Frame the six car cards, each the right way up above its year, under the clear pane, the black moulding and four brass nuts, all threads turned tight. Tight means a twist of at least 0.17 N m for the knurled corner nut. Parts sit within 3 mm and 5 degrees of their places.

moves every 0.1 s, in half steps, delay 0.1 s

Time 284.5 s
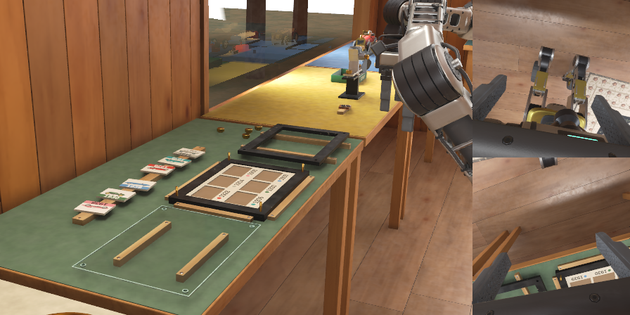C517 R595578625500600500451500413110e660536653 L589570555500600500549500587110e572535487

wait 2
R500502500e501496502 L500502500e497496499
Re500488504 Le495488498
Re499484507 Le494482496
Re500480509 Le494480496
R500502500e500476509 Le492476497
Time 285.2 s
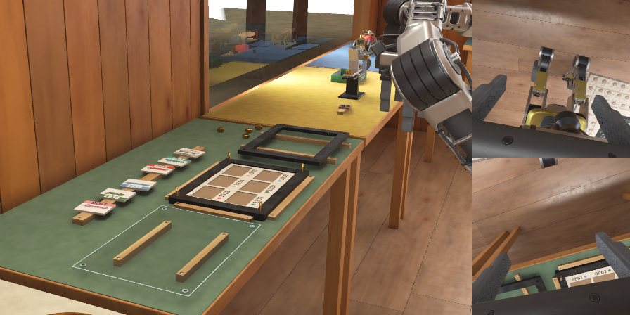C517 R595578625500600500451500413110e660534654 L589570555500600500549500587110e571533487

Re500472509 Le489472496
Re498472510 Le489470496
Re498472510 Le490470498
Re498470510 Le490470498
R500500500e497472508 Le491470500
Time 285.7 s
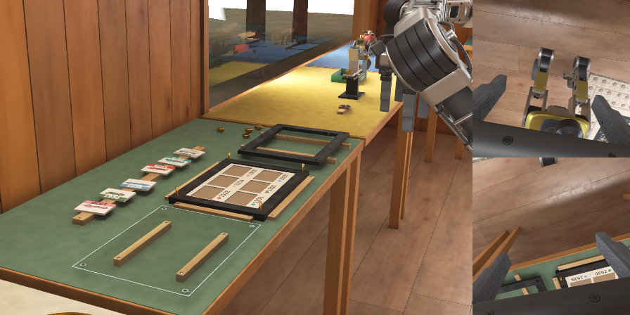C517 R595578625500600500451500413110e660525657 L589570555500600500549500587110e568524486

Re497474508 Le491474500
Re496478506 Le494476501
R500498500e498480505 L500498500e494480501
Re497486503 Le496486500
hold
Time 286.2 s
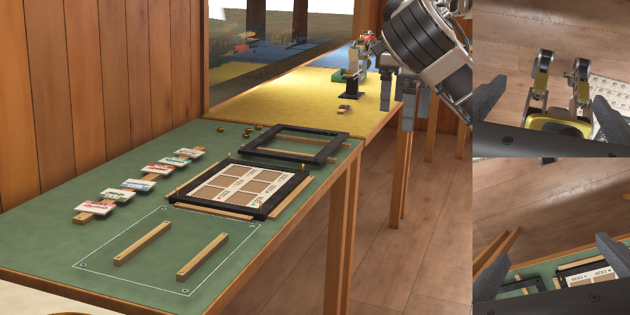C517 R595578625500600500451500413110e659520658 L589570555500600500549500587110e566518486

hold
hold
hold
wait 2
Re496506506
Re490522518
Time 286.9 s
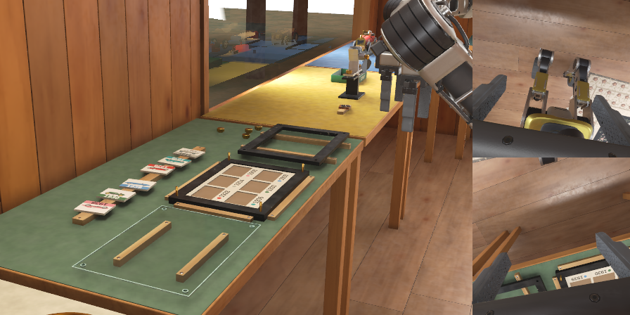C517 R595578625500600500451500413110e659520658 L589570555500600500549500587110e566517486

Re487538525
Re485544524
Re484544523
Re483544521
Re481544517
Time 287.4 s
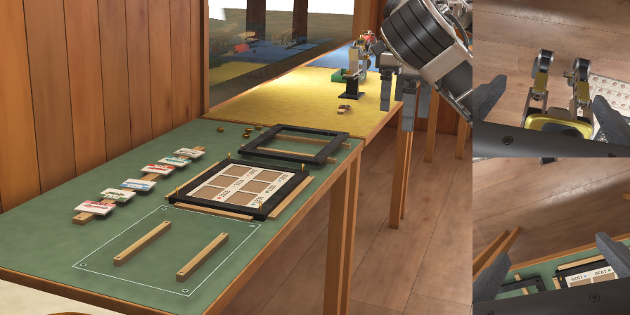C517 R595578625500600500451500413110e655531665 L589570555500600500549500587110e566517486

hold
hold
hold
B501500500
B507500501
B517500502
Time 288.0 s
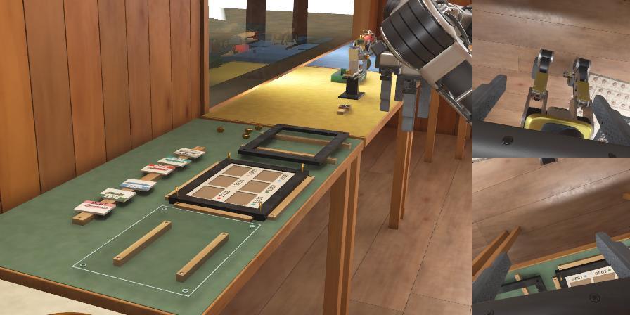C517 R595578625500600500451500413110e652534667 L589570555500600500549500587110e565517487

B528500504
B537500505
B545500506
B553500507
B559501508
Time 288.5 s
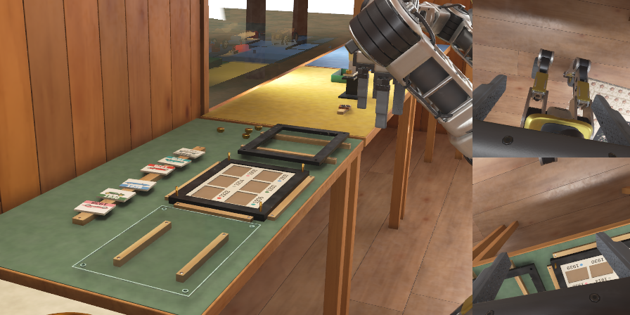C517 R577578633500600500453500412110e632534677 L573570562500600500547500588110e548517495

B563501509
B566501509
B568500509
B569500509
B567501509
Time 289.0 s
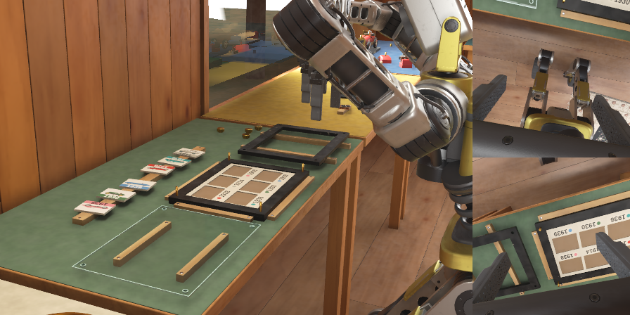C517 R547578646500600500455500411110e603534689 L544570575500600500545500589110e524517505

B564501509
B560501509
B555500508
B548500506
B540500505
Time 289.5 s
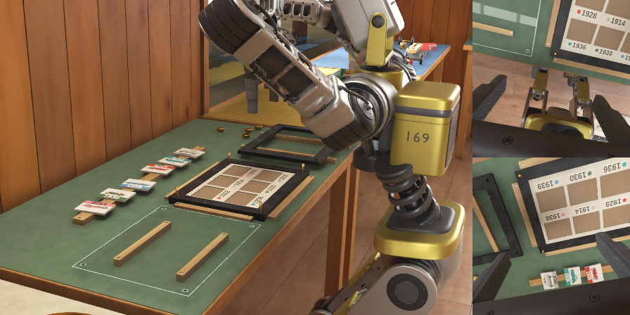C517 R513578658500600500458500409110e569534704 L513570587500600500542500591110e496517517

B531500504
B521500503
B511500502
hold
hold
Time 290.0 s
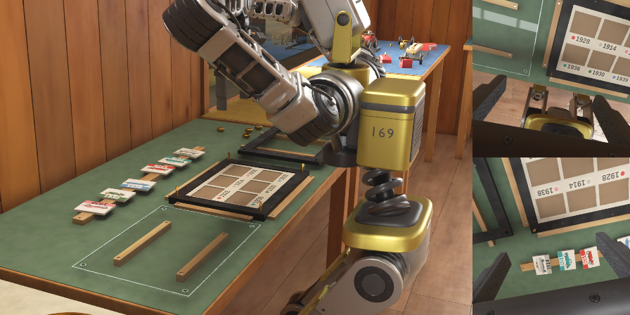C517 R499578664500600500460500409110e553534710 L499570593500600500540500591110e483517522

hold
hold
hold
E498509
E493532
E486563
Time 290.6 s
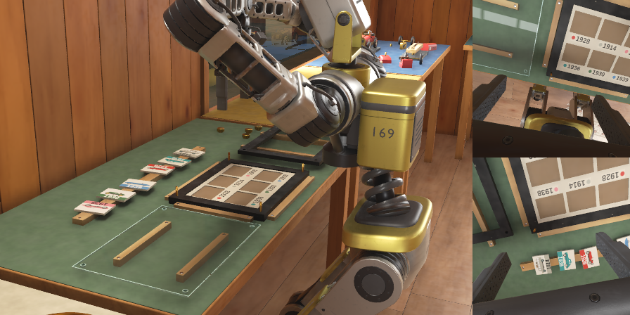C517 R499578663500600500460500408110e553534710 L500570592500600500540500591110e483517522

E481586
E480590
E485570
hold
hold
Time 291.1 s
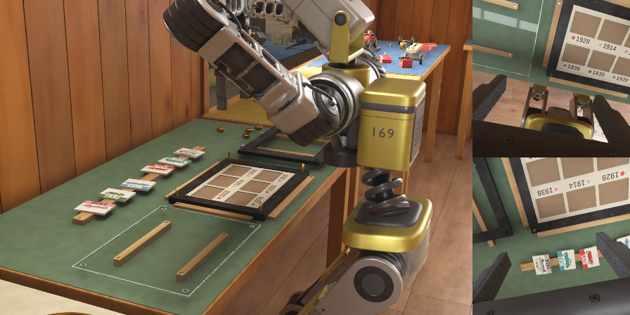C517 R499578663500600500460500408110e553534710 L500570592500600500540500591110e483517522

hold
hold
hold
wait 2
R500510520500504500460 L483512501500500500460
R498520545500508500460 L461524500500498500460
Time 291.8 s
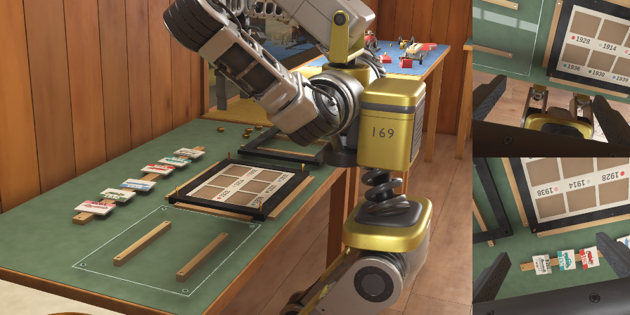C517 R499578664500600500459500409110e554535710 L499570592500600500540500591110e483518522

R496534574500512500463 L435542501500498500460
R495544595500514500500 L415554501500496500500
R494550608500516500500 L404562502e473540495
R494552613500518500500 L402564501500496500500e475538498
R494552613500518500500 L400564502e475538503
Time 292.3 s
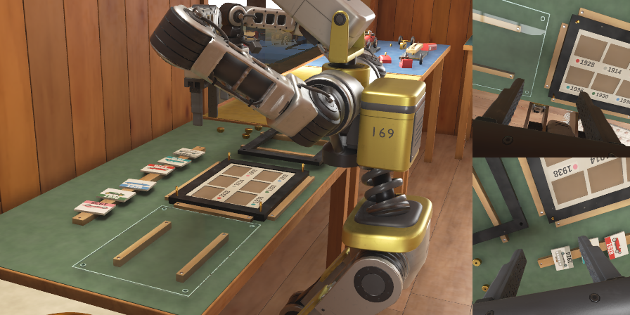C517 R498588684500600500450500414068e562543716 L482582593501600500538500592068e477526521

R494552613502518499500 L398566502501496502500e475538509
R494552613502518499500 L398566502501496502500
R496550612501518502500 L400564502501496502500
R494550608501518502500 L400564502499496503500
R494548604502518499500e494514501 L398564502
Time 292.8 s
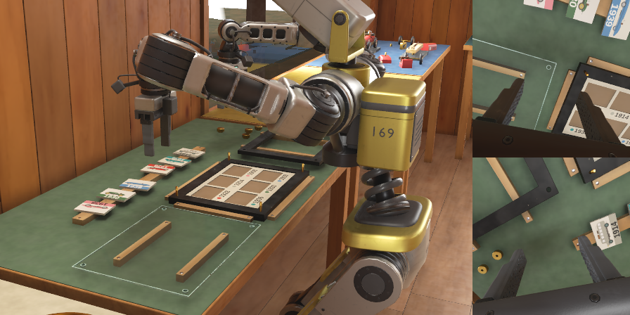C517 R496602714500600499436500423068e568551720 L455599593501600500535499594068e470536523

R495536581502514499500e488506499 L398566502501496502500
R496520554501508502500 L398566502
R497510528501504502500 L404566502501496502500e479538547
R497506508 L413566502e481540550
L443556504501498502500e487538534
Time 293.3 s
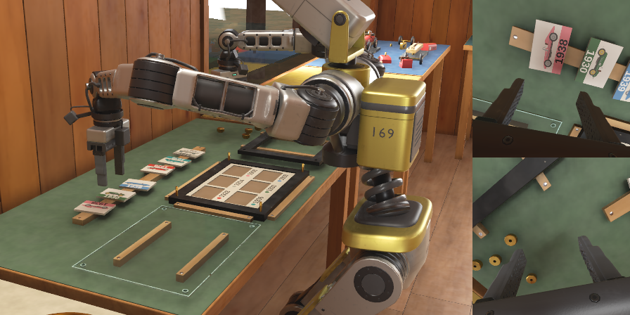C517 R496610733500600500428500431068e567554720 L428617593500600500532500595068e464547533

L473544503e492526521
L490524502
L498510501
L499502503
R500500500
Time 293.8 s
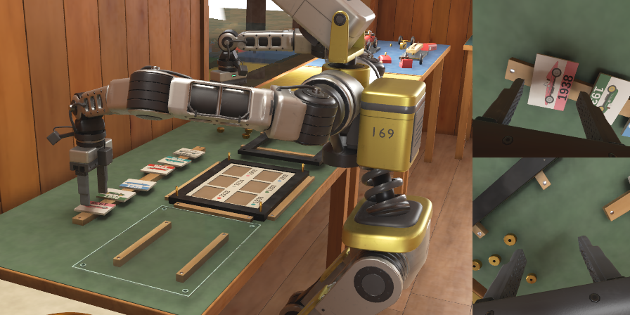C517 R496610733500600500428500431068e566554720 L420627593500600500531500595068e462553538

hold
hold
L500512500
L498524501
L498528501
L500522500
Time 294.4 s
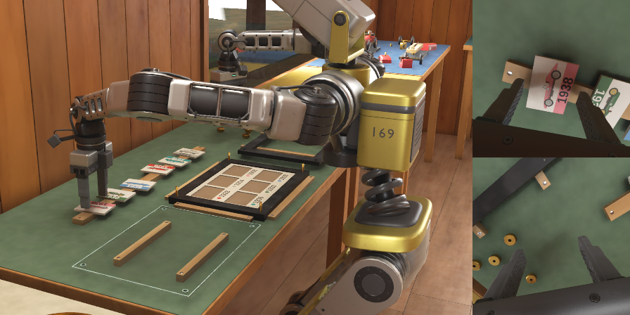C517 R496610733500600500428500431068e566554720 L420630594500600500531500595068e462555539

hold
L500504500500500500485
hold
hold
hold
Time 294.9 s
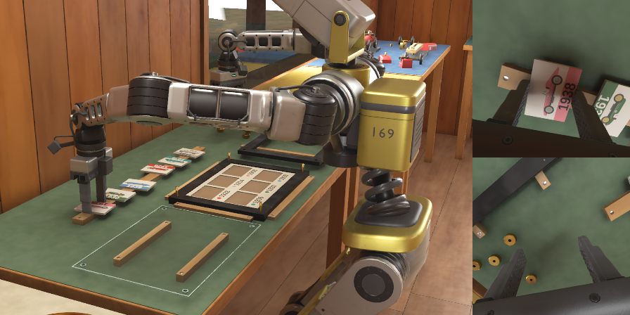C517 R496610733500600500428500431068e566554720 L420633594500600500531500595055e462556539

L500498500500500500497
L500482500
L503462503500502500500
L524448520500514500500
L549448541500528500500
L571466560500542500500e504470518
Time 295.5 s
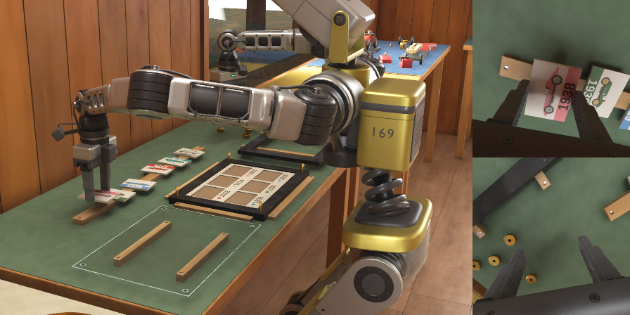C517 R495610733500600500428500431068e566554720 L423624596500600500537500593055e462553538

L584488569499550498500e502478530
L589500571499552498500e501488537
L589500571500552500500e500494544
L590500573500552500500e503494549
L590500573500552500500e504496557
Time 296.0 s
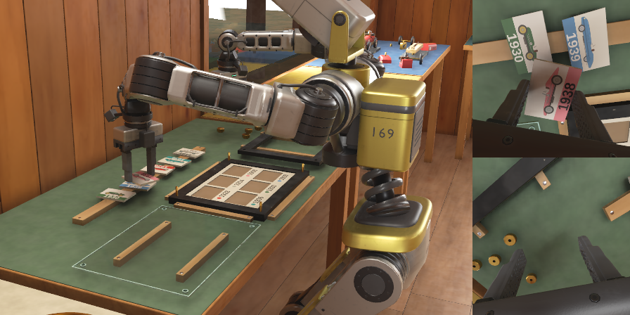C517 R496610733500600500428500431068e566554720 L446621615500600500575501566055e463548546

L588500574500552500500e506502561
L588500572502552499500e510498566
L589502571501552497500
L590500573499552498500
L590500573500552500500
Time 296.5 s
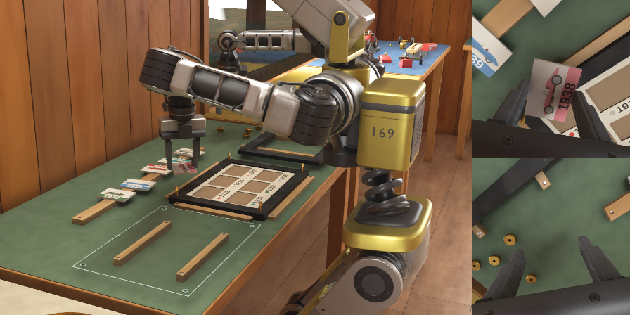C517 R496610733500600500428500431068e566554720 L470622635500600500597500523055e465547563

L588500574500552500500
L588500572500552500500e536508580
L588504572502552499500e542508578
L583518566502548499500e543516571
L572532557500542500500
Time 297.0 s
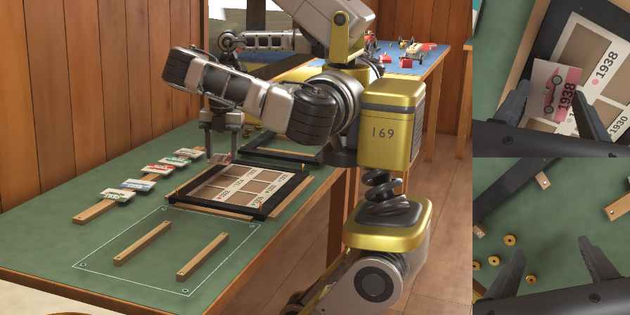C517 R496610733500600500428500431068e566554720 L494622654500600500597500474055e474550585

L543534537500526500500
L518530516502510499500
L501522502
L499516498
hold
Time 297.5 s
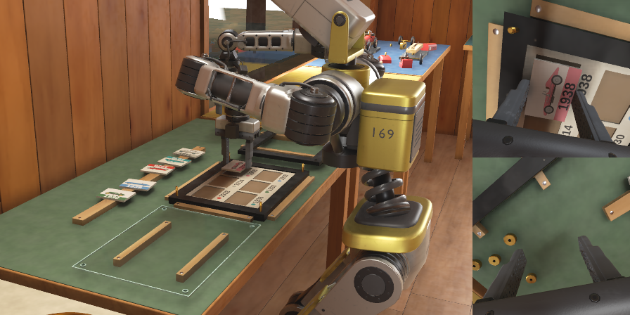C517 R495610733500600500428500431068e566554720 L502630661500600500591500459055e480556595

L500504500
hold
L500502500
hold
hold
L501500502506502504500
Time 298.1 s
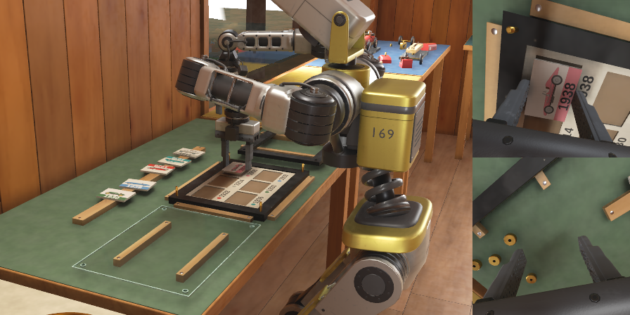C517 R496610733500600500428500431068e566554720 L502631661500600500591500459055e480557595

L501502502511502506500
L500502500509500505500
L500504500503500503500
hold
L501504497497500499500
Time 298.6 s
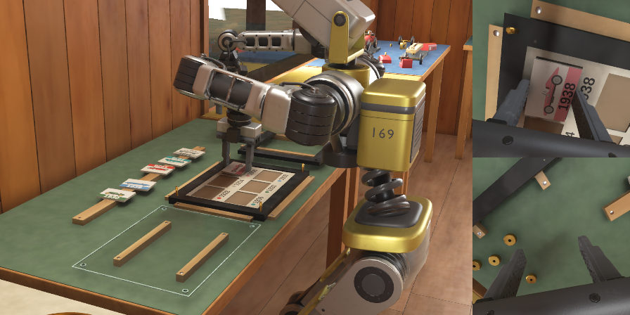C517 R496610733500600500428500431068e566554720 L502632661497600506591506458055e479556594

L501504497494500496500
L500506500489500494500
L500506500491500495500
L500502500497500497504
hold
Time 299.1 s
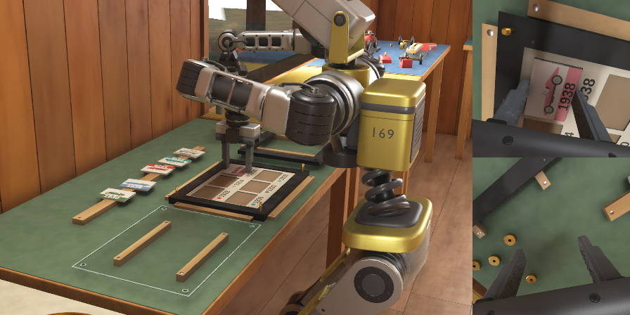C517 R496610733500600500428500431068e566554720 L503633661500600500591500458057e480558595

L500496500
L500478500
L494456496500504500509e497472493
L466448483500522500500e483464473
L434452471500542500500
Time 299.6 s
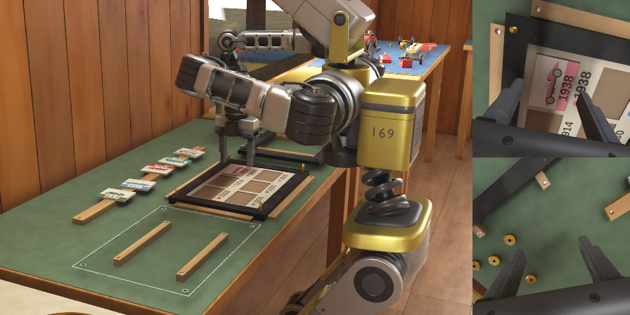C517 R496610733500600500428500431068e566554720 L501627660500600500589500455068e480555594

L414472460500556500500
L405490455500562500500
L402500454500564500500
L402500454500566500500
L402502454500566500500e475506450
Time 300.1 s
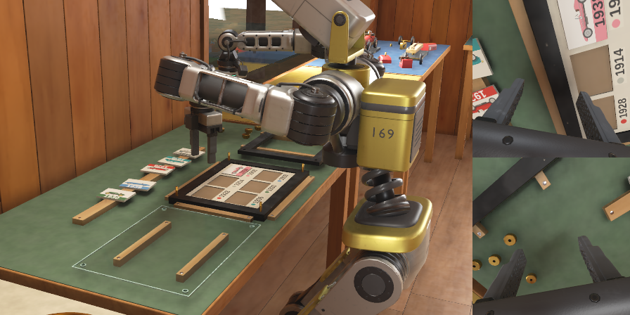C517 R496610733500600500428500431068e566554720 L477621649500600500554500416068e470554580

L402502454500566500500
L402500454501564502500
L404500453501564502500
L405502455498564501500
L411508459498560501500
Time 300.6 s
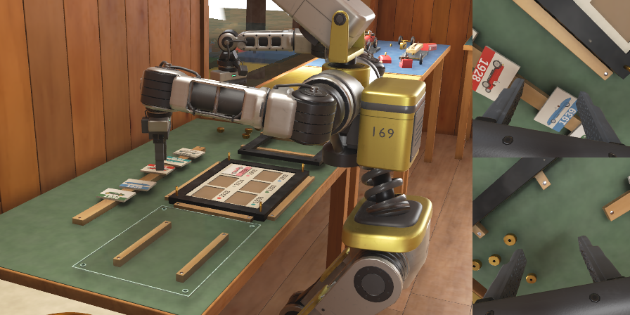C517 R496610733500600500428500431068e566554720 L451622637500600500497500400068e465557567

L436522470500544500500
L466532483501524502500e497514497
L487524495501510502500
L496510500
hold
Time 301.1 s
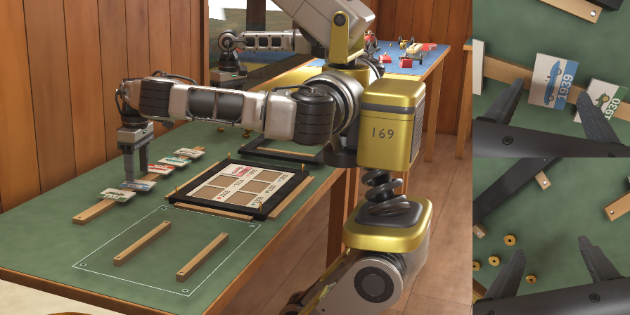C517 R496610733500600500428500431068e566554720 L439627631500600500469500405068e464561564

hold
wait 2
L500514500
L500526500
L500528500
L500520500
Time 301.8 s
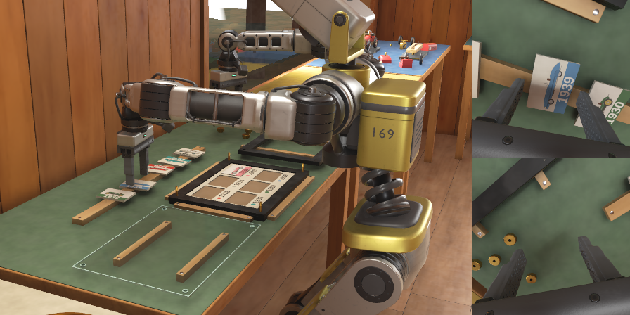C517 R496610733500600500428500431068e566554720 L439630631500600500470500405068e463563564

L500512500
L500504500500500500485
hold
hold
hold
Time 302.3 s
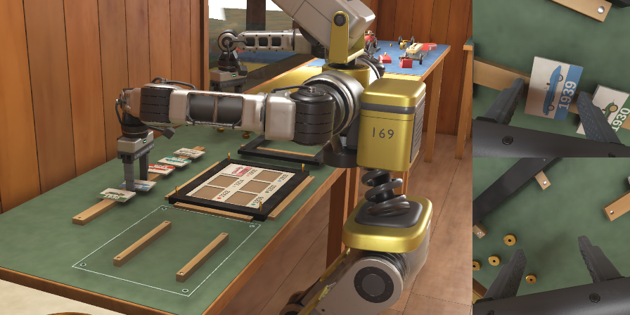C517 R496610733500600500428500431068e566554720 L439633631500600500470500405068e464564564

hold
hold
L500496500
L500478500500500500497
L505460502500498500500
L535450510500482500500
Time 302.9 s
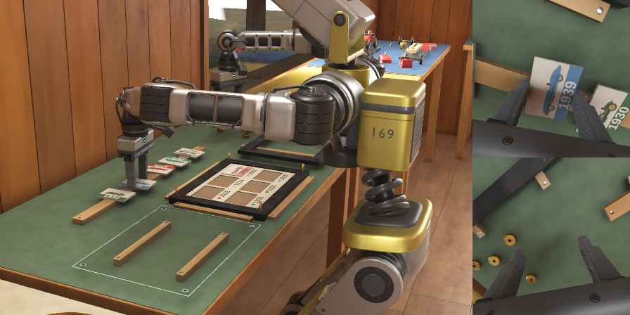C517 R495610733500600500428500431068e566554720 L439631631500600500470500405055e463563564

L569452517500466500500e502460495
L596468522500452500500e503466503
L611488527499444498500e507476515
L616500529499442498500e509484525
L616502529500442500500e512482532
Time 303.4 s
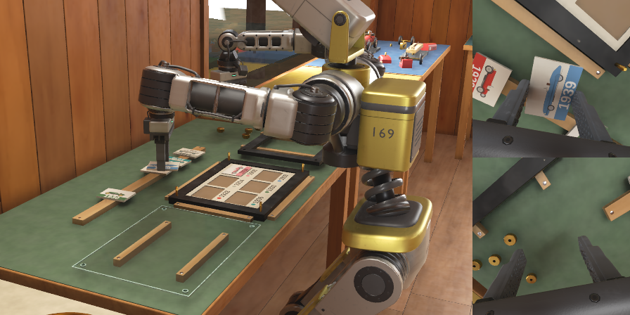C517 R495610733500600500428500431068e566554720 L461621637500600500507500400055e465554566

L616500529500440500500
L616500529499440498500
L616500529499440498500
L616500529500440500500
L617500530500440500500e538484564
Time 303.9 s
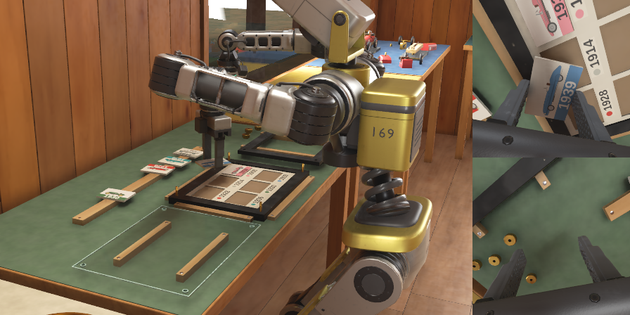C517 R495610733500600500428500431068e566554720 L493622644500600500558500419055e471551580

L616504529500440500500e542486564
L608516526500444500500e547494564
L596530522502452499500e543506557
L559534515501468497500e528516538
L525532506501486497500e513516518
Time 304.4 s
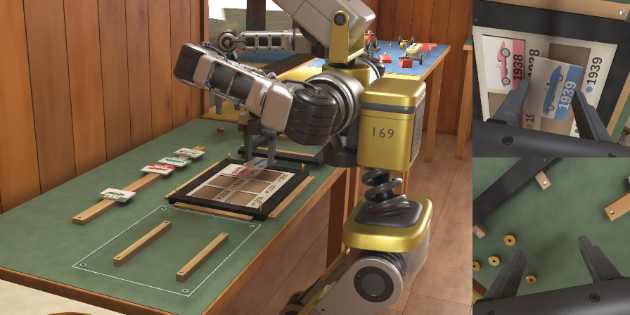C517 R496610733500600500428500431068e566554720 L519625651499600500588501453055e481550594

L505524502
L500516500500500500500
L500508500
L500504500
hold
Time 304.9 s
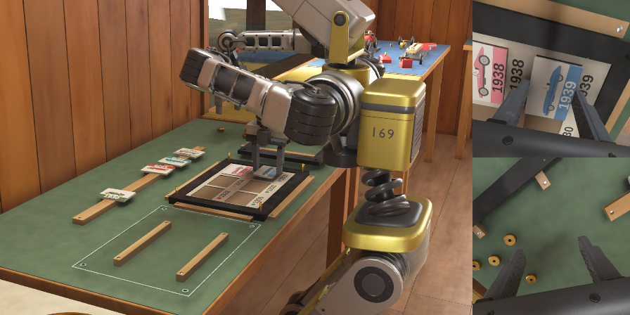C517 R496610733500600500428500431068e566554720 L523631652500600500591500458055e482553596

hold
L500504500506500504500
L500506500511500506500
L501506497509500505500
L499506498
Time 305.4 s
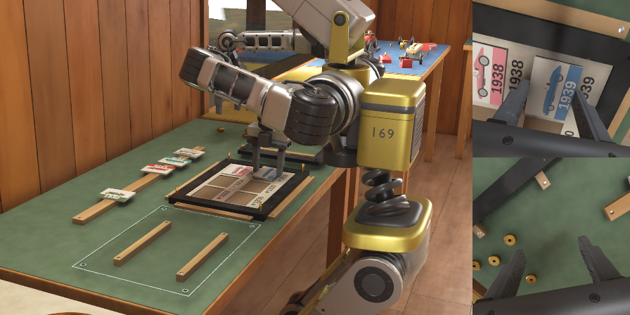C517 R496610733500600500428500431068e566554720 L523632651497600505591504458055e482552596

L499504498
L501502497
L501504497494500496500
L500506500489500494500
L500506500491500495500
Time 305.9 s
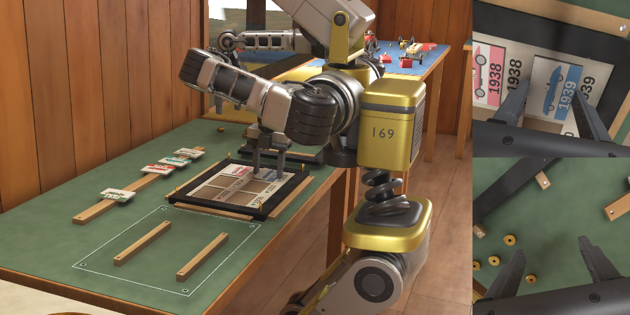C517 R496610733500600500428500431068e566554720 L523633651499600501591501459055e482553596

L500504500497500499504
hold
hold
hold
L498500501
L498482501500500500500
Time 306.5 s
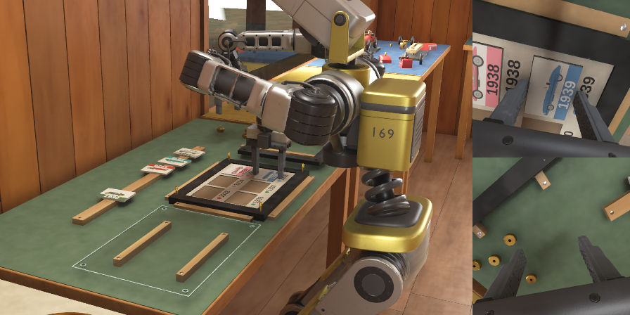C517 R496610733500600500428500431068e566554720 L523633651500600500591500459059e482554597

L495460498500502500509
L470446487500514500500
L436446476500528500500
L409464464500542500500e453480431
L395488458500550500500
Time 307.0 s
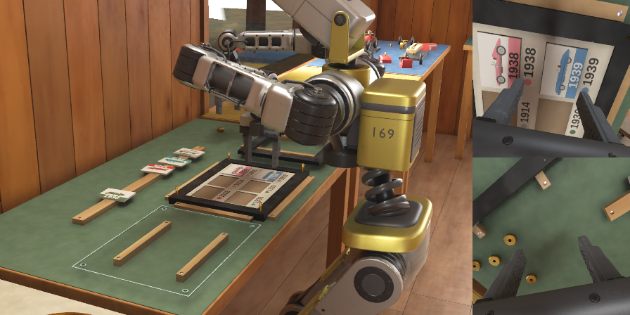C517 R496610733500600500428500431068e566554720 L514622648500600500584500446068e475548586

L387500455500552500500
L385502455500552500500
L388500456498552501500
L388500456498552501500e476508432
L388500456500552500500e481506434
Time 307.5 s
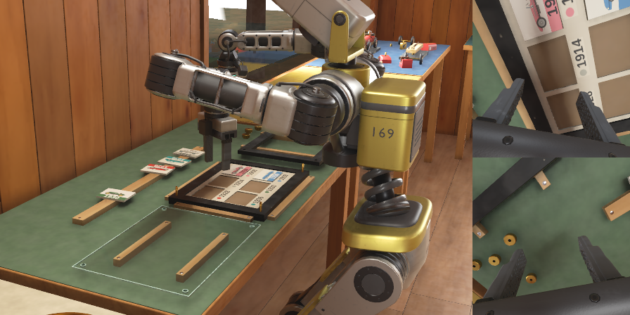C517 R495610733500600500428500431068e566554720 L486621637500600500554500416068e466551569

L388500456500554500500e485510443
L389502454501554502500e489510446
L389500454501554502500
L388500456501552502500
L388500456498552501500
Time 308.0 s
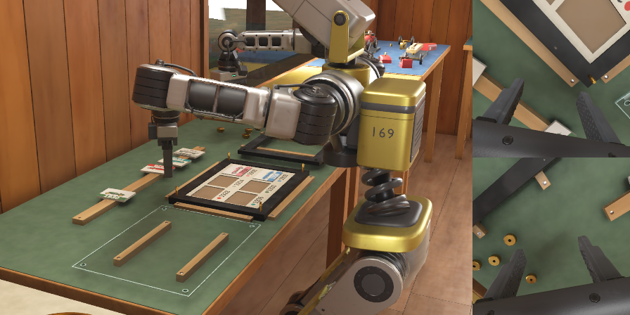C517 R496610733500600500428500431068e566554720 L453621623500600500503500400068e462555552

L391504457498552501500
L401510461500548500500
L433522473501534502500
L466530487501518502500
L488524497
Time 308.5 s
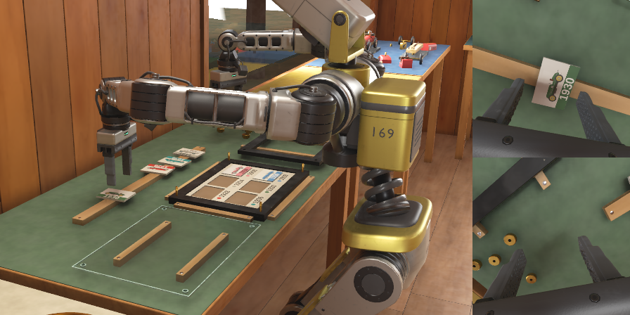C517 R495610733500600500428500431068e566554720 L429625614500600500465500406068e461561550

hold
L500502500
hold
hold
hold
L500514500
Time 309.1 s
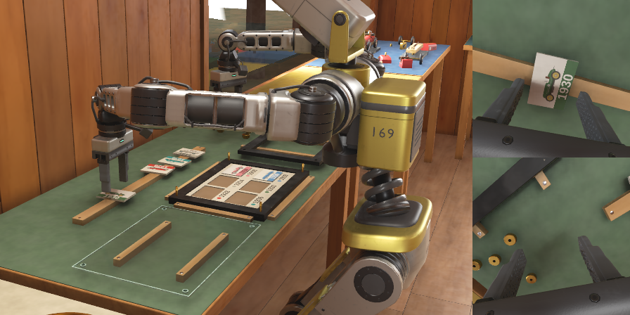C517 R496610733500600500428500431068e566554720 L428627613500600500464500407068e461561550

L500526500e500506504
L500528500
L501518502
L500512500
L500504500500500500485
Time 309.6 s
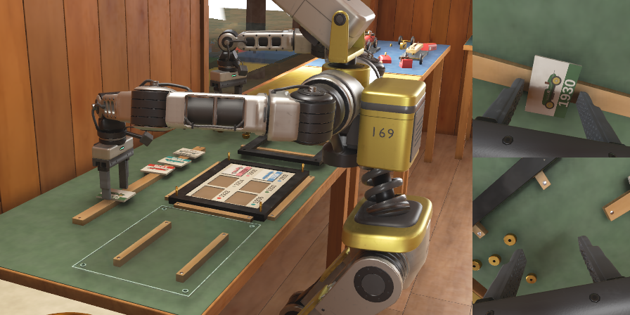C517 R496610733500600500428500431068e566554720 L428632613500600500464500407068e461563551

hold
hold
L500500500
L500498500
L500480500500500500497
L507458501500498500500
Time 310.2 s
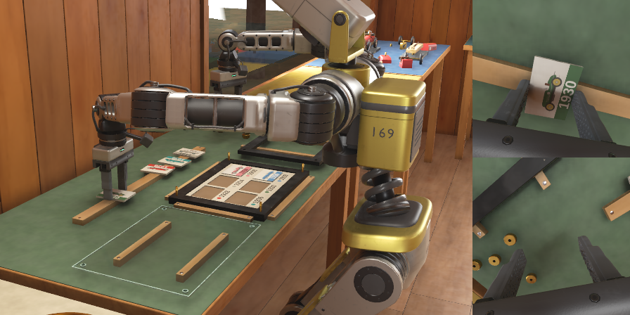C517 R496610733500600500428500431068e566554720 L428633613500600500464500407055e461563551

L536448508500482500500
L570450514500464500500
L597468520500450500500e502466490
L612490524500442500500e503474497
L619500525499438498500e503480512
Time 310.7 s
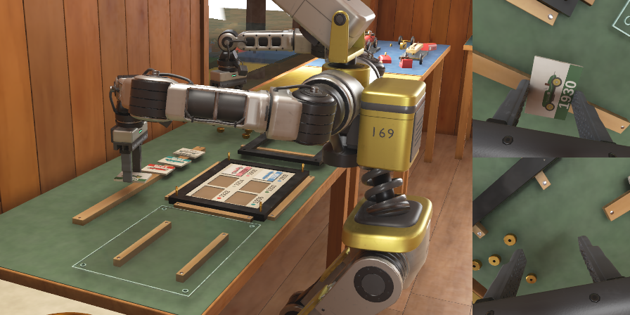C517 R496610733500600500428500431068e566554720 L442621616499600500486500401055e462556547

L619502525499438498500
L620502527499438498500
L619500525500438500500
L617500526500438500500e508482547
L617500526502438499500e513480558
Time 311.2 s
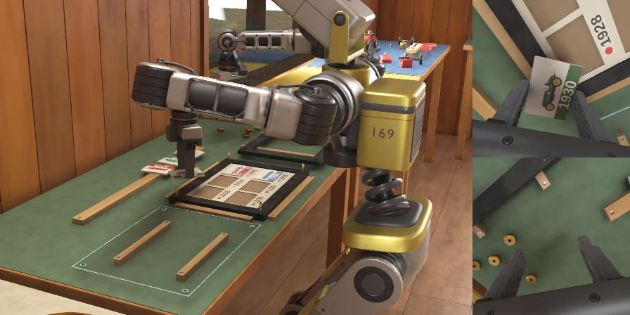C517 R496610733500600500428500431068e566554720 L474622623499600500542500409055e463552553

L619500525501438497500e518480564
L617504526499438498500
L610516525499442498500
L598528522500448500500
L562534511500466500500
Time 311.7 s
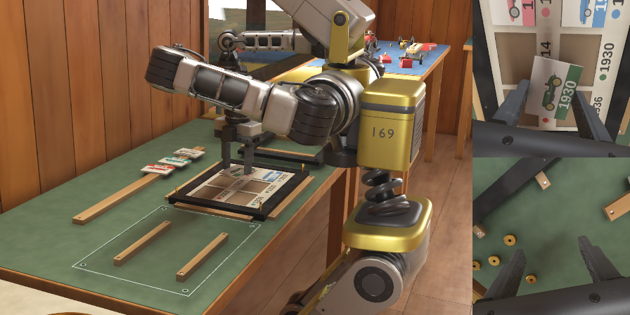C517 R496610733500600500428500431068e566554720 L505623630500600500583500445055e468547572

L527532505502486499500
L505524502501496497500
L500516500
L500510500
hold
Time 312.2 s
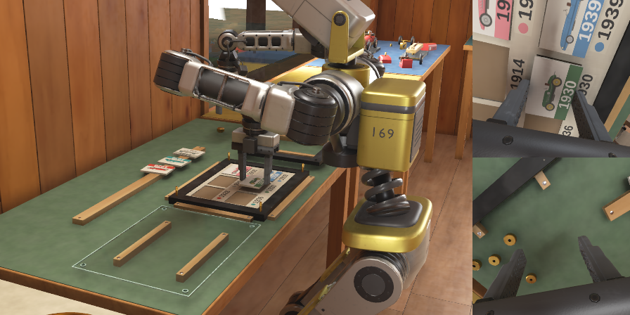C517 R495610733500600500428500431068e566554720 L514630632500600500591500459055e470551579

hold
hold
L499504498506500504500
L499506498512500508500
L499506498
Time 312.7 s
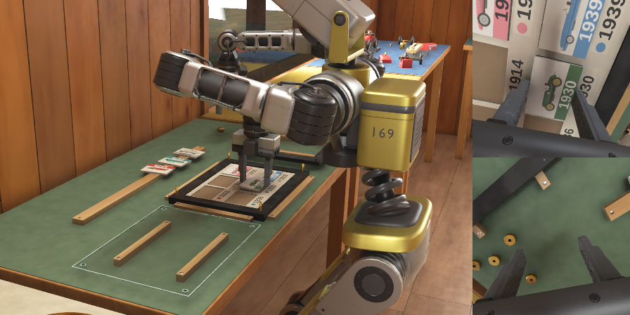C517 R496610733500600500428500431068e566554720 L514632631498600503591503458055e470551579

L500506500503500503500
L502504499
L501502497499500498500
L501504497493500494500
L500506500489500494500
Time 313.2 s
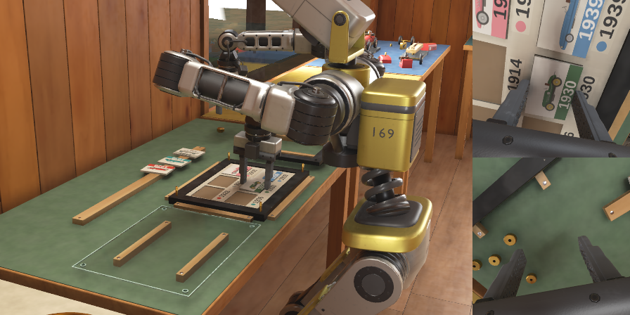C517 R496610733500600500428500431068e566554720 L514633631497600505591504459055e470551579

L500504500491500495500
L500502500497500499504
hold
hold
hold
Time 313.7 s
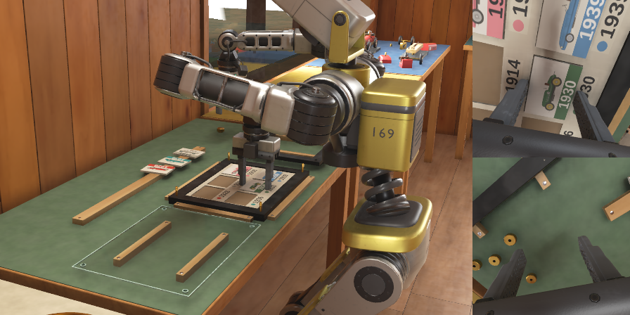C517 R496610733500600500428500431068e566554720 L514633631500600500591500458059e470553579

R498500496 L498498501
R487502482500496500500 L498480501e504480498
R474506461500492500500 L496458495500500500540
R457510434500488500500 L474446472500500500540
R442514412500484500500 L449448446500500500540
R434514398500482500500 L428468427500500500512
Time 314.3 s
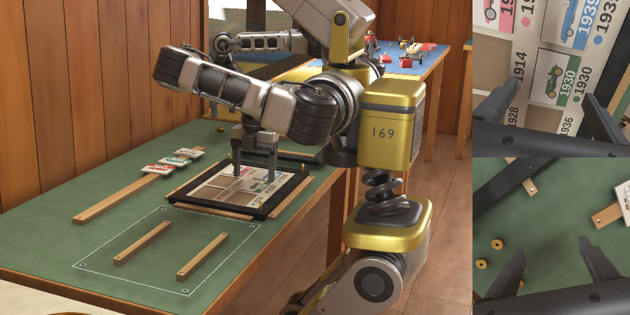C517 R489612723500600500433500426068e559554718 L510624627499600500591501458108e468546570

R433516396500482500500 L418488416
R433516396500482500500e425494466 L414500412e482500372
R433516396500480500500 L413502410e493502374
R433514396500480500500 L417500408e505504370
R433516396498482501500 L419500405
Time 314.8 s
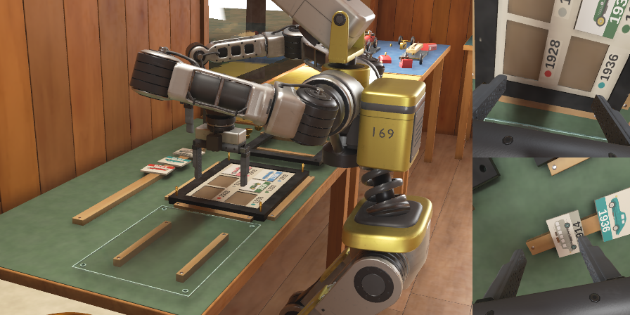C517 R471616695501600500447501415068e538553708 L488622604500600500591500458110e464546536

R433516396498482501500 L424500400
R431516397501482502500 L430500398
R435520400501482502500 L437500395
R441524408500482500500 L443500390e560524389
R460532437500488500500 L451500386e568524399
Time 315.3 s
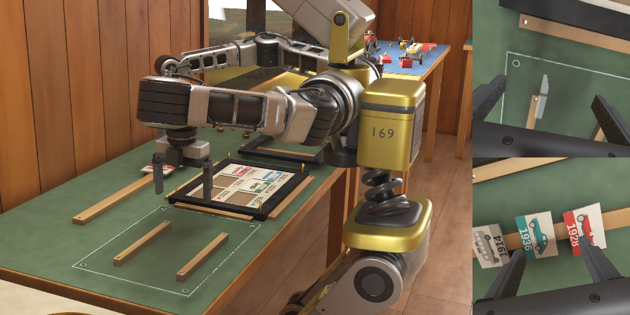C517 R454621670500600500460500408068e522557693 L470622580500600500591500458110e472551509

R479534468499494503500 L454500385
R491526491 L462500383
R497512499 L468500381
L471500377
L473498378
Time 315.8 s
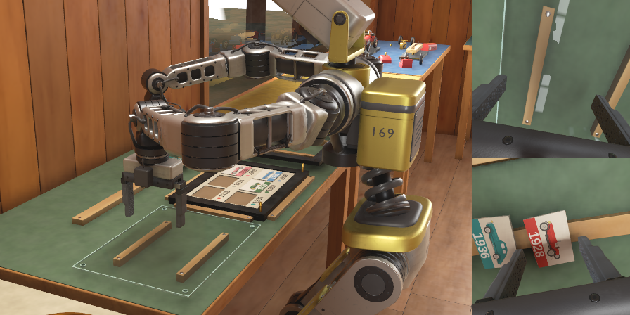C517 R448627660500600500466500406068e516561684 L459622548500600500591500458110e493561484

L475498377
L475500377e565536475
L477504381e553532482
L478508389e541524488
L484520422e524512494
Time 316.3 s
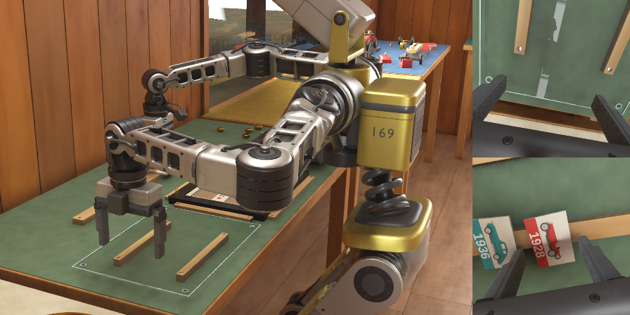C517 R448627660500600500466500406068e516561684 L453622515500600501591500458110e513571475

L490528458e510504498
L495522485e504504500
L498512496
L498504501500500500500
hold
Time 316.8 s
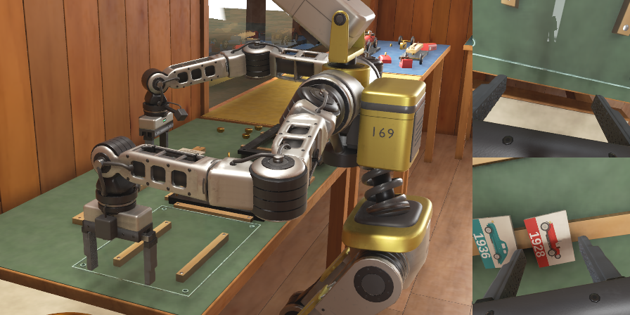C517 R448627660500600500466500406068e516561684 L451627504500600500591500458110e516573474

hold
hold
R500512500
R499526498
R499528498
R500522500
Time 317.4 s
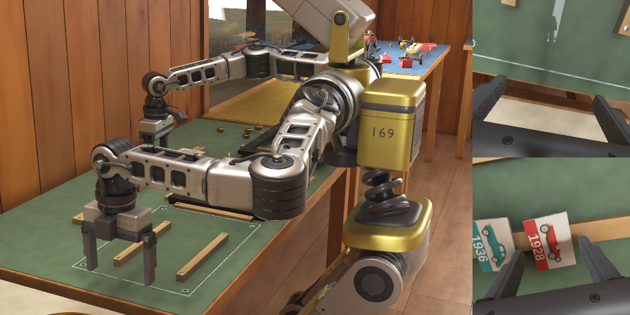C517 R448630660500600500466500406068e516563684 L450627504500600500591500458110e516573474

hold
R500504500500500500485
hold
hold
hold
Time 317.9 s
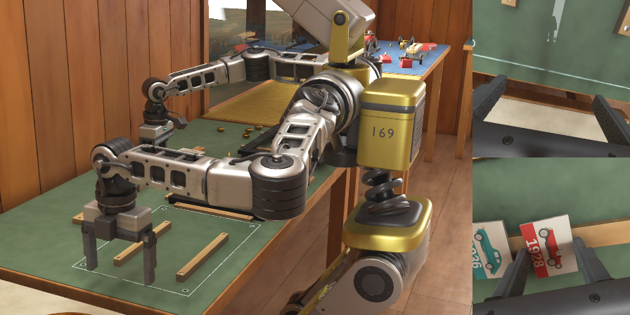C517 R448633660500600500466500406055e516564684 L450627504500600500591500458110e516573474

R500496500
R500478500500500500497
R503458497500504500500
R518448481500524500500
R534452463500544500500
R543470454499556498500
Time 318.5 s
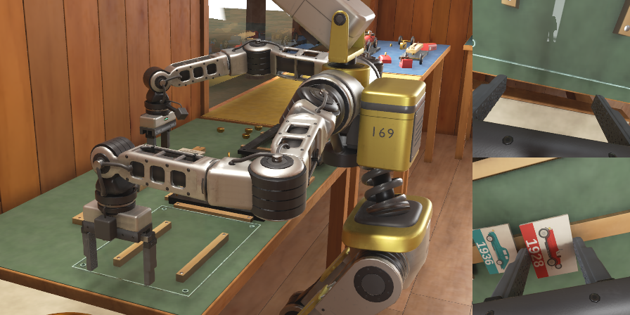C517 R451624657499600500455500411055e516560685 L450627504500600500591500458110e516573474

R547490448499560498500e508472507
R547500448500564500500e507476506
R549500447500564500500
R547500448499564498500
R547500448499564498500
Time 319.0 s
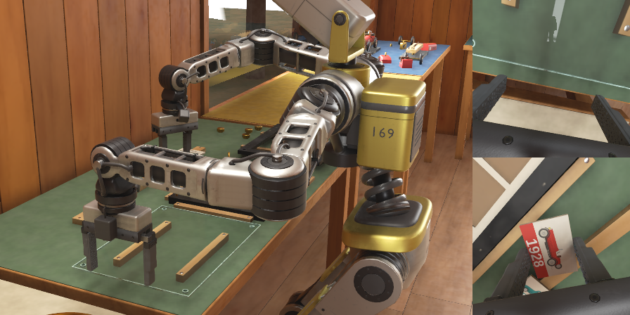C517 R464622644500600500414500449055e519553688 L450627504500600500591500458110e516573474

R547500448500564500500
R549500447500564500500
R547500448500564500500
R547504448500564500500
R547516448500562500500e489488476
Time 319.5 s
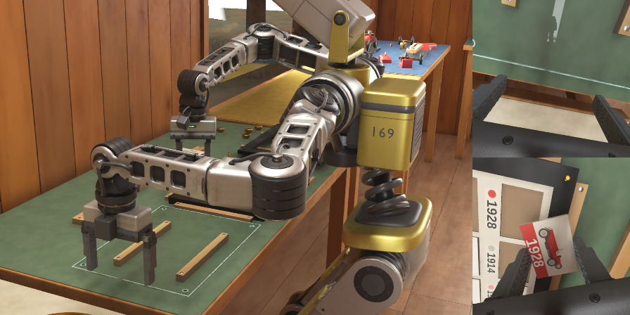C517 R476622630500600500400500506055e519549686 L450627504500600500591500458110e516573474

R542526452498558501500e489492476
R528532470499540498500
R515534484499520498500
R506526493
R501516497
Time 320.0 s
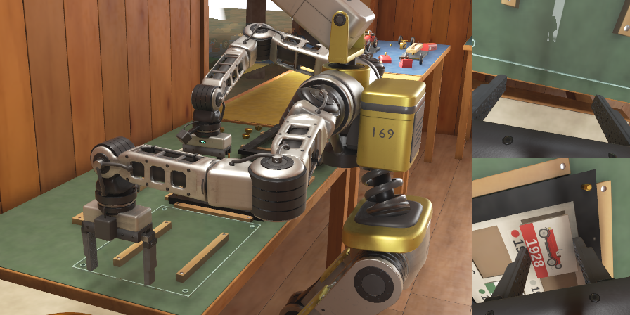C517 R484629621500600500409500541055e516549681 L450627504500600500591500458110e516573474

R498508501
R498506501
hold
hold
hold
R503502501499502507500
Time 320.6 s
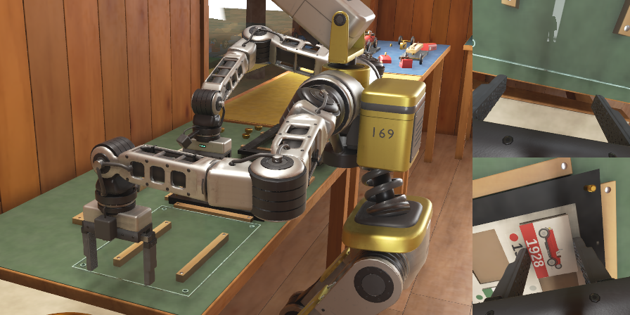C517 R484631621500600500409500541055e515550680 L450627504500600500591500458110e516573474

R502506499497502512500
R502506499498500510500
R502506499498500505500
hold
R503502501501500497500
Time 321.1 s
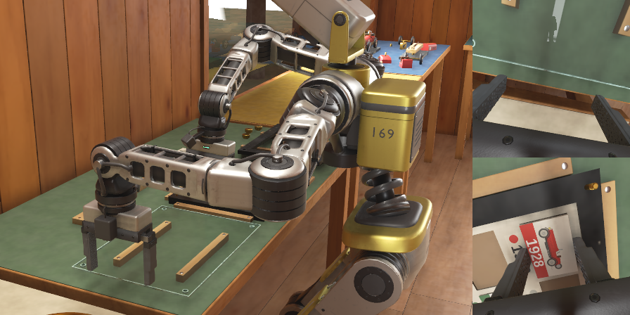C517 R484632621493600498409495541055e516550682 L450627504500600500591500458110e516573474

R501504502503500492500
R500506500503500488500
hold
R500504500501500497504
R500502500
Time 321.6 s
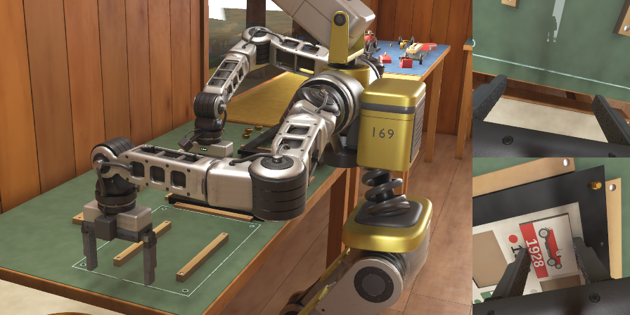C517 R485633621500600500409500541055e515551680 L450627504500600500591500458110e516573474

hold
hold
R502498499
R502480499
R498458505500504500509
R492446535500520500500
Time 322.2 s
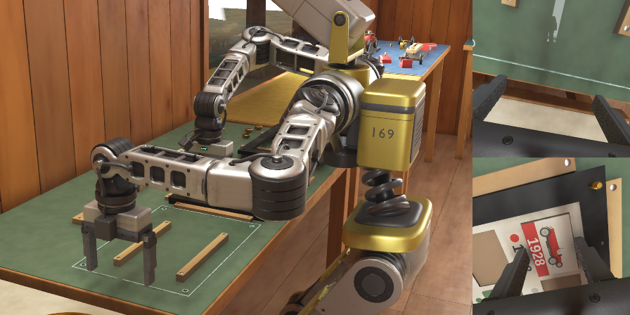C517 R485632621500600500409500541059e515550681 L450627504500600500591500458110e516573474

R483448565500540500500
R481468588500554500500
R478488598500560500500e541486552
R476500603500562500500
R474500602500562500500
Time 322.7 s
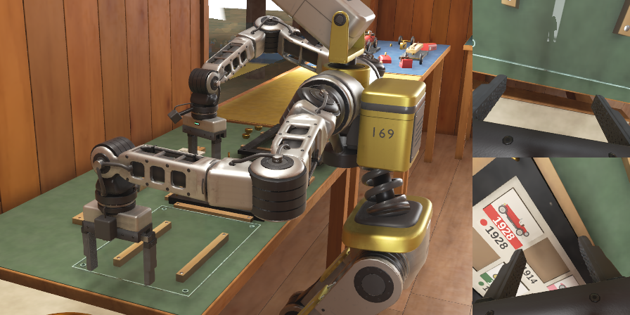C517 R480621641500600500435500576068e526544694 L450627504500600500591500458110e516573474

R477502600500562500500
R477500600500564500500
R476500601502564499500
R476500603502562499500
R477500600500562500500
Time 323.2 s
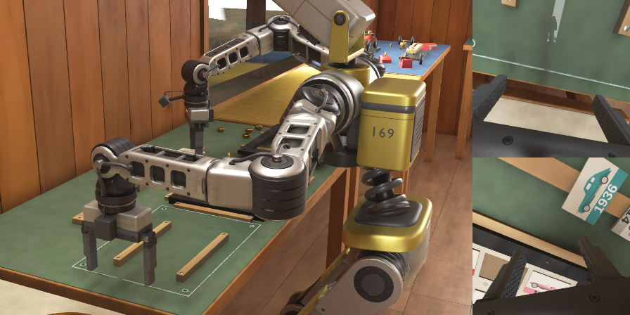C517 R473622669500600500489500599068e534546703 L450627504500600500591500458110e516573474

R477500600500562500500
R477504600502562499500
R479510593502556499500e501508502
R485522564501540502500
R492530535501522502500
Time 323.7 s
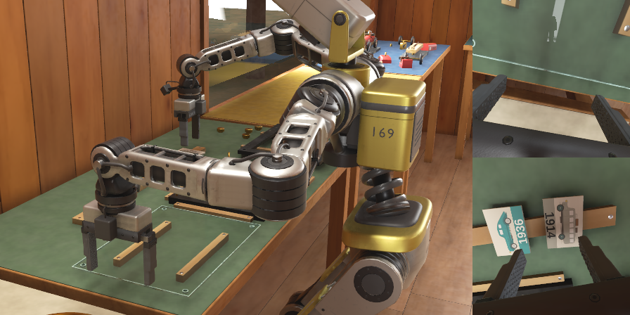C517 R468623695501600500543500590068e536549705 L450627504500600500591500458110e516573474

R496524515
R497512503
hold
hold
hold
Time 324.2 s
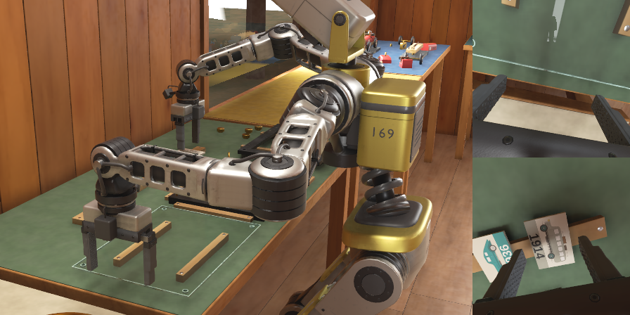C517 R467627697500600500548500588068e535551705 L450627504500600500591500458110e516573474

R500512500
R499524498
R499528498
R500522500
R500512500
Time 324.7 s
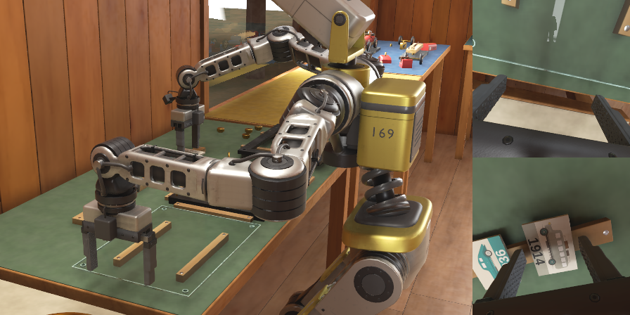C517 R467632697500600500548500588068e535554705 L450627504500600500591500458110e516573474

R500504500500500500485
hold
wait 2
R500496500
R502478499500500500497
R502456495500496500500
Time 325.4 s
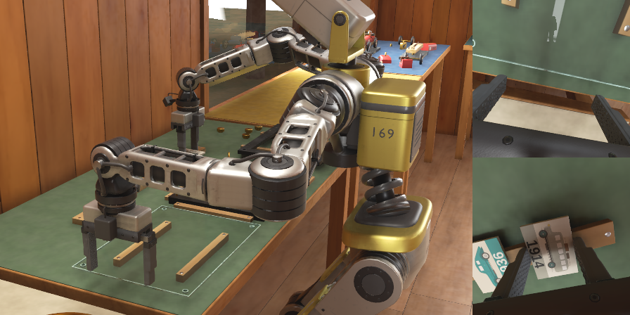C517 R467632697500600500548500588055e535553705 L450627504500600500591500458110e516573474

R512446473500478500500
R524452447500456500500
R531472433500444500500
R533490428500438500500
R535500427499436498500
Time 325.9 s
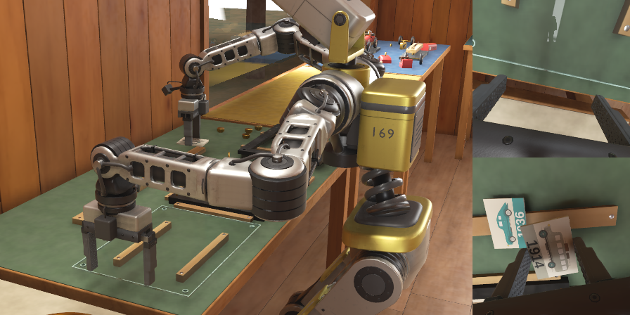C517 R471622687500600500522500598055e538548706 L450627504500600500591500458110e516573474

R536500424499438498500e501488497
R536500424500438500500e495490494
R534500425500438500500e491490491 L500500500
R534500425500438500500
R534500425499436498500
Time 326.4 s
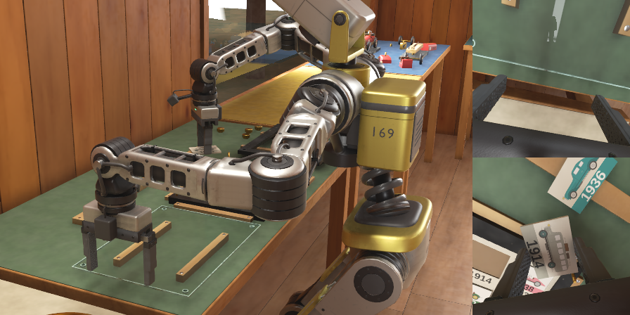C517 R482622665500600501458499591055e537544705 L450627504500600500591500458110e516573474

R534502425499436498500
R536504424499438498500
R535514427498440501500
R531528433498444501500
R521536455500462500500e476508480
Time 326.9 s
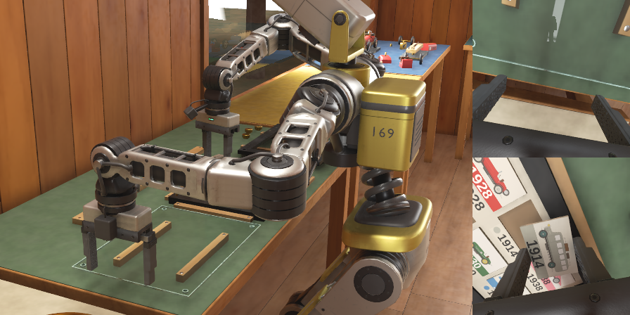C517 R491624645500600500415500553055e531546699 L450627504500600500591500458110e516573474

R510534478500482500500
R502524495
R500516500
R500510500
hold
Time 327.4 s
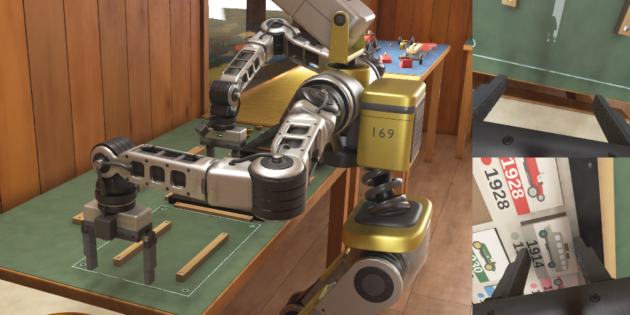C517 R493630641500600500409500541055e528548697 L450627504500600500591500458110e516573474

hold
hold
R500502500505500502500
R500504500511500506500
R499506498509500505500
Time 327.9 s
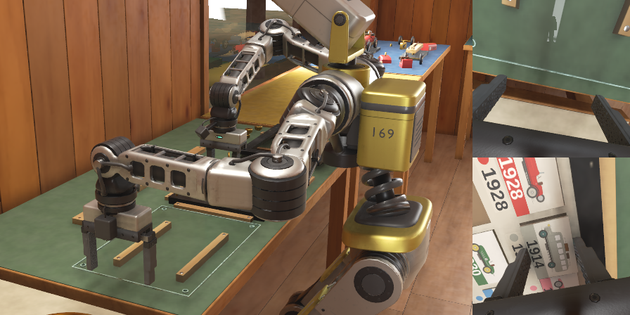C517 R493631641498600504409496541055e527547696 L450627504500600500591500458110e516573474

R499506498503500503500
R502504499
R503502497499500498500
R501504497494500496500
R498506501489500494500
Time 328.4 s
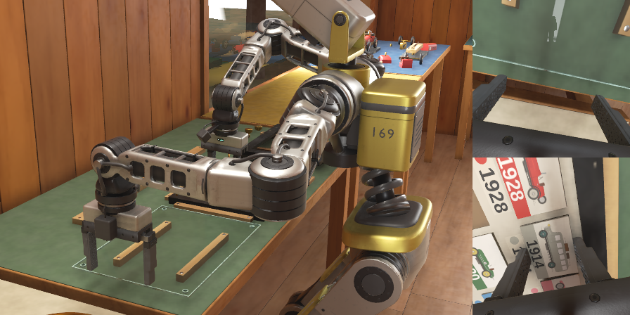C517 R494632640498600505409496541055e526547695 L450627504500600500591500458110e516573474

R498504501
R500502500497500497504
hold
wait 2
R500498500
R500482500
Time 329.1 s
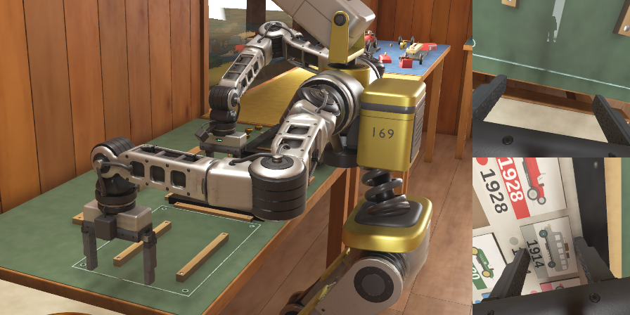C517 R493633640500600500409500541059e527549697 L450627504500600500591500458110e516573474

R497462503500496500509
R486448517500480500500
R470446531500464500500
R460466542500452500500
R455486547500444500500
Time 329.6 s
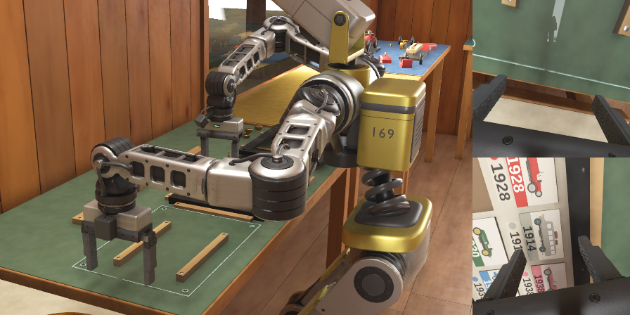C517 R490623644500600500404500528068e530546699 L450627504500600500591500458110e516573474

R454498549500442500500
R452500550500442500500
R452502550500440500500e499510503
R452502550501440502500
R452500550501440502500
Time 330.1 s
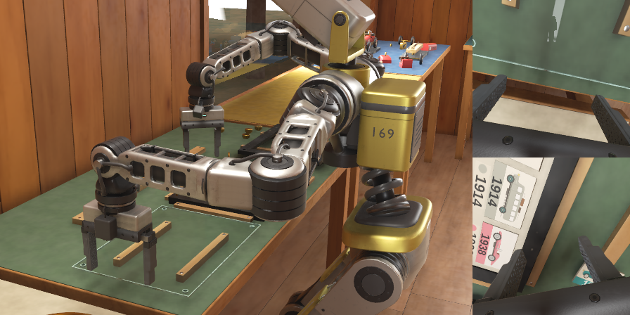C517 R478622657501600500403500476068e532549701 L450627504500600500591500458110e516573474

R454500549500440500500
R452500548500440500500
R453502547501442502500
R453506547501444502500
R459512545502446499500
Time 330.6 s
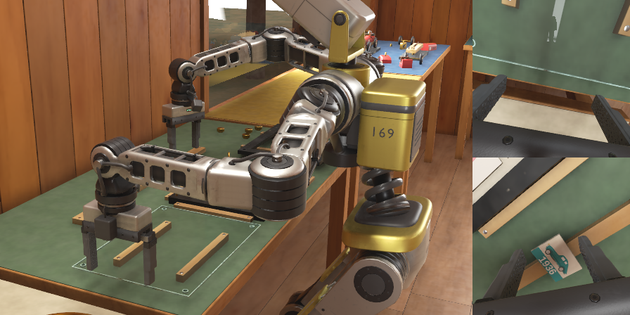C517 R464622672500600499434500425068e528555700 L450627504500600500591500458110e516573474

R470522531502462499500
R483528516501478502500
R494522507
R499510503
R500502500500500500500
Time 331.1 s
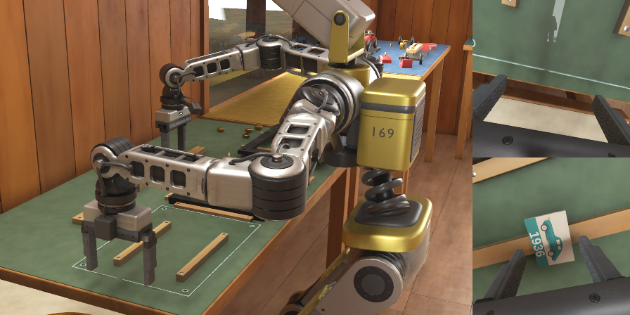C517 R458627678500600500454500411068e526559698 L450627504500600500591500458110e516573474

hold
R500500500
hold
R500502500
R500514500
R499524498
R499526498
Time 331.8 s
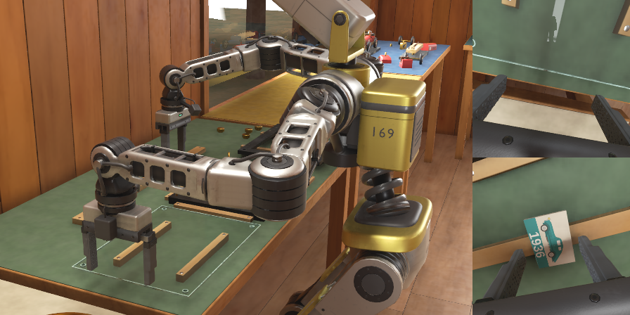C517 R458628677500600500454500411068e526559698 L450627504500600500591500458110e516573474

R500520500
R500512500
R500504500500500500485
hold
hold
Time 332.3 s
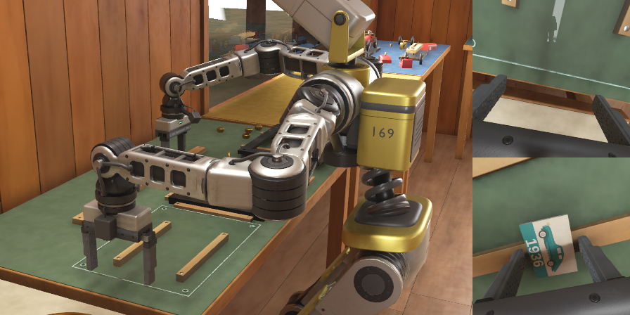C517 R458633677500600500454500411067e525562697 L450627504500600500591500458110e516573474

hold
R500496500
R500480500500500500497
R502460495500504500500
R520448471500518500500
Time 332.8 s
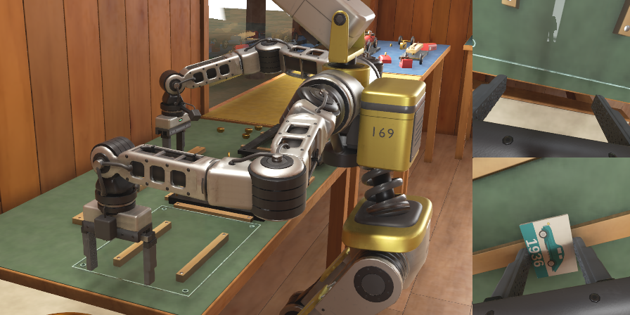C517 R458629677500600500453500412055e526559698 L450627504500600500591500458110e516573474

R539450445500536500500e518456511
R554468425500550500500e514458507
R562490415500558500500
R564500409499560498500
R564500409499562498500
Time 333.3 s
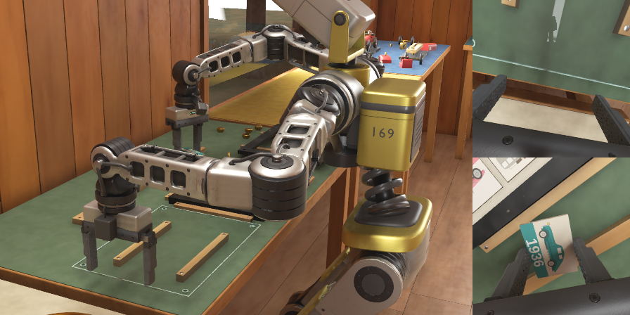C517 R471622660500600500423500436055e529551699 L450627504500600500591500458110e516573474

R563500408500562500500
R564500409500562500500
R564500409497562499500e481474469
R564500409497562499500e476476461
R564500409500562500500
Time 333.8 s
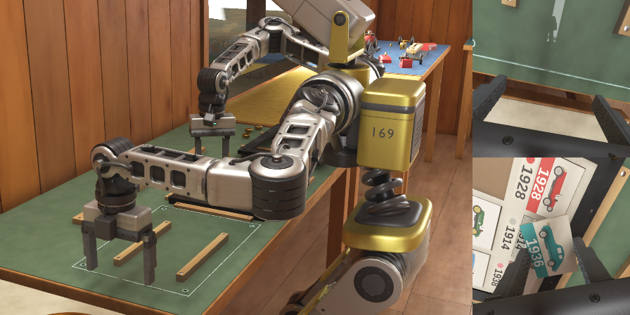C517 R488622635500600500401500488055e526546694 L450627504500600500591500458110e516573474

R562504410500562500500
R560516414500558500500
R555530422499552498500
R535534451497534499500
R515532480498516501500
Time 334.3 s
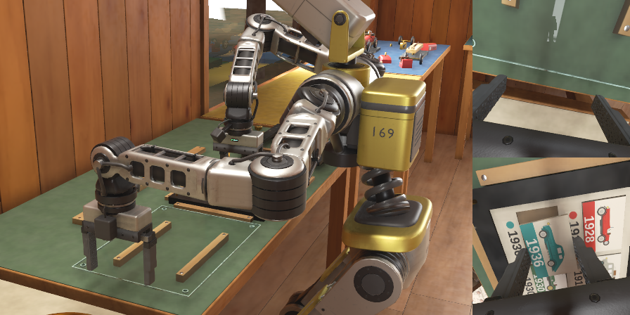C517 R504627612500600500408500539055e516543677 L450627504500600500591500458110e516573474

R503524497
R499516498
R499508498
R500504500
R501502502
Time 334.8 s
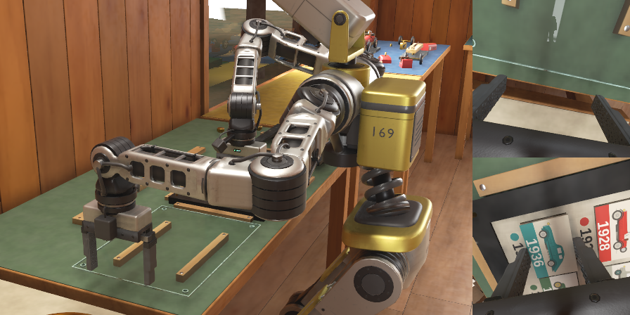C517 R505631611500600500409500541055e515545676 L450627504500600500591500458110e516573474

hold
hold
hold
R500504500499500507500
R502506499497500512500e504486498
R502506499498500510500
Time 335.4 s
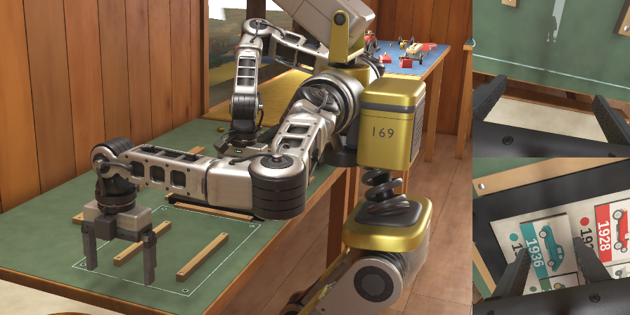C517 R505632612497600499409497541055e515545676 L450627504500600500591500458110e516573474

R502504499
hold
R503502501499500498500
R501506502501500493500
R501506502503500488500
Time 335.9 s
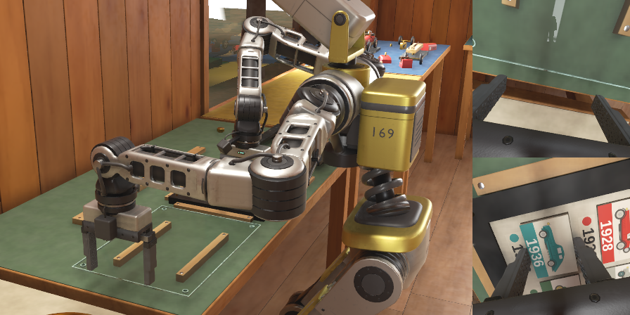C517 R505633612495600498409496541055e515544676 L450627504500600500591500458110e516573474

R500504500
R500502500501500497504
hold
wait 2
R500498500500500500500
R500484500
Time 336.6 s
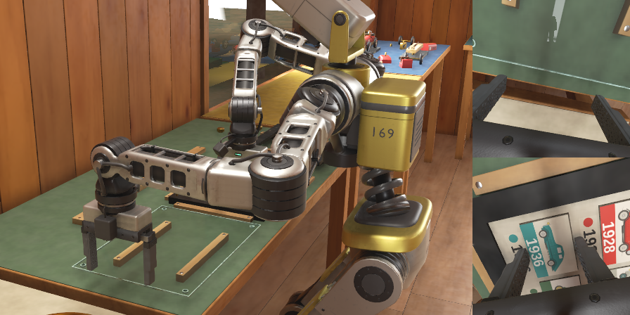C517 R505633612500600500409500541059e514546675 L450627504500600500591500458110e516573474

R497466497500500500540
R487450482500500500540
R474444461500500500539
R458462436
R444486420
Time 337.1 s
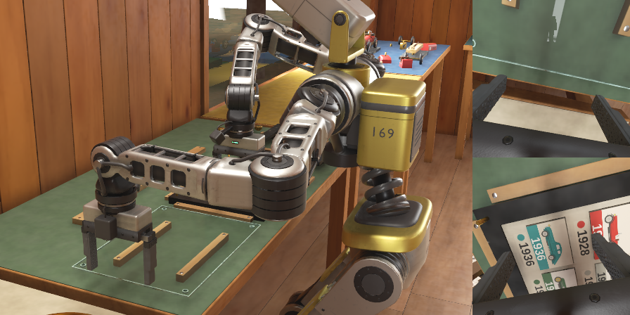C517 R502624608500600500409500541099e515542673 L450627504500600500591500458110e516573474

R442504416
R450512424
R467522451
R483528477
R493522494
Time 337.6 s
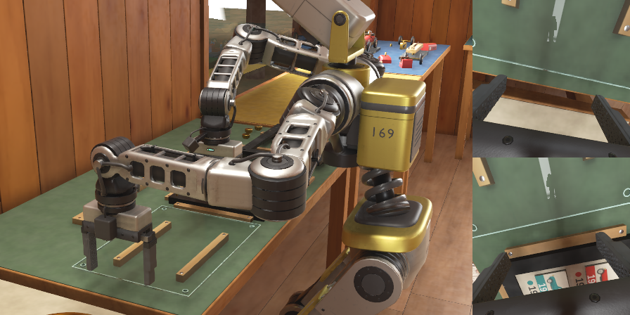C517 R490624588501600500409500541110e508547654 L450627504500600500591500458110e516573474

R499510498
R500504500
hold
hold
hold
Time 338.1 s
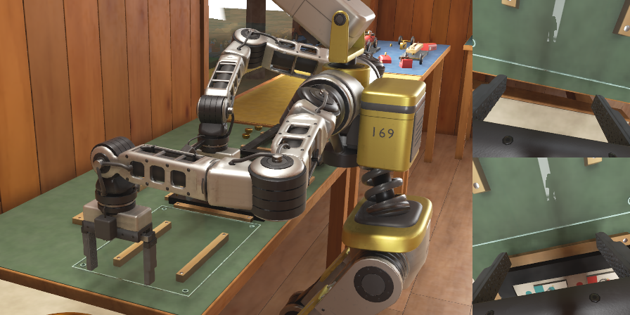C517 R489627588500600500409500541110e508549653 L450627504500600500591500458110e516573474

R498512501 L501512502
R497522499498500501500 L501522502502500499500
R498526496496500502500 L501526502504500498500
R498522496496500502500 L502522504504500498500
R498514496 L502514505
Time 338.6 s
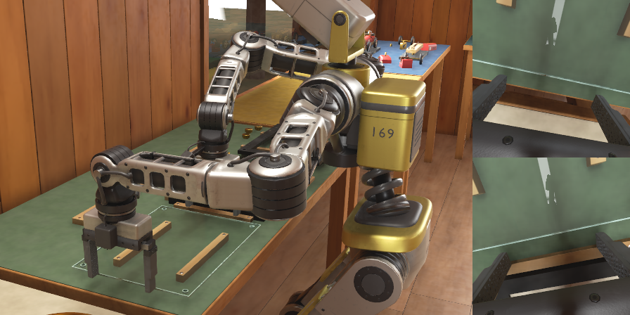C517 R488632587499600498409500541110e507552653 L451632505501600502591500458110e516573474

R498506495 L502506505
R497502493 L503502507
R495502489 L505502511
R495500489 L505500511
R497500488 L505500511
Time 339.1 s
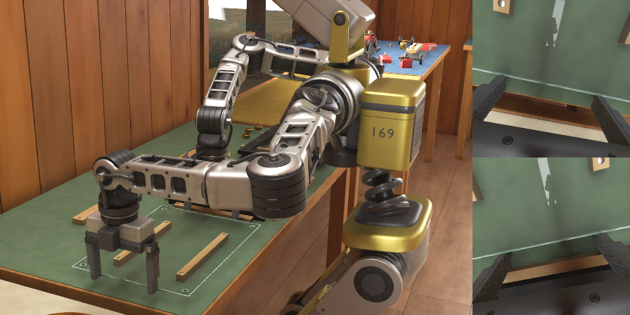C517 R488633586499600499409500541110e507553651 L451633506500600501591500459110e516573474

hold
R496498486 L505498511
R496484486 L505486511
R497468488 L506470513
R499452498 L508454523
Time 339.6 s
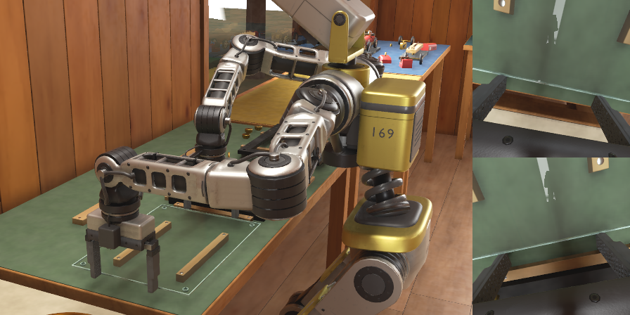C517 R488630586500600500409500541110e507551651 L451630506500600500591500459110e516573474

R505448511 L514450535
R516460535e514464551 L525464559
R526478558 L534480584
R531490574 L540490598
R533494577 L542496602505500498500
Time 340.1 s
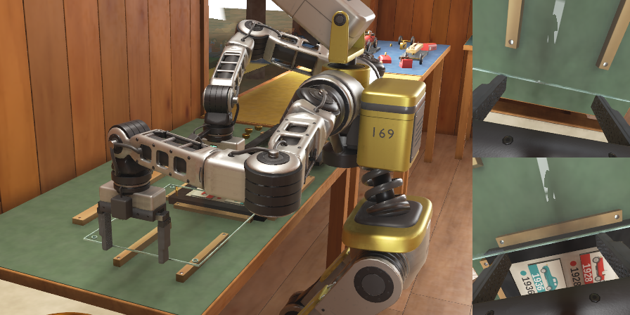C517 R493623600500600500409500541110e511544665 L457622520500600500591500459110e513571475

R533494577 L542498602
R533496577 L542498602
R533496577 L542498602
R533496577 L542498602
R533496577e561492580 L544498601e432464539
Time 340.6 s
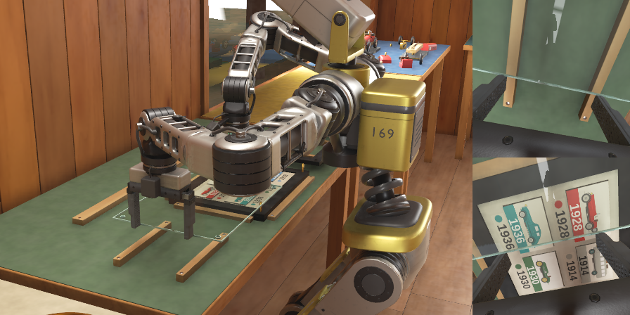C517 R502623622500600500409500541110e520542684 L466622542500600500591500459110e503566479

R531496578e568494577 L544498601e427458548
R531494578e576498575 L541498600e426456560
R533496577e581506573 L542498602
R533498577e589510570 L544498601
R531496578e597512564 L542498602
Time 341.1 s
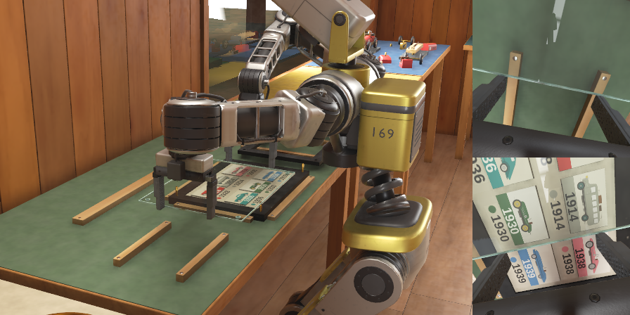C517 R513623648500600500409500541110e543541708 L477623568500600499591499459110e480553498

R531496578e605514558 L542496602
R533496577 L542496602
R532498576 L540496598
R529498568 L538498593
R519502546 L528502571
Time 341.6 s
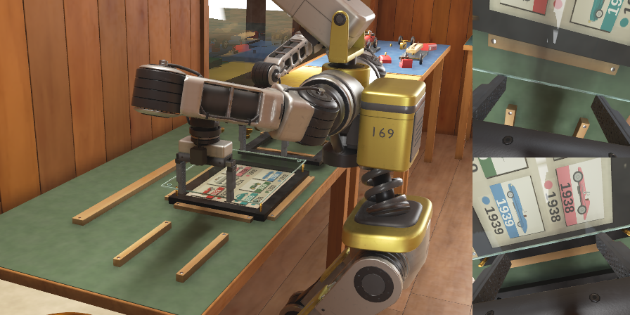C517 R521623669500600500409500541110e566546718 L485623589500600499591499459110e468547520

R510506522 L518506545
R501508502e519518507 L510506526
R498506495e503518503 L506506517
R496504491
R495502489 L503500512
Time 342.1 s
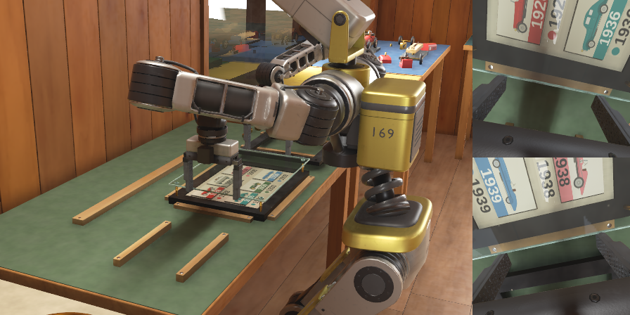C517 R524625675500600500409500541110e577552721 L488625595501600500591499459110e465548531

hold
L504498514
hold
hold
R499502487 L504498514
R501504487493502503500 L506502513506502499500
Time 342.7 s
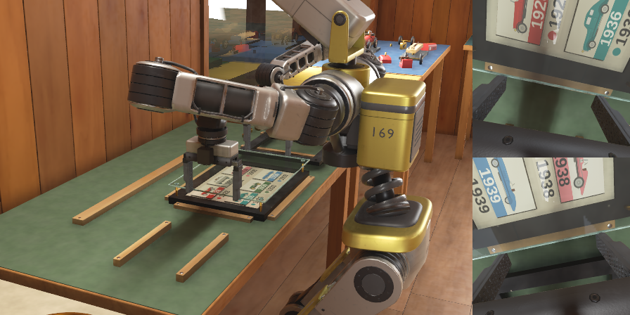C517 R524625675500600500409500541110e576552721 L488625595501600500591499459110e465548531

R499506487 L506506513
R497508488 L504508514
R497514488 L504512514
R497518488 L503516512
R497520488 L503518512
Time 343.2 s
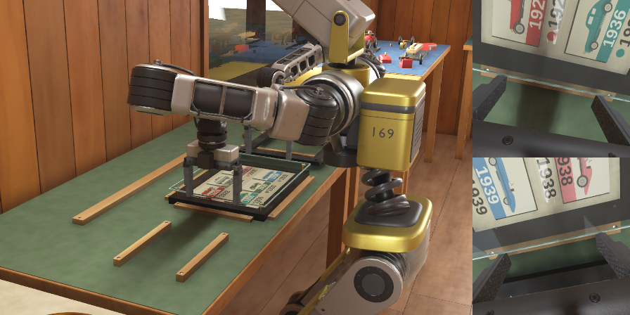C517 R524628675499600499409500541110e577554721 L488628595500600500591499459110e464549532

R495518489 L503516512
R498514495 L503512507
R500508500 L501508502
hold
R501504502500500500500 L498502501
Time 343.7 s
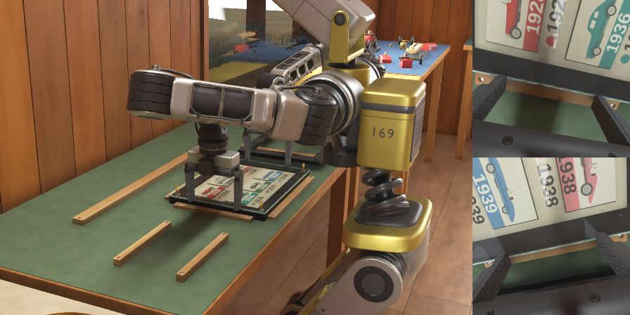C517 R524632673499600497409500541110e575555721 L489632597501600502591500458110e463552533

R502504505 L496502495
R505504511 L495502489
R507504516e521514503 L493502485e505494487
R508500518e522518501 L493498485
R506486513 L494478492
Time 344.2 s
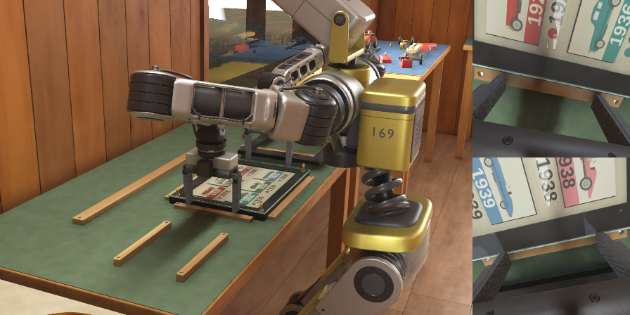C517 R524632675499600497409500541110e578556721 L488632595501600503591500458110e464552530

R502466510502500499460 L495458494498494501460
R499452531502500499460 L489450490500474500460
R499452560502500499460 L480454480500452500460
R498468587502500499482 L474468477500442500472
R497488605 L474482477497440499500e513490470
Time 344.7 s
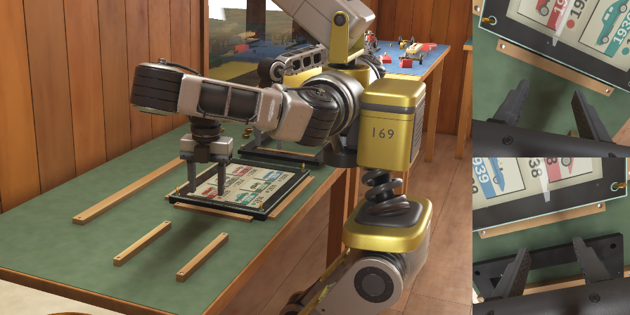C517 R525622685499600498409500541052e586557721 L484621591500600503598500481043e467547523

R496500612 L472492477497438499500e512492473
R496502612502500499500 L473494475498438501500e513496470
R496502612 L473494475500438500500e514500472
R496500612 L473492475500438500500
R496504607504500498500 L471494476500438500500
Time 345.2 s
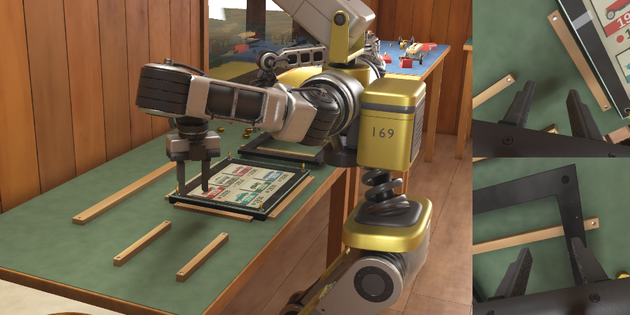C517 R524622715500600498409500542052e596560720 L477619584500600502592500539042e470546515

R495510596 L471494476498438501500
R495520566 L473492475498438501500
R498526534503498501500 L474492477500438500500
R499520512 L473494475499438498500e514498478
R499510503 L473494475499440498500
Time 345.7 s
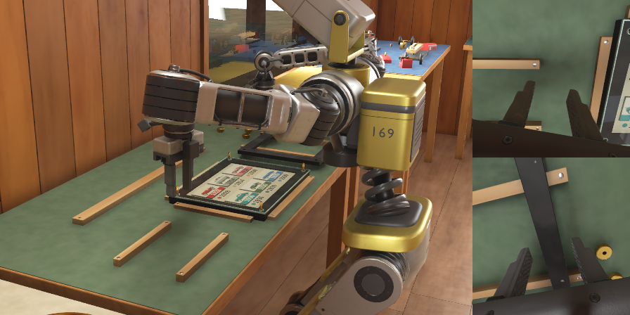C517 R523626733500600500409500541052e593561721 L469617577499600500551500586042e475547506

L474492477500440500500
L474492477500438500500
L474494477500438500500
L473494475500438500500
L473492475500438500500e511500486
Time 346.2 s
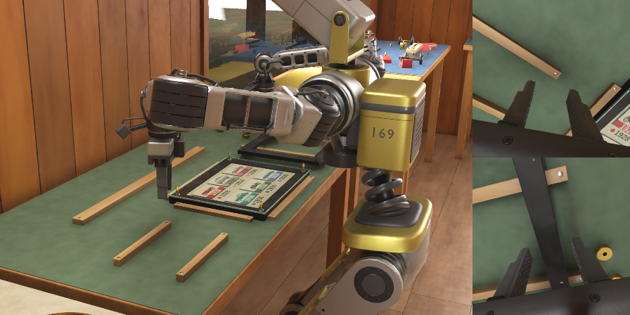C517 R523627733500600500409500541052e593561721 L462615571500600500495500600042e478549501

L473492475500438500500e510498489
L474494477500440500500e510498489
L475494478500444500500
L482494484500456500500
L486496489500470500500
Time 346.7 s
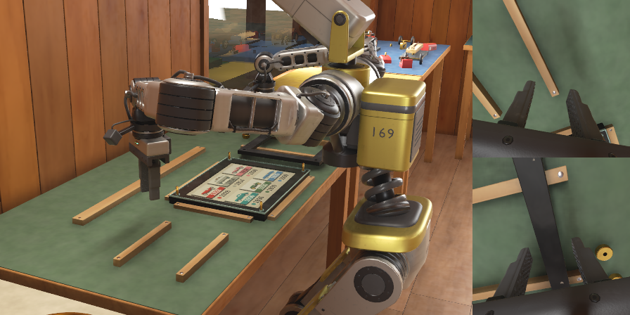C517 R523627733500600500409500541052e593561721 L455613565500600500449500586042e481548498

L493498494500484500500
hold
hold
R500512500
R500524500
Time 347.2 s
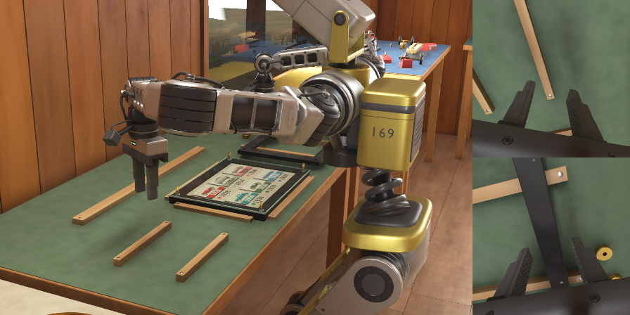C517 R523627733500600500409500541052e593561721 L454613564500600500440500580042e481549497

R500526500
R498522501
R500514500
hold
hold
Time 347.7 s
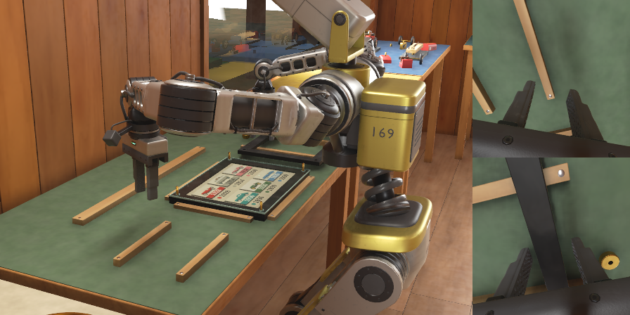C517 R523632733500600500409500541052e592561721 L454613564500600500440500580042e481549497

R500500500500500500465
hold
hold
hold
R500496500
R500482500
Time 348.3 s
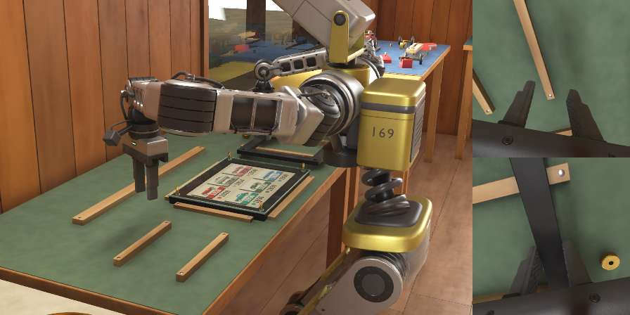C517 R523632733500600500409500541029e592561721 L454613564500600500440500580042e481549497

R498466496
R490450478e497486499
R481442458e485478500
R468460433
R460486417
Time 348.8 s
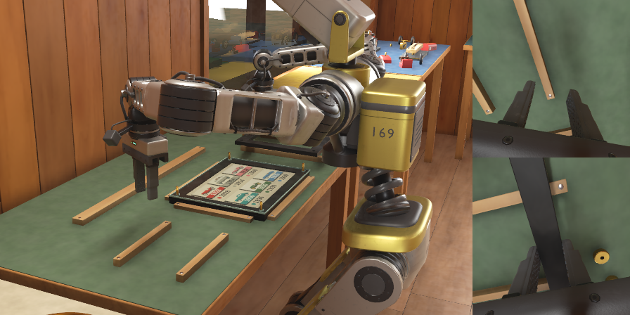C517 R521623729499600500409499541029e592559721 L454613564500600500440500580042e481549497

R456498408499500498500
R455498406
R456500408
R456500408
R456500408e425476490
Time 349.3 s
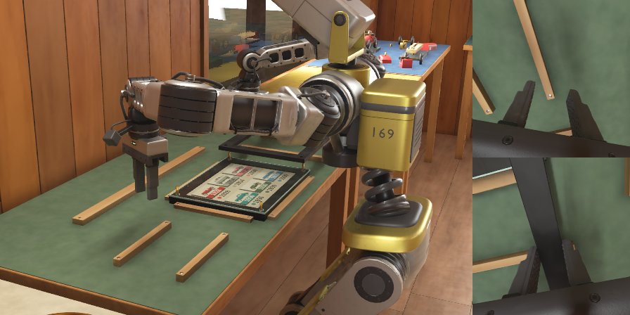C517 R508621703500600501409499541029e575554721 L454613564500600500440500580042e481549497

R456498408e420474484
R456498408e418478478
R456500408
R456498408
R456498408
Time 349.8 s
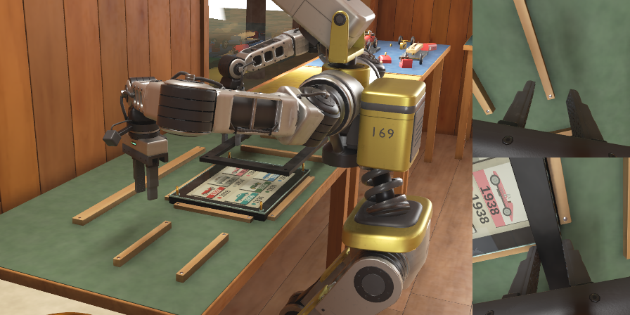C517 R496621678500600501409499541029e553549714 L454613564500600500440500580042e481549497

R456498408
R457500410e420492449
R458500412e428492447
R462500421e437498449
R474504442e457502463
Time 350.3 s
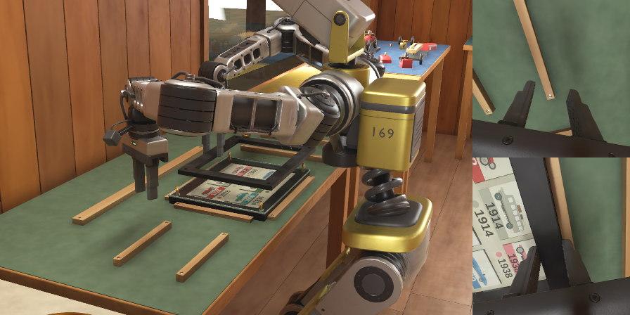C517 R485621656500600501409500541029e535547704 L454613564500600500440500580042e481549497

R484508465
R493508485
R498506496
R501504502
R501504502
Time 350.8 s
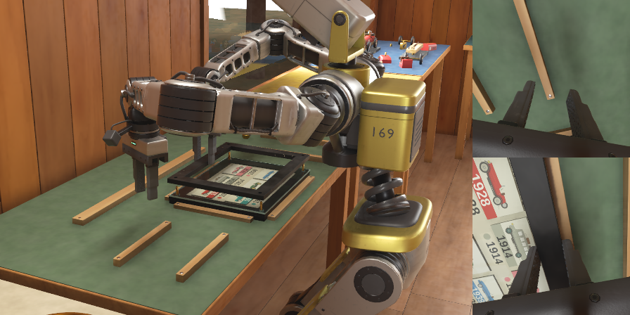C517 R481623647500600501409499541029e528548698 L454613564500600500440500580042e481549497

hold
R500500500499500498500
hold
hold
R504504498498500496500
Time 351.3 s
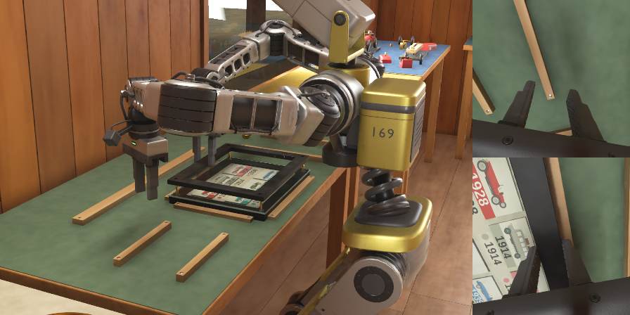C517 R481624647500600500409500541029e528548698 L454613564500600500440500580042e481549497

R505510498
R504512500
R502512499
R500514500
R500516500
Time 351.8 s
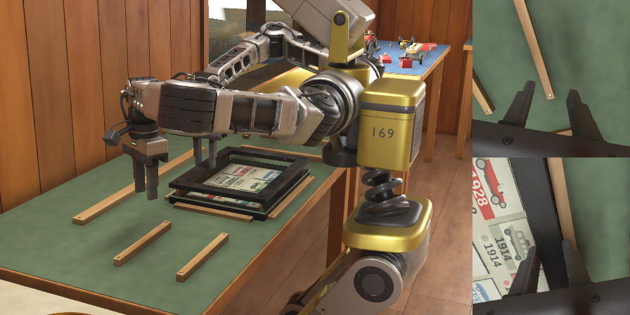C517 R482626647501600500409501541029e528550698 L454613564500600500440500580042e481549497

R500516500
R502516499
R500512500
R500508500
hold
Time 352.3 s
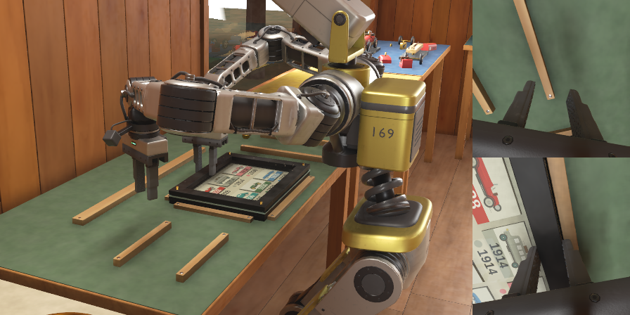C517 R482631647501600500409501541029e527552697 L454613564500600500440500580042e481549497

R503502501500500500513
hold
hold
hold
R500496500
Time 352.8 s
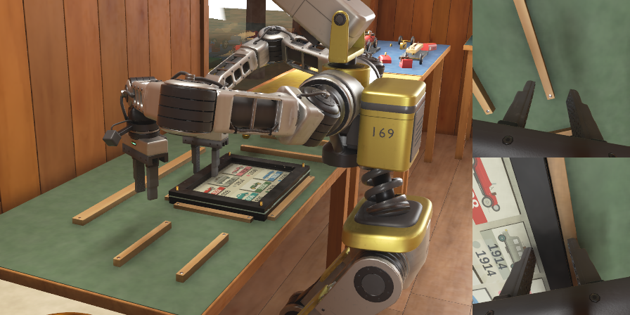C517 R482631647500600500409500541042e527552698 L454613564500600500440500580042e481549497

R500478500
R500460504
R508446532498508501500
R519446562498518501500
R528464591498524501500e569480550
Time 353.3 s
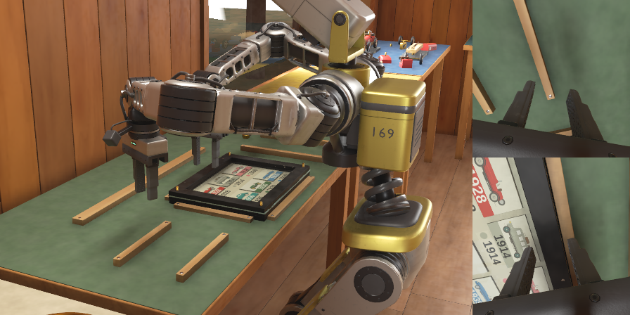C517 R482624649500600499410501543042e530549700 L454613564500600500440500580042e481549497

R533488606500528500500
R533500612500530500500
R536502613500532500500
R534500614498532501500
R534500614498530501500
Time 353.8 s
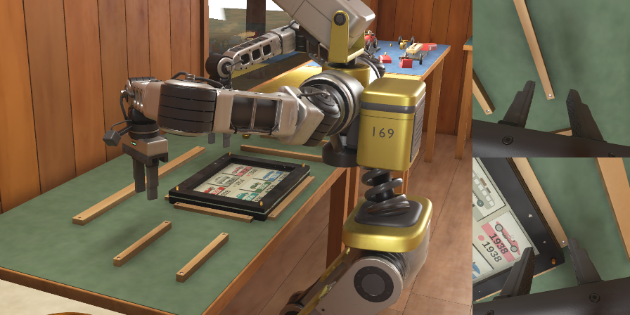C517 R491619677499600498424500565042e552548714 L454613564500600500440500580042e481549497

R534500614501530502500e576508523
R533500612501530502500
R533500612500532500500
R534502614500532500500
R534500614500530500500
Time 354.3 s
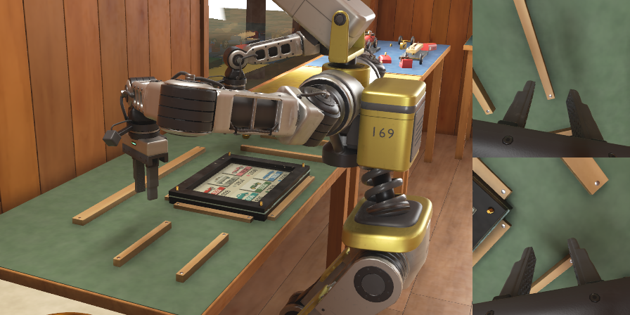C517 R500619708497600497446501584042e572552720 L454613564500600500440500580042e481549497

R533500612501530502500
R533500612501532502500
R534500614501532502500e518504501
R534500614501530502500e504498500
R532498613501530502500
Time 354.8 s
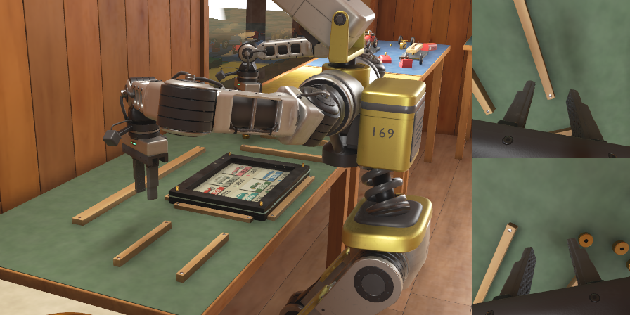C517 R509619739495600498473501596042e581556721 L454613564500600500440500580042e481549497

R532500613501530502500
R533504612501530502500
R532520604503528501500
R525536590503524501500
R514544555502514499500
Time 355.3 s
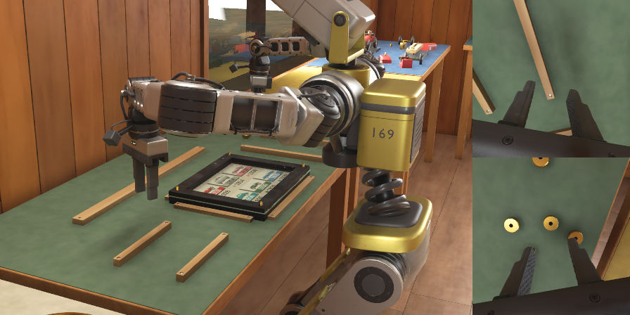C517 R518621769493600499500501600042e576558721 L454613564500600500440500580042e481549497

R504542523500506500500
R498528505
R498514501
hold
hold
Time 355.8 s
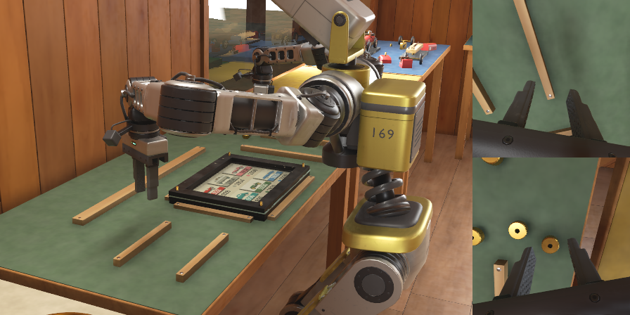C517 R520629776493600500507501600042e569562721 L454613564500600500440500580042e481549497

hold
R502514499
R501528497
R499532498
R499528498
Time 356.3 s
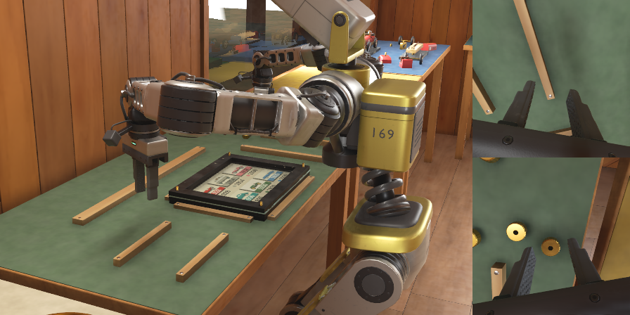C517 R520633776493600500507500600042e569564721 L454613564500600500440500580042e481549497

R500516500
R500506500500500500477
hold
hold
hold
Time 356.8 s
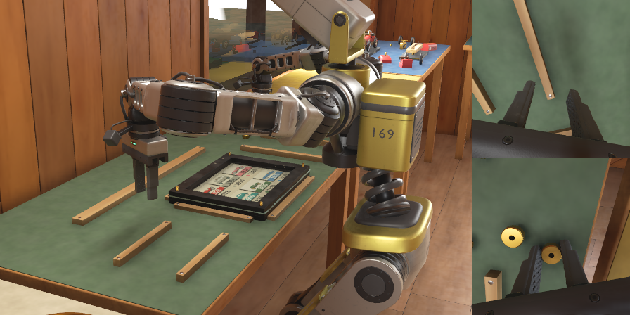C517 R520636776493600500507500600022e568565721 L454613564500600500440500580042e481549497

R500496500
R500476500500500500495
R498454496
R494428476
R485418452500498500500
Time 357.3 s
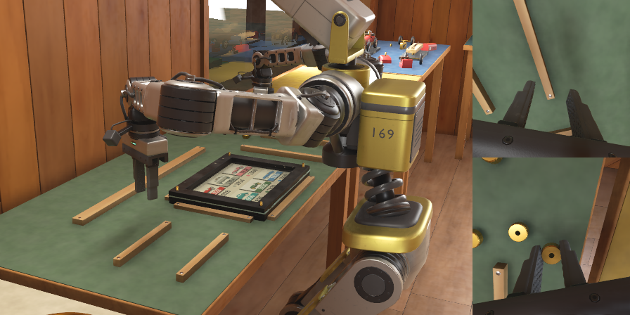C517 R520627774493600500507500600023e572561721 L454613564500600500440500580042e481549497

R473442420500494500500e548462500
R465476395500492500500
R462496381500492500500
R459500380498494501500
R458500378497494499500
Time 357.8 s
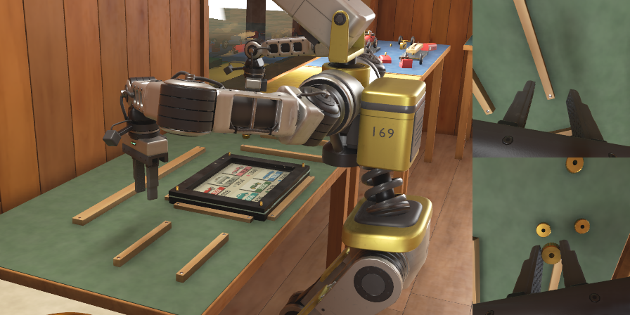C517 R511619747493600501501499600023e582556721 L454613564500600500440500580042e481549497

R459502380497492499500
R459502380500492500500
R459502380500492500500e465482496
R461500379498492501500e455478494
R461500379498492501500
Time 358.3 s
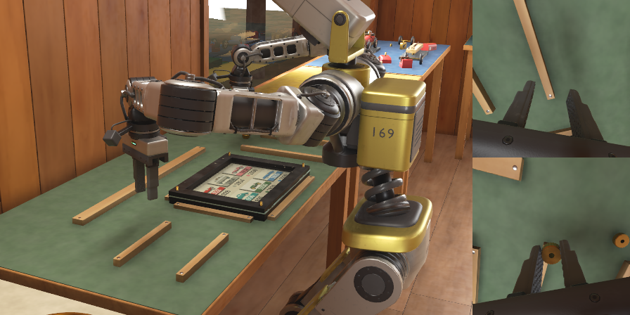C517 R501619718493600501495499600023e577553721 L454613564500600500440500580042e481549497

R459500380498492501500
R459500380498492501500
R460500382500494500500
R460500382500494500500e415478468
R459500380498492501500e414478460
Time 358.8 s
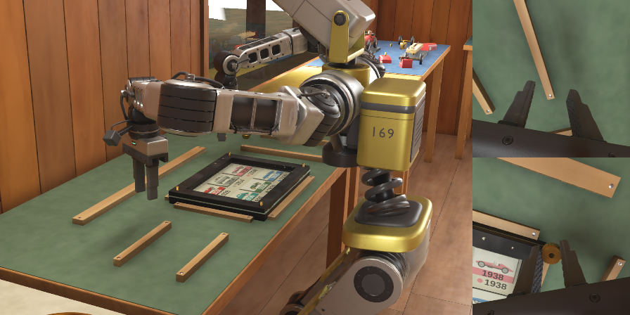C517 R489619682493600500488499599023e555548715 L454613564500600500440500580042e481549497

R460500382498492501500
R462500381500492500500
R460500382500492500500
R460500382498494501500
R460500382498494501500e421498422
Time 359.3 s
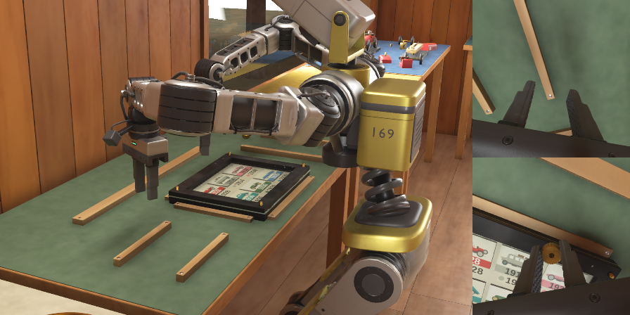C517 R479620653493600499481499598023e535545703 L454613564500600500440500580042e481549497

R462500381500492500500e426496415
R459500380500492500500e433504410
R461500384498492501500e440510406
R464502391498494501500
R473508422499496503500
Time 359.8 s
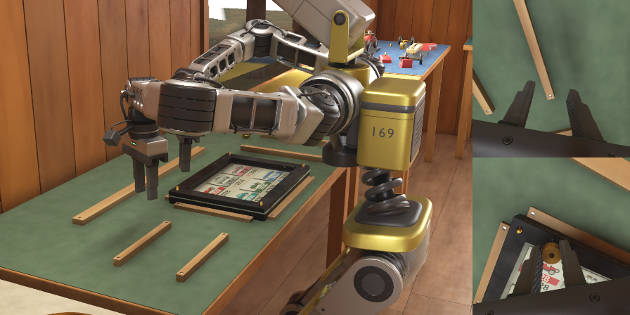C517 R468620621494600498475500597023e516546680 L454613564500600500440500580042e481549497

R486516456
R493516484500498500500 L500500500
R497512497
R500508500
R501506502
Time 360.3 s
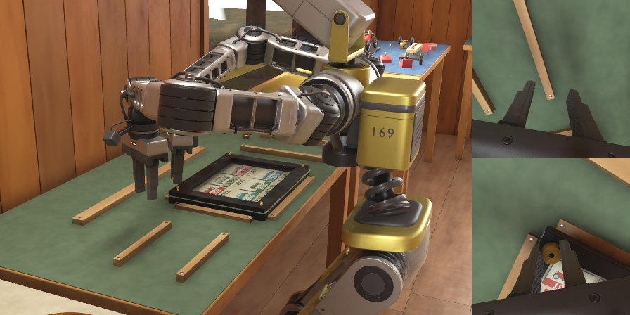C517 R465623613494600498473500596023e511549669 L454613564500600500440500580042e481549497

hold
hold
hold
R499504498
R499508498
R499512498
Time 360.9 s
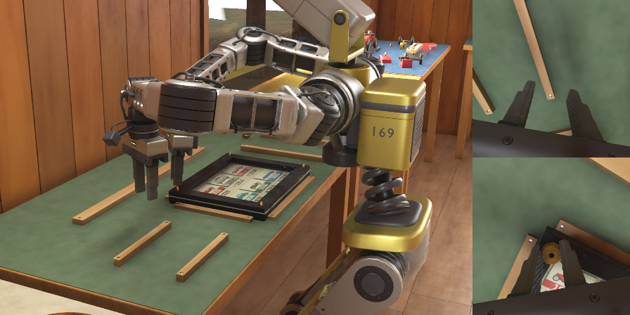C517 R465625612494600498473500596023e511550669 L454613564500600500440500580042e481549497

R498510501
R500510500
R500508500
hold
hold
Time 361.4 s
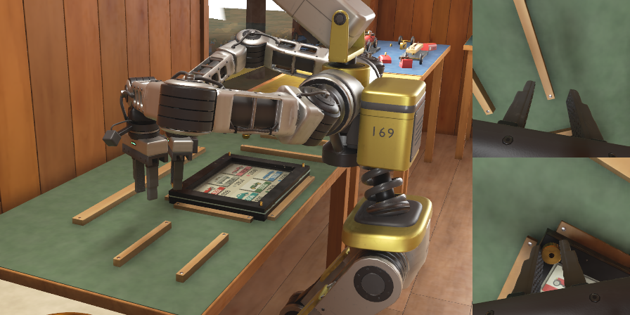C517 R465627612494600498473500596023e510552669 L454613564500600500440500580042e481549497

R500500500
hold
hold
R500500500500500500514
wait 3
R500494500
R500482500
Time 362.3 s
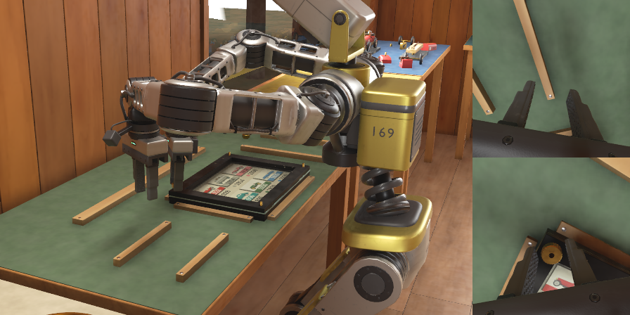C517 R465627612494600498473500596037e510552669 L454613564500600500440500580042e481549497

R500470504500500500505
R503462512500502500500
R513468538500510500500
R526484576500520500500
R533496606499526498500
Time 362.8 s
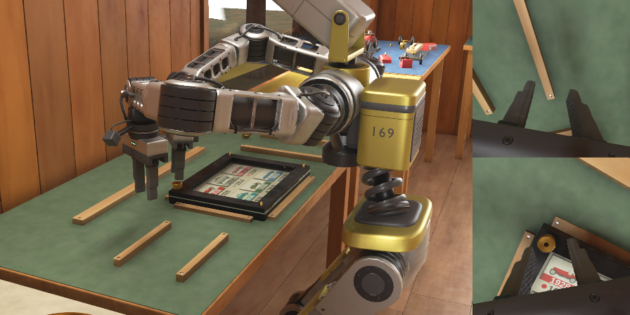C517 R467619618493600499478500598042e515546677 L454613564500600500440500580042e481549497

R537500615501528497500
R538500617501530497500
R538500617501530497500e566490578
R538500617501530497500e572490573
R537500615501530497500e574496565
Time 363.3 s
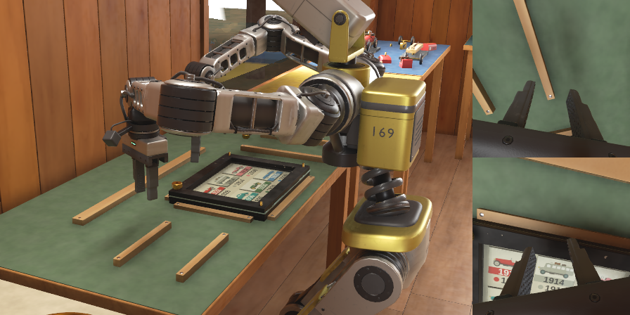C517 R476619646494600500502500600042e528544696 L454613564500600500440500580042e481549497

R538500617499530498500e576502560
R538500617499528498500
R538500617501528497500
R537500615501530497500
R537500615501530497500
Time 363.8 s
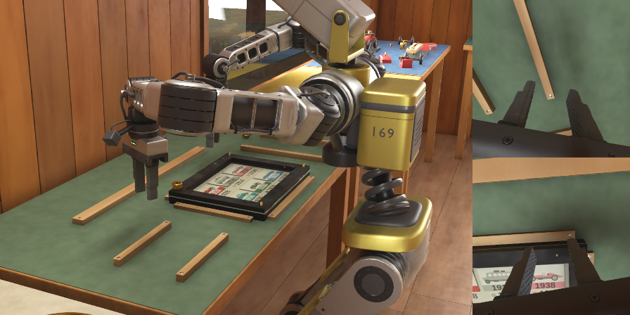C517 R486619678496600501529500596042e549545712 L454613564500600500440500580042e481549497

R538500617499530498500
R538500617499530498500e564508519
R538502617501528497500
R535500616501528497500
R537500615499530498500
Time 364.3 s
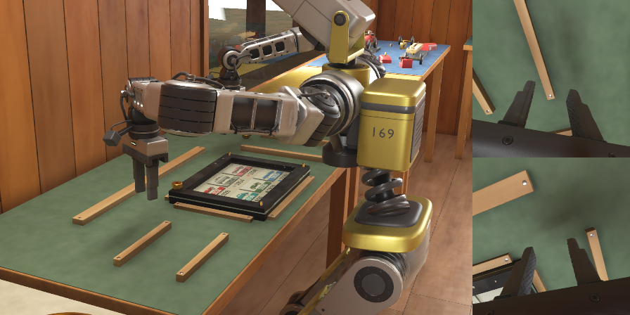C517 R497619712498600501557500582042e570550719 L454613564500600500440500580042e481549497

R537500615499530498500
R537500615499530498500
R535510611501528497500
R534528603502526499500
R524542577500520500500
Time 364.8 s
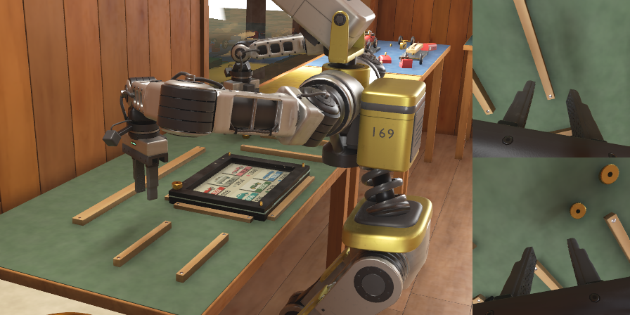C517 R507621743500600500577500564042e575554721 L454613564500600500440500580042e481549497

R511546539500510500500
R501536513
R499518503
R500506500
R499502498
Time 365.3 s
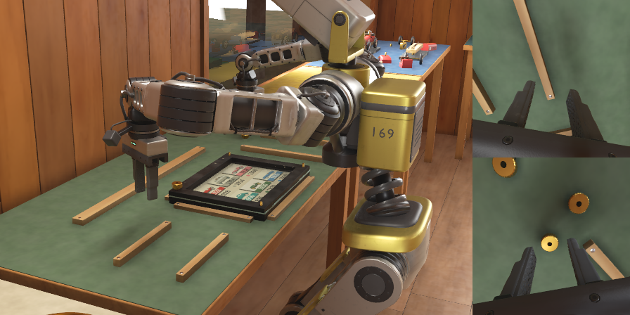C517 R510629751500600500581500558042e573557721 L454613564500600500440500580042e481549497

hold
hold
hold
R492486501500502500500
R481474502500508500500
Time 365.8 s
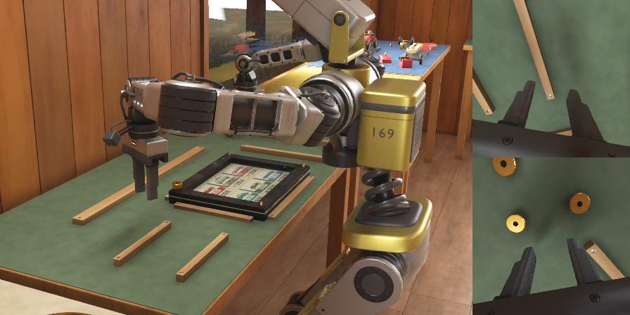C517 R509629751500600500581500558042e573557721 L454613564500600500440500580042e481549497

R453480508500518500500
R433496513500526500500
R441514509500520500500
R465520505500512500500
R486516504
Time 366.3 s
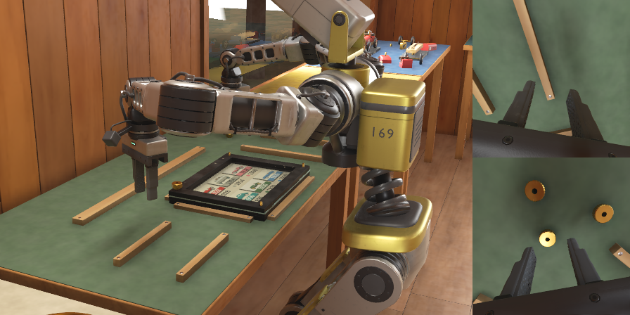C517 R497628753500600499590500544042e558559718 L454613564500600500440500580042e481549497

R496508502
hold
hold
hold
R500514500
R500528500
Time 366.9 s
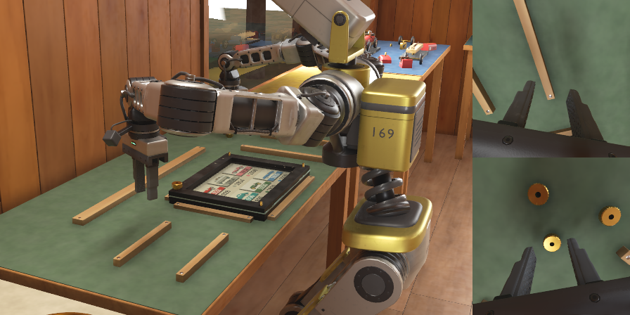C517 R496629753500600500590500544042e557559718 L454613564500600500440500580042e481549497

R500534500
R500528500
R500516500
R500506500500500500477
hold
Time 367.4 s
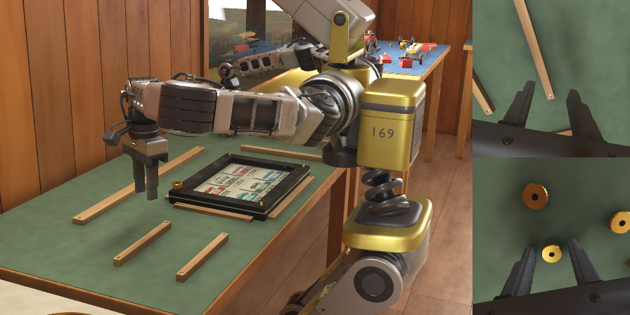C517 R496636753500600500590500544042e556562718 L454613564500600500440500580042e481549497

hold
hold
R500496500
R500478500500500500495
R500456496
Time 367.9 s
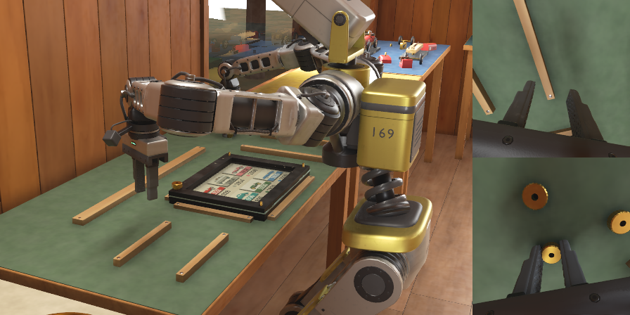C517 R496636753500600500590500544023e556561718 L454613564500600500440500580042e481549497

R500430480
R501418458
R500440423
R500474394
R502494383
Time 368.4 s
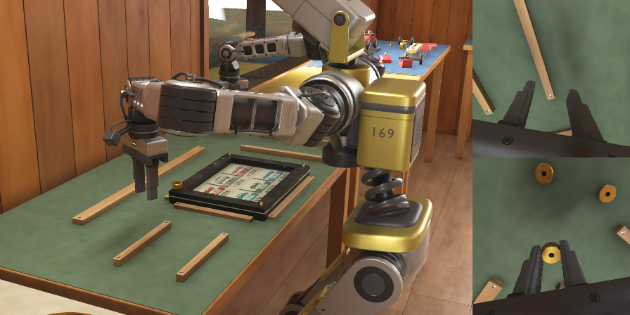C517 R496620744500600500590500544023e563554719 L454613564500600500440500580042e481549497

R500498379
R500500379e504484498
R500502379e491482495
R499502377
R500504379
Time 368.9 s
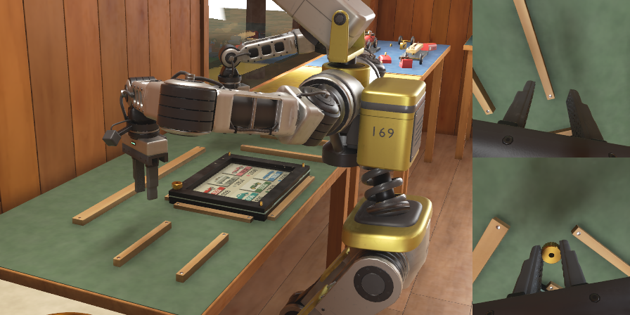C517 R496619712500600500590500544023e567550719 L454613564500600500440500580042e481549497

R499502382
R501504390
R500510423
R501516458
R501516482
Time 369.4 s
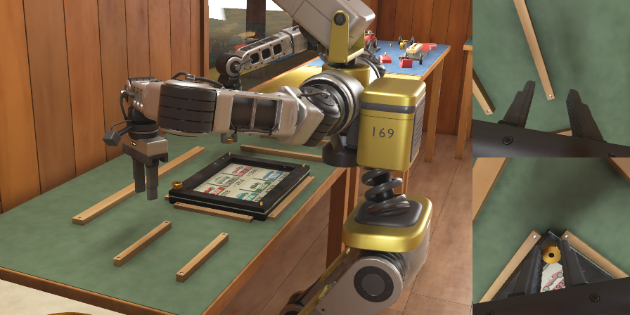C517 R497620683500600500590500544023e558548716 L454613564500600500440500580042e481549497

R499514494
hold
R499504503
Re499494498
hold
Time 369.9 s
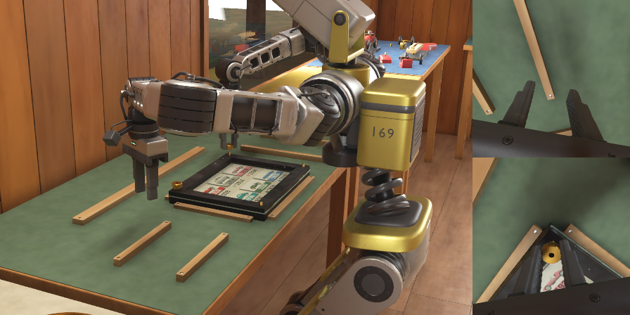C517 R497624681500600500590500544023e556548716 L454613564500600500440500580042e481549497

R500500500
hold
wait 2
R500504500
R501508502
R501510502
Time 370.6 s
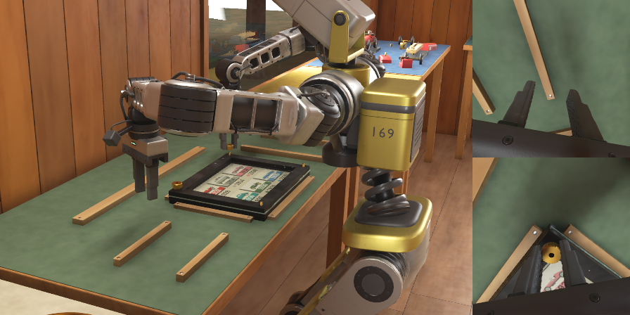C517 R497624681500600500590500544023e556548716 L454613564500600500440500580042e481549497

R501510502
R500510500
R500510500
hold
hold
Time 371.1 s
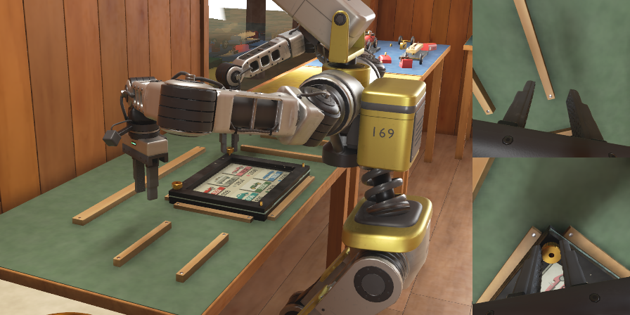C517 R497627681500600499590500544023e556549716 L454613564500600500440500580042e481549497

hold
R501500502503500501514
hold
R500500500500500500500
hold
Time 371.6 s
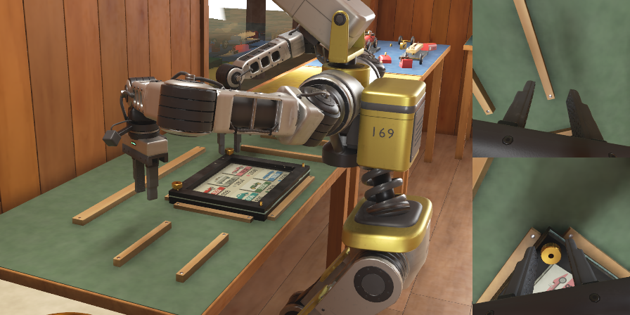C517 R497627681500600500590500544037e556549716 L454613564500600500440500580042e481549497

R500494500
R500480500
R499468503500500500505
R500464509
R496470535503500501500
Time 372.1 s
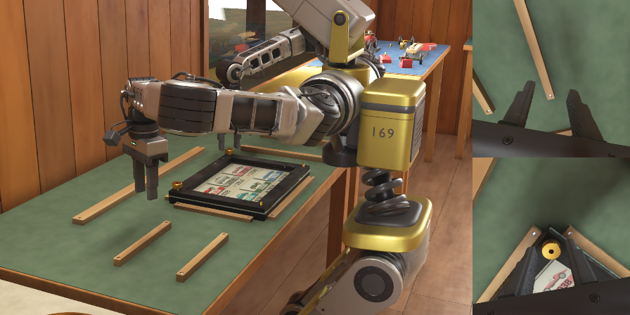C517 R497623682500600500590500544040e557548716 L454613564500600500440500580042e481549497

R493484576506500504500
R490494603509500505500
R488500615511502504500e530502508
R487502618511500504500
R487500618511500504500
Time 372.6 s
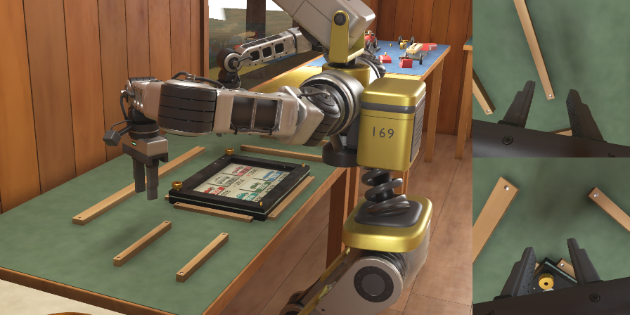C517 R495619702497600506590500543042e564548718 L454613564500600500440500580042e481549497

R490500619511500504500
R490500619511500506500
R487498618511500506500
R487500618511500506500
R487500616511500506500
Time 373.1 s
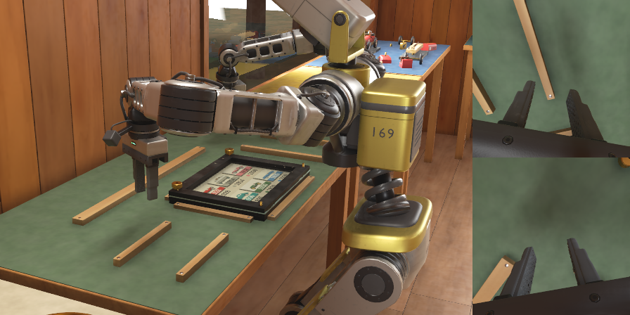C517 R492619734493599515590500543042e566551719 L454613564500600500440500580042e481549497

R487500618511500504500
R487508611509500505500e461516491
R488530600509500505500e451524489
R492542574509500505500
R494544536
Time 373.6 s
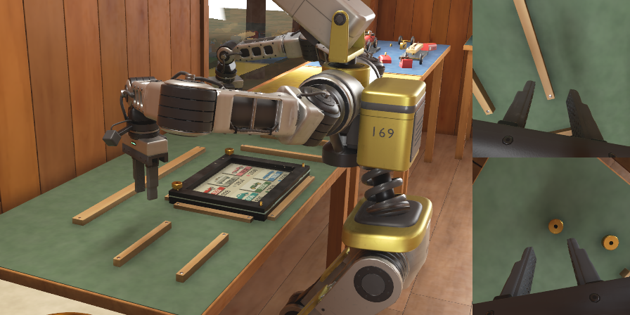C517 R489623766489597523590500543042e555558717 L454613564500600500440500580042e481549497

R496534511
R496518502
R497508499
hold
hold
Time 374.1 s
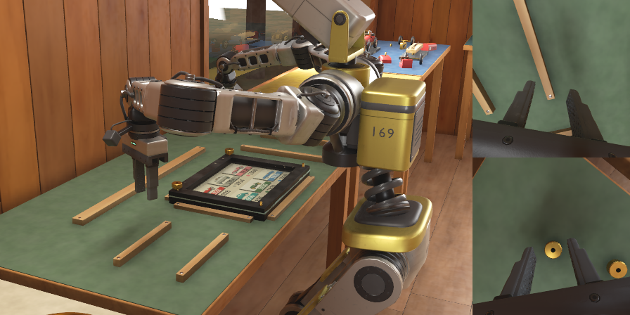C517 R488629769488596525590500543042e554561717 L454613564500600500440500580042e481549497

hold
R501512497
R500526496
R501534497
R498530501
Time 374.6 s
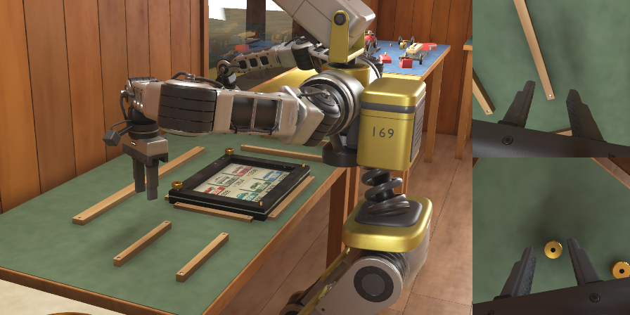C517 R488632769488596525590500543042e554562717 L454613564500600500440500580042e481549497

R498518501
R500506500500500500477
hold
hold
hold
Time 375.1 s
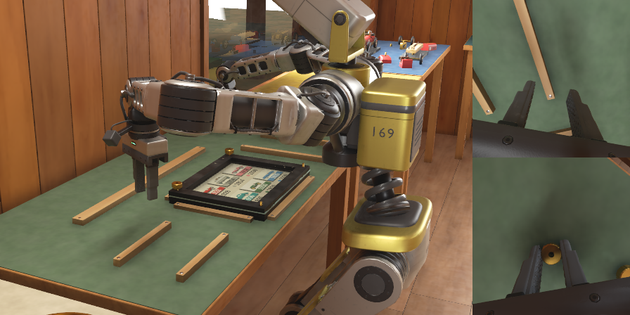C517 R488636769488596525590500543024e553564716 L454613564500600500440500580042e481549497

R500496500
R500478500500500500494
R501456497500498500500
R503430479500492500500
R504418456500482500500
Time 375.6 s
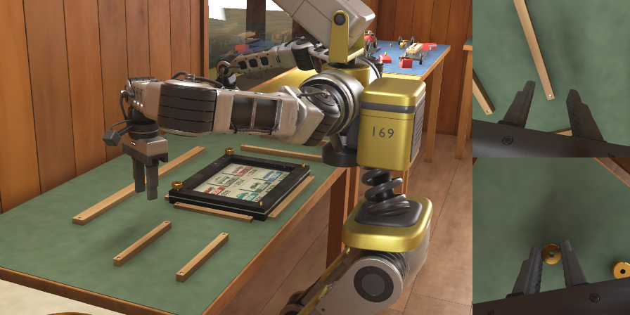C517 R488630768488596525590500545024e554562717 L454613564500600500440500580042e481549497

R510440425500468500500
R514474399499458498500
R515494383499452498500
R515498377497448499500
R516500376498448501500e546494504
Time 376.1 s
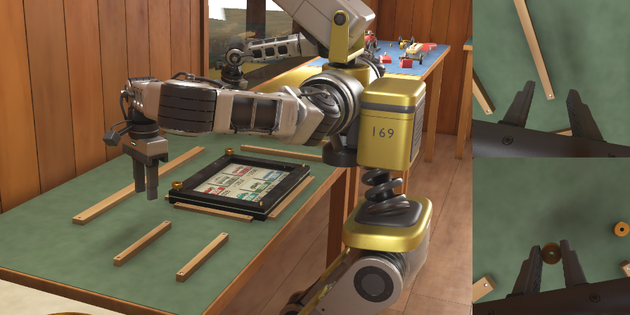C517 R491619744480596520569499572024e571554720 L454613564500600500440500580042e481549497

R516502376500448500500
R516504374499448498500
R516504376497448499500
R516502376497448499500
R518500375497448499500
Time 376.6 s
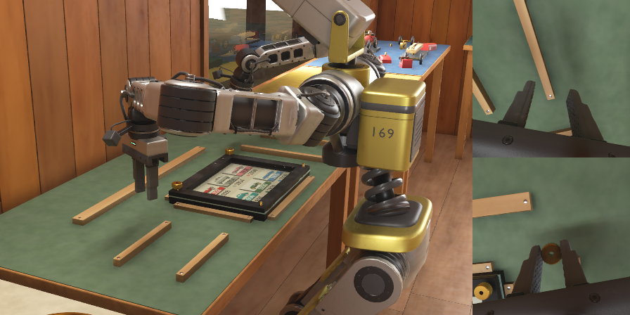C517 R496619707473596507523500597024e580554721 L454613564500600500440500580042e481549497

R518500375499448498500e484492498
R518502375500448500500e474486496
R518502375498448501500e464484494
R518500375497448499500
R518500375497448499500
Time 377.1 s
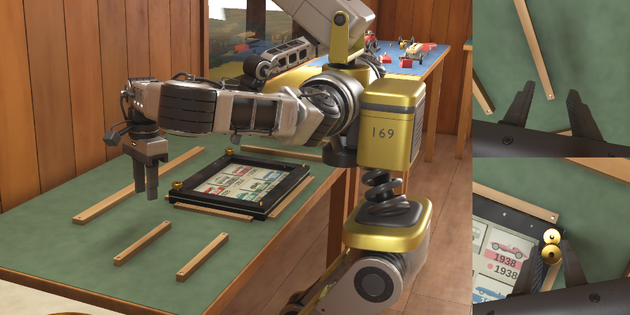C517 R501619677473596495479499598024e575551720 L454613564500600500440500580042e481549497

R519502377500448500500
R519500377500448500500e419478475
R521500376497450499500e409478464
R520500379498450501500e405482455
R520500379498450501500e401488446
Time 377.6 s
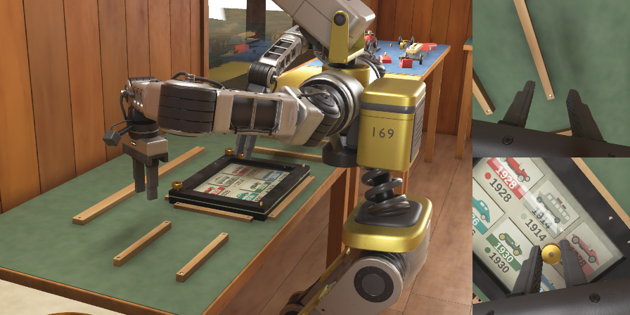C517 R506619644479596483436500577024e555546715 L454613564500600500440500580042e481549497

R522500378500448500500e400488434
R522500378500448500500e401492422
R522500378497448499500e408498412
R520500379497450499500
R519500382498450501500
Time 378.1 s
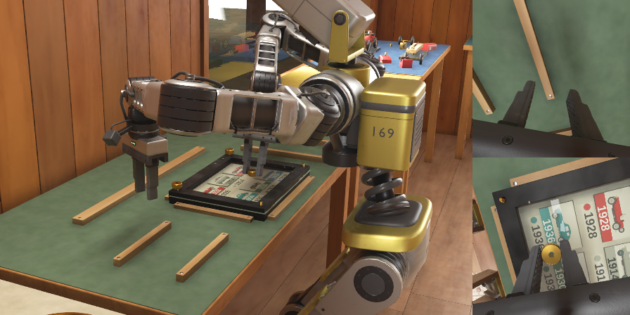C517 R512619611490596475408500538024e528543695 L454613564500600500440500580042e481549497

R519502388500452500500
R516508418500466500500
R510514454498480501500
R502514481
R500514496
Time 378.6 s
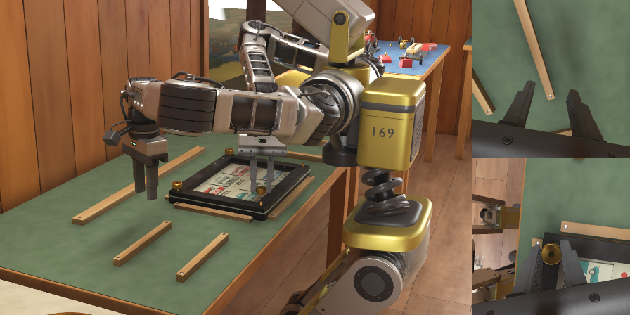C517 R516622589498596472400500507024e513547673 L454613564500600500440500580042e481549497

R498510501
R499506503
hold
hold
hold
R502504499
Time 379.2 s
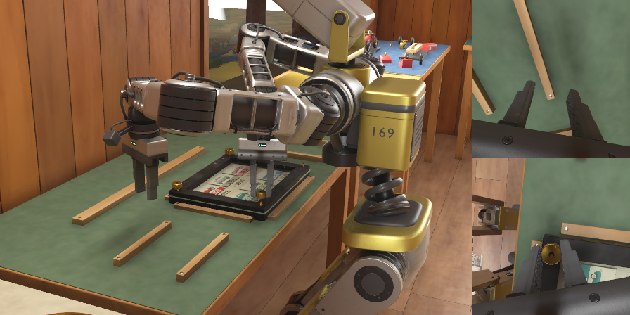C517 R516623589498596472400500508024e513548673 L454613564500600500440500580042e481549497

R501510497
R501512497
R500510500
R502510499
R502508499
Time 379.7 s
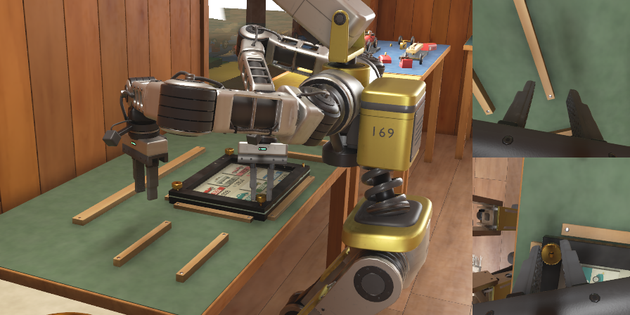C517 R516626589498596472400500508024e512549672 L454613564500600500440500580042e481549497

R500504500
hold
hold
R500500500500500500513
hold
hold
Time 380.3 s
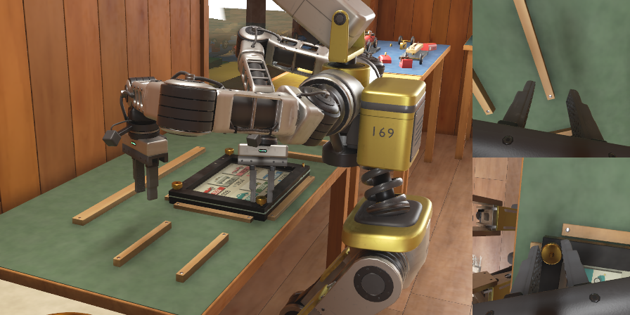C517 R516627589498596472400500508037e512550672 L454613564500600500440500580042e481549497

hold
R500494500
R500482500
R500470504500500500505
R498462510
R487468534502500499500e521478532
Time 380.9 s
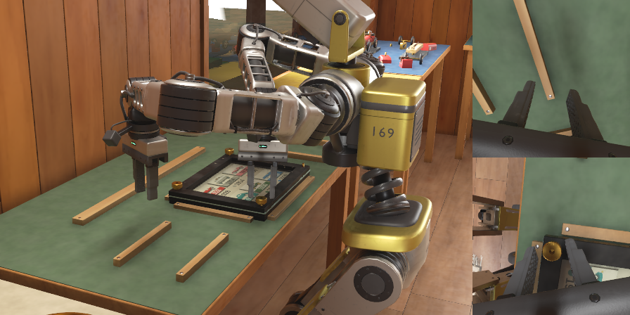C517 R516623589498596472400500508037e513548673 L454613564500600500440500580042e481549497

R474484573504500498500
R465496602504500500500
R463502611506500499500
R465502612506500499500
R469500615506500499500
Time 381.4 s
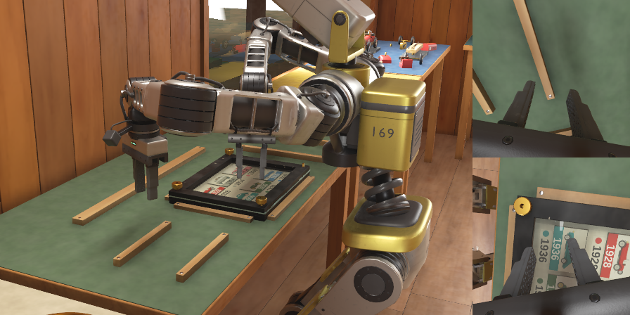C517 R508619612498597476400500508042e527547695 L454613564500600500440500580042e481549497

R477500618506500499500
R483502618506500499500e577506564
R490502619506500499500e580504556
R495500619506500499500e581508549
R497500620506500499500e581512542
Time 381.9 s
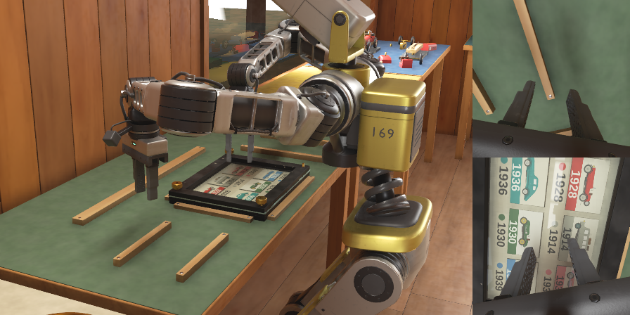C517 R503619644499598480400500508042e548549713 L454613564500600500440500580042e481549497

R501500618506498499500e577510533
R504500619506500499500
R508500619506500499500
R510500619506500499500
R510502619506500499500
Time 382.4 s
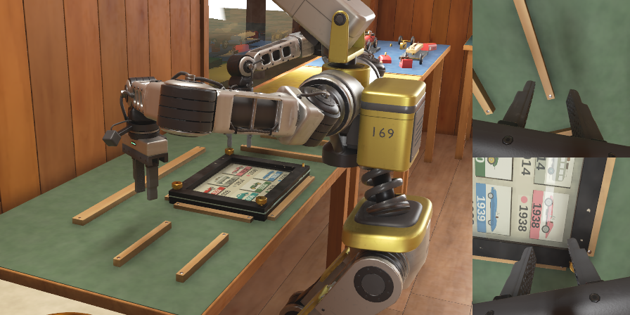C517 R504619673499599485400500508042e565552719 L454613564500600500440500580042e481549497

R510502619508500499500
R510500619508500499500e539506504
R510500619506500499500e534502502
R510500619507500501500
R511500620506498499500
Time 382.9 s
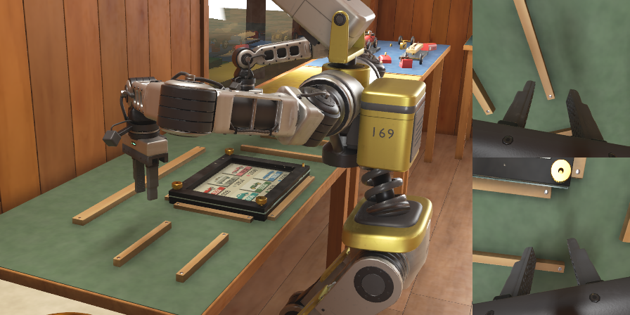C517 R507619709499600490400500508042e579556721 L454613564500600500440500580042e481549497

R510500619506498499500
R510500619506500499500
R508500619506500499500
R508500619506500499500e475494498
R507500618507500501500
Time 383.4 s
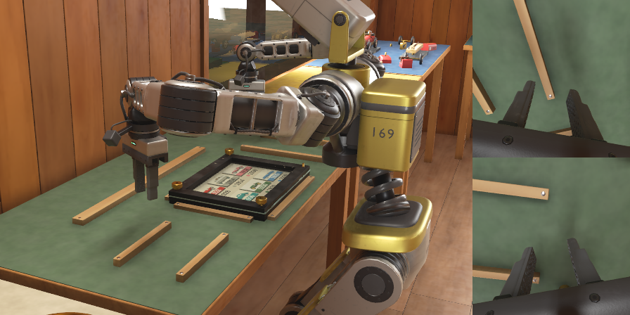C517 R510619741500600495400500507042e577557721 L454613564500600500440500580042e481549497

R507510613507500501500
R507530602506500499500
R503542575506500499500
R500544539
R499536512
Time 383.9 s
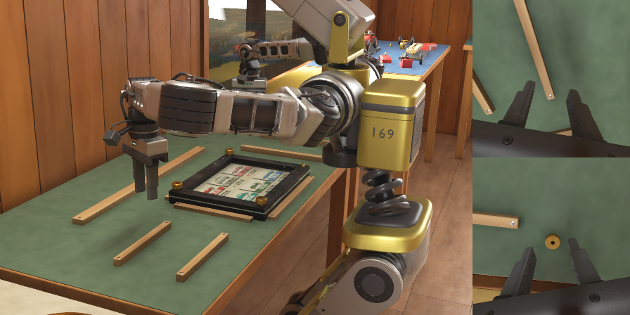C517 R512626766500600499400500508042e566561720 L454613564500600500440500580042e481549497

R498520501
hold
R498500501
hold
hold
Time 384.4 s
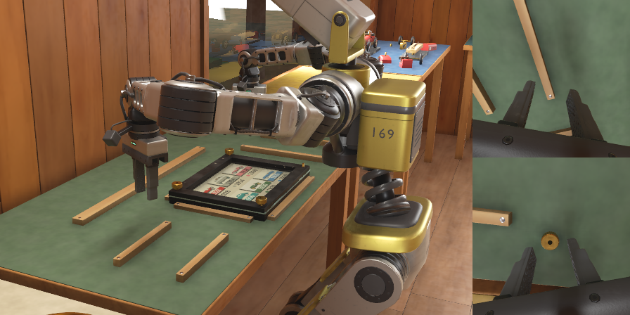C517 R512629767500600500400500508042e566562720 L454613564500600500440500580042e481549497

hold
R499514498 L495502522500492500500
R499528498 L487504548500482500500
R500534500 L479504580500472500500
R500530500 L473506605500464500500e447468601
R499518498 L470508619500460500500
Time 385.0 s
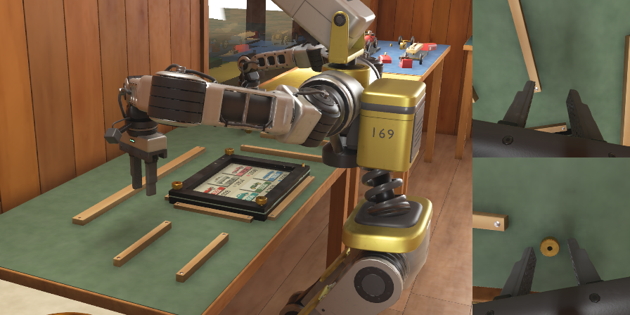C517 R512634767500600500400500508042e565564720 L452613573500600500431500572042e475546506

R498506501500500500477 L468508622500458500500
R500500500 L468508622500456500500
R500496500 L468508622501456502500
R500480500 L469506621501458502500e489508621
R501458497500498500500 L470508613503460501500e498512617
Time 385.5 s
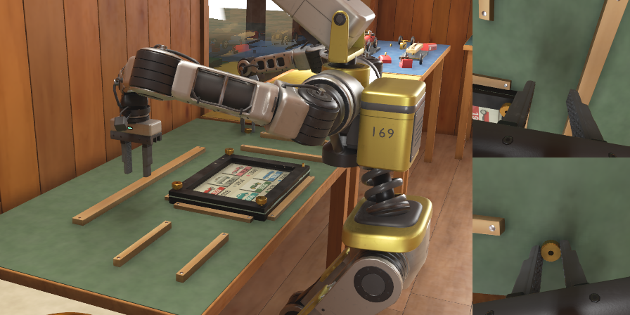C517 R512636767500600500400500508024e565564720 L442616609500600499407501537042e464544546

R501432482500490500494 L478514582503470501500
R503420463500478500500 L487520548501482502500
R505438434500462500500 L492514521
R509470408499448498500 L496508506
R508492397497442499500
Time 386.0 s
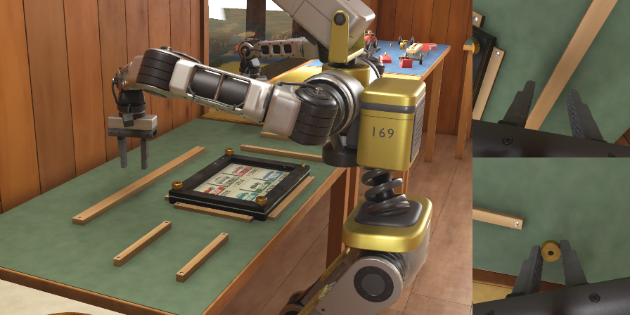C517 R512620759500600501400500491024e574558721 L438619625500600500402500518042e465547560

R508498396498442501500
R508500396497442499500
R508500396499440498500e528500498
R508502396499440498500e519494498
R508504396498440501500
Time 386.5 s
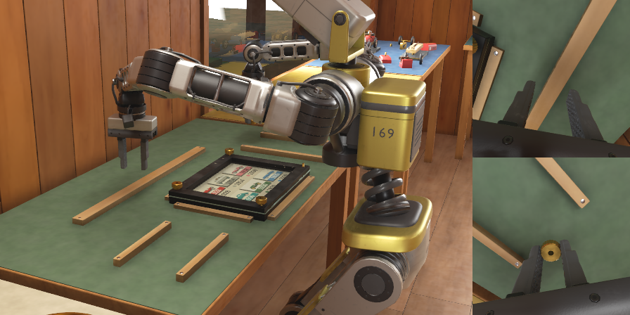C517 R515619728500600501423501436024e587558721 L438620625500600500402500518042e464548560

R506502396497440499500
R508502397497442499500
R508500397499442498500
R508500397500442500500
R506502396498440501500
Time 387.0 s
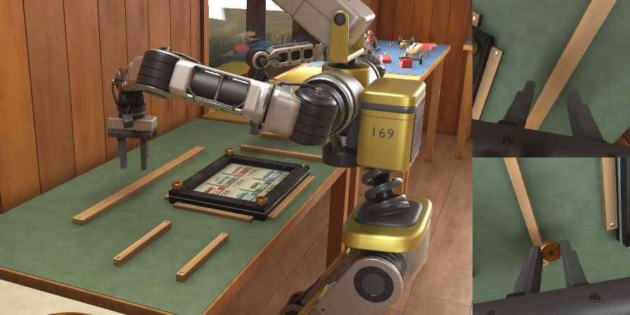C517 R517619701500600501468501405024e585557721 L438619625500600500402500518042e464548560

R507502398497442499500e458486499
R507500400499444498500e446480496
R506500407500446500500e442480493
R505502429498460501500
R504502454498476501500
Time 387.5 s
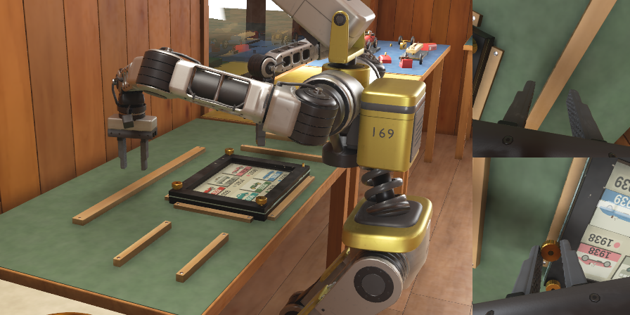C517 R519620677500600501516501401024e574554721 L438620625500600500402500518042e464548560

R502506479497488499500
R499510494
R500510500500500500500
hold
hold
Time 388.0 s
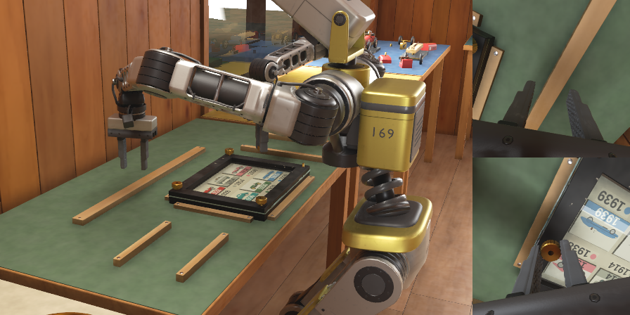C517 R519622670500600500527500404024e570553720 L438620625500600500402500518042e464548560

hold
B495500500
B483500500
B468500500
B455500500
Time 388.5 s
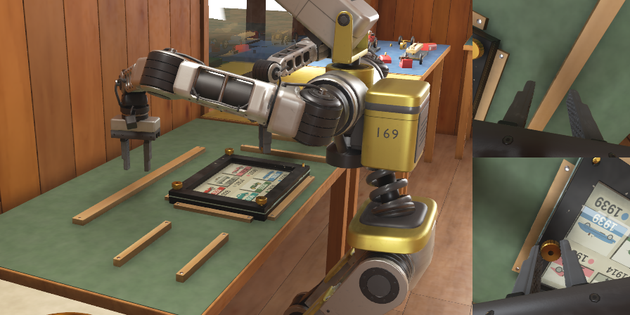C517 R523622669500600500527500404024e572553719 L442620623500600500402500518042e467548559

B448500499
R500500500 L500500500 B448500499
B456500500
B470500500
B487500500
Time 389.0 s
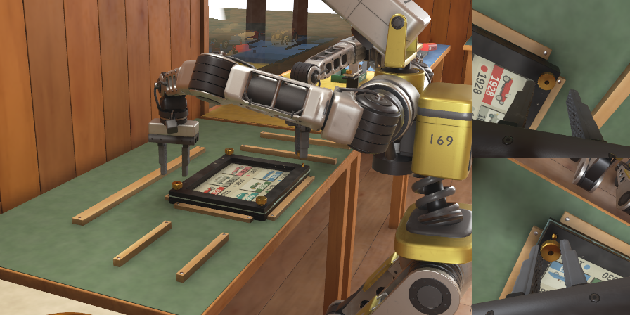C517 R548621658500600500527500404024e599553708 L467619612499600500402499519042e493548547

hold
hold
hold
hold
hold
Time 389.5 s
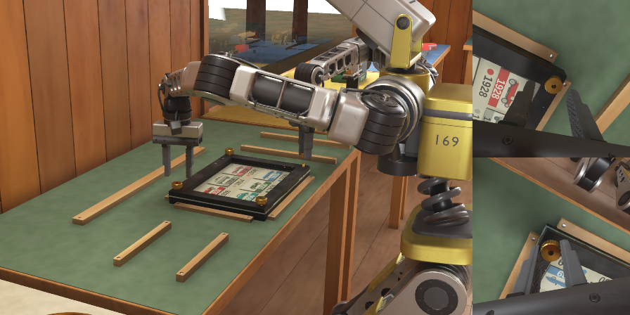C517 R548622658500600500527500404024e599553707 L467620612500600500402500519042e493548547

hold
R496502502
R492506501
R492508501
R496508502
R500506500
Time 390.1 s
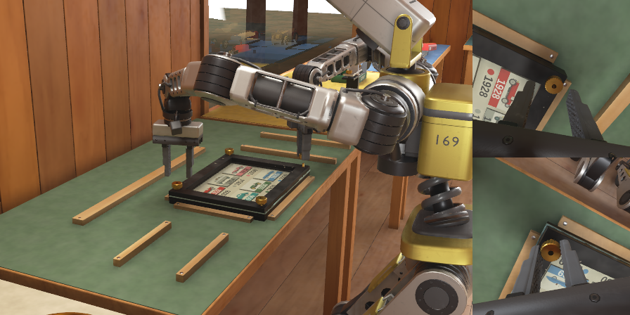C517 R547623658500600500527500404024e598554707 L467620612500600500402500519042e493548547

hold
hold
R500500500
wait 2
R501502497
R500506496
R500510496
R501510497
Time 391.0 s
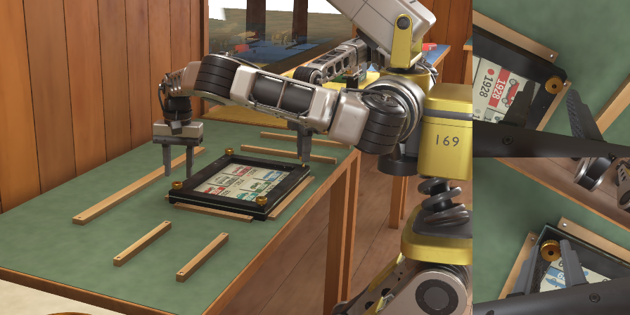C517 R547624658500600500527500404024e597554707 L467620612500600500402500519042e493548547

R502510499
R500508500
R500506500
hold
hold
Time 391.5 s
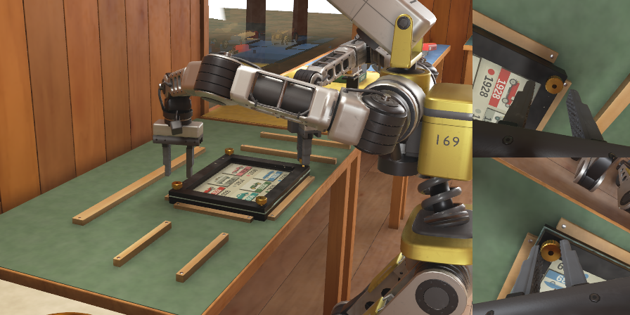C517 R547626657500600500527500404024e597555707 L467620612500600500402500519042e493548547

R500500500
R500494500
R500488500
R500486500
hold
hold
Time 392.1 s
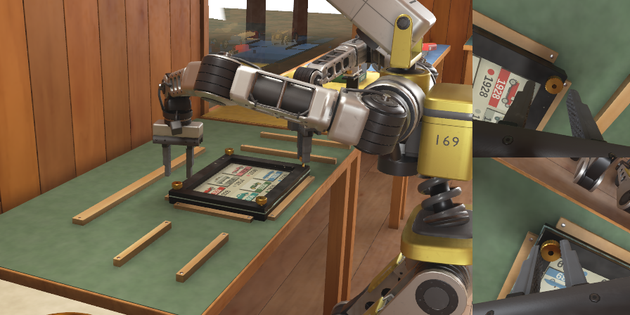C517 R547624657500600500527500404024e597554707 L467620612500600500402500519042e493548547

hold
hold
R499504503
R500508504
R502510504
R501510502
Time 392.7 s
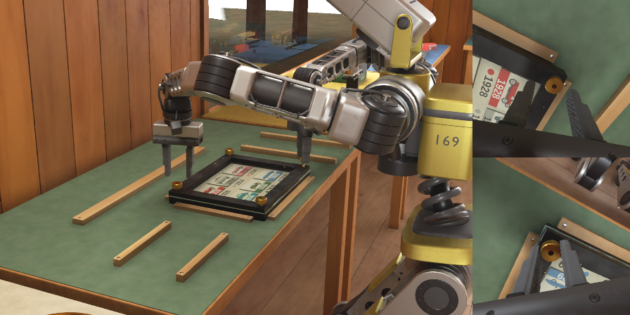C517 R547625658500600500527500404024e597555707 L467620612500600500402500519042e493548547

R500510500
R499508498
hold
hold
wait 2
R500500500
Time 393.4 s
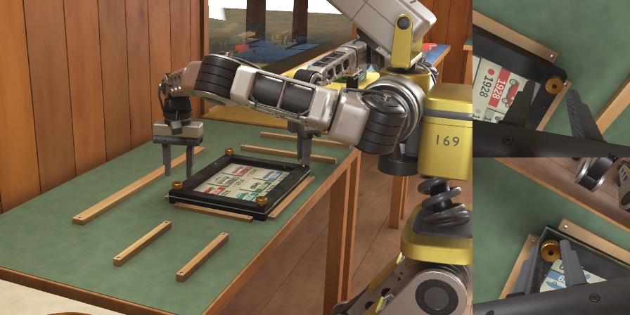C517 R547626658500600501527500404024e597555707 L467620612500600500402500519042e493548547

R500494500
R499488498
R499488498
R500492500
hold
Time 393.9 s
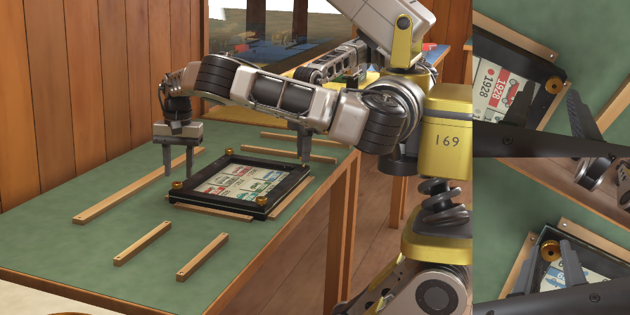C517 R547624658500600500527500404024e598555707 L467620612500600500402500519042e493548547

hold
hold
R500506500
R498510501
R498510501
R500510500
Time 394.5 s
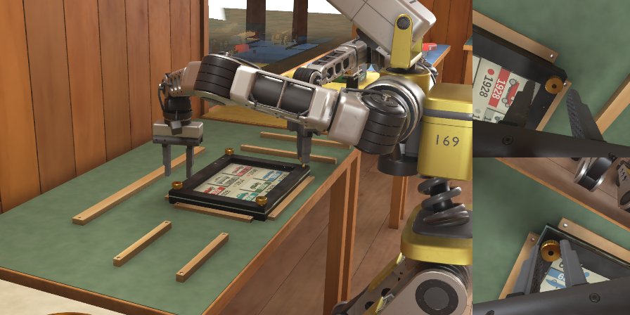C517 R547625658500600500527500404024e597555707 L467620612500600500402500519042e493548547

R500510500
R500508500
R500506500
hold
hold
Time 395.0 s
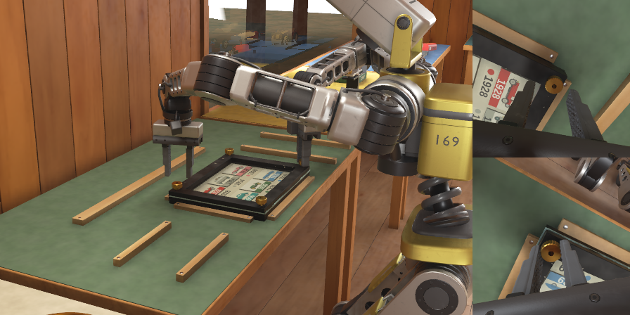C517 R547627658500600500527500404024e597556708 L467620612500600500402500519042e493548547

R500500500500500500510 L498512501500482500500
R500500500500498500500 L495526502500464500500
R500500500500482500500 L494534501500462500500
R501500502500464500500e499494498 L496532500500470500500
R503498501500456500500 L498520501500484500500
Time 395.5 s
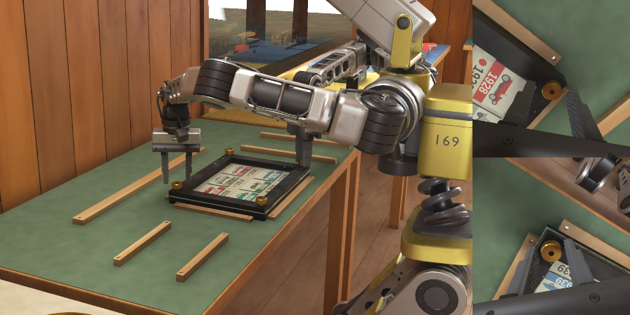C517 R547627658500600500536500407034e597556708 L466625613500600500400500496042e493550548

R502498499500460500500
R500498500500474500500
R500500500500490500486 L500500500500500500478
hold
hold
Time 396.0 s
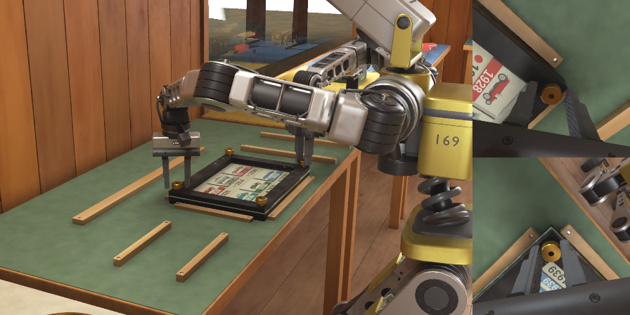C517 R547627658500600500557500418024e597555708 L466627613500600500400500491024e493551549

hold
R500500500500510500495 L500500500500508500500
R500500500500550500500 L500500500500550500495
R500500500500594500500 L500500500500594500500e498506496
R500500500500616500500 L500500500500616500500
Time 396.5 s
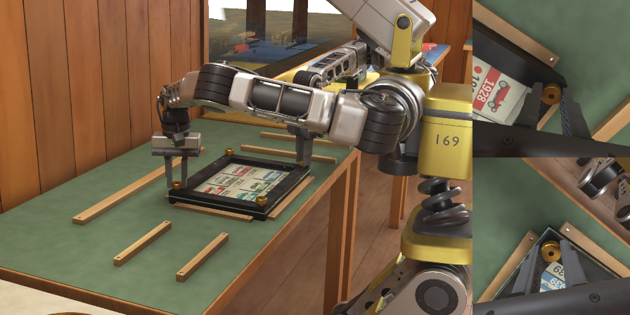C517 R547627658500600500525500403024e597556708 L466627613500600500404500527024e493552549

R500500500500620500500e497496497 L500500500500620500500
R500500500500620500500 L500500500500620500500
R500502500500620500500 L500500500500620500500e497508499
R500502500500620500500 L500500500500620500500
R500502500500620500500 L500500500500620500500
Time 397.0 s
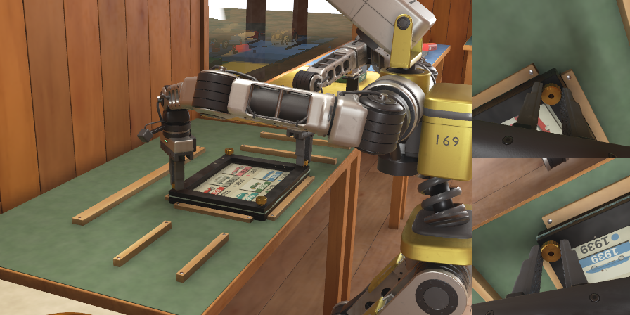C517 R547627658500600500424500435024e597556708 L466627613499600500481500598024e492555547

R500502500500620500500e500498500 L500500500500620500500e497508499
R500502500500620500500 L500500500500620500500
R500502500500620500500 L500500500498620501500
R500502500500620500500e500500500 L500500500498620501500e499506498
R500502500500620500500 L500500500500620500500
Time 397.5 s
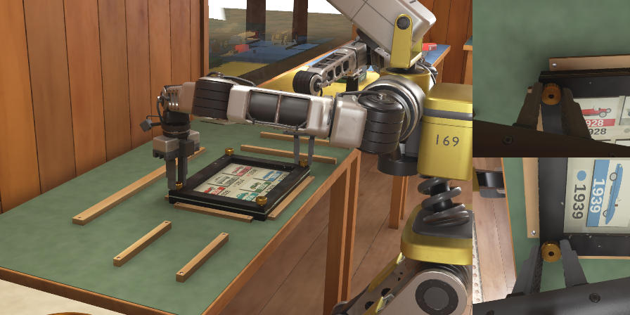C517 R547627658500600500404500529024e597556708 L466627613499600500573500569024e491558546

R500502500500620500500 L500500500500620500500e499504498
R500502500500622500500 L500500500498620501500
R500502500500622500500e497500499 L500500500498622501500
R500502500500620500500 L500500500500622500500
R500502500500620500500 L500500500500620500500e499504498
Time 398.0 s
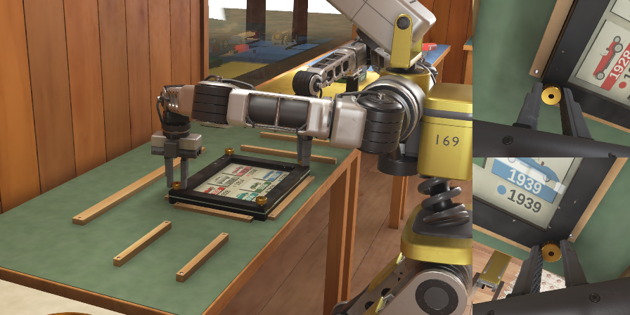C517 R547627658500600500484500599024e597556708 L466627613499600500594501465024e491559546

R500502500500620500500 L500500500498620501500
R500502500500620500500e500500500 L500500500498620501500
R500502500500620500500 L500500500499620498500
R500502500500620500500 L500500500499620498500e500504500
R500502500500620500500 L500500500500620500500
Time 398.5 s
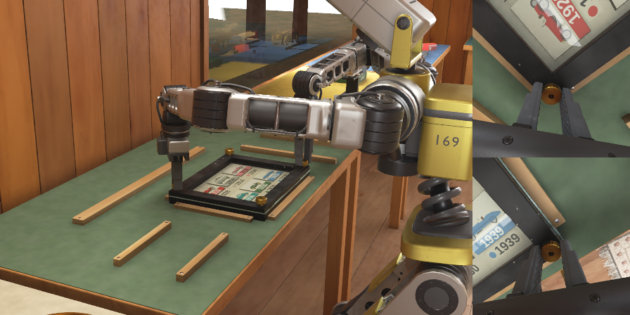C517 R547627658500600500587500549024e597557708 L466627613500600500499500400024e491561546

R500502500500620500500 L500500500500620500500e500502500
R500502500500622500500e503500501 L500500500498620501500
R500502500500614500500 L500500500500612500500
R500502500500570500500 L500500500500572500500
R500502500500526500510 L500500500500526500510
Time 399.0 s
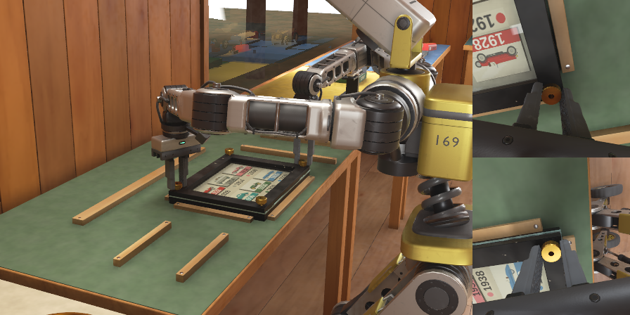C517 R547627658500600500591500458024e597557708 L466627613500600500419500442024e491562546

R500502500500504500507 L500500500500504500507
hold
hold
hold
hold
R500500500500450500500 L500500500500450500500e501492502
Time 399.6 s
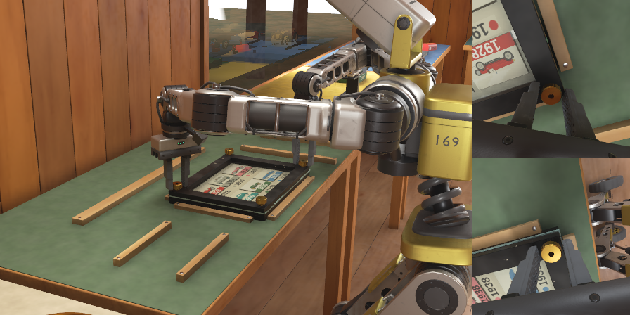C517 R547627658500600500589500454031e597557708 L466627613500600500416500446031e491563545

R500500500500402500500 L500500500500402500500
R500500500500382500500e497494499 L500500500500382500500
R500500500500380500500 L500500500500380500500
R500500500500378500500 L500500500500378500500e501494502
R500500500500380500500 L500502500500380500500
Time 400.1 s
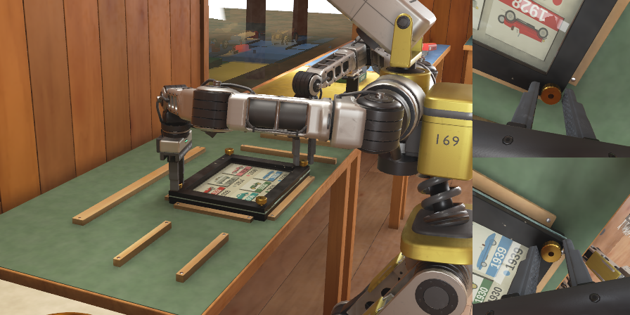C517 R547627658500600500591500542031e597557708 L466627612500600500491500400031e491561546

R500498500500380500500e500496500 L500500500501380502500
R500500500500380500500 L500500500500380500500
R500500500500380500500 L500500500500380500500e502488504
R500500500500380500500 L500500500500380500500
R500500500500378500500e500494500 L500498500500378500500
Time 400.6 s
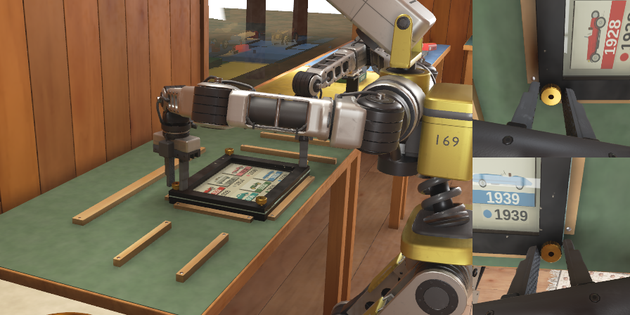C517 R547627658500600500491500600031e597557708 L466627613500600500591500458031e491559546

R500500500500378500500 L500500500500378500500
R500500500500380500500 L500500500500380500500
R500500500500380500500e502498499 L500502500500380500500e500494500
R500500500500380500500 L500500500500380500500
R500500500499380498500 L500500500500380500500e502490504
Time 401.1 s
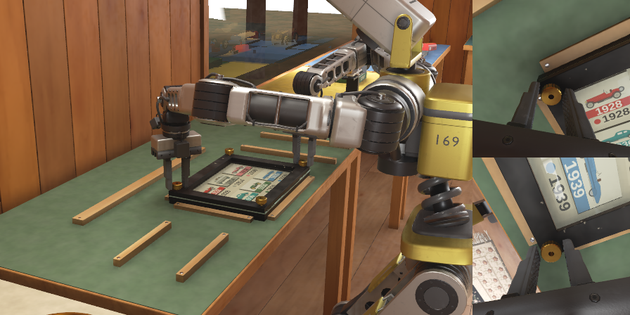C517 R547627658500600500406499535031e597556707 L466627613500600500577500563031e491558547

R500500500499380498500 L500500500501380502500
R500500500500380500500 L500500500501380502500e502486504
R500500500500380500500e500496500 L500500500500380500500
R500500500500378500500 L500498500500378500500
R500500500500378500500 L500500500502378499500
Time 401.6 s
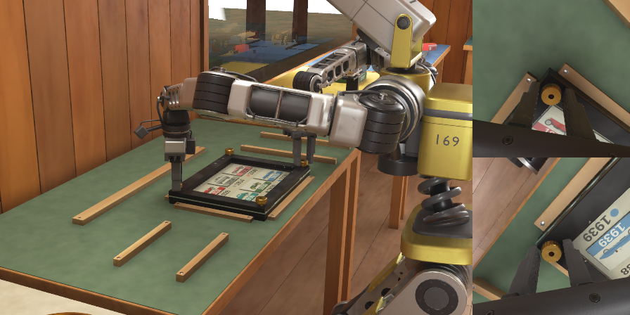C517 R547627658500600500427500431031e597556708 L466627613500600499477501597031e492555548

R500500500500380500500e500498500 L500500500503380501500e502490499
R500500500500380500500 L500500500500380500500
R500500500500388500489 L500500500500388500489
R501500502500430500500 L500500500500430500500
R500500500500474500500 L500500500500474500500
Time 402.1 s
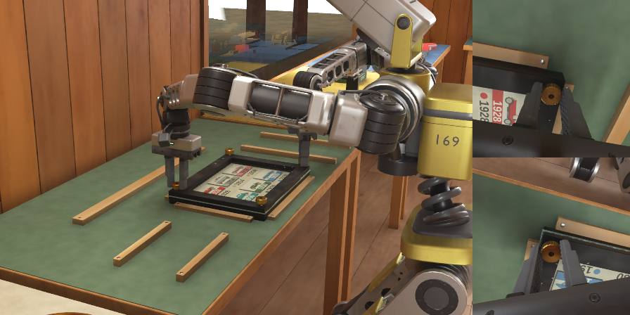C517 R547627658500600500512500401024e597556708 L466627613500600500408500539024e492554548

hold
R500500500500508500495 L500500500500508500495
R500500500500550500500e497494499 L500500500500550500500e501498502
R500500500500594500500 L500500500500594500500
R500500500500616500500 L500500500500616500500
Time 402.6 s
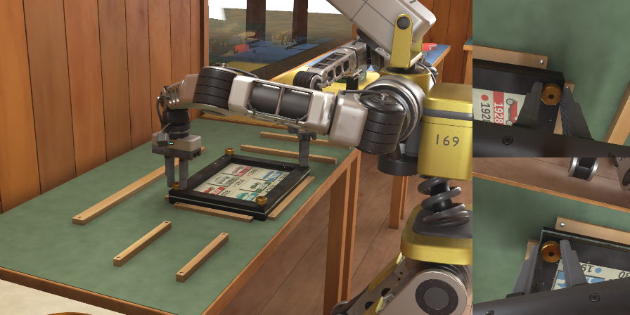C517 R547627658500600500492500400024e597556708 L466627613500600500417500556024e492553548

R500500500500620500500e500500500 L500500500500620500500e498508496
R500500500500620500500 L500500500500620500500
R500500500500620500500 L500500500500620500500
R500500500500622500500e500498500 L500500500500622500500e497506499
R500500500500622500500 L500500500500622500500
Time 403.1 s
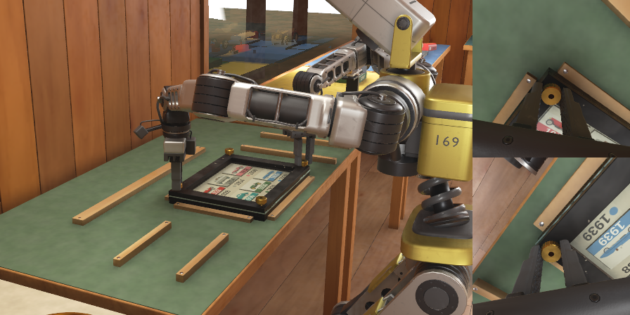C517 R547627658500600500407500462024e597556708 L466627613500600500513500599024e492556547

R500500500500620500500 L500500500498620501500
R500500500500620500500e500500500 L500500500498620501500
R500500500500620500500 L500500500500620500500
R500500500500620500500 L500500500500620500500e499504498
R500500500500622500500 L500500500498620501500
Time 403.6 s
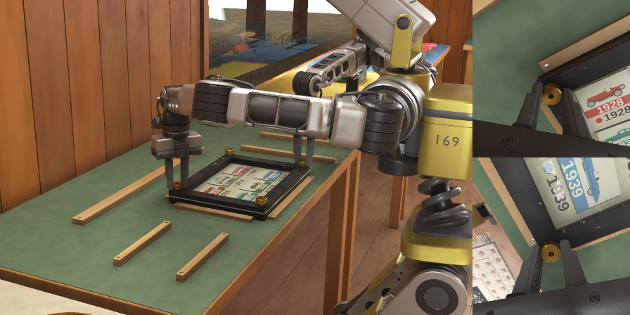C517 R547627658500600500433500575024e597556708 L466627613500600500598500521024e491559546

R500500500500622500500e500498500 L500500500498622501500
R500500500500620500500 L500500500500622500500
R500500500500620500500 L500500500500620500500e499504498
R500500500500620500500 L500500500500620500500
R500500500500620500500 L500500500498620501500e500504500
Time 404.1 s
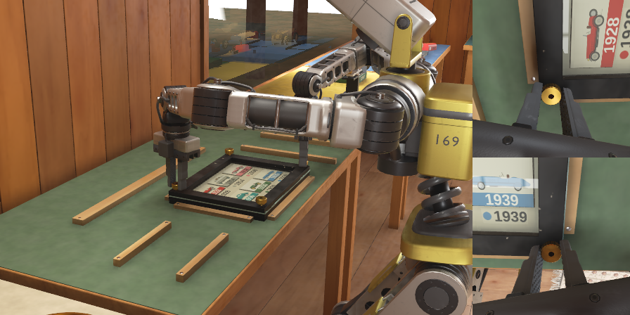C517 R547627658500600500528500596024e597557708 L466627613499600500570501428024e491560546

R500500500500620500500 L500500500498620501500
R500500500500622500500e500496500 L500500500500622500500e501502502
R500500500500622500500 L500500500499622498500
R500500500500620500500 L500500500497620499500
R500500500500620500500 L500500500500620500500e499504498
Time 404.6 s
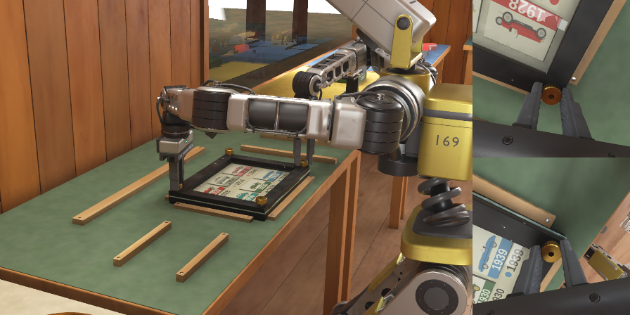C517 R547627658500600500600500506024e597557708 L466627613500600500456500410024e491562546

R500500500500612500500 L500500500500612500500
R500500500500572500500 L500500500500572500500
R500500500500526500510 L500500500500526500510
R500500500500504500507 L500500500500504500507
hold
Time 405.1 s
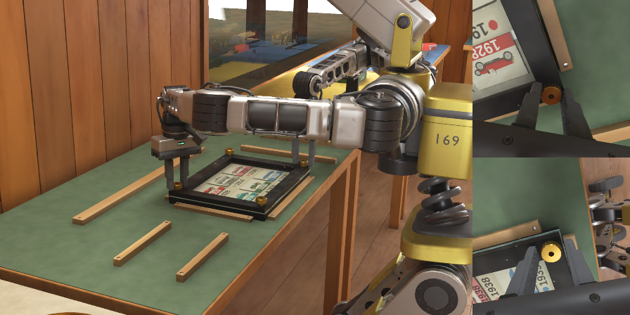C517 R547627658500600500589500454033e597558708 L466627613500600500416500446032e491563546

hold
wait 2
R500500500500450500500 L500500500500450500500e501492502
R500500500500400500500e497494497 L500500500500400500500
R500500500500382500500 L500500500500382500500
R500500500500380500500 L500498500500380500500
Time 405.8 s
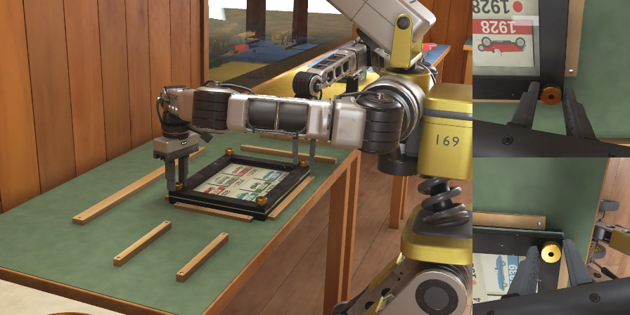C517 R547627658500600500600500510031e597557708 L466627613500600500459500409031e491562546

R500500500500380500500e500496500 L500500500500380500500e500492500
R500500500500380500500 L500500500501380502500
R500500500500380500500 L500500500501380502500
R500500500500378500500 L500500500500378500500e501496502
R500500500500378500500e500494500 L500500500500380500500
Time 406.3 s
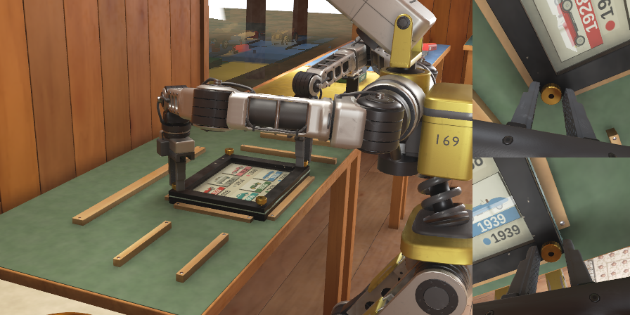C517 R547627658500600500545500589031e597557708 L466627613499600500555500416031e491561546

R500500500500380500500 L500500500500380500500
R500500500500380500500 L500500500502380499500e500492504
R500500500500380500500 L500500500502380499500
R500500500500380500500e500496500 L500498500500380500500
R500500500500380500500 L502500499500378500500
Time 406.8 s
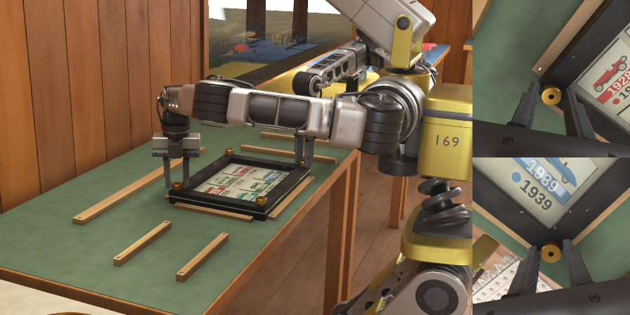C517 R547627658500600500439500580031e597557708 L466627613500600500599500512031e491559546

R500500500500380500500 L500500500500378500500e502490504
R500500500500380500500 L500500500500380500500
R500500500500380500500e500498500 L500500500500380500500
R500500500499378498500 L500500500500380500500
R500500500500378500500 L500500500501380502500e502488504
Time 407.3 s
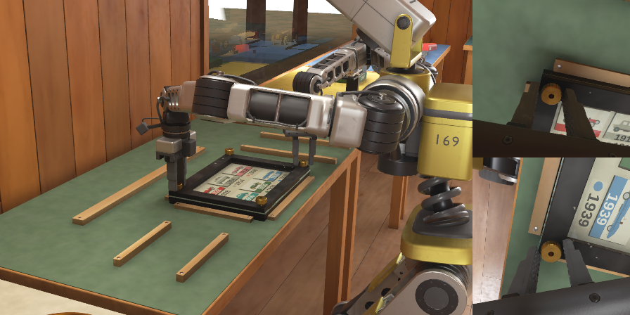C517 R547627658500600500402500481031e597556708 L466627612500600500532500595031e492557547

R500500500500380500500e503496501 L500502500501380502500
R500500500500380500500 L501500502502380499500
R500500500500380500500 L500498500502380499500
R500500500500380500500e500496500 L500500500500380500500e502488505
R500500500500388500489 L500500500500388500489
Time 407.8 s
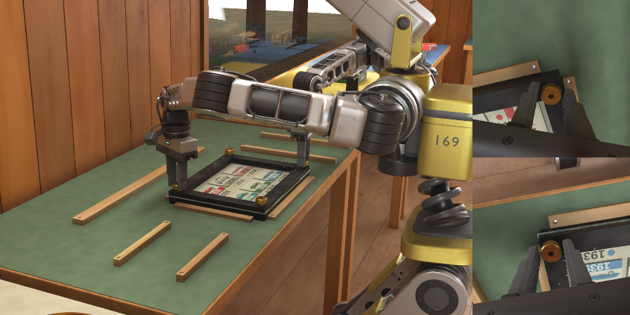C517 R547627658500600500485500401031e597556708 L466627613500600500422500562031e492554548

R500500500500428500500 L500500500500428500500
hold
L499500498500496500500
R500500500500508500500 L499500498500508500500
R500500500500550500496 L499500498500550500496
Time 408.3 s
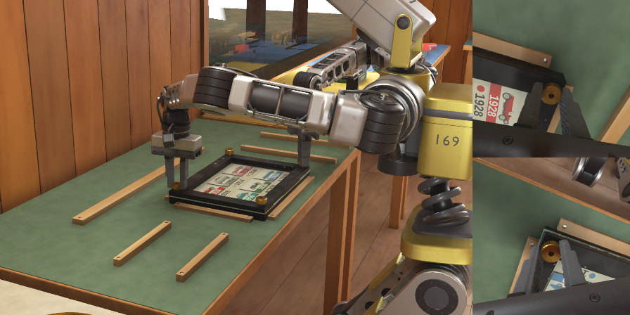C517 R547627658500600500516500401023e597556708 L466627613500600500406500535023e492553548

R500500500500594500500e497498499 L499500498500594500500e499504498
R500500500500616500500 L500500500500616500500
R500500500500620500500 L500500500498620501500
R500500500500620500500e500500500 L500500500498620501500e499508498
R500500500500620500500 L498500501500620500500
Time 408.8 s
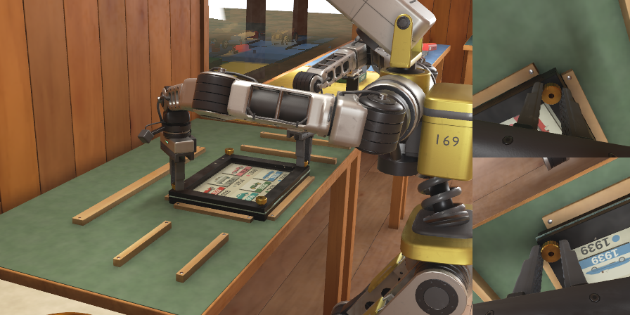C517 R547627658500600500433500426023e597556708 L466627613499600500469500595023e492555547

R500500500500620500500 L498500501500620500500
R500500500500622500500e500500500 L498500501500622500500e498508496
R500500500500622500500 L498500501500622500500
R500500500500620500500 L498500501500620500500e500502500
R500500500500620500500 L498500501500620500500
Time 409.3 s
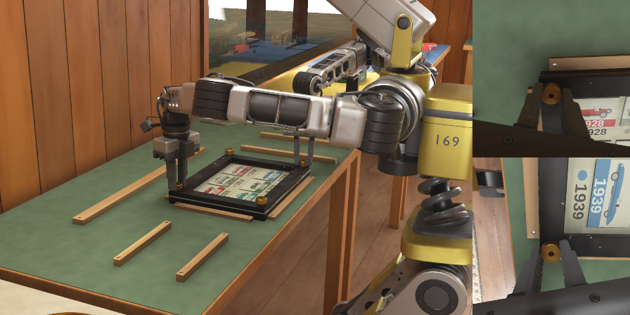C517 R547627658500600500408500539023e597556708 L466627612500600500579500561023e491558546

R500500500500620500500e500498500 L499500503498620501500
R500500500500620500500 L499500503498620501500
R500500500500620500500 L501500502500620500500e499506498
R500500500500622500500 L501500502500622500500
R500500500500622500500 L501500502500622500500
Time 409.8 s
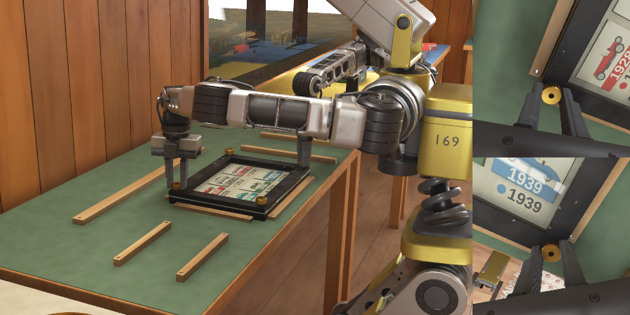C517 R547627658500600500483500599023e597557708 L466627612499600500594500466023e491560546

R500500500500620500500e502498499 L501500502500620500500e497504499
R500500500500620500500 L501500502499620498500
R500500500500620500500 L501500502499622498500e501500502
R500500500500622500500 L503500501500622500500
R500500500500622500500 L503500501500620500500
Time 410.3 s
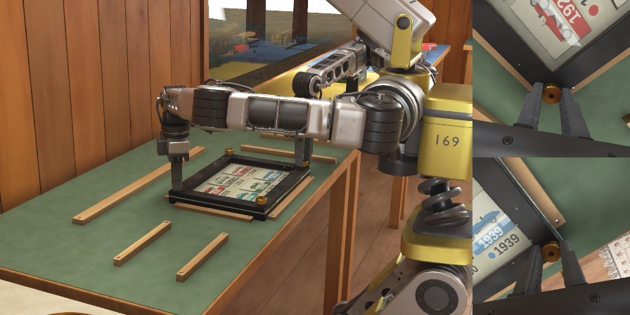C517 R547627658500600500581500558023e597557708 L466627613499600500510500400023e491561546

R500500500500620500500e503498501 L503500501499620498500
R500500500500620500500 L502500499499620498500e500502500
R500500500500612500500 L502500499499612498500
R500500500500572500500 L502500499500572500500
R501500502500526500510 L502500499500526500510
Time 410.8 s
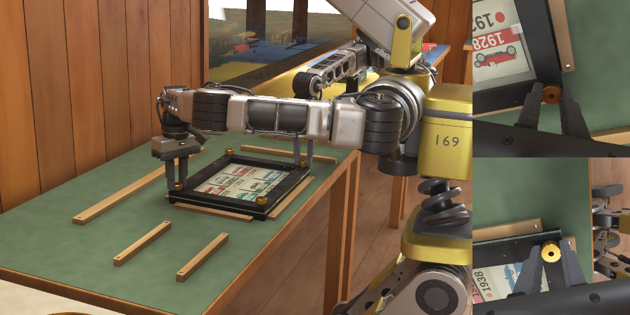C517 R547627658500600500591500458023e597557708 L466627613500600500419500442023e491562546

R501500502500504500508 L502500499500504500508
R500500500
hold
hold
hold
R500500500500450500500 L500500500500450500500
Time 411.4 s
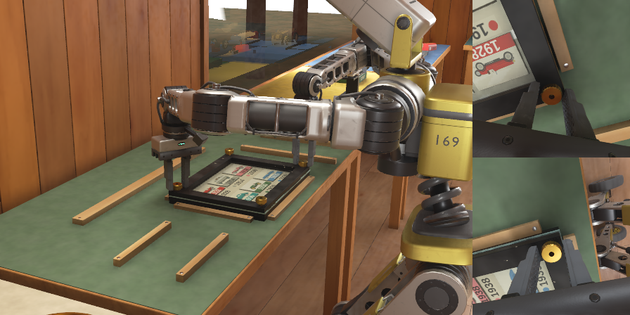C517 R547627658500600500589500454031e597557708 L466627613499600500416500446031e491563545

R500500500500400500500 L500500500500400500500e501494502
R500500500500382500500 L500500500500382500500
R500500500500380500500e497494499 L498500501500380500500e502492504
R500500500500380500500 L498500501500380500500
R500500500501380502500 L500498500500380500500
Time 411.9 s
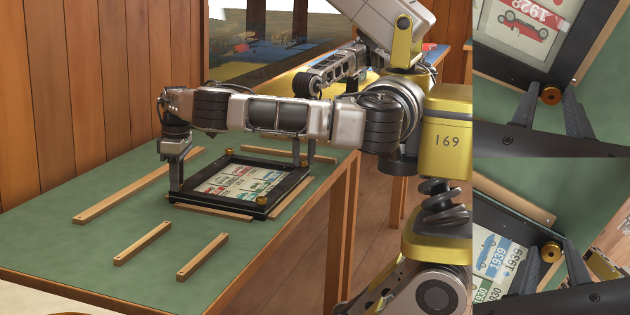C517 R547627658500600500586500552031e597557708 L466627613499600500502500400031e491561546

R500500500501380502500e500496500 L502500499500380500500e502496499
R500500500500378500500 L500500500500380500500
R500500500500378500500 L500500500500380500500e502488504
R500500500500380500500 L500502500500378500500
R500498500500380500500e500496500 L500500500501378502500
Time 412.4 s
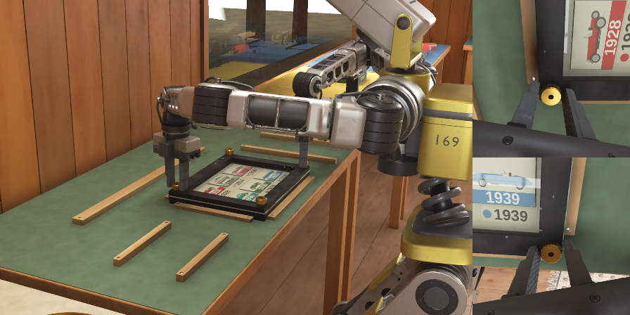C517 R547628658500600500491500600031e597557708 L466628613500600500591500458031e491560546

R500500500500380500500 L500498500501380502500
R500500500500380500500 L499498498500380500500
R500500500500380500500e499496498 L499500498502380499500e499490503
R500500500500380500500 L500502500502380499500
R500500500500380500500 L500500500500380500500
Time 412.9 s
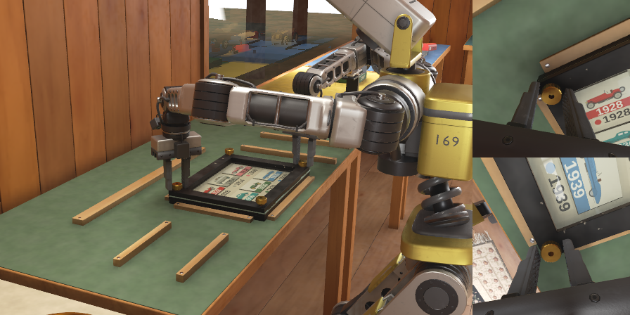C517 R547627658500600500411500546031e597556708 L466627612500600500584500554031e491558546

R500500500500380500500 L500500500500380500500e501492506
R500500500500378500500 L500500500500380500500
R500500500500378500500e500494500 L501498502500378500500
R500500500500380500500 L500500500500378500500
R500500500500380500500 L500500500501380502500e502488504
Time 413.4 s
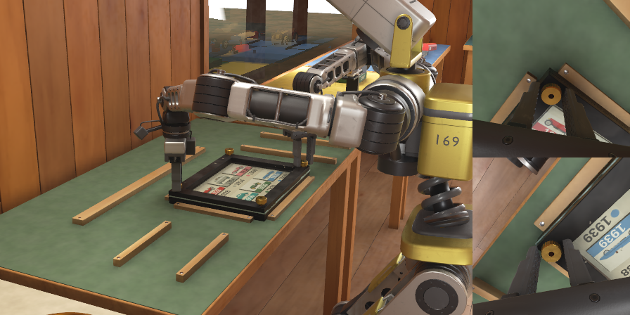C517 R547627658500600500427500431031e597556708 L466627613500600500477500597031e492556548

R500500500500380500500 L500500500501380502500
R500500500500380500500e500496500 L500500500500380500500
R500500500502388499489 L500500500502388499489
R500500500502428499500 L500500500500430500500
L500500500500474500500
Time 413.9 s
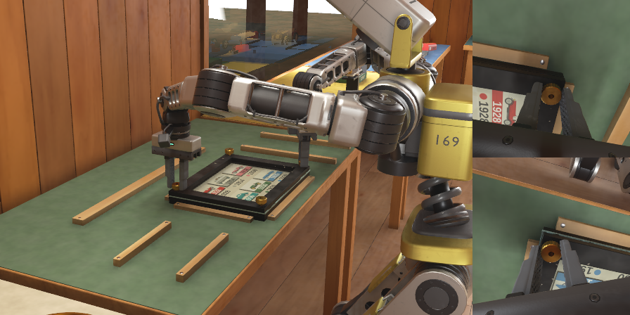C517 R547627658500600500515500401024e597556707 L466627613500600500407500536024e492554548

R500500500500496500500
R500500500500508500495 L500500500500508500495
R500500500500550500500 L500500500500550500500e500500500
R500500500500594500500 L500500500500594500500
R500500500500616500500e502498499 L500500500500616500500e497506497
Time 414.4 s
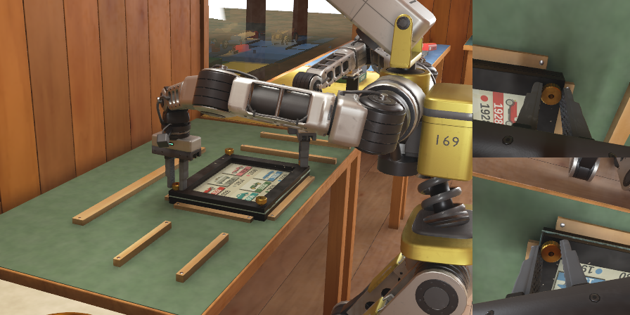C517 R547627658500600500482500402024e597556707 L466627613500600500424500565024e492555548

R500500500500620500500 L500500500500620500500
R500500500500620500500 L500500500500620500500
R500500500500622500500e502500499 L500500500500620500500e497506497
R500500500500622500500 L500500500500622500500
R500500500500620500500 L500500500500622500500
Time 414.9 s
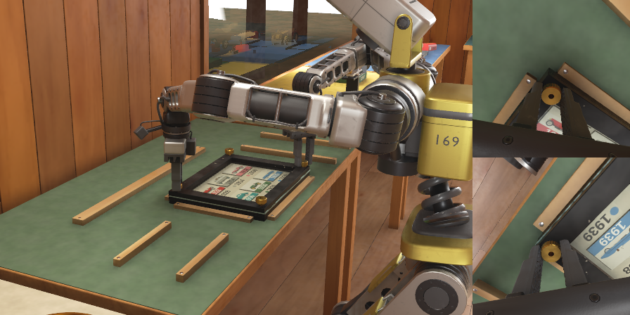C517 R547628658500600500407500463024e597556708 L466628613499600500514500599024e492557547

R500500500500620500500e502498499 L500500500499620498500e498506501
R500500500500620500500 L500500500497620499500
R500500500500620500500 L500500500498620501500
R500500500500620500500 L500500500500620500500e499504498
R500500500500622500500 L500500500500620500500
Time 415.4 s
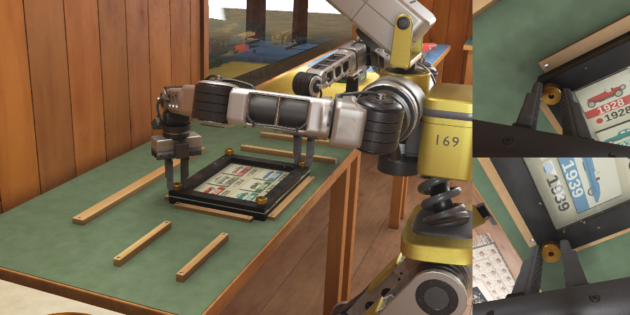C517 R547628658500600500425500567024e597557708 L466628613500600500595500531024e491559546

R500500500500622500500e497496497 L500500500500622500500
R500500500500620500500 L500500500500622500500
R500500500500620500500 L500500500500620500500e499506498
R500500500500620500500 L500500500500620500500
R500500500500620500500 L500500500500620500500e499500503
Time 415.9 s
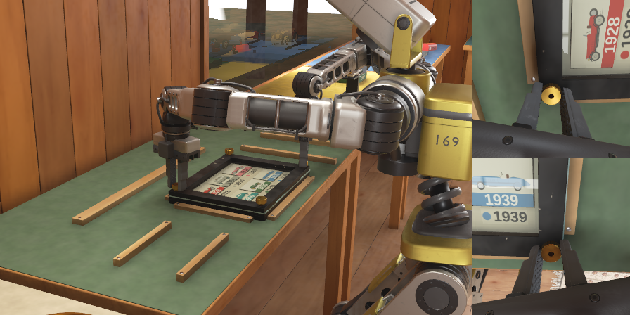C517 R547628658500600500527500596024e597557708 L466628613499600500570500428024e491561546

R500500500500622500500 L500500500500620500500
R500500500500622500500e497496499 L500500500498620501500
R500500500500620500500 L500500500498622501500
R500500500500620500500 L500500500500622500500
R500500500500620500500 L500500500499620498500e501502502
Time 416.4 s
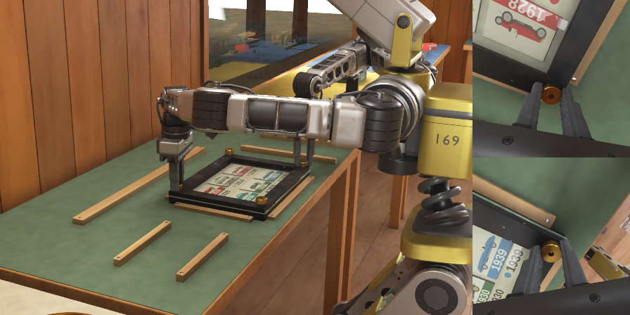C517 R547628658500600500600500506024e597557708 L466628613499600500456500410024e491562545

R500500500500612500500e500498500 L500500500497612499500
R500500500500572500500 L500500500500572500500
R500500500500528500510 L500500500500526500510
R500500500500504500507 L500500500500504500507
hold
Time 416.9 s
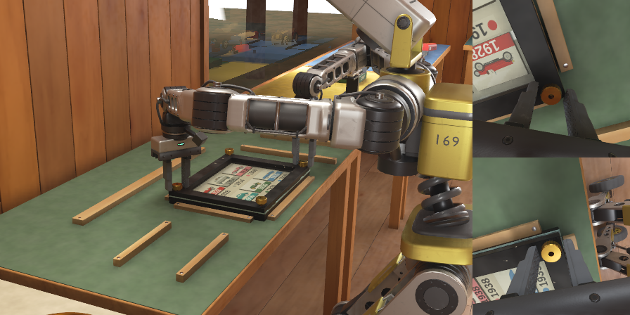C517 R547628658500600500589500454034e597557708 L466628613500600500416500446034e491562546

hold
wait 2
R500500500500450500500 L500500500500450500500
R500500500500402500500 L500500500500400500500
R500500500500382500500e503496501 L500500500501382502500
R500500500500380500500 L500500500501380502500e500494500
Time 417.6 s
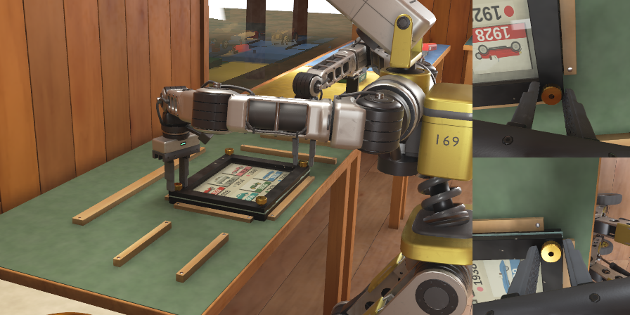C517 R547628658500600500599500488031e597558708 L466628613500600500440500420031e491562546

R500498500500378500500 L500500500500380500500
R500498500500380500500 L500498500500380500500e501494502
R500500500500380500500 L502500499500378500500
R500502500500380500500e497496499 L500500500500378500500e502492504
R500500500500380500500 L500502500500380500500
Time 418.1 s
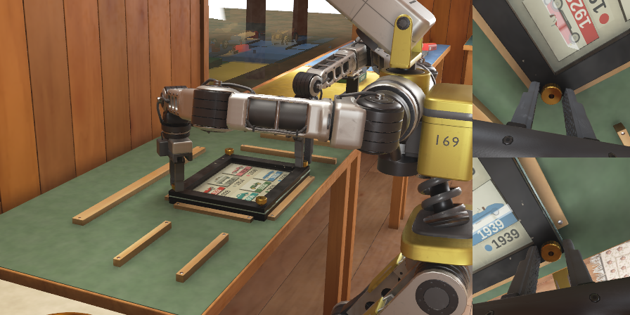C517 R547628658500600500545500589031e597557708 L466628613499600500555500417031e491561546

R500500500500380500500 L500500500500380500500
R500500500500378500500 L500500500500380500500e502492499
R500500500500378500500 L500500500500380500500
R500500500500380500500e500494500 L500498500501380502500
R500500500500380500500 L500500500501380502500e501490502
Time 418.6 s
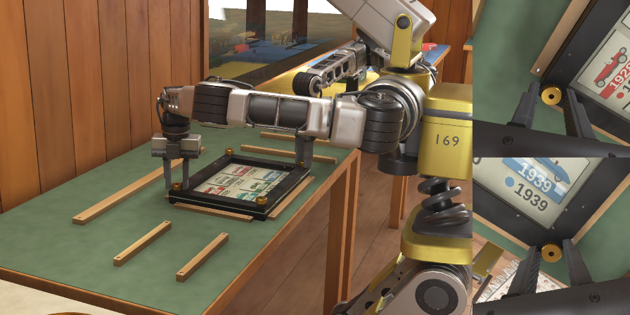C517 R547628658500600500448500586031e597557708 L466628613500600499600500502031e491559547

R500498500500380500500 L500500500500380500500
R500500500500380500500 L500500500502380499500
R500502500500380500500 L500500500502378499500e501490502
R500500500500380500500 L500500500500378500500
R501500502500380500500e499494498 L500500500500380500500
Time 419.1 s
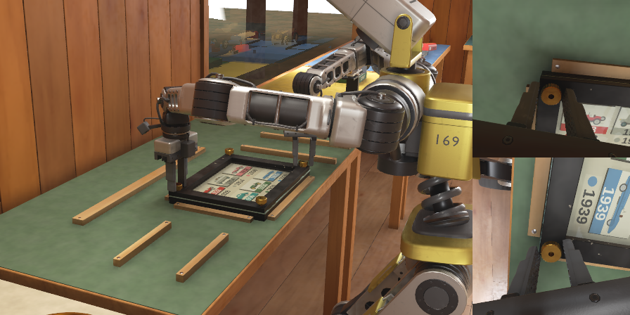C517 R547628658500600500402500481031e597557708 L466628613500600500532500595031e492557547

R500500500500380500500 L500500500500380500500
R500500500500378500500 L500500500501380502500e502488504
R500500500500378500500 L501500502500380500500
R500500500500380500500 L500500500500380500500
R500500500500388500484e497494499 L499500498500388500484e503488503
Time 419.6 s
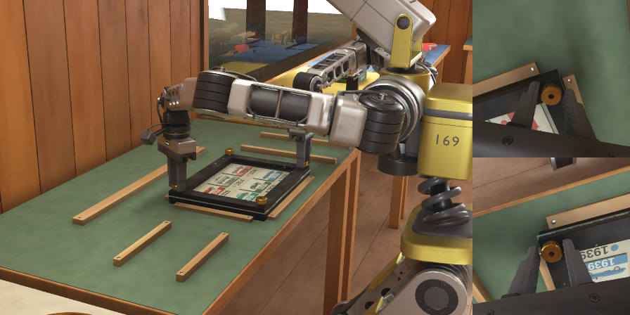C517 R547628658500600500464500407031e597556708 L466628613500600500437500578031e492555548

R500500500500430500500 L500500500500428500500
R500500500500474500500
hold
R500500500500508500500 L500498500501508502500
R500500500500550500500 L500498500500550500500
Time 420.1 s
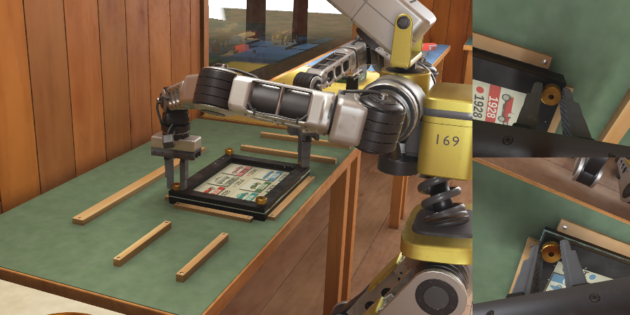C517 R547628658500600500517500401024e597555707 L466628613500600500406500535024e492554548

R500500500500594500500 L500500500500596500500
R500500500500616500500 L500500500500616500500e498508496
R500500500500620500500e500498500 L500500500500620500500
R500500500500620500500 L500500500500620500500
R500500500500620500500 L500500500500620500500
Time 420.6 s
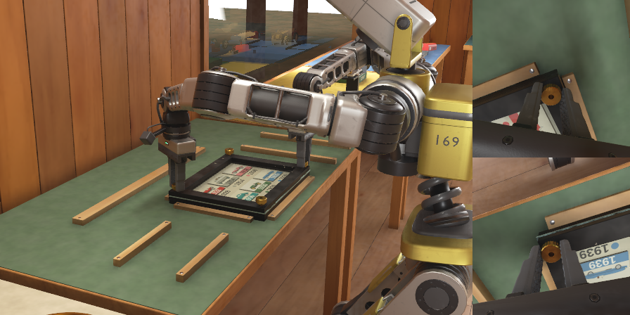C517 R547628658500600500441500419024e597556707 L466628613499600500459500591023e492555547

R500500500500622500500e500498500 L500500500499620498500e499508498
R501500502500622500500 L500500500499620498500
R501500502500620500500 L500500500498620501500
R501500502500620500500 L500498500498622501500e500504500
R501500502500620500500e503498501 L500500500500622500500
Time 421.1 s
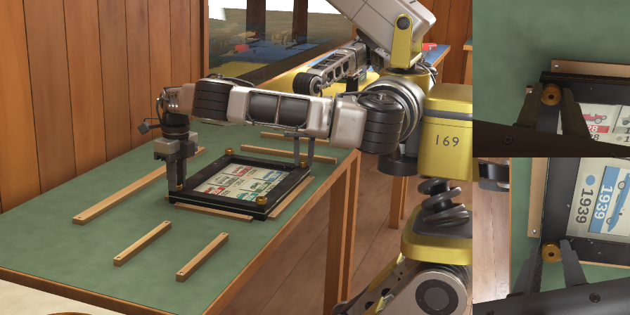C517 R547628658500600500404500528024e597557708 L466628613500600500572500569023e491559547

R501500502500622500500 L500500500500620500500
R501500502500622500500 L500498500498620501500
R501500502500620500500e500498500 L500498500498620501500e501502497
R501500502500620500500 L500498500500620500500
R501500502500620500500 L500498500500620500500
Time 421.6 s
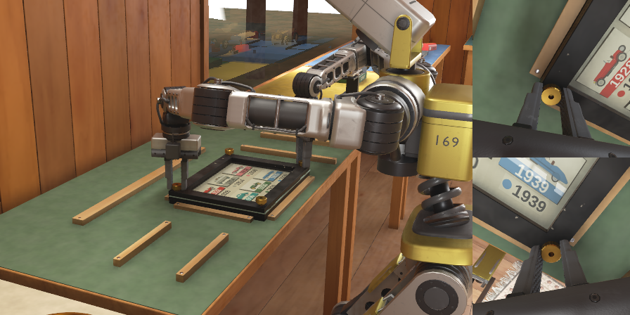C517 R547628658500600500483500599024e597556708 L466628613500600500594500466023e491560546

R500500500500622500500 L500498500500620500500e499502503
R500500500500622500500e497498499 L500498500500622500500
R500500500500620500500 L500500500500622500500
R500500500500620500490 L500500500500620500490
R500500500500622500500e500500500 L500500500500622500500
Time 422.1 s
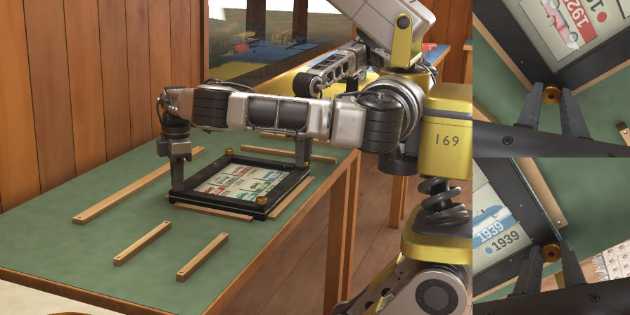C517 R547628658500600500574500568023e597557708 L466628613500600500521500402022e491561546

R500500500500624500500 L500500500500624500500
R500500500500624500500 L502500499500624500500e499502498
R500500500500616500490 L502500499500616500490
R500500500500574500500 L500500500500574500500
R500500500500528500500 L500500500500528500500
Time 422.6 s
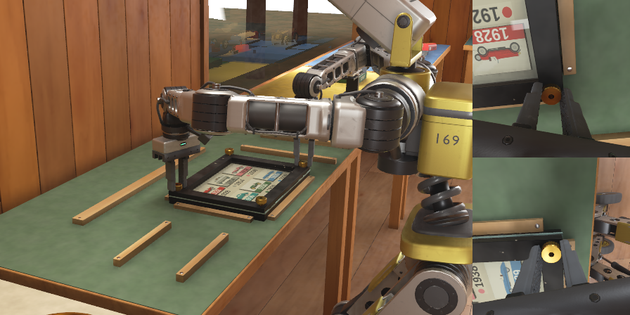C517 R547628658500600500594500466023e597557708 L466628613500600500423500436023e491563545

hold
hold
R500500500500502500490 L501500502500502500490
hold
hold
R500500500500502500515 L501500502500502500516
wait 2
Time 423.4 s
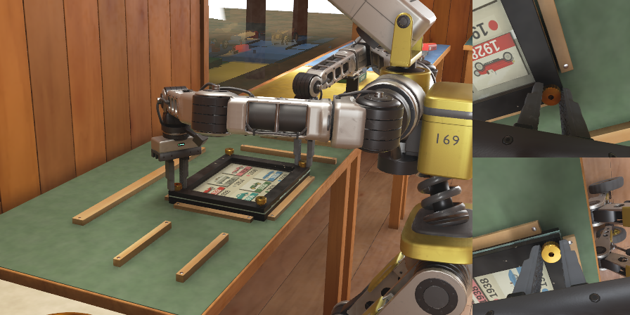C517 R547628658500600500589500455034e597558708 L466628612500600500416500445024e491563545

hold
R498488501500498500500 L499488498500498500500
R498468501500496500500 L501468497500494500500
R489458505500472500504 L511456495500468500504e500468491
R478464510500434500500e497482497 L527464488500428500500
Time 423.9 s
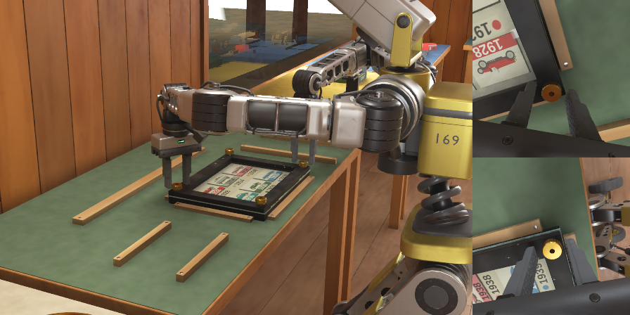C517 R547623658500600500591500458038e598556708 L466623612500600500419500442038e491560544

R467476515500406500500e487484495 L536476482500400500500
R462488517500396500500e480490494 L539490480500390500500
R462496517500394500500 L540498482500388500500
R462500517500392500500 L541500484500388500500
R464500517500392500500 L540500482499386498500
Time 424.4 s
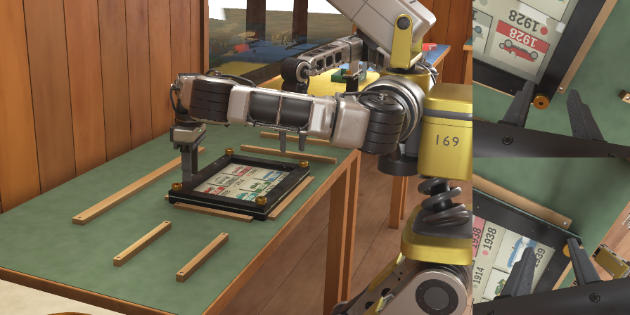C517 R538619662500600500590500543042e593554706 L476619608499600500498500400042e491555537

R462498517500392500500 L540500482499386498500e502486479
R462500517500392500500 L540498482500386500500e502480481
R464500517501390502500 L540498482500386500500e502484481
R464498517501390502500 L540500482502386499500e502488481
R462498517500392500500 L540500482500388500500e502488481
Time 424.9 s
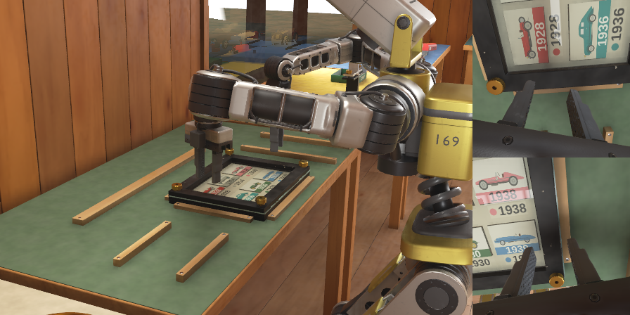C517 R528619667500600500522500598042e588555705 L486619603499600500580501440042e491552533

R462500517500392500500 L540498482500388500500e503484483
R464500517500392500500 L542500481500386500500e504482485
R464498517500392500500 L542500481502386499500e505484487
R461498516500392500500 L540498482502386499500e504486485
R461500516500392500500 L537498481499386498500e504484489
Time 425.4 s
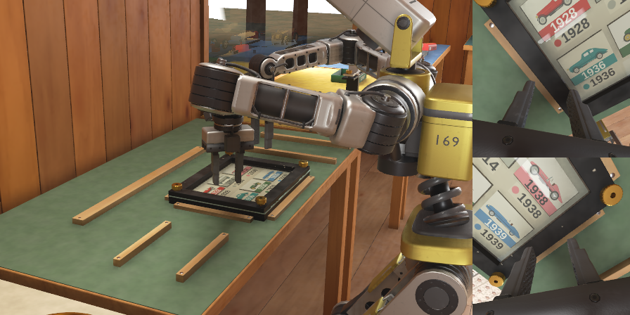C517 R518618671501600500430500571042e582556703 L497619598499600500592501540042e492548528

R462500517500392500500 L540500482499386498500e505482491
R463500519501392502500 L540500482500388500500e506482493
R464500517498392501500 L540500482500388500500e506484493
R464498517500392500500 L540498482502388499500e507480492
R462498517500392500500 L540500482500388500500
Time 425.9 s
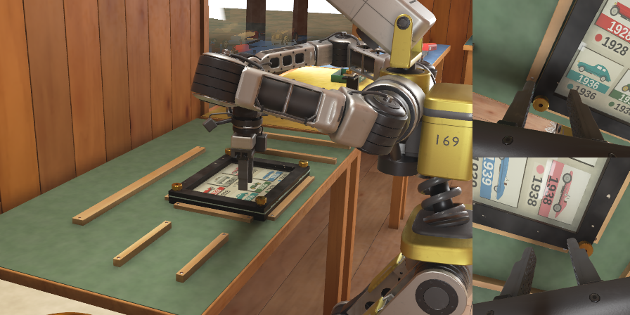C517 R507618676501600500405500470042e574557700 L509618593499600500502500600042e494542526

R462498517501392502500 L533500485500404500500
R464500517500394500500 L524502489500430500500
R471502513500410500500 L515504493500458500500
R477502508500436500500 L505506498500482500500
R487504506501462502500 L502506499
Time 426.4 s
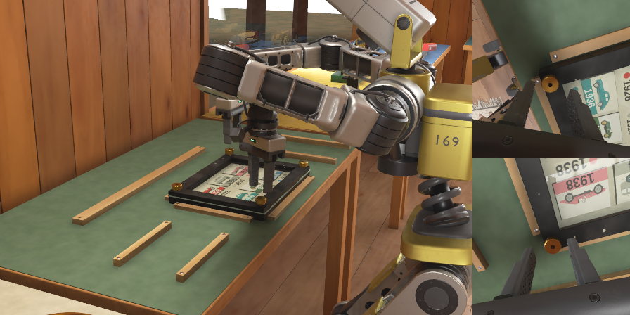C517 R498618680501600500460500408042e568559696 L516619590499600500441500581042e495540526

R495506502501482502500
R498506501500496500500 L500502500
R500504500
hold
hold
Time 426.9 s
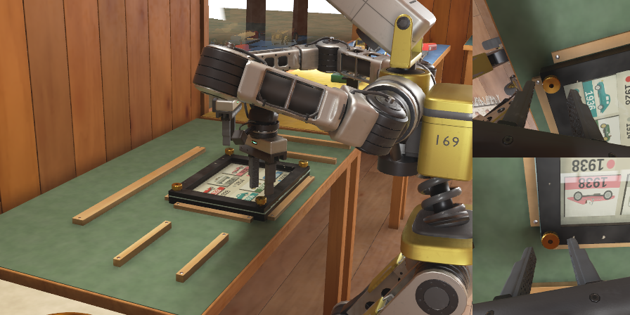C517 R497620681500600500476500403042e567560696 L516620590499600500440500580042e494540526

R501500502
hold
hold
R500512500500480500500e500500500 L500512500500482500500
R500526500500462500500e500506500 L500526500500466500500
R499536498500462500500e497514499 L499534498500466500500
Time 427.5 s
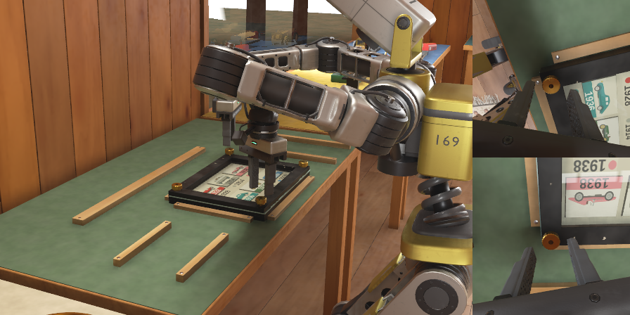C517 R497620681500600500482500402042e567560696 L516621590499600500436500577042e494540526

R502534499500470500500e500512500 L499532498500474500500
R502520499500484500500e500506500 L500520500500486500500
R500506500500494500478e500502500 L500508500500494500477
Re500502500 L500500500
hold
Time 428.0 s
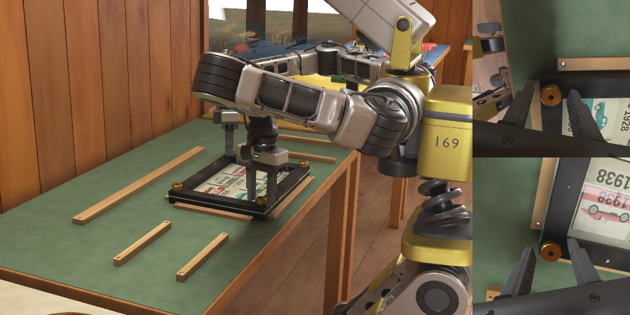C517 R497627681500600500504500400033e567562696 L516627590500600499422500562034e493543528

hold
R500500500500510500500 L500500500502510499500
R500500500500550500494 L500500500502550499500
R500500500500594500500 L500500500500594500500e500502500
R500500500500616500500 L500500500500616500500
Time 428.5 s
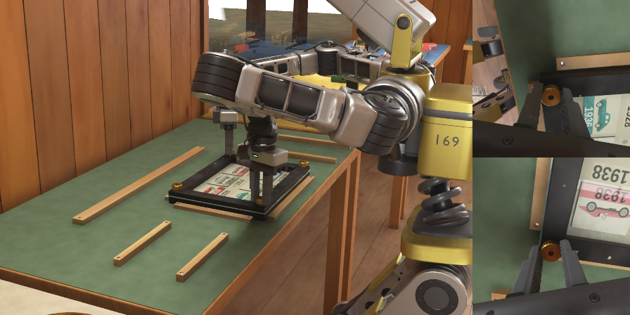C517 R497627681500600500489500401024e567562696 L516627590500600500432500573023e493544527

R500500500500620500500 L500500500500620500500
R499500498500620500500 L502500499500620500500e499508503
R499500498500620500500 L502500499498620501500
R499500498500620500500 L502500499498620501500
R499502498500620500500 L501500497499620498500e500506500
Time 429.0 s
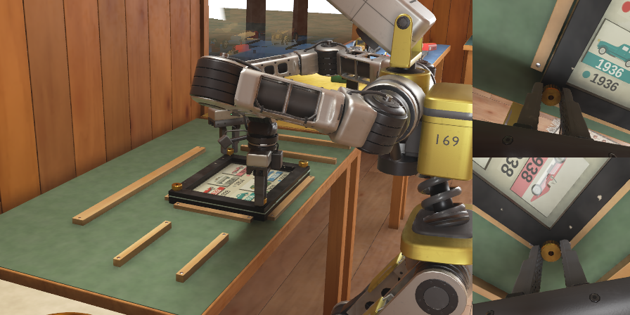C517 R497627681500600500407500464024e567562696 L516627590499600500534500594023e493545527

R499502498500620500500 L501500497499620498500
R499502498500620500500e497488497 L501500497498620501500
R497502499500620500500 L501500497498620501500e500502500
R497502499500620500500 L498500496497620499500
R497502499500620500500 L498500496497620499500e499502498
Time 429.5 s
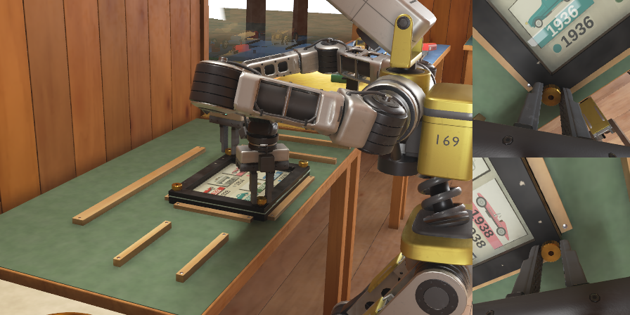C517 R497627681500600500427500568024e567560695 L516627590499600501599500511023e492547526

R497502499500620500500 L498500496498620501500
R497502499500622500500 L499500498498622501500
R498502501500622500500 L499500498498620501500e499500498
R498502501500620500500 L499500498500620500500
R498502501500620500500 L497500499498620501500
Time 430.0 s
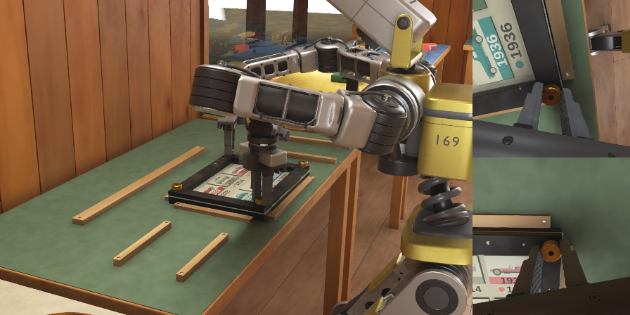C517 R497627681500600500529500596024e567560695 L516627590500600500554500416023e492548526

R498502501502620499500 L497500499498620501500e499498498
R498502501502620499500 L497500499500620500500
R498502501500620500500 L497500499500620500500
R498502501500620500500 L498500501500620500500e499502498
R499502503500620500500 L498500501500620500500
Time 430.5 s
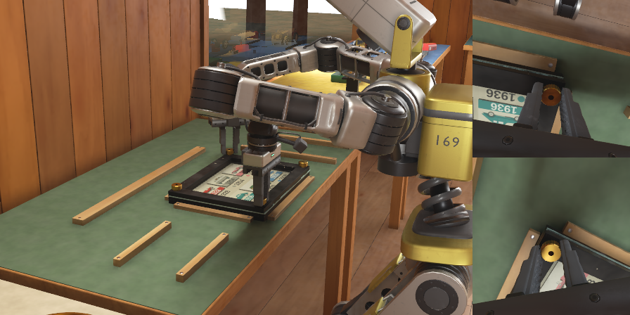C517 R497627680500600500599500516024e566559695 L516627590500600500448500414023e492549525

R499502503500620500500e497488497 L498500501500622500500
R499502503502622499500 L498500501500622500500
R501502502502614499500 L498500501500612500500e501500502
R501502502500572500500 L499500503500570500500
R501502502500526500510 L501500502500526500510
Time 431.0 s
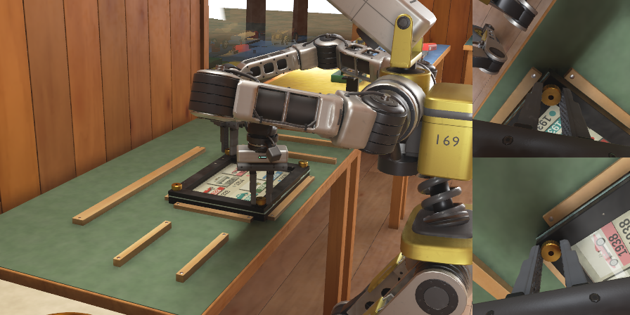C517 R497627681500600500554500416024e566557694 L516627589500600500401500514023e492550525

R501502502500504500507 L501500502500504500508
L500502500
hold
R499498498
hold
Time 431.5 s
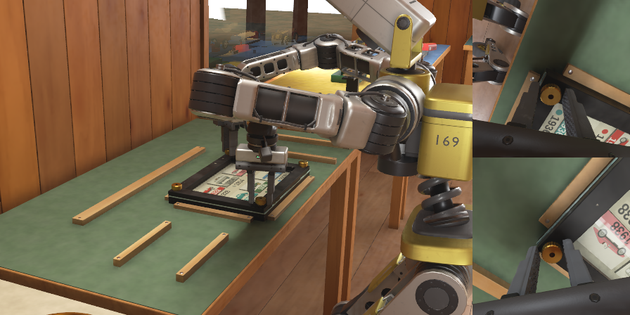C517 R497627681500600500550500413031e566557695 L516627590500600500402500518031e492550525

hold
hold
R500500500500450500500 L500500500500450500500
R500500500500400500500 L500500500500402500500
R500502500500382500500 L500500500500382500500e501494502
R500500500500380500500 L500500500500380500500
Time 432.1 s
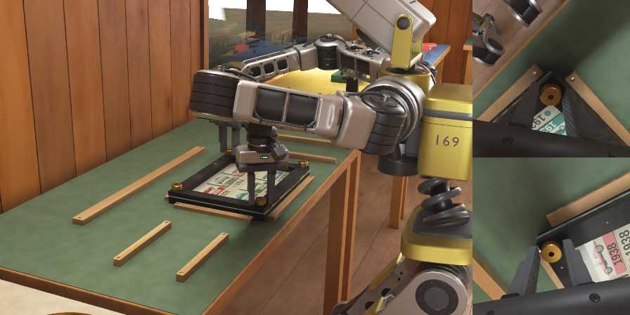C517 R497627681500600500589500455031e566558695 L516627590500600500408500462031e492550525

R500500500500380500500 L500500500501380502500
R500500500500380500500 L500500500501380502500e502494504
R500500500500380500500 L500500500500378500500
R500500500500378500500 L500498500500378500500
R500500500500378500500e500498500 L500500500500380500500e501494502
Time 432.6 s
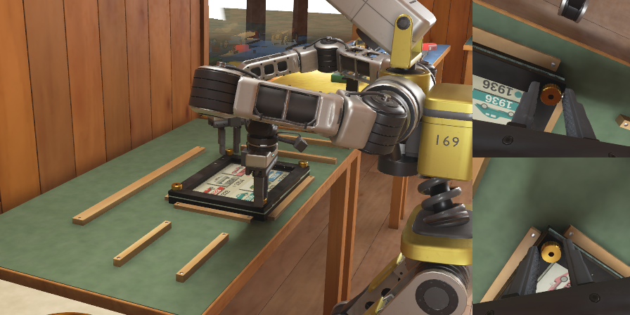C517 R497627681500600500580500561031e566560695 L516627590499600500494500400031e492549526

R500500500500380500500 L500500500500380500500
R500500500500380500500 L500500500500380500500
R500502500500380500500 L500500500500380500500e501494502
R500500500500380500500 L500500500500380500500
R500500500500380500500 L501500502500380500500
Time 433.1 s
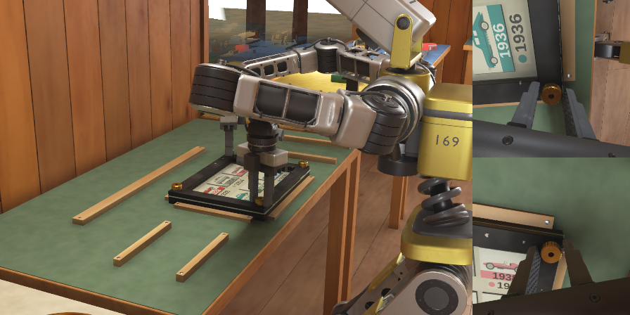C517 R497627681500600500492500600031e566560695 L516627590500600500581500441031e492548526

R500500500500380500500 L500500500500380500500e501494502
R500500500500380500500 L500500500501380502500
R500500500500378500500 L500500500501378502500
R500500500499378498500 L500500500500378500500e501496502
R500500500499380498500 L500500500502380499500
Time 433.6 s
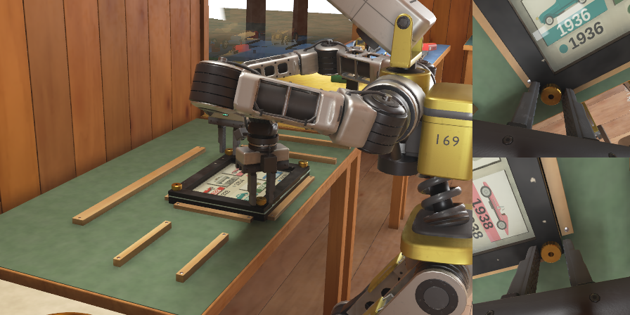C517 R497627681500600500407500536031e567562696 L516627590499600500588501547031e492547527

R500500500500380500500 L500500500500380500500e502490499
R500500500500380500500 L500500500500380500500
R500500500500380500500e500496500 L500500500500380500500
R500500500500380500500 L500500500500380500500
R500500500500388500489 L500500500501388502489e502492504
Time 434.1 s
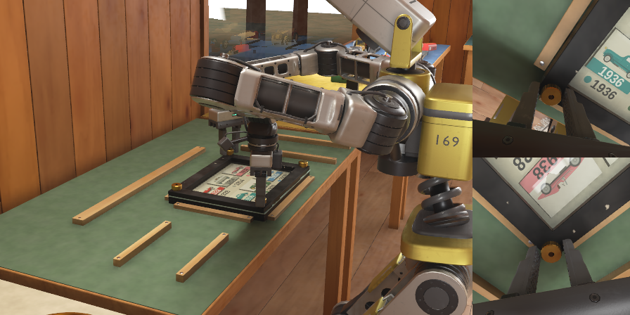C517 R497627681500600500435500424031e567562696 L516627590500600500485500599031e493545527

R500500500500428500500 L500500500501428502500
hold
hold
R500500500500508500496 L500500500500508500494
R500500500500550500500 L500500500500550500500
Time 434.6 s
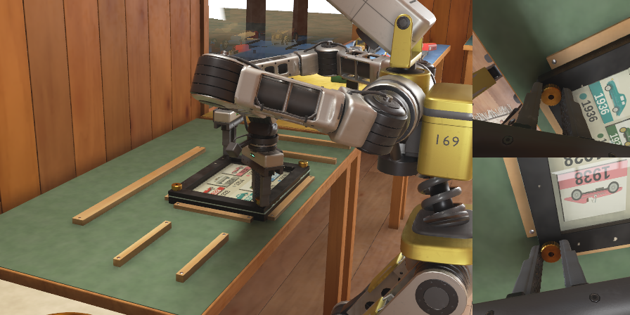C517 R497627681500600500461500408023e567562696 L516627590499600500456500590024e493544527

R500500500500594500500 L500500500500594500500
R500500500500616500500 L500500500499616498500e499504498
R500500500500620500500 L500500500499620498500
R500500500500620500500 L500500500500620500500
R500500500500620500500e499492498 L500500500500620500500e499502498
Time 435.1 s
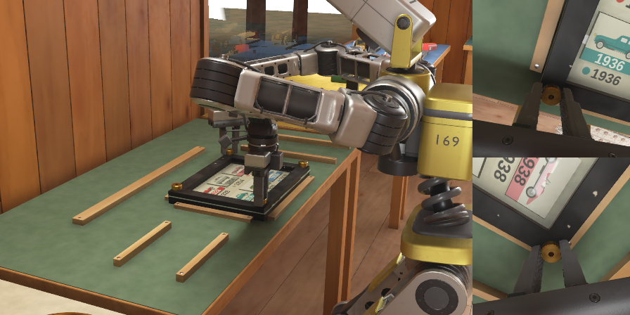C517 R497627681500600500403500474023e567562696 L516627590500600500543500590024e493546527

R500500500500622500500 L500500500500620500500
R500500500500622500500 L500500500500622500500
R500500500500620500500 L500500500498622501500e499504503
R500500500501620502500 L500500500498620501500
R498500501501620502500 L500500500500620500500
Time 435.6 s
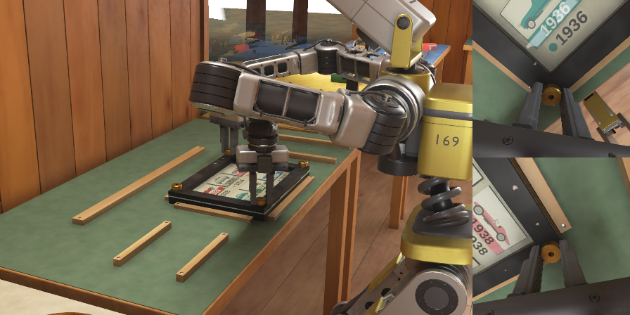C517 R497627681500600500443500582023e567561695 L516627590499600500599501490024e492547526

R498500501500620500500 L500500500500620500500e500504500
R498500501500620500500 L500500500500620500500
R500500500500622500500e499490498 L500500500500620500500e501502502
R500500500500622500500 L500500500498622501500
R498500501500620500500 L500500500498622501500
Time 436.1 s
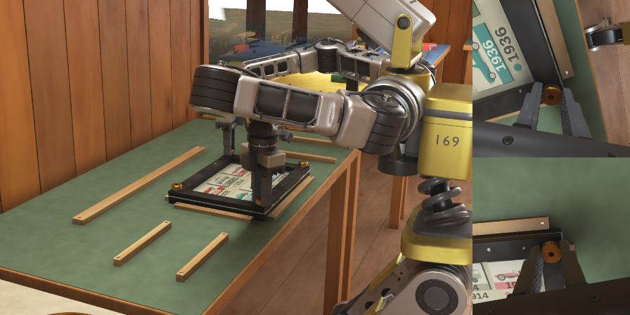C517 R497627681500600500549500587023e566560695 L516627590499600500534500406024e492548526

R498500501500620500500 L500500500500620500500e501502502
R498500501500620500500 L500500500499620498500
R498500501500620500500 L500500500497620499500
R500500500502622499500 L500500500500620500500e501502502
R500500500502622499500 L500500500500622500500
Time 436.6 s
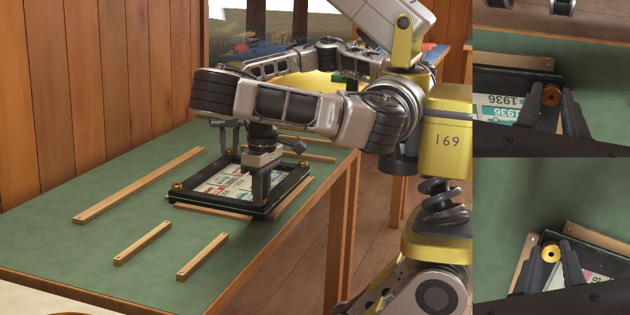C517 R497627681500600500600500494023e566559695 L516627590500600500431500428024e492549526

R500500500500620500500e499490498 L500500500500622500500
R498500501500620500500 L500500500500620500500
R498500501500612500500 L500500500500612500500e500500500
R500500500500572500500 L500500500500572500500
R500500500500526500510 L500500500500526500510
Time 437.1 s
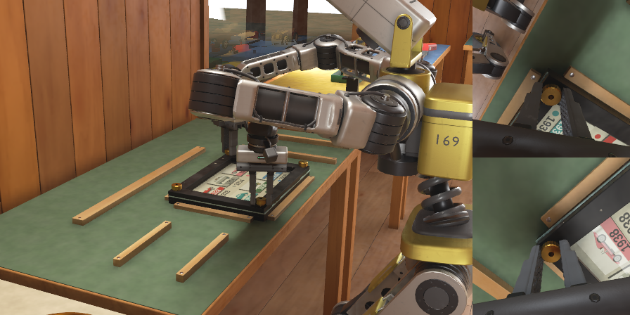C517 R497627681500600500552500414023e566557695 L516628590500600500401500517024e492550525

R500500500500504500508 L500500500500504500507
hold
hold
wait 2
R500500500500450500500 L500500500500450500500
R500500500500400500500 L500500500500400500500e501496502
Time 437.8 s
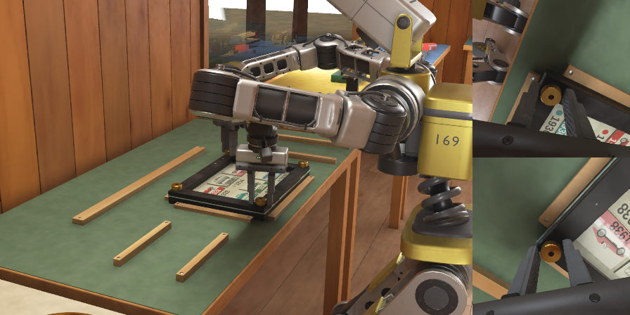C517 R497627681500600500554500416031e566557695 L516627590500600500401500514031e492550525

R500500500500382500500 L500500500500382500500
R500500500500380500500 L500498500500380500500
R500500500500380500500 L500500500500380500500e501496502
R500500500500380500500 L500500500500380500500
R500500500500380500500e500500500 L500500500500380500500
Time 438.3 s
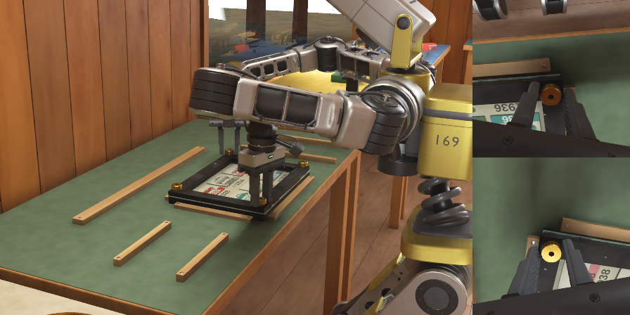C517 R497627681500600500598500520031e566559695 L516627590500600500451500413031e492549526

R500500500500380500500 L500500500500378500500
R498500501500378500500 L500500500500378500500e502492504
R501502502500378500500 L500500500500380500500
R500500500500380500500 L500500500501380502500
R500500500500380500500 L500500500500380500500e501496502
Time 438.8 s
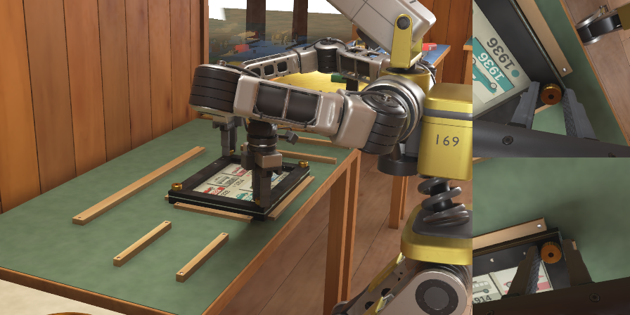C517 R497627681500600500535500594031e566560695 L516627590500600500548500412031e492548526

R500500500500380500500 L500500500500380500500
R500500500500380500500 L500500500500380500500
R500500500500380500500 L500500500500380500500e501494502
R500500500500380500500 L500500500500378500500
R500500500499380498500 L500500500500378500500
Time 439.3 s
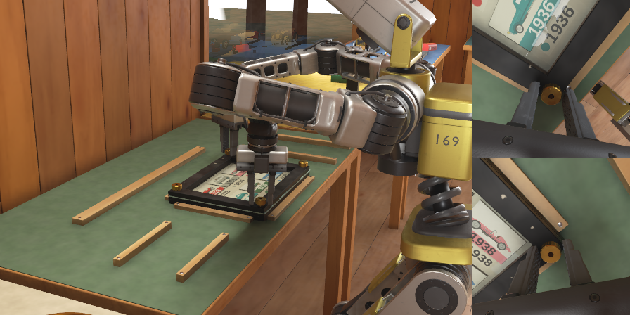C517 R497627681500600500432500573031e567561695 L516627590500600500600500504031e492547526

R500500500499380498500 L500500500500380500500e502494504
R500500500500378500500 L498500501500380500500
R500500500500378500500e500498500 L500500500501380502500
R500500500500380500500 L500500500500380500500
R500500500500380500500 L500500500500380500500e503492501
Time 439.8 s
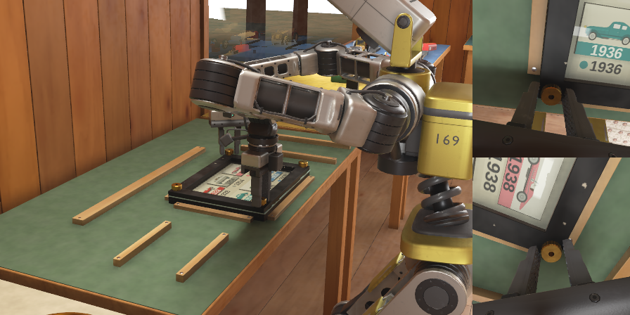C517 R497627681500600500405500470031e567562695 L516627590499600500540501592031e492546527

R500502500500380500500 L500500500500380500500
R500500500500388500489 L500498500501388502489
R500498500500430500500 L500498500501428502500
R500500500499474498500 L500500500
L500500500500496500500
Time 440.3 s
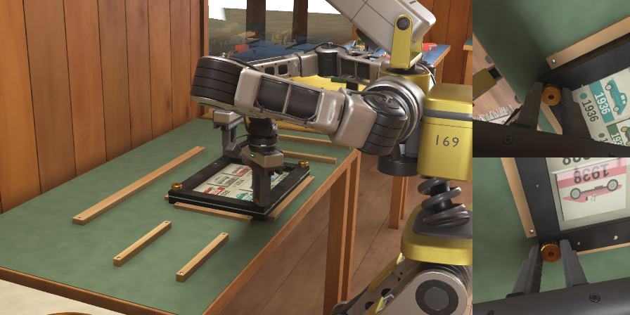C517 R497627681500600500461500408024e567563696 L516627590499600500455500589023e493545527

R500500500500508500494e500494500 L500500500500508500495
R500500500500550500500e500490500 L500500500500550500500e501496502
R500500500500594500500 L500500500500594500500
R500500500500616500500 L500500500499616498500
R500500500500620500500 L500500500499622498500e498504496
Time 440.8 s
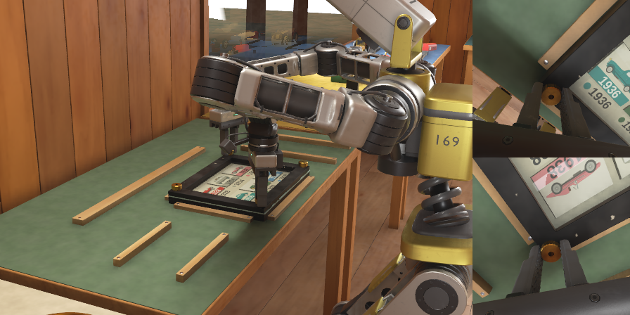C517 R497627681500600500424500435024e567562695 L516627590499600500500500600023e493545527

R500500500500620500500 L500500500500620500500
R500500500500620500500 L500500500500620500500
R500500500500620500500 L500500500500620500500e499504498
R500500500500622500500 L500500500500620500500
R500500500500622500500 L500500500498622501500
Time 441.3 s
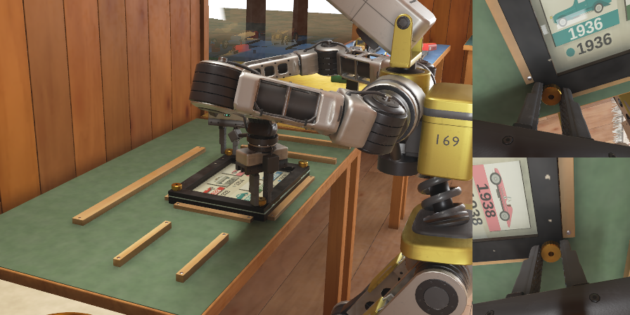C517 R497628681500600500413500550024e567562696 L516627590500600500594500534023e492547526

R498500501500620500500e497490497 L500500500498622501500e499502503
R498500501500620500500 L500500500500620500500
R498500501500620500500 L500500500500620500500
R498500501500620500500 L500500500498620501500e499500498
R498500501500622500500 L500500500498620501500
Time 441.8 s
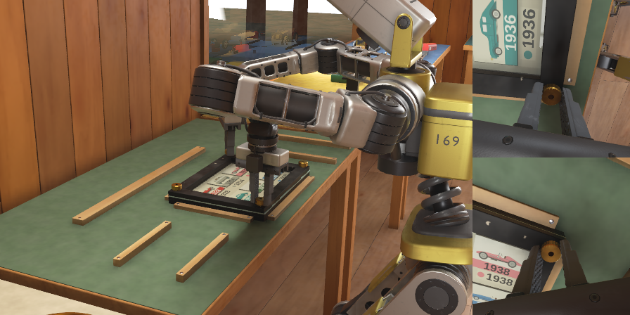C517 R497628681500600500506500600024e567561695 L516627590500600500572500430022e492548526

R498500501500622500500 L500500500500622500500
R498500501500620500500 L500500500500622500500e500502500
R498500501500620500500 L500500500500620500500
R498500501502620499500 L500500500498620501500
R499500503502622499500e497488497 L500500500498620501500e500498500
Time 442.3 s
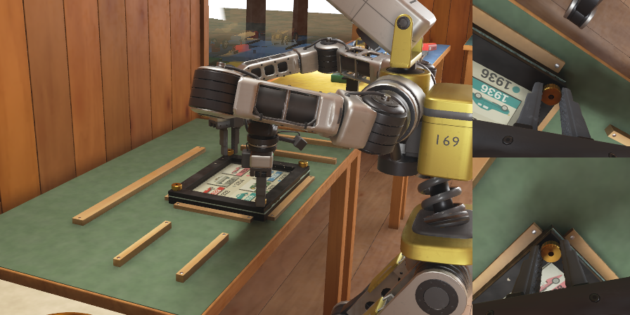C517 R497628680500600500588500548024e566560695 L516628590499600500479500402022e492549526

R499500503500622500500 L500500500499620498500
R499500503500620500500 L500500500499622498500
R499500503500620500500 L500500500500622500500e500502500
R499500503502620499500 L500500500500620500500
R501500502502612499500 L500500500500612500500
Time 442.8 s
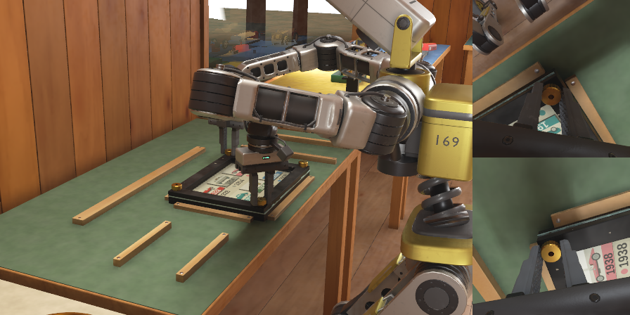C517 R497628680500600500582500442024e566558695 L516628590500600500403500476022e492550525

R501500502500572500500 L500500500500572500500
R501500502500528500510 L500500500500526500510
R501500502500504500507 L500500500500504500508
hold
hold
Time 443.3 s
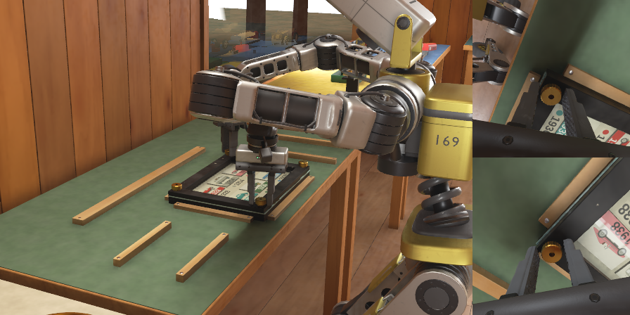C517 R497628681500600500550500414031e566557695 L516628590500600500402500519030e492551525

R499500498500500500500
hold
R500500500
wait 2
R500500500500450500500 L500500500500450500500e502492504
R500500500500402500500 L500500500500400500500
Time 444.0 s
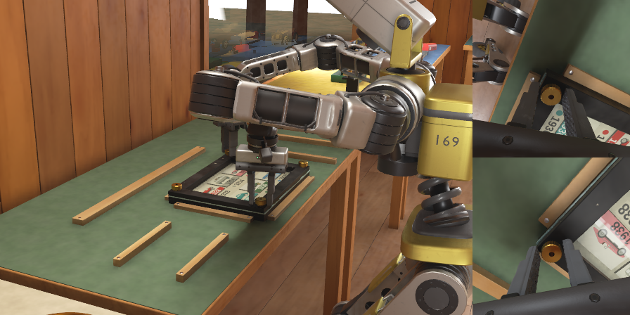C517 R497628681500600500554500416031e566557695 L516628590500600500401500514030e492551525

R500500500500382500500 L500500500500382500500
R500500500500380500500 L500500500500380500500e501496502
R500500500500378500500 L500500500500380500500
R500500500500380500500e500500500 L500500500500380500500
R500500500500380500500 L500500500500380500500
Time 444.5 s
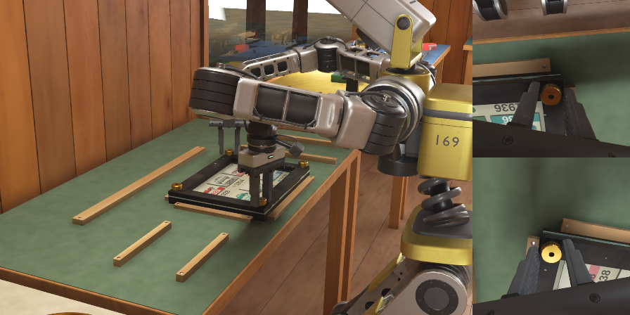C517 R497628681500600500598500520031e566559695 L516628590500600500451500413030e492549526

R499500498500380500500 L500500500500378500500e502494504
R500500500500380500500 L500500500500378500500
R500500500500378500500 L500500500500380500500
R500500500500378500500 L500500500500380500500e502494504
R500500500500380500500 L500500500500380500500
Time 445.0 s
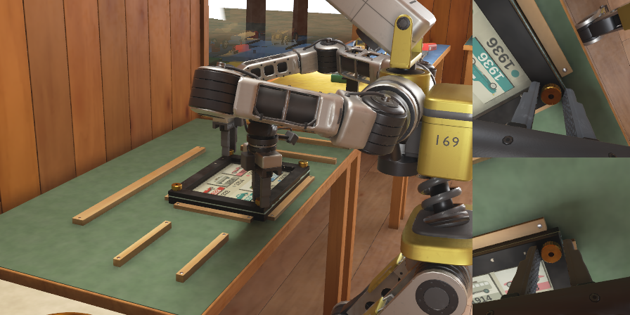C517 R497628681500600500535500594031e566560695 L516628590500600500548500412030e492549526

R500500500500380500500 L500500500500380500500
R500500500500380500500e500498500 L500500500500380500500e501496502
R500500500500380500500 L500500500500380500500
R500500500500380500500 L500500500500380500500
R500500500500380500500 L500500500500378500500e501492502
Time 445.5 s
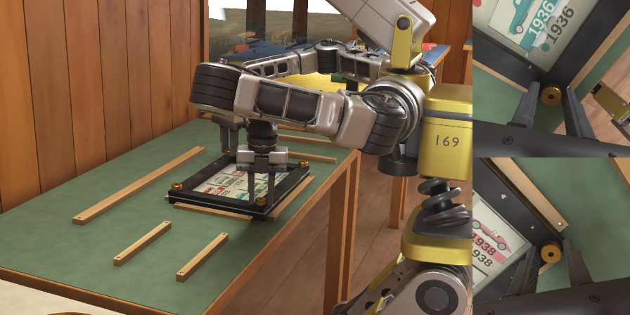C517 R497628681500600500432500573031e566561695 L516628590500600500600500504030e492548526

R500500500500380500500 L500500500500378500500
R500500500500380500500 L500500500500380500500
R500500500499378498500 L500500500500380500500e501496502
R500500500500378500500 L500500500500380500500
R500500500500380500500 L500500500500380500500e502492504
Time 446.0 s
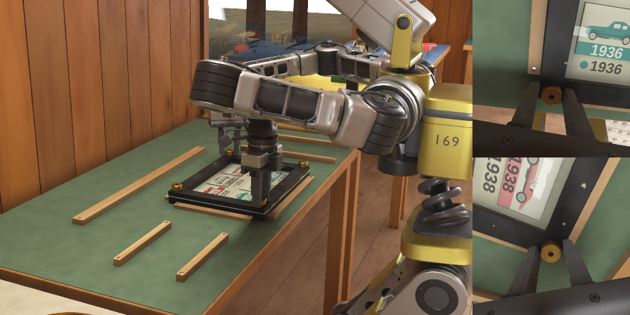C517 R497627681500600500405500470031e567562695 L516628590500600500540500592030e492546527

R501500502500380500500 L500500500500380500500
R500500500500388500489 L500500500501388502489
R500502500500430500500 L500500500500428500500
R500500500500474500500
L500500500500496500500
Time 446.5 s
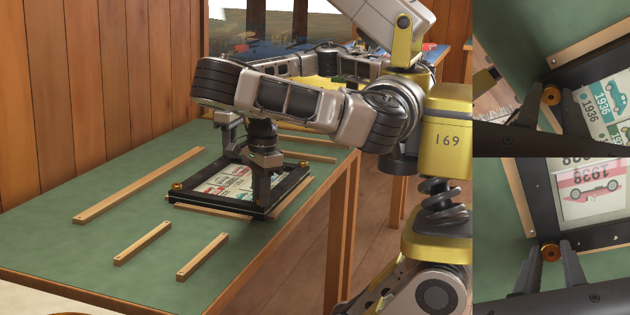C517 R497628681500600500461500408024e567563696 L516628590500600500455500589024e493545527

R500500500500508500500 L500500500500508500494
R500500500500550500495 L500500500500550500500e502498504
R500500500500594500500 L500500500500594500500
R500500500500616500500e497490497 L500500500500616500500
R500500500500620500500 L500500500500620500500
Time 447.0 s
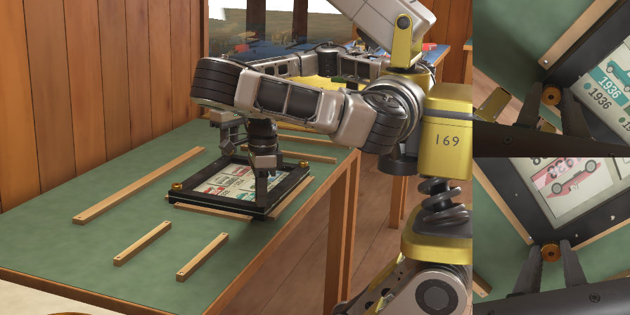C517 R497628681500600500417500444024e567562696 L516628590500600500511500599024e492546527

R500500500500620500500 L500500500500620500500e500502500
R500500500500620500500 L500500500500620500500
R500500500500622500500 L500500500500622500500
R500500500500622500500 L500500500500622500500e500502500
R500500500500620500500 L500500500498620501500
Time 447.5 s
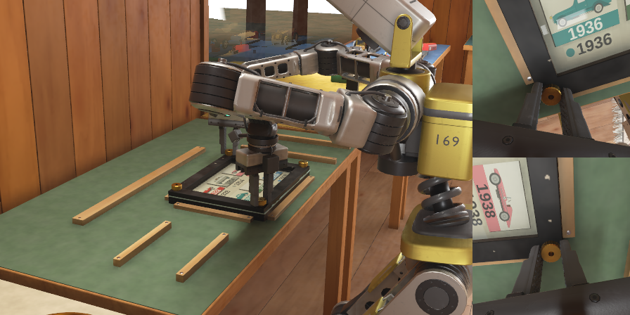C517 R497628681500600500413500550024e567562696 L516628590500600500594500533024e492547526

R498500501500620500500 L499500498498620501500
R498500501500620500500 L499500498500620500500e500504496
R498500501500620500500e499492498 L499500498500620500500
R498500501500622500500 L499500498498620501500
R498500501500622500500 L499500498498622501500
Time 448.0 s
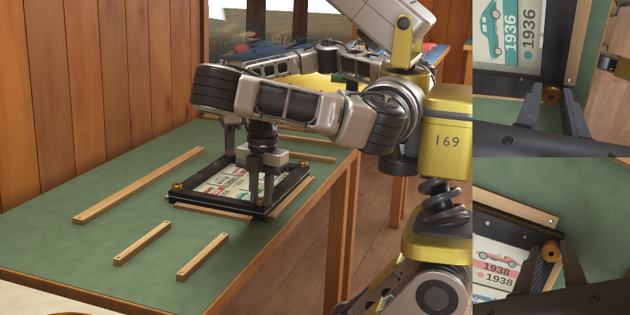C517 R497628681500600500495500600024e567561695 L516628590500600500579500439024e492548526

R498500501500620500500 L499500498498622501500e499498498
R498500501501620502500 L499500498498620501500
R498500501501620502500 L499500498498620501500
R498500501500622500500 L500500500498620501500e499502503
R498500501500622500500 L498500501498620501500
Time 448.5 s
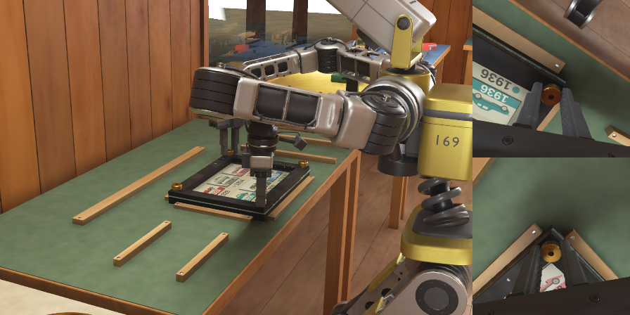C517 R497628681500600500588500548024e567560695 L516628590499600500479500402024e492549526

R498500501500620500500e497490497 L498500501497622499500
R498500501500620500500 L498500501500622500500
R498500501500620500500 L500500500500620500500e501502502
R498500501500620500500 L500500500500620500500
R500500500500612500500 L500500500500612500500e501500502
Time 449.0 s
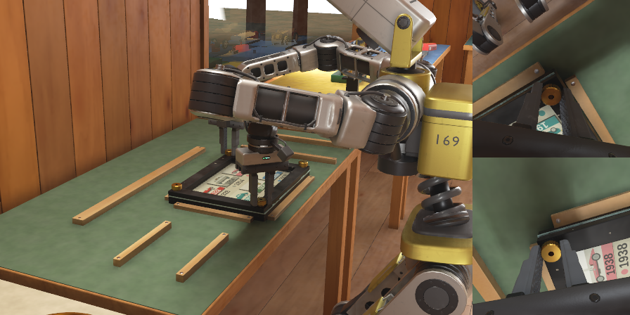C517 R497628681500600500575500434024e566558695 L516628590500600500401500487024e492550526

R500500500500572500500 L500500500500572500500
R500500500500528500510 L500500500500526500510
R500500500500504500507 L500500500500504500507
hold
hold
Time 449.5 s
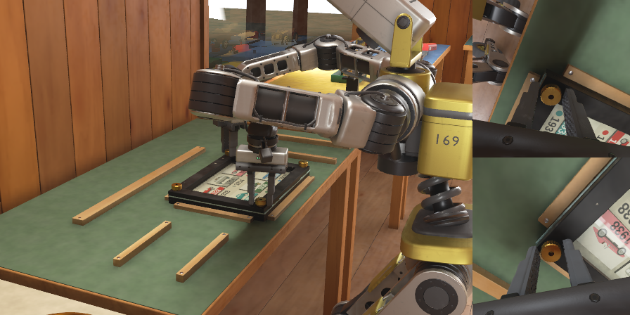C517 R497628681500600500550500413031e566558695 L516628590499600500402499518031e492550526

hold
hold
R501500502500450500500 L500500500500450500500
R501500502500402500500 L500500500500400500500e501496502
R500502500500382500500 L500500500500382500500
R500500500500380500500 L500500500500382500500
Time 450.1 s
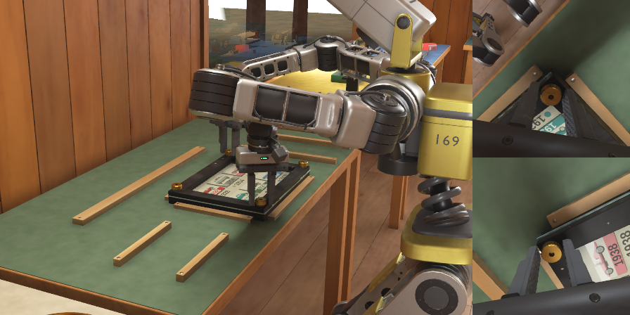C517 R497628681500600500584500445031e566558695 L516628590500600500404500472031e492550526

R500500500500380500500e499500498 L500500500500380500500e501496502
R500500500500380500500 L500500500500378500500
R499500498500378500500 L500500500500380500500
R500500500500378500500 L500500500501380502500e501494502
R500500500500380500500 L500500500501380502500
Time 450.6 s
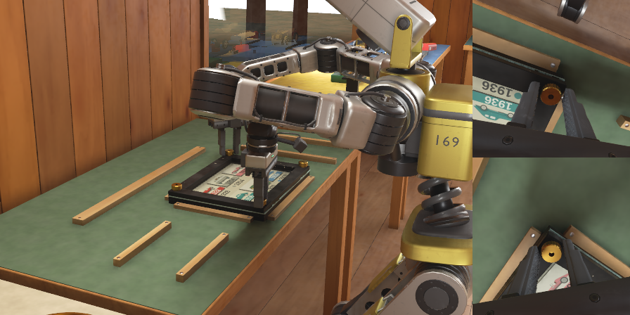C517 R497628681500600500586500551031e566560695 L516628590500600500482500402031e492550526

R500500500500380500500 L500500500500380500500
R500500500500380500500 L500500500500380500500e500492500
R500500500500380500500 L500500500500380500500
R500500500500380500500 L501500502500380500500
R500500500500380500500 L500500500500380500500e500496500
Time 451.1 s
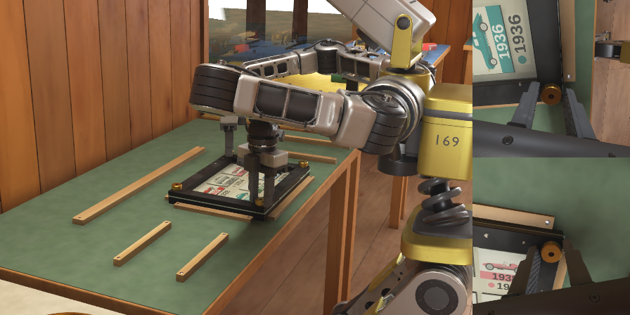C517 R497628681500600500492500600031e566561695 L516628590500600500580500441031e492548526

R500500500500380500500 L500500500500380500500
R500500500500380500500 L500500500501380502500
R500500500500378500500e500498500 L500500500501380502500e501496502
R500500500500378500500 L500500500502380499500
R500500500500380500500 L500500500502380499500e503492501
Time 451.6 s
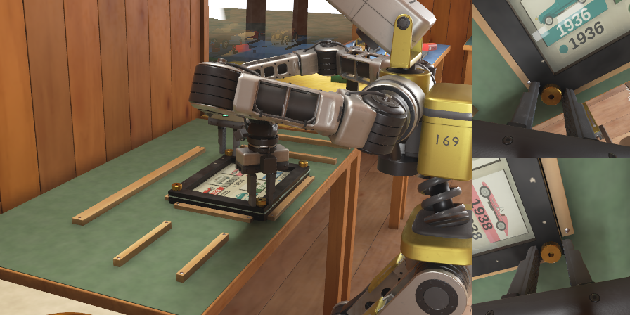C517 R497628681500600501407500536031e567562695 L516628590499600500589501546031e492547527

R500500500499380498500 L500500500500380500500
R500500500499380498500 L500500500500380500500
R500500500500380500500 L500500500500380500500e501494502
R500500500500380500500 L500500500500380500500
R500500500500388500500 L500500500500380500500
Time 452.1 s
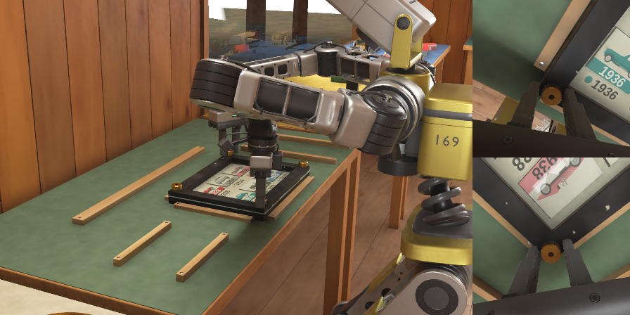C517 R497628681500600500435500424031e567563696 L516628590500600500487500599031e492546527

R500500500500428500500 L500500500500380500500e502494504
R500500500500474500485 L500500500501386502484
L500500500501428502500
hold
L500500500500496500500
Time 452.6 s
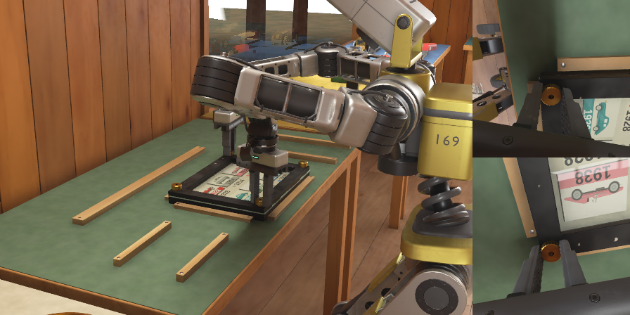C517 R497628681500600500461500408023e567563696 L516628590499600500422500563023e493545528

R500502500500508500500 L500500500500508500500
R500502500500548500500 L500500500500550500500
R500502500500594500490e499494498 L500500500500594500500e500504500
R500502500500616500500 L500500500500616500500
R500502500500620500500 L500500500499620498500e499502498
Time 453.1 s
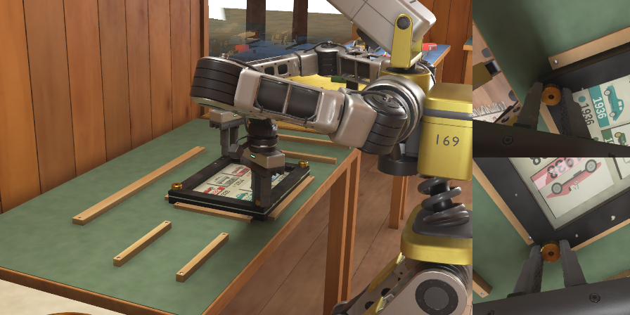C517 R497628681500600500424500435022e567563696 L516628590499600500458500591023e493545527

R500502500500620500500 L500500500499620498500
R500502500500620500500 L500500500500620500500
R500502500500620500500 L500500500500620500500e500502500
R500502500500622500500 L500500500498620501500
R500500500500622500500 L500500500498620501500
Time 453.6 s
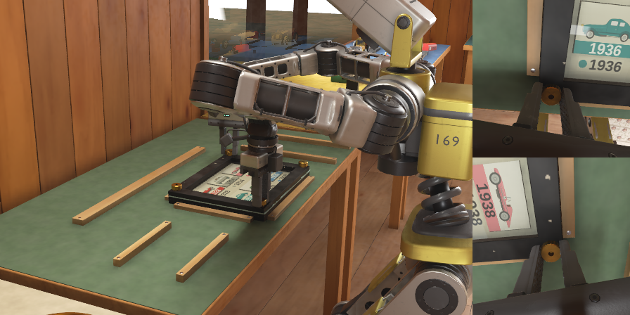C517 R497628681500600500413500550022e567562695 L516628590500600500571500570023e492547527

R498500501500620500500e499492498 L500500500500620500500
R498500501501620502500 L500500500500622500500e501502502
R498500501501620502500 L499500498498622501500
R498500501500620500500 L499500498498620501500
R498500501500622500500 L499500498498620501500e500502500
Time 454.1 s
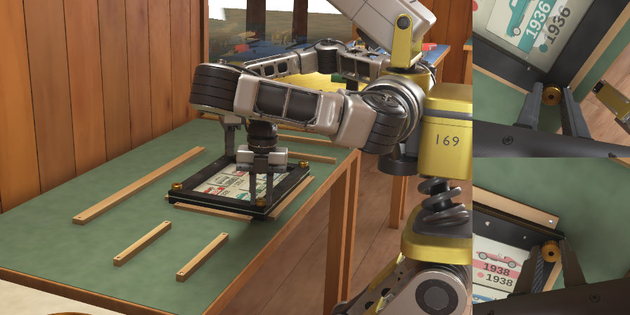C517 R497628681500600500495500600022e566561695 L516628590500600500597500477023e492548526

R498500501501622502500 L499500498498620501500
R498500501501620502500 L500500500498620501500
R498500501500620500500 L500500500500620500500e500500500
R498500501500620500500 L500500500499620498500
R498500501502620499500e496486495 L500500500498620501500
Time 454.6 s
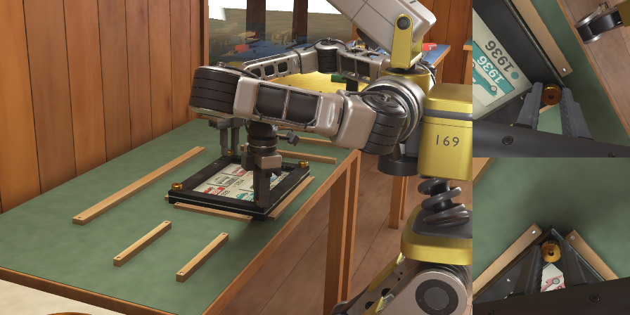C517 R497628681500600500588500548022e567560695 L516628590500600500523500403023e492549526

R498500501502622499500 L500500500498620501500
R498500501500622500500 L500500500500620500500e500500500
R500500500500624500500 L500500500500622500500
R500500500500626500490 L500500500500624500500
R498500501500616500500 L500500500500622500500e501504502
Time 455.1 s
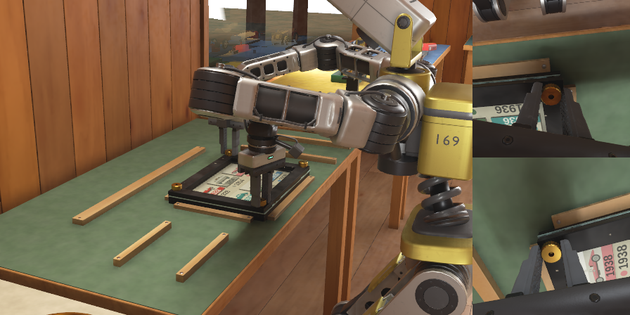C517 R497628681500600500582500443025e566558695 L516628590500600500423500436023e492549526

R498500501500574500500 L498500501498622501500
L500500500498616501500
L500500500500574500500e501500502
hold
hold
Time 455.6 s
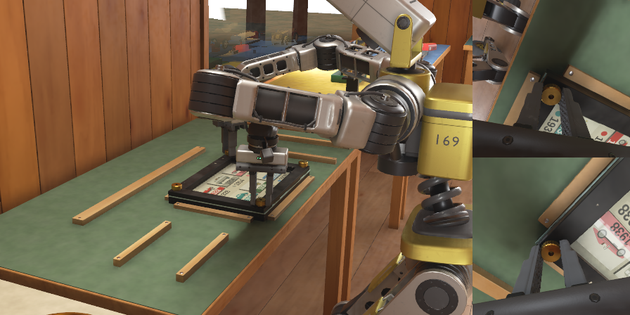C517 R497628681501600500551500414023e566558694 L516628590499600500402499518022e492550526

L500500500500502500500
hold
L500500500500502500490
R501500502501504502500
R501500502501514502500 L500500500500512500500
R501500502500522500500 L500500500500520500500
L500500500500516500500
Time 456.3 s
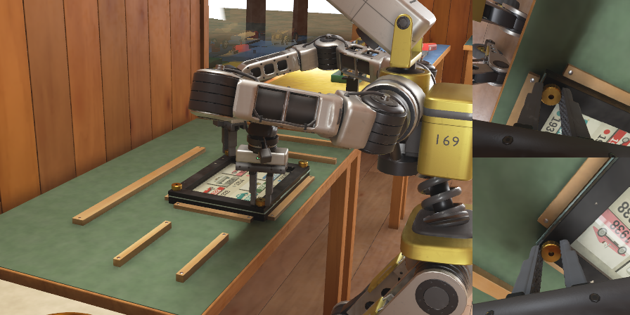C517 R497628681500600500545500410024e566557695 L516628590499600500403499524022e492550526

hold
R498500501500504500500
hold
hold
R498500501500502500521 L500500500500504500523
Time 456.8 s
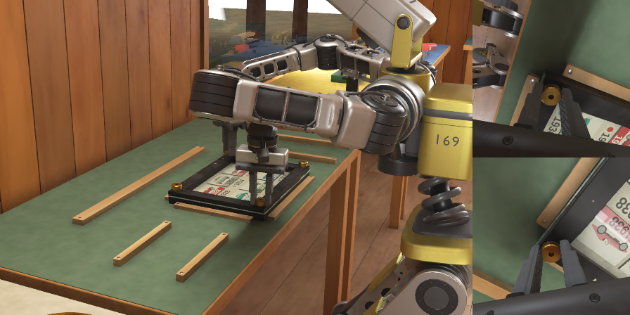C517 R497628681500600500542500409024e566557695 L516628590499600500403499526022e492550525

hold
hold
hold
R501498497 L500496500
R502484499 L500478500
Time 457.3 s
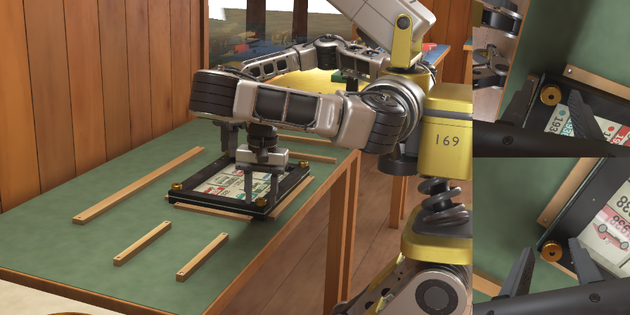C517 R497628681500600500542500409045e566557695 L516628590499600500404499527045e492550525

R503466501500498500500 L498458495500496500500
R517444508500490500500 L483444473500476500500
R535430515500478500500 L466440450500456500500e522470424
R558430526500464500500 L455450435500444500500e528480412
R575440534500454500500 L452464429500438500500e532494411
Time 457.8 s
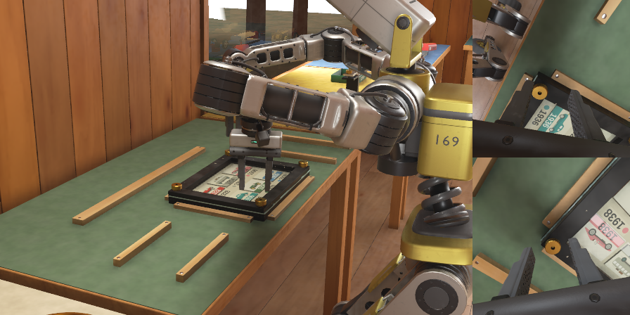C517 R502615683500600500552500414045e571553697 L511615582499600501400499506045e495545516

R579448534500452500500 L452472428499436498500e535504414
R573452530500454500500 L450472428499436498500e538508424
R557464524500464500500 L450472428498438501500
R539476518501476497500 L452472428498438501500
R519490509501488497500 L450472428498438501500
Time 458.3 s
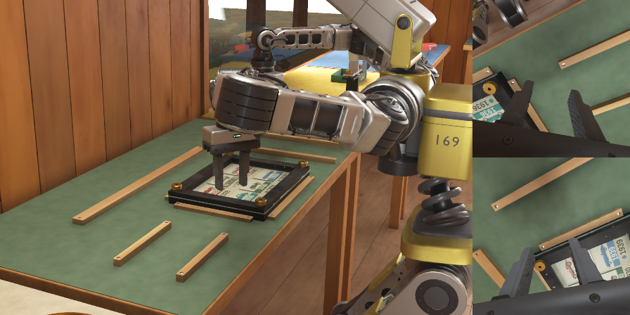C517 R520603691499600500580501440045e591549705 L498607563500600500414500449045e504546493

L451474432500442500500
L463480447500454500500
L477486464498468501500
L488492483498484501500
hold
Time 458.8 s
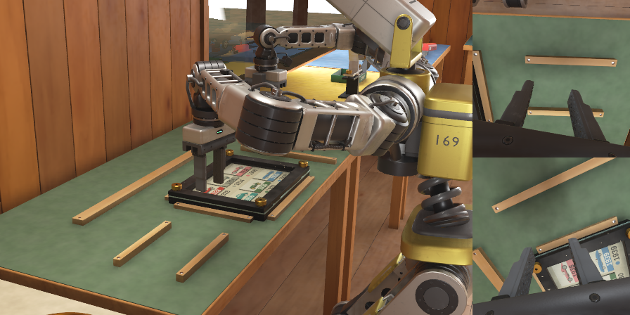C517 R522602692500600500582500443045e593549705 L488602549500600500443500418045e513550481

hold
L500500500
hold
hold
hold
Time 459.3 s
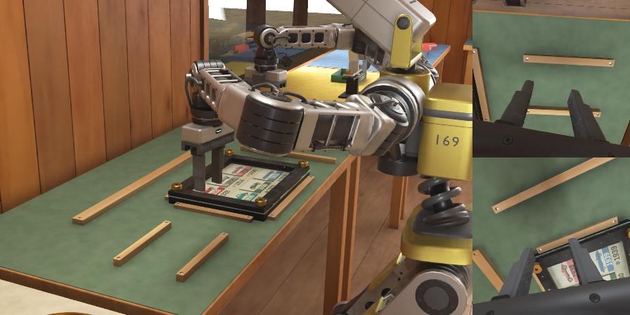C517 R522602692500600500582500443045e592549705 L488601548500600500444500417045e513550481

hold
hold
hold
hold
hold
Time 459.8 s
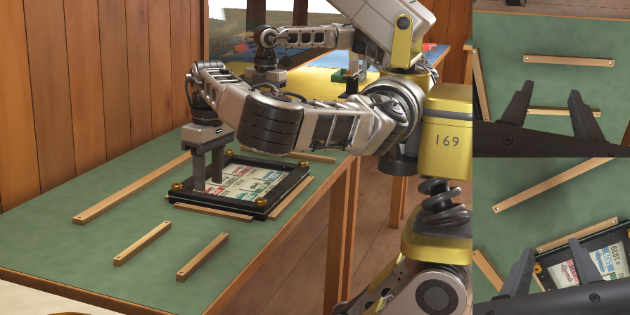C517 R522602692500600500582500443045e592549705 L488601548500600500443500418045e513550481

done
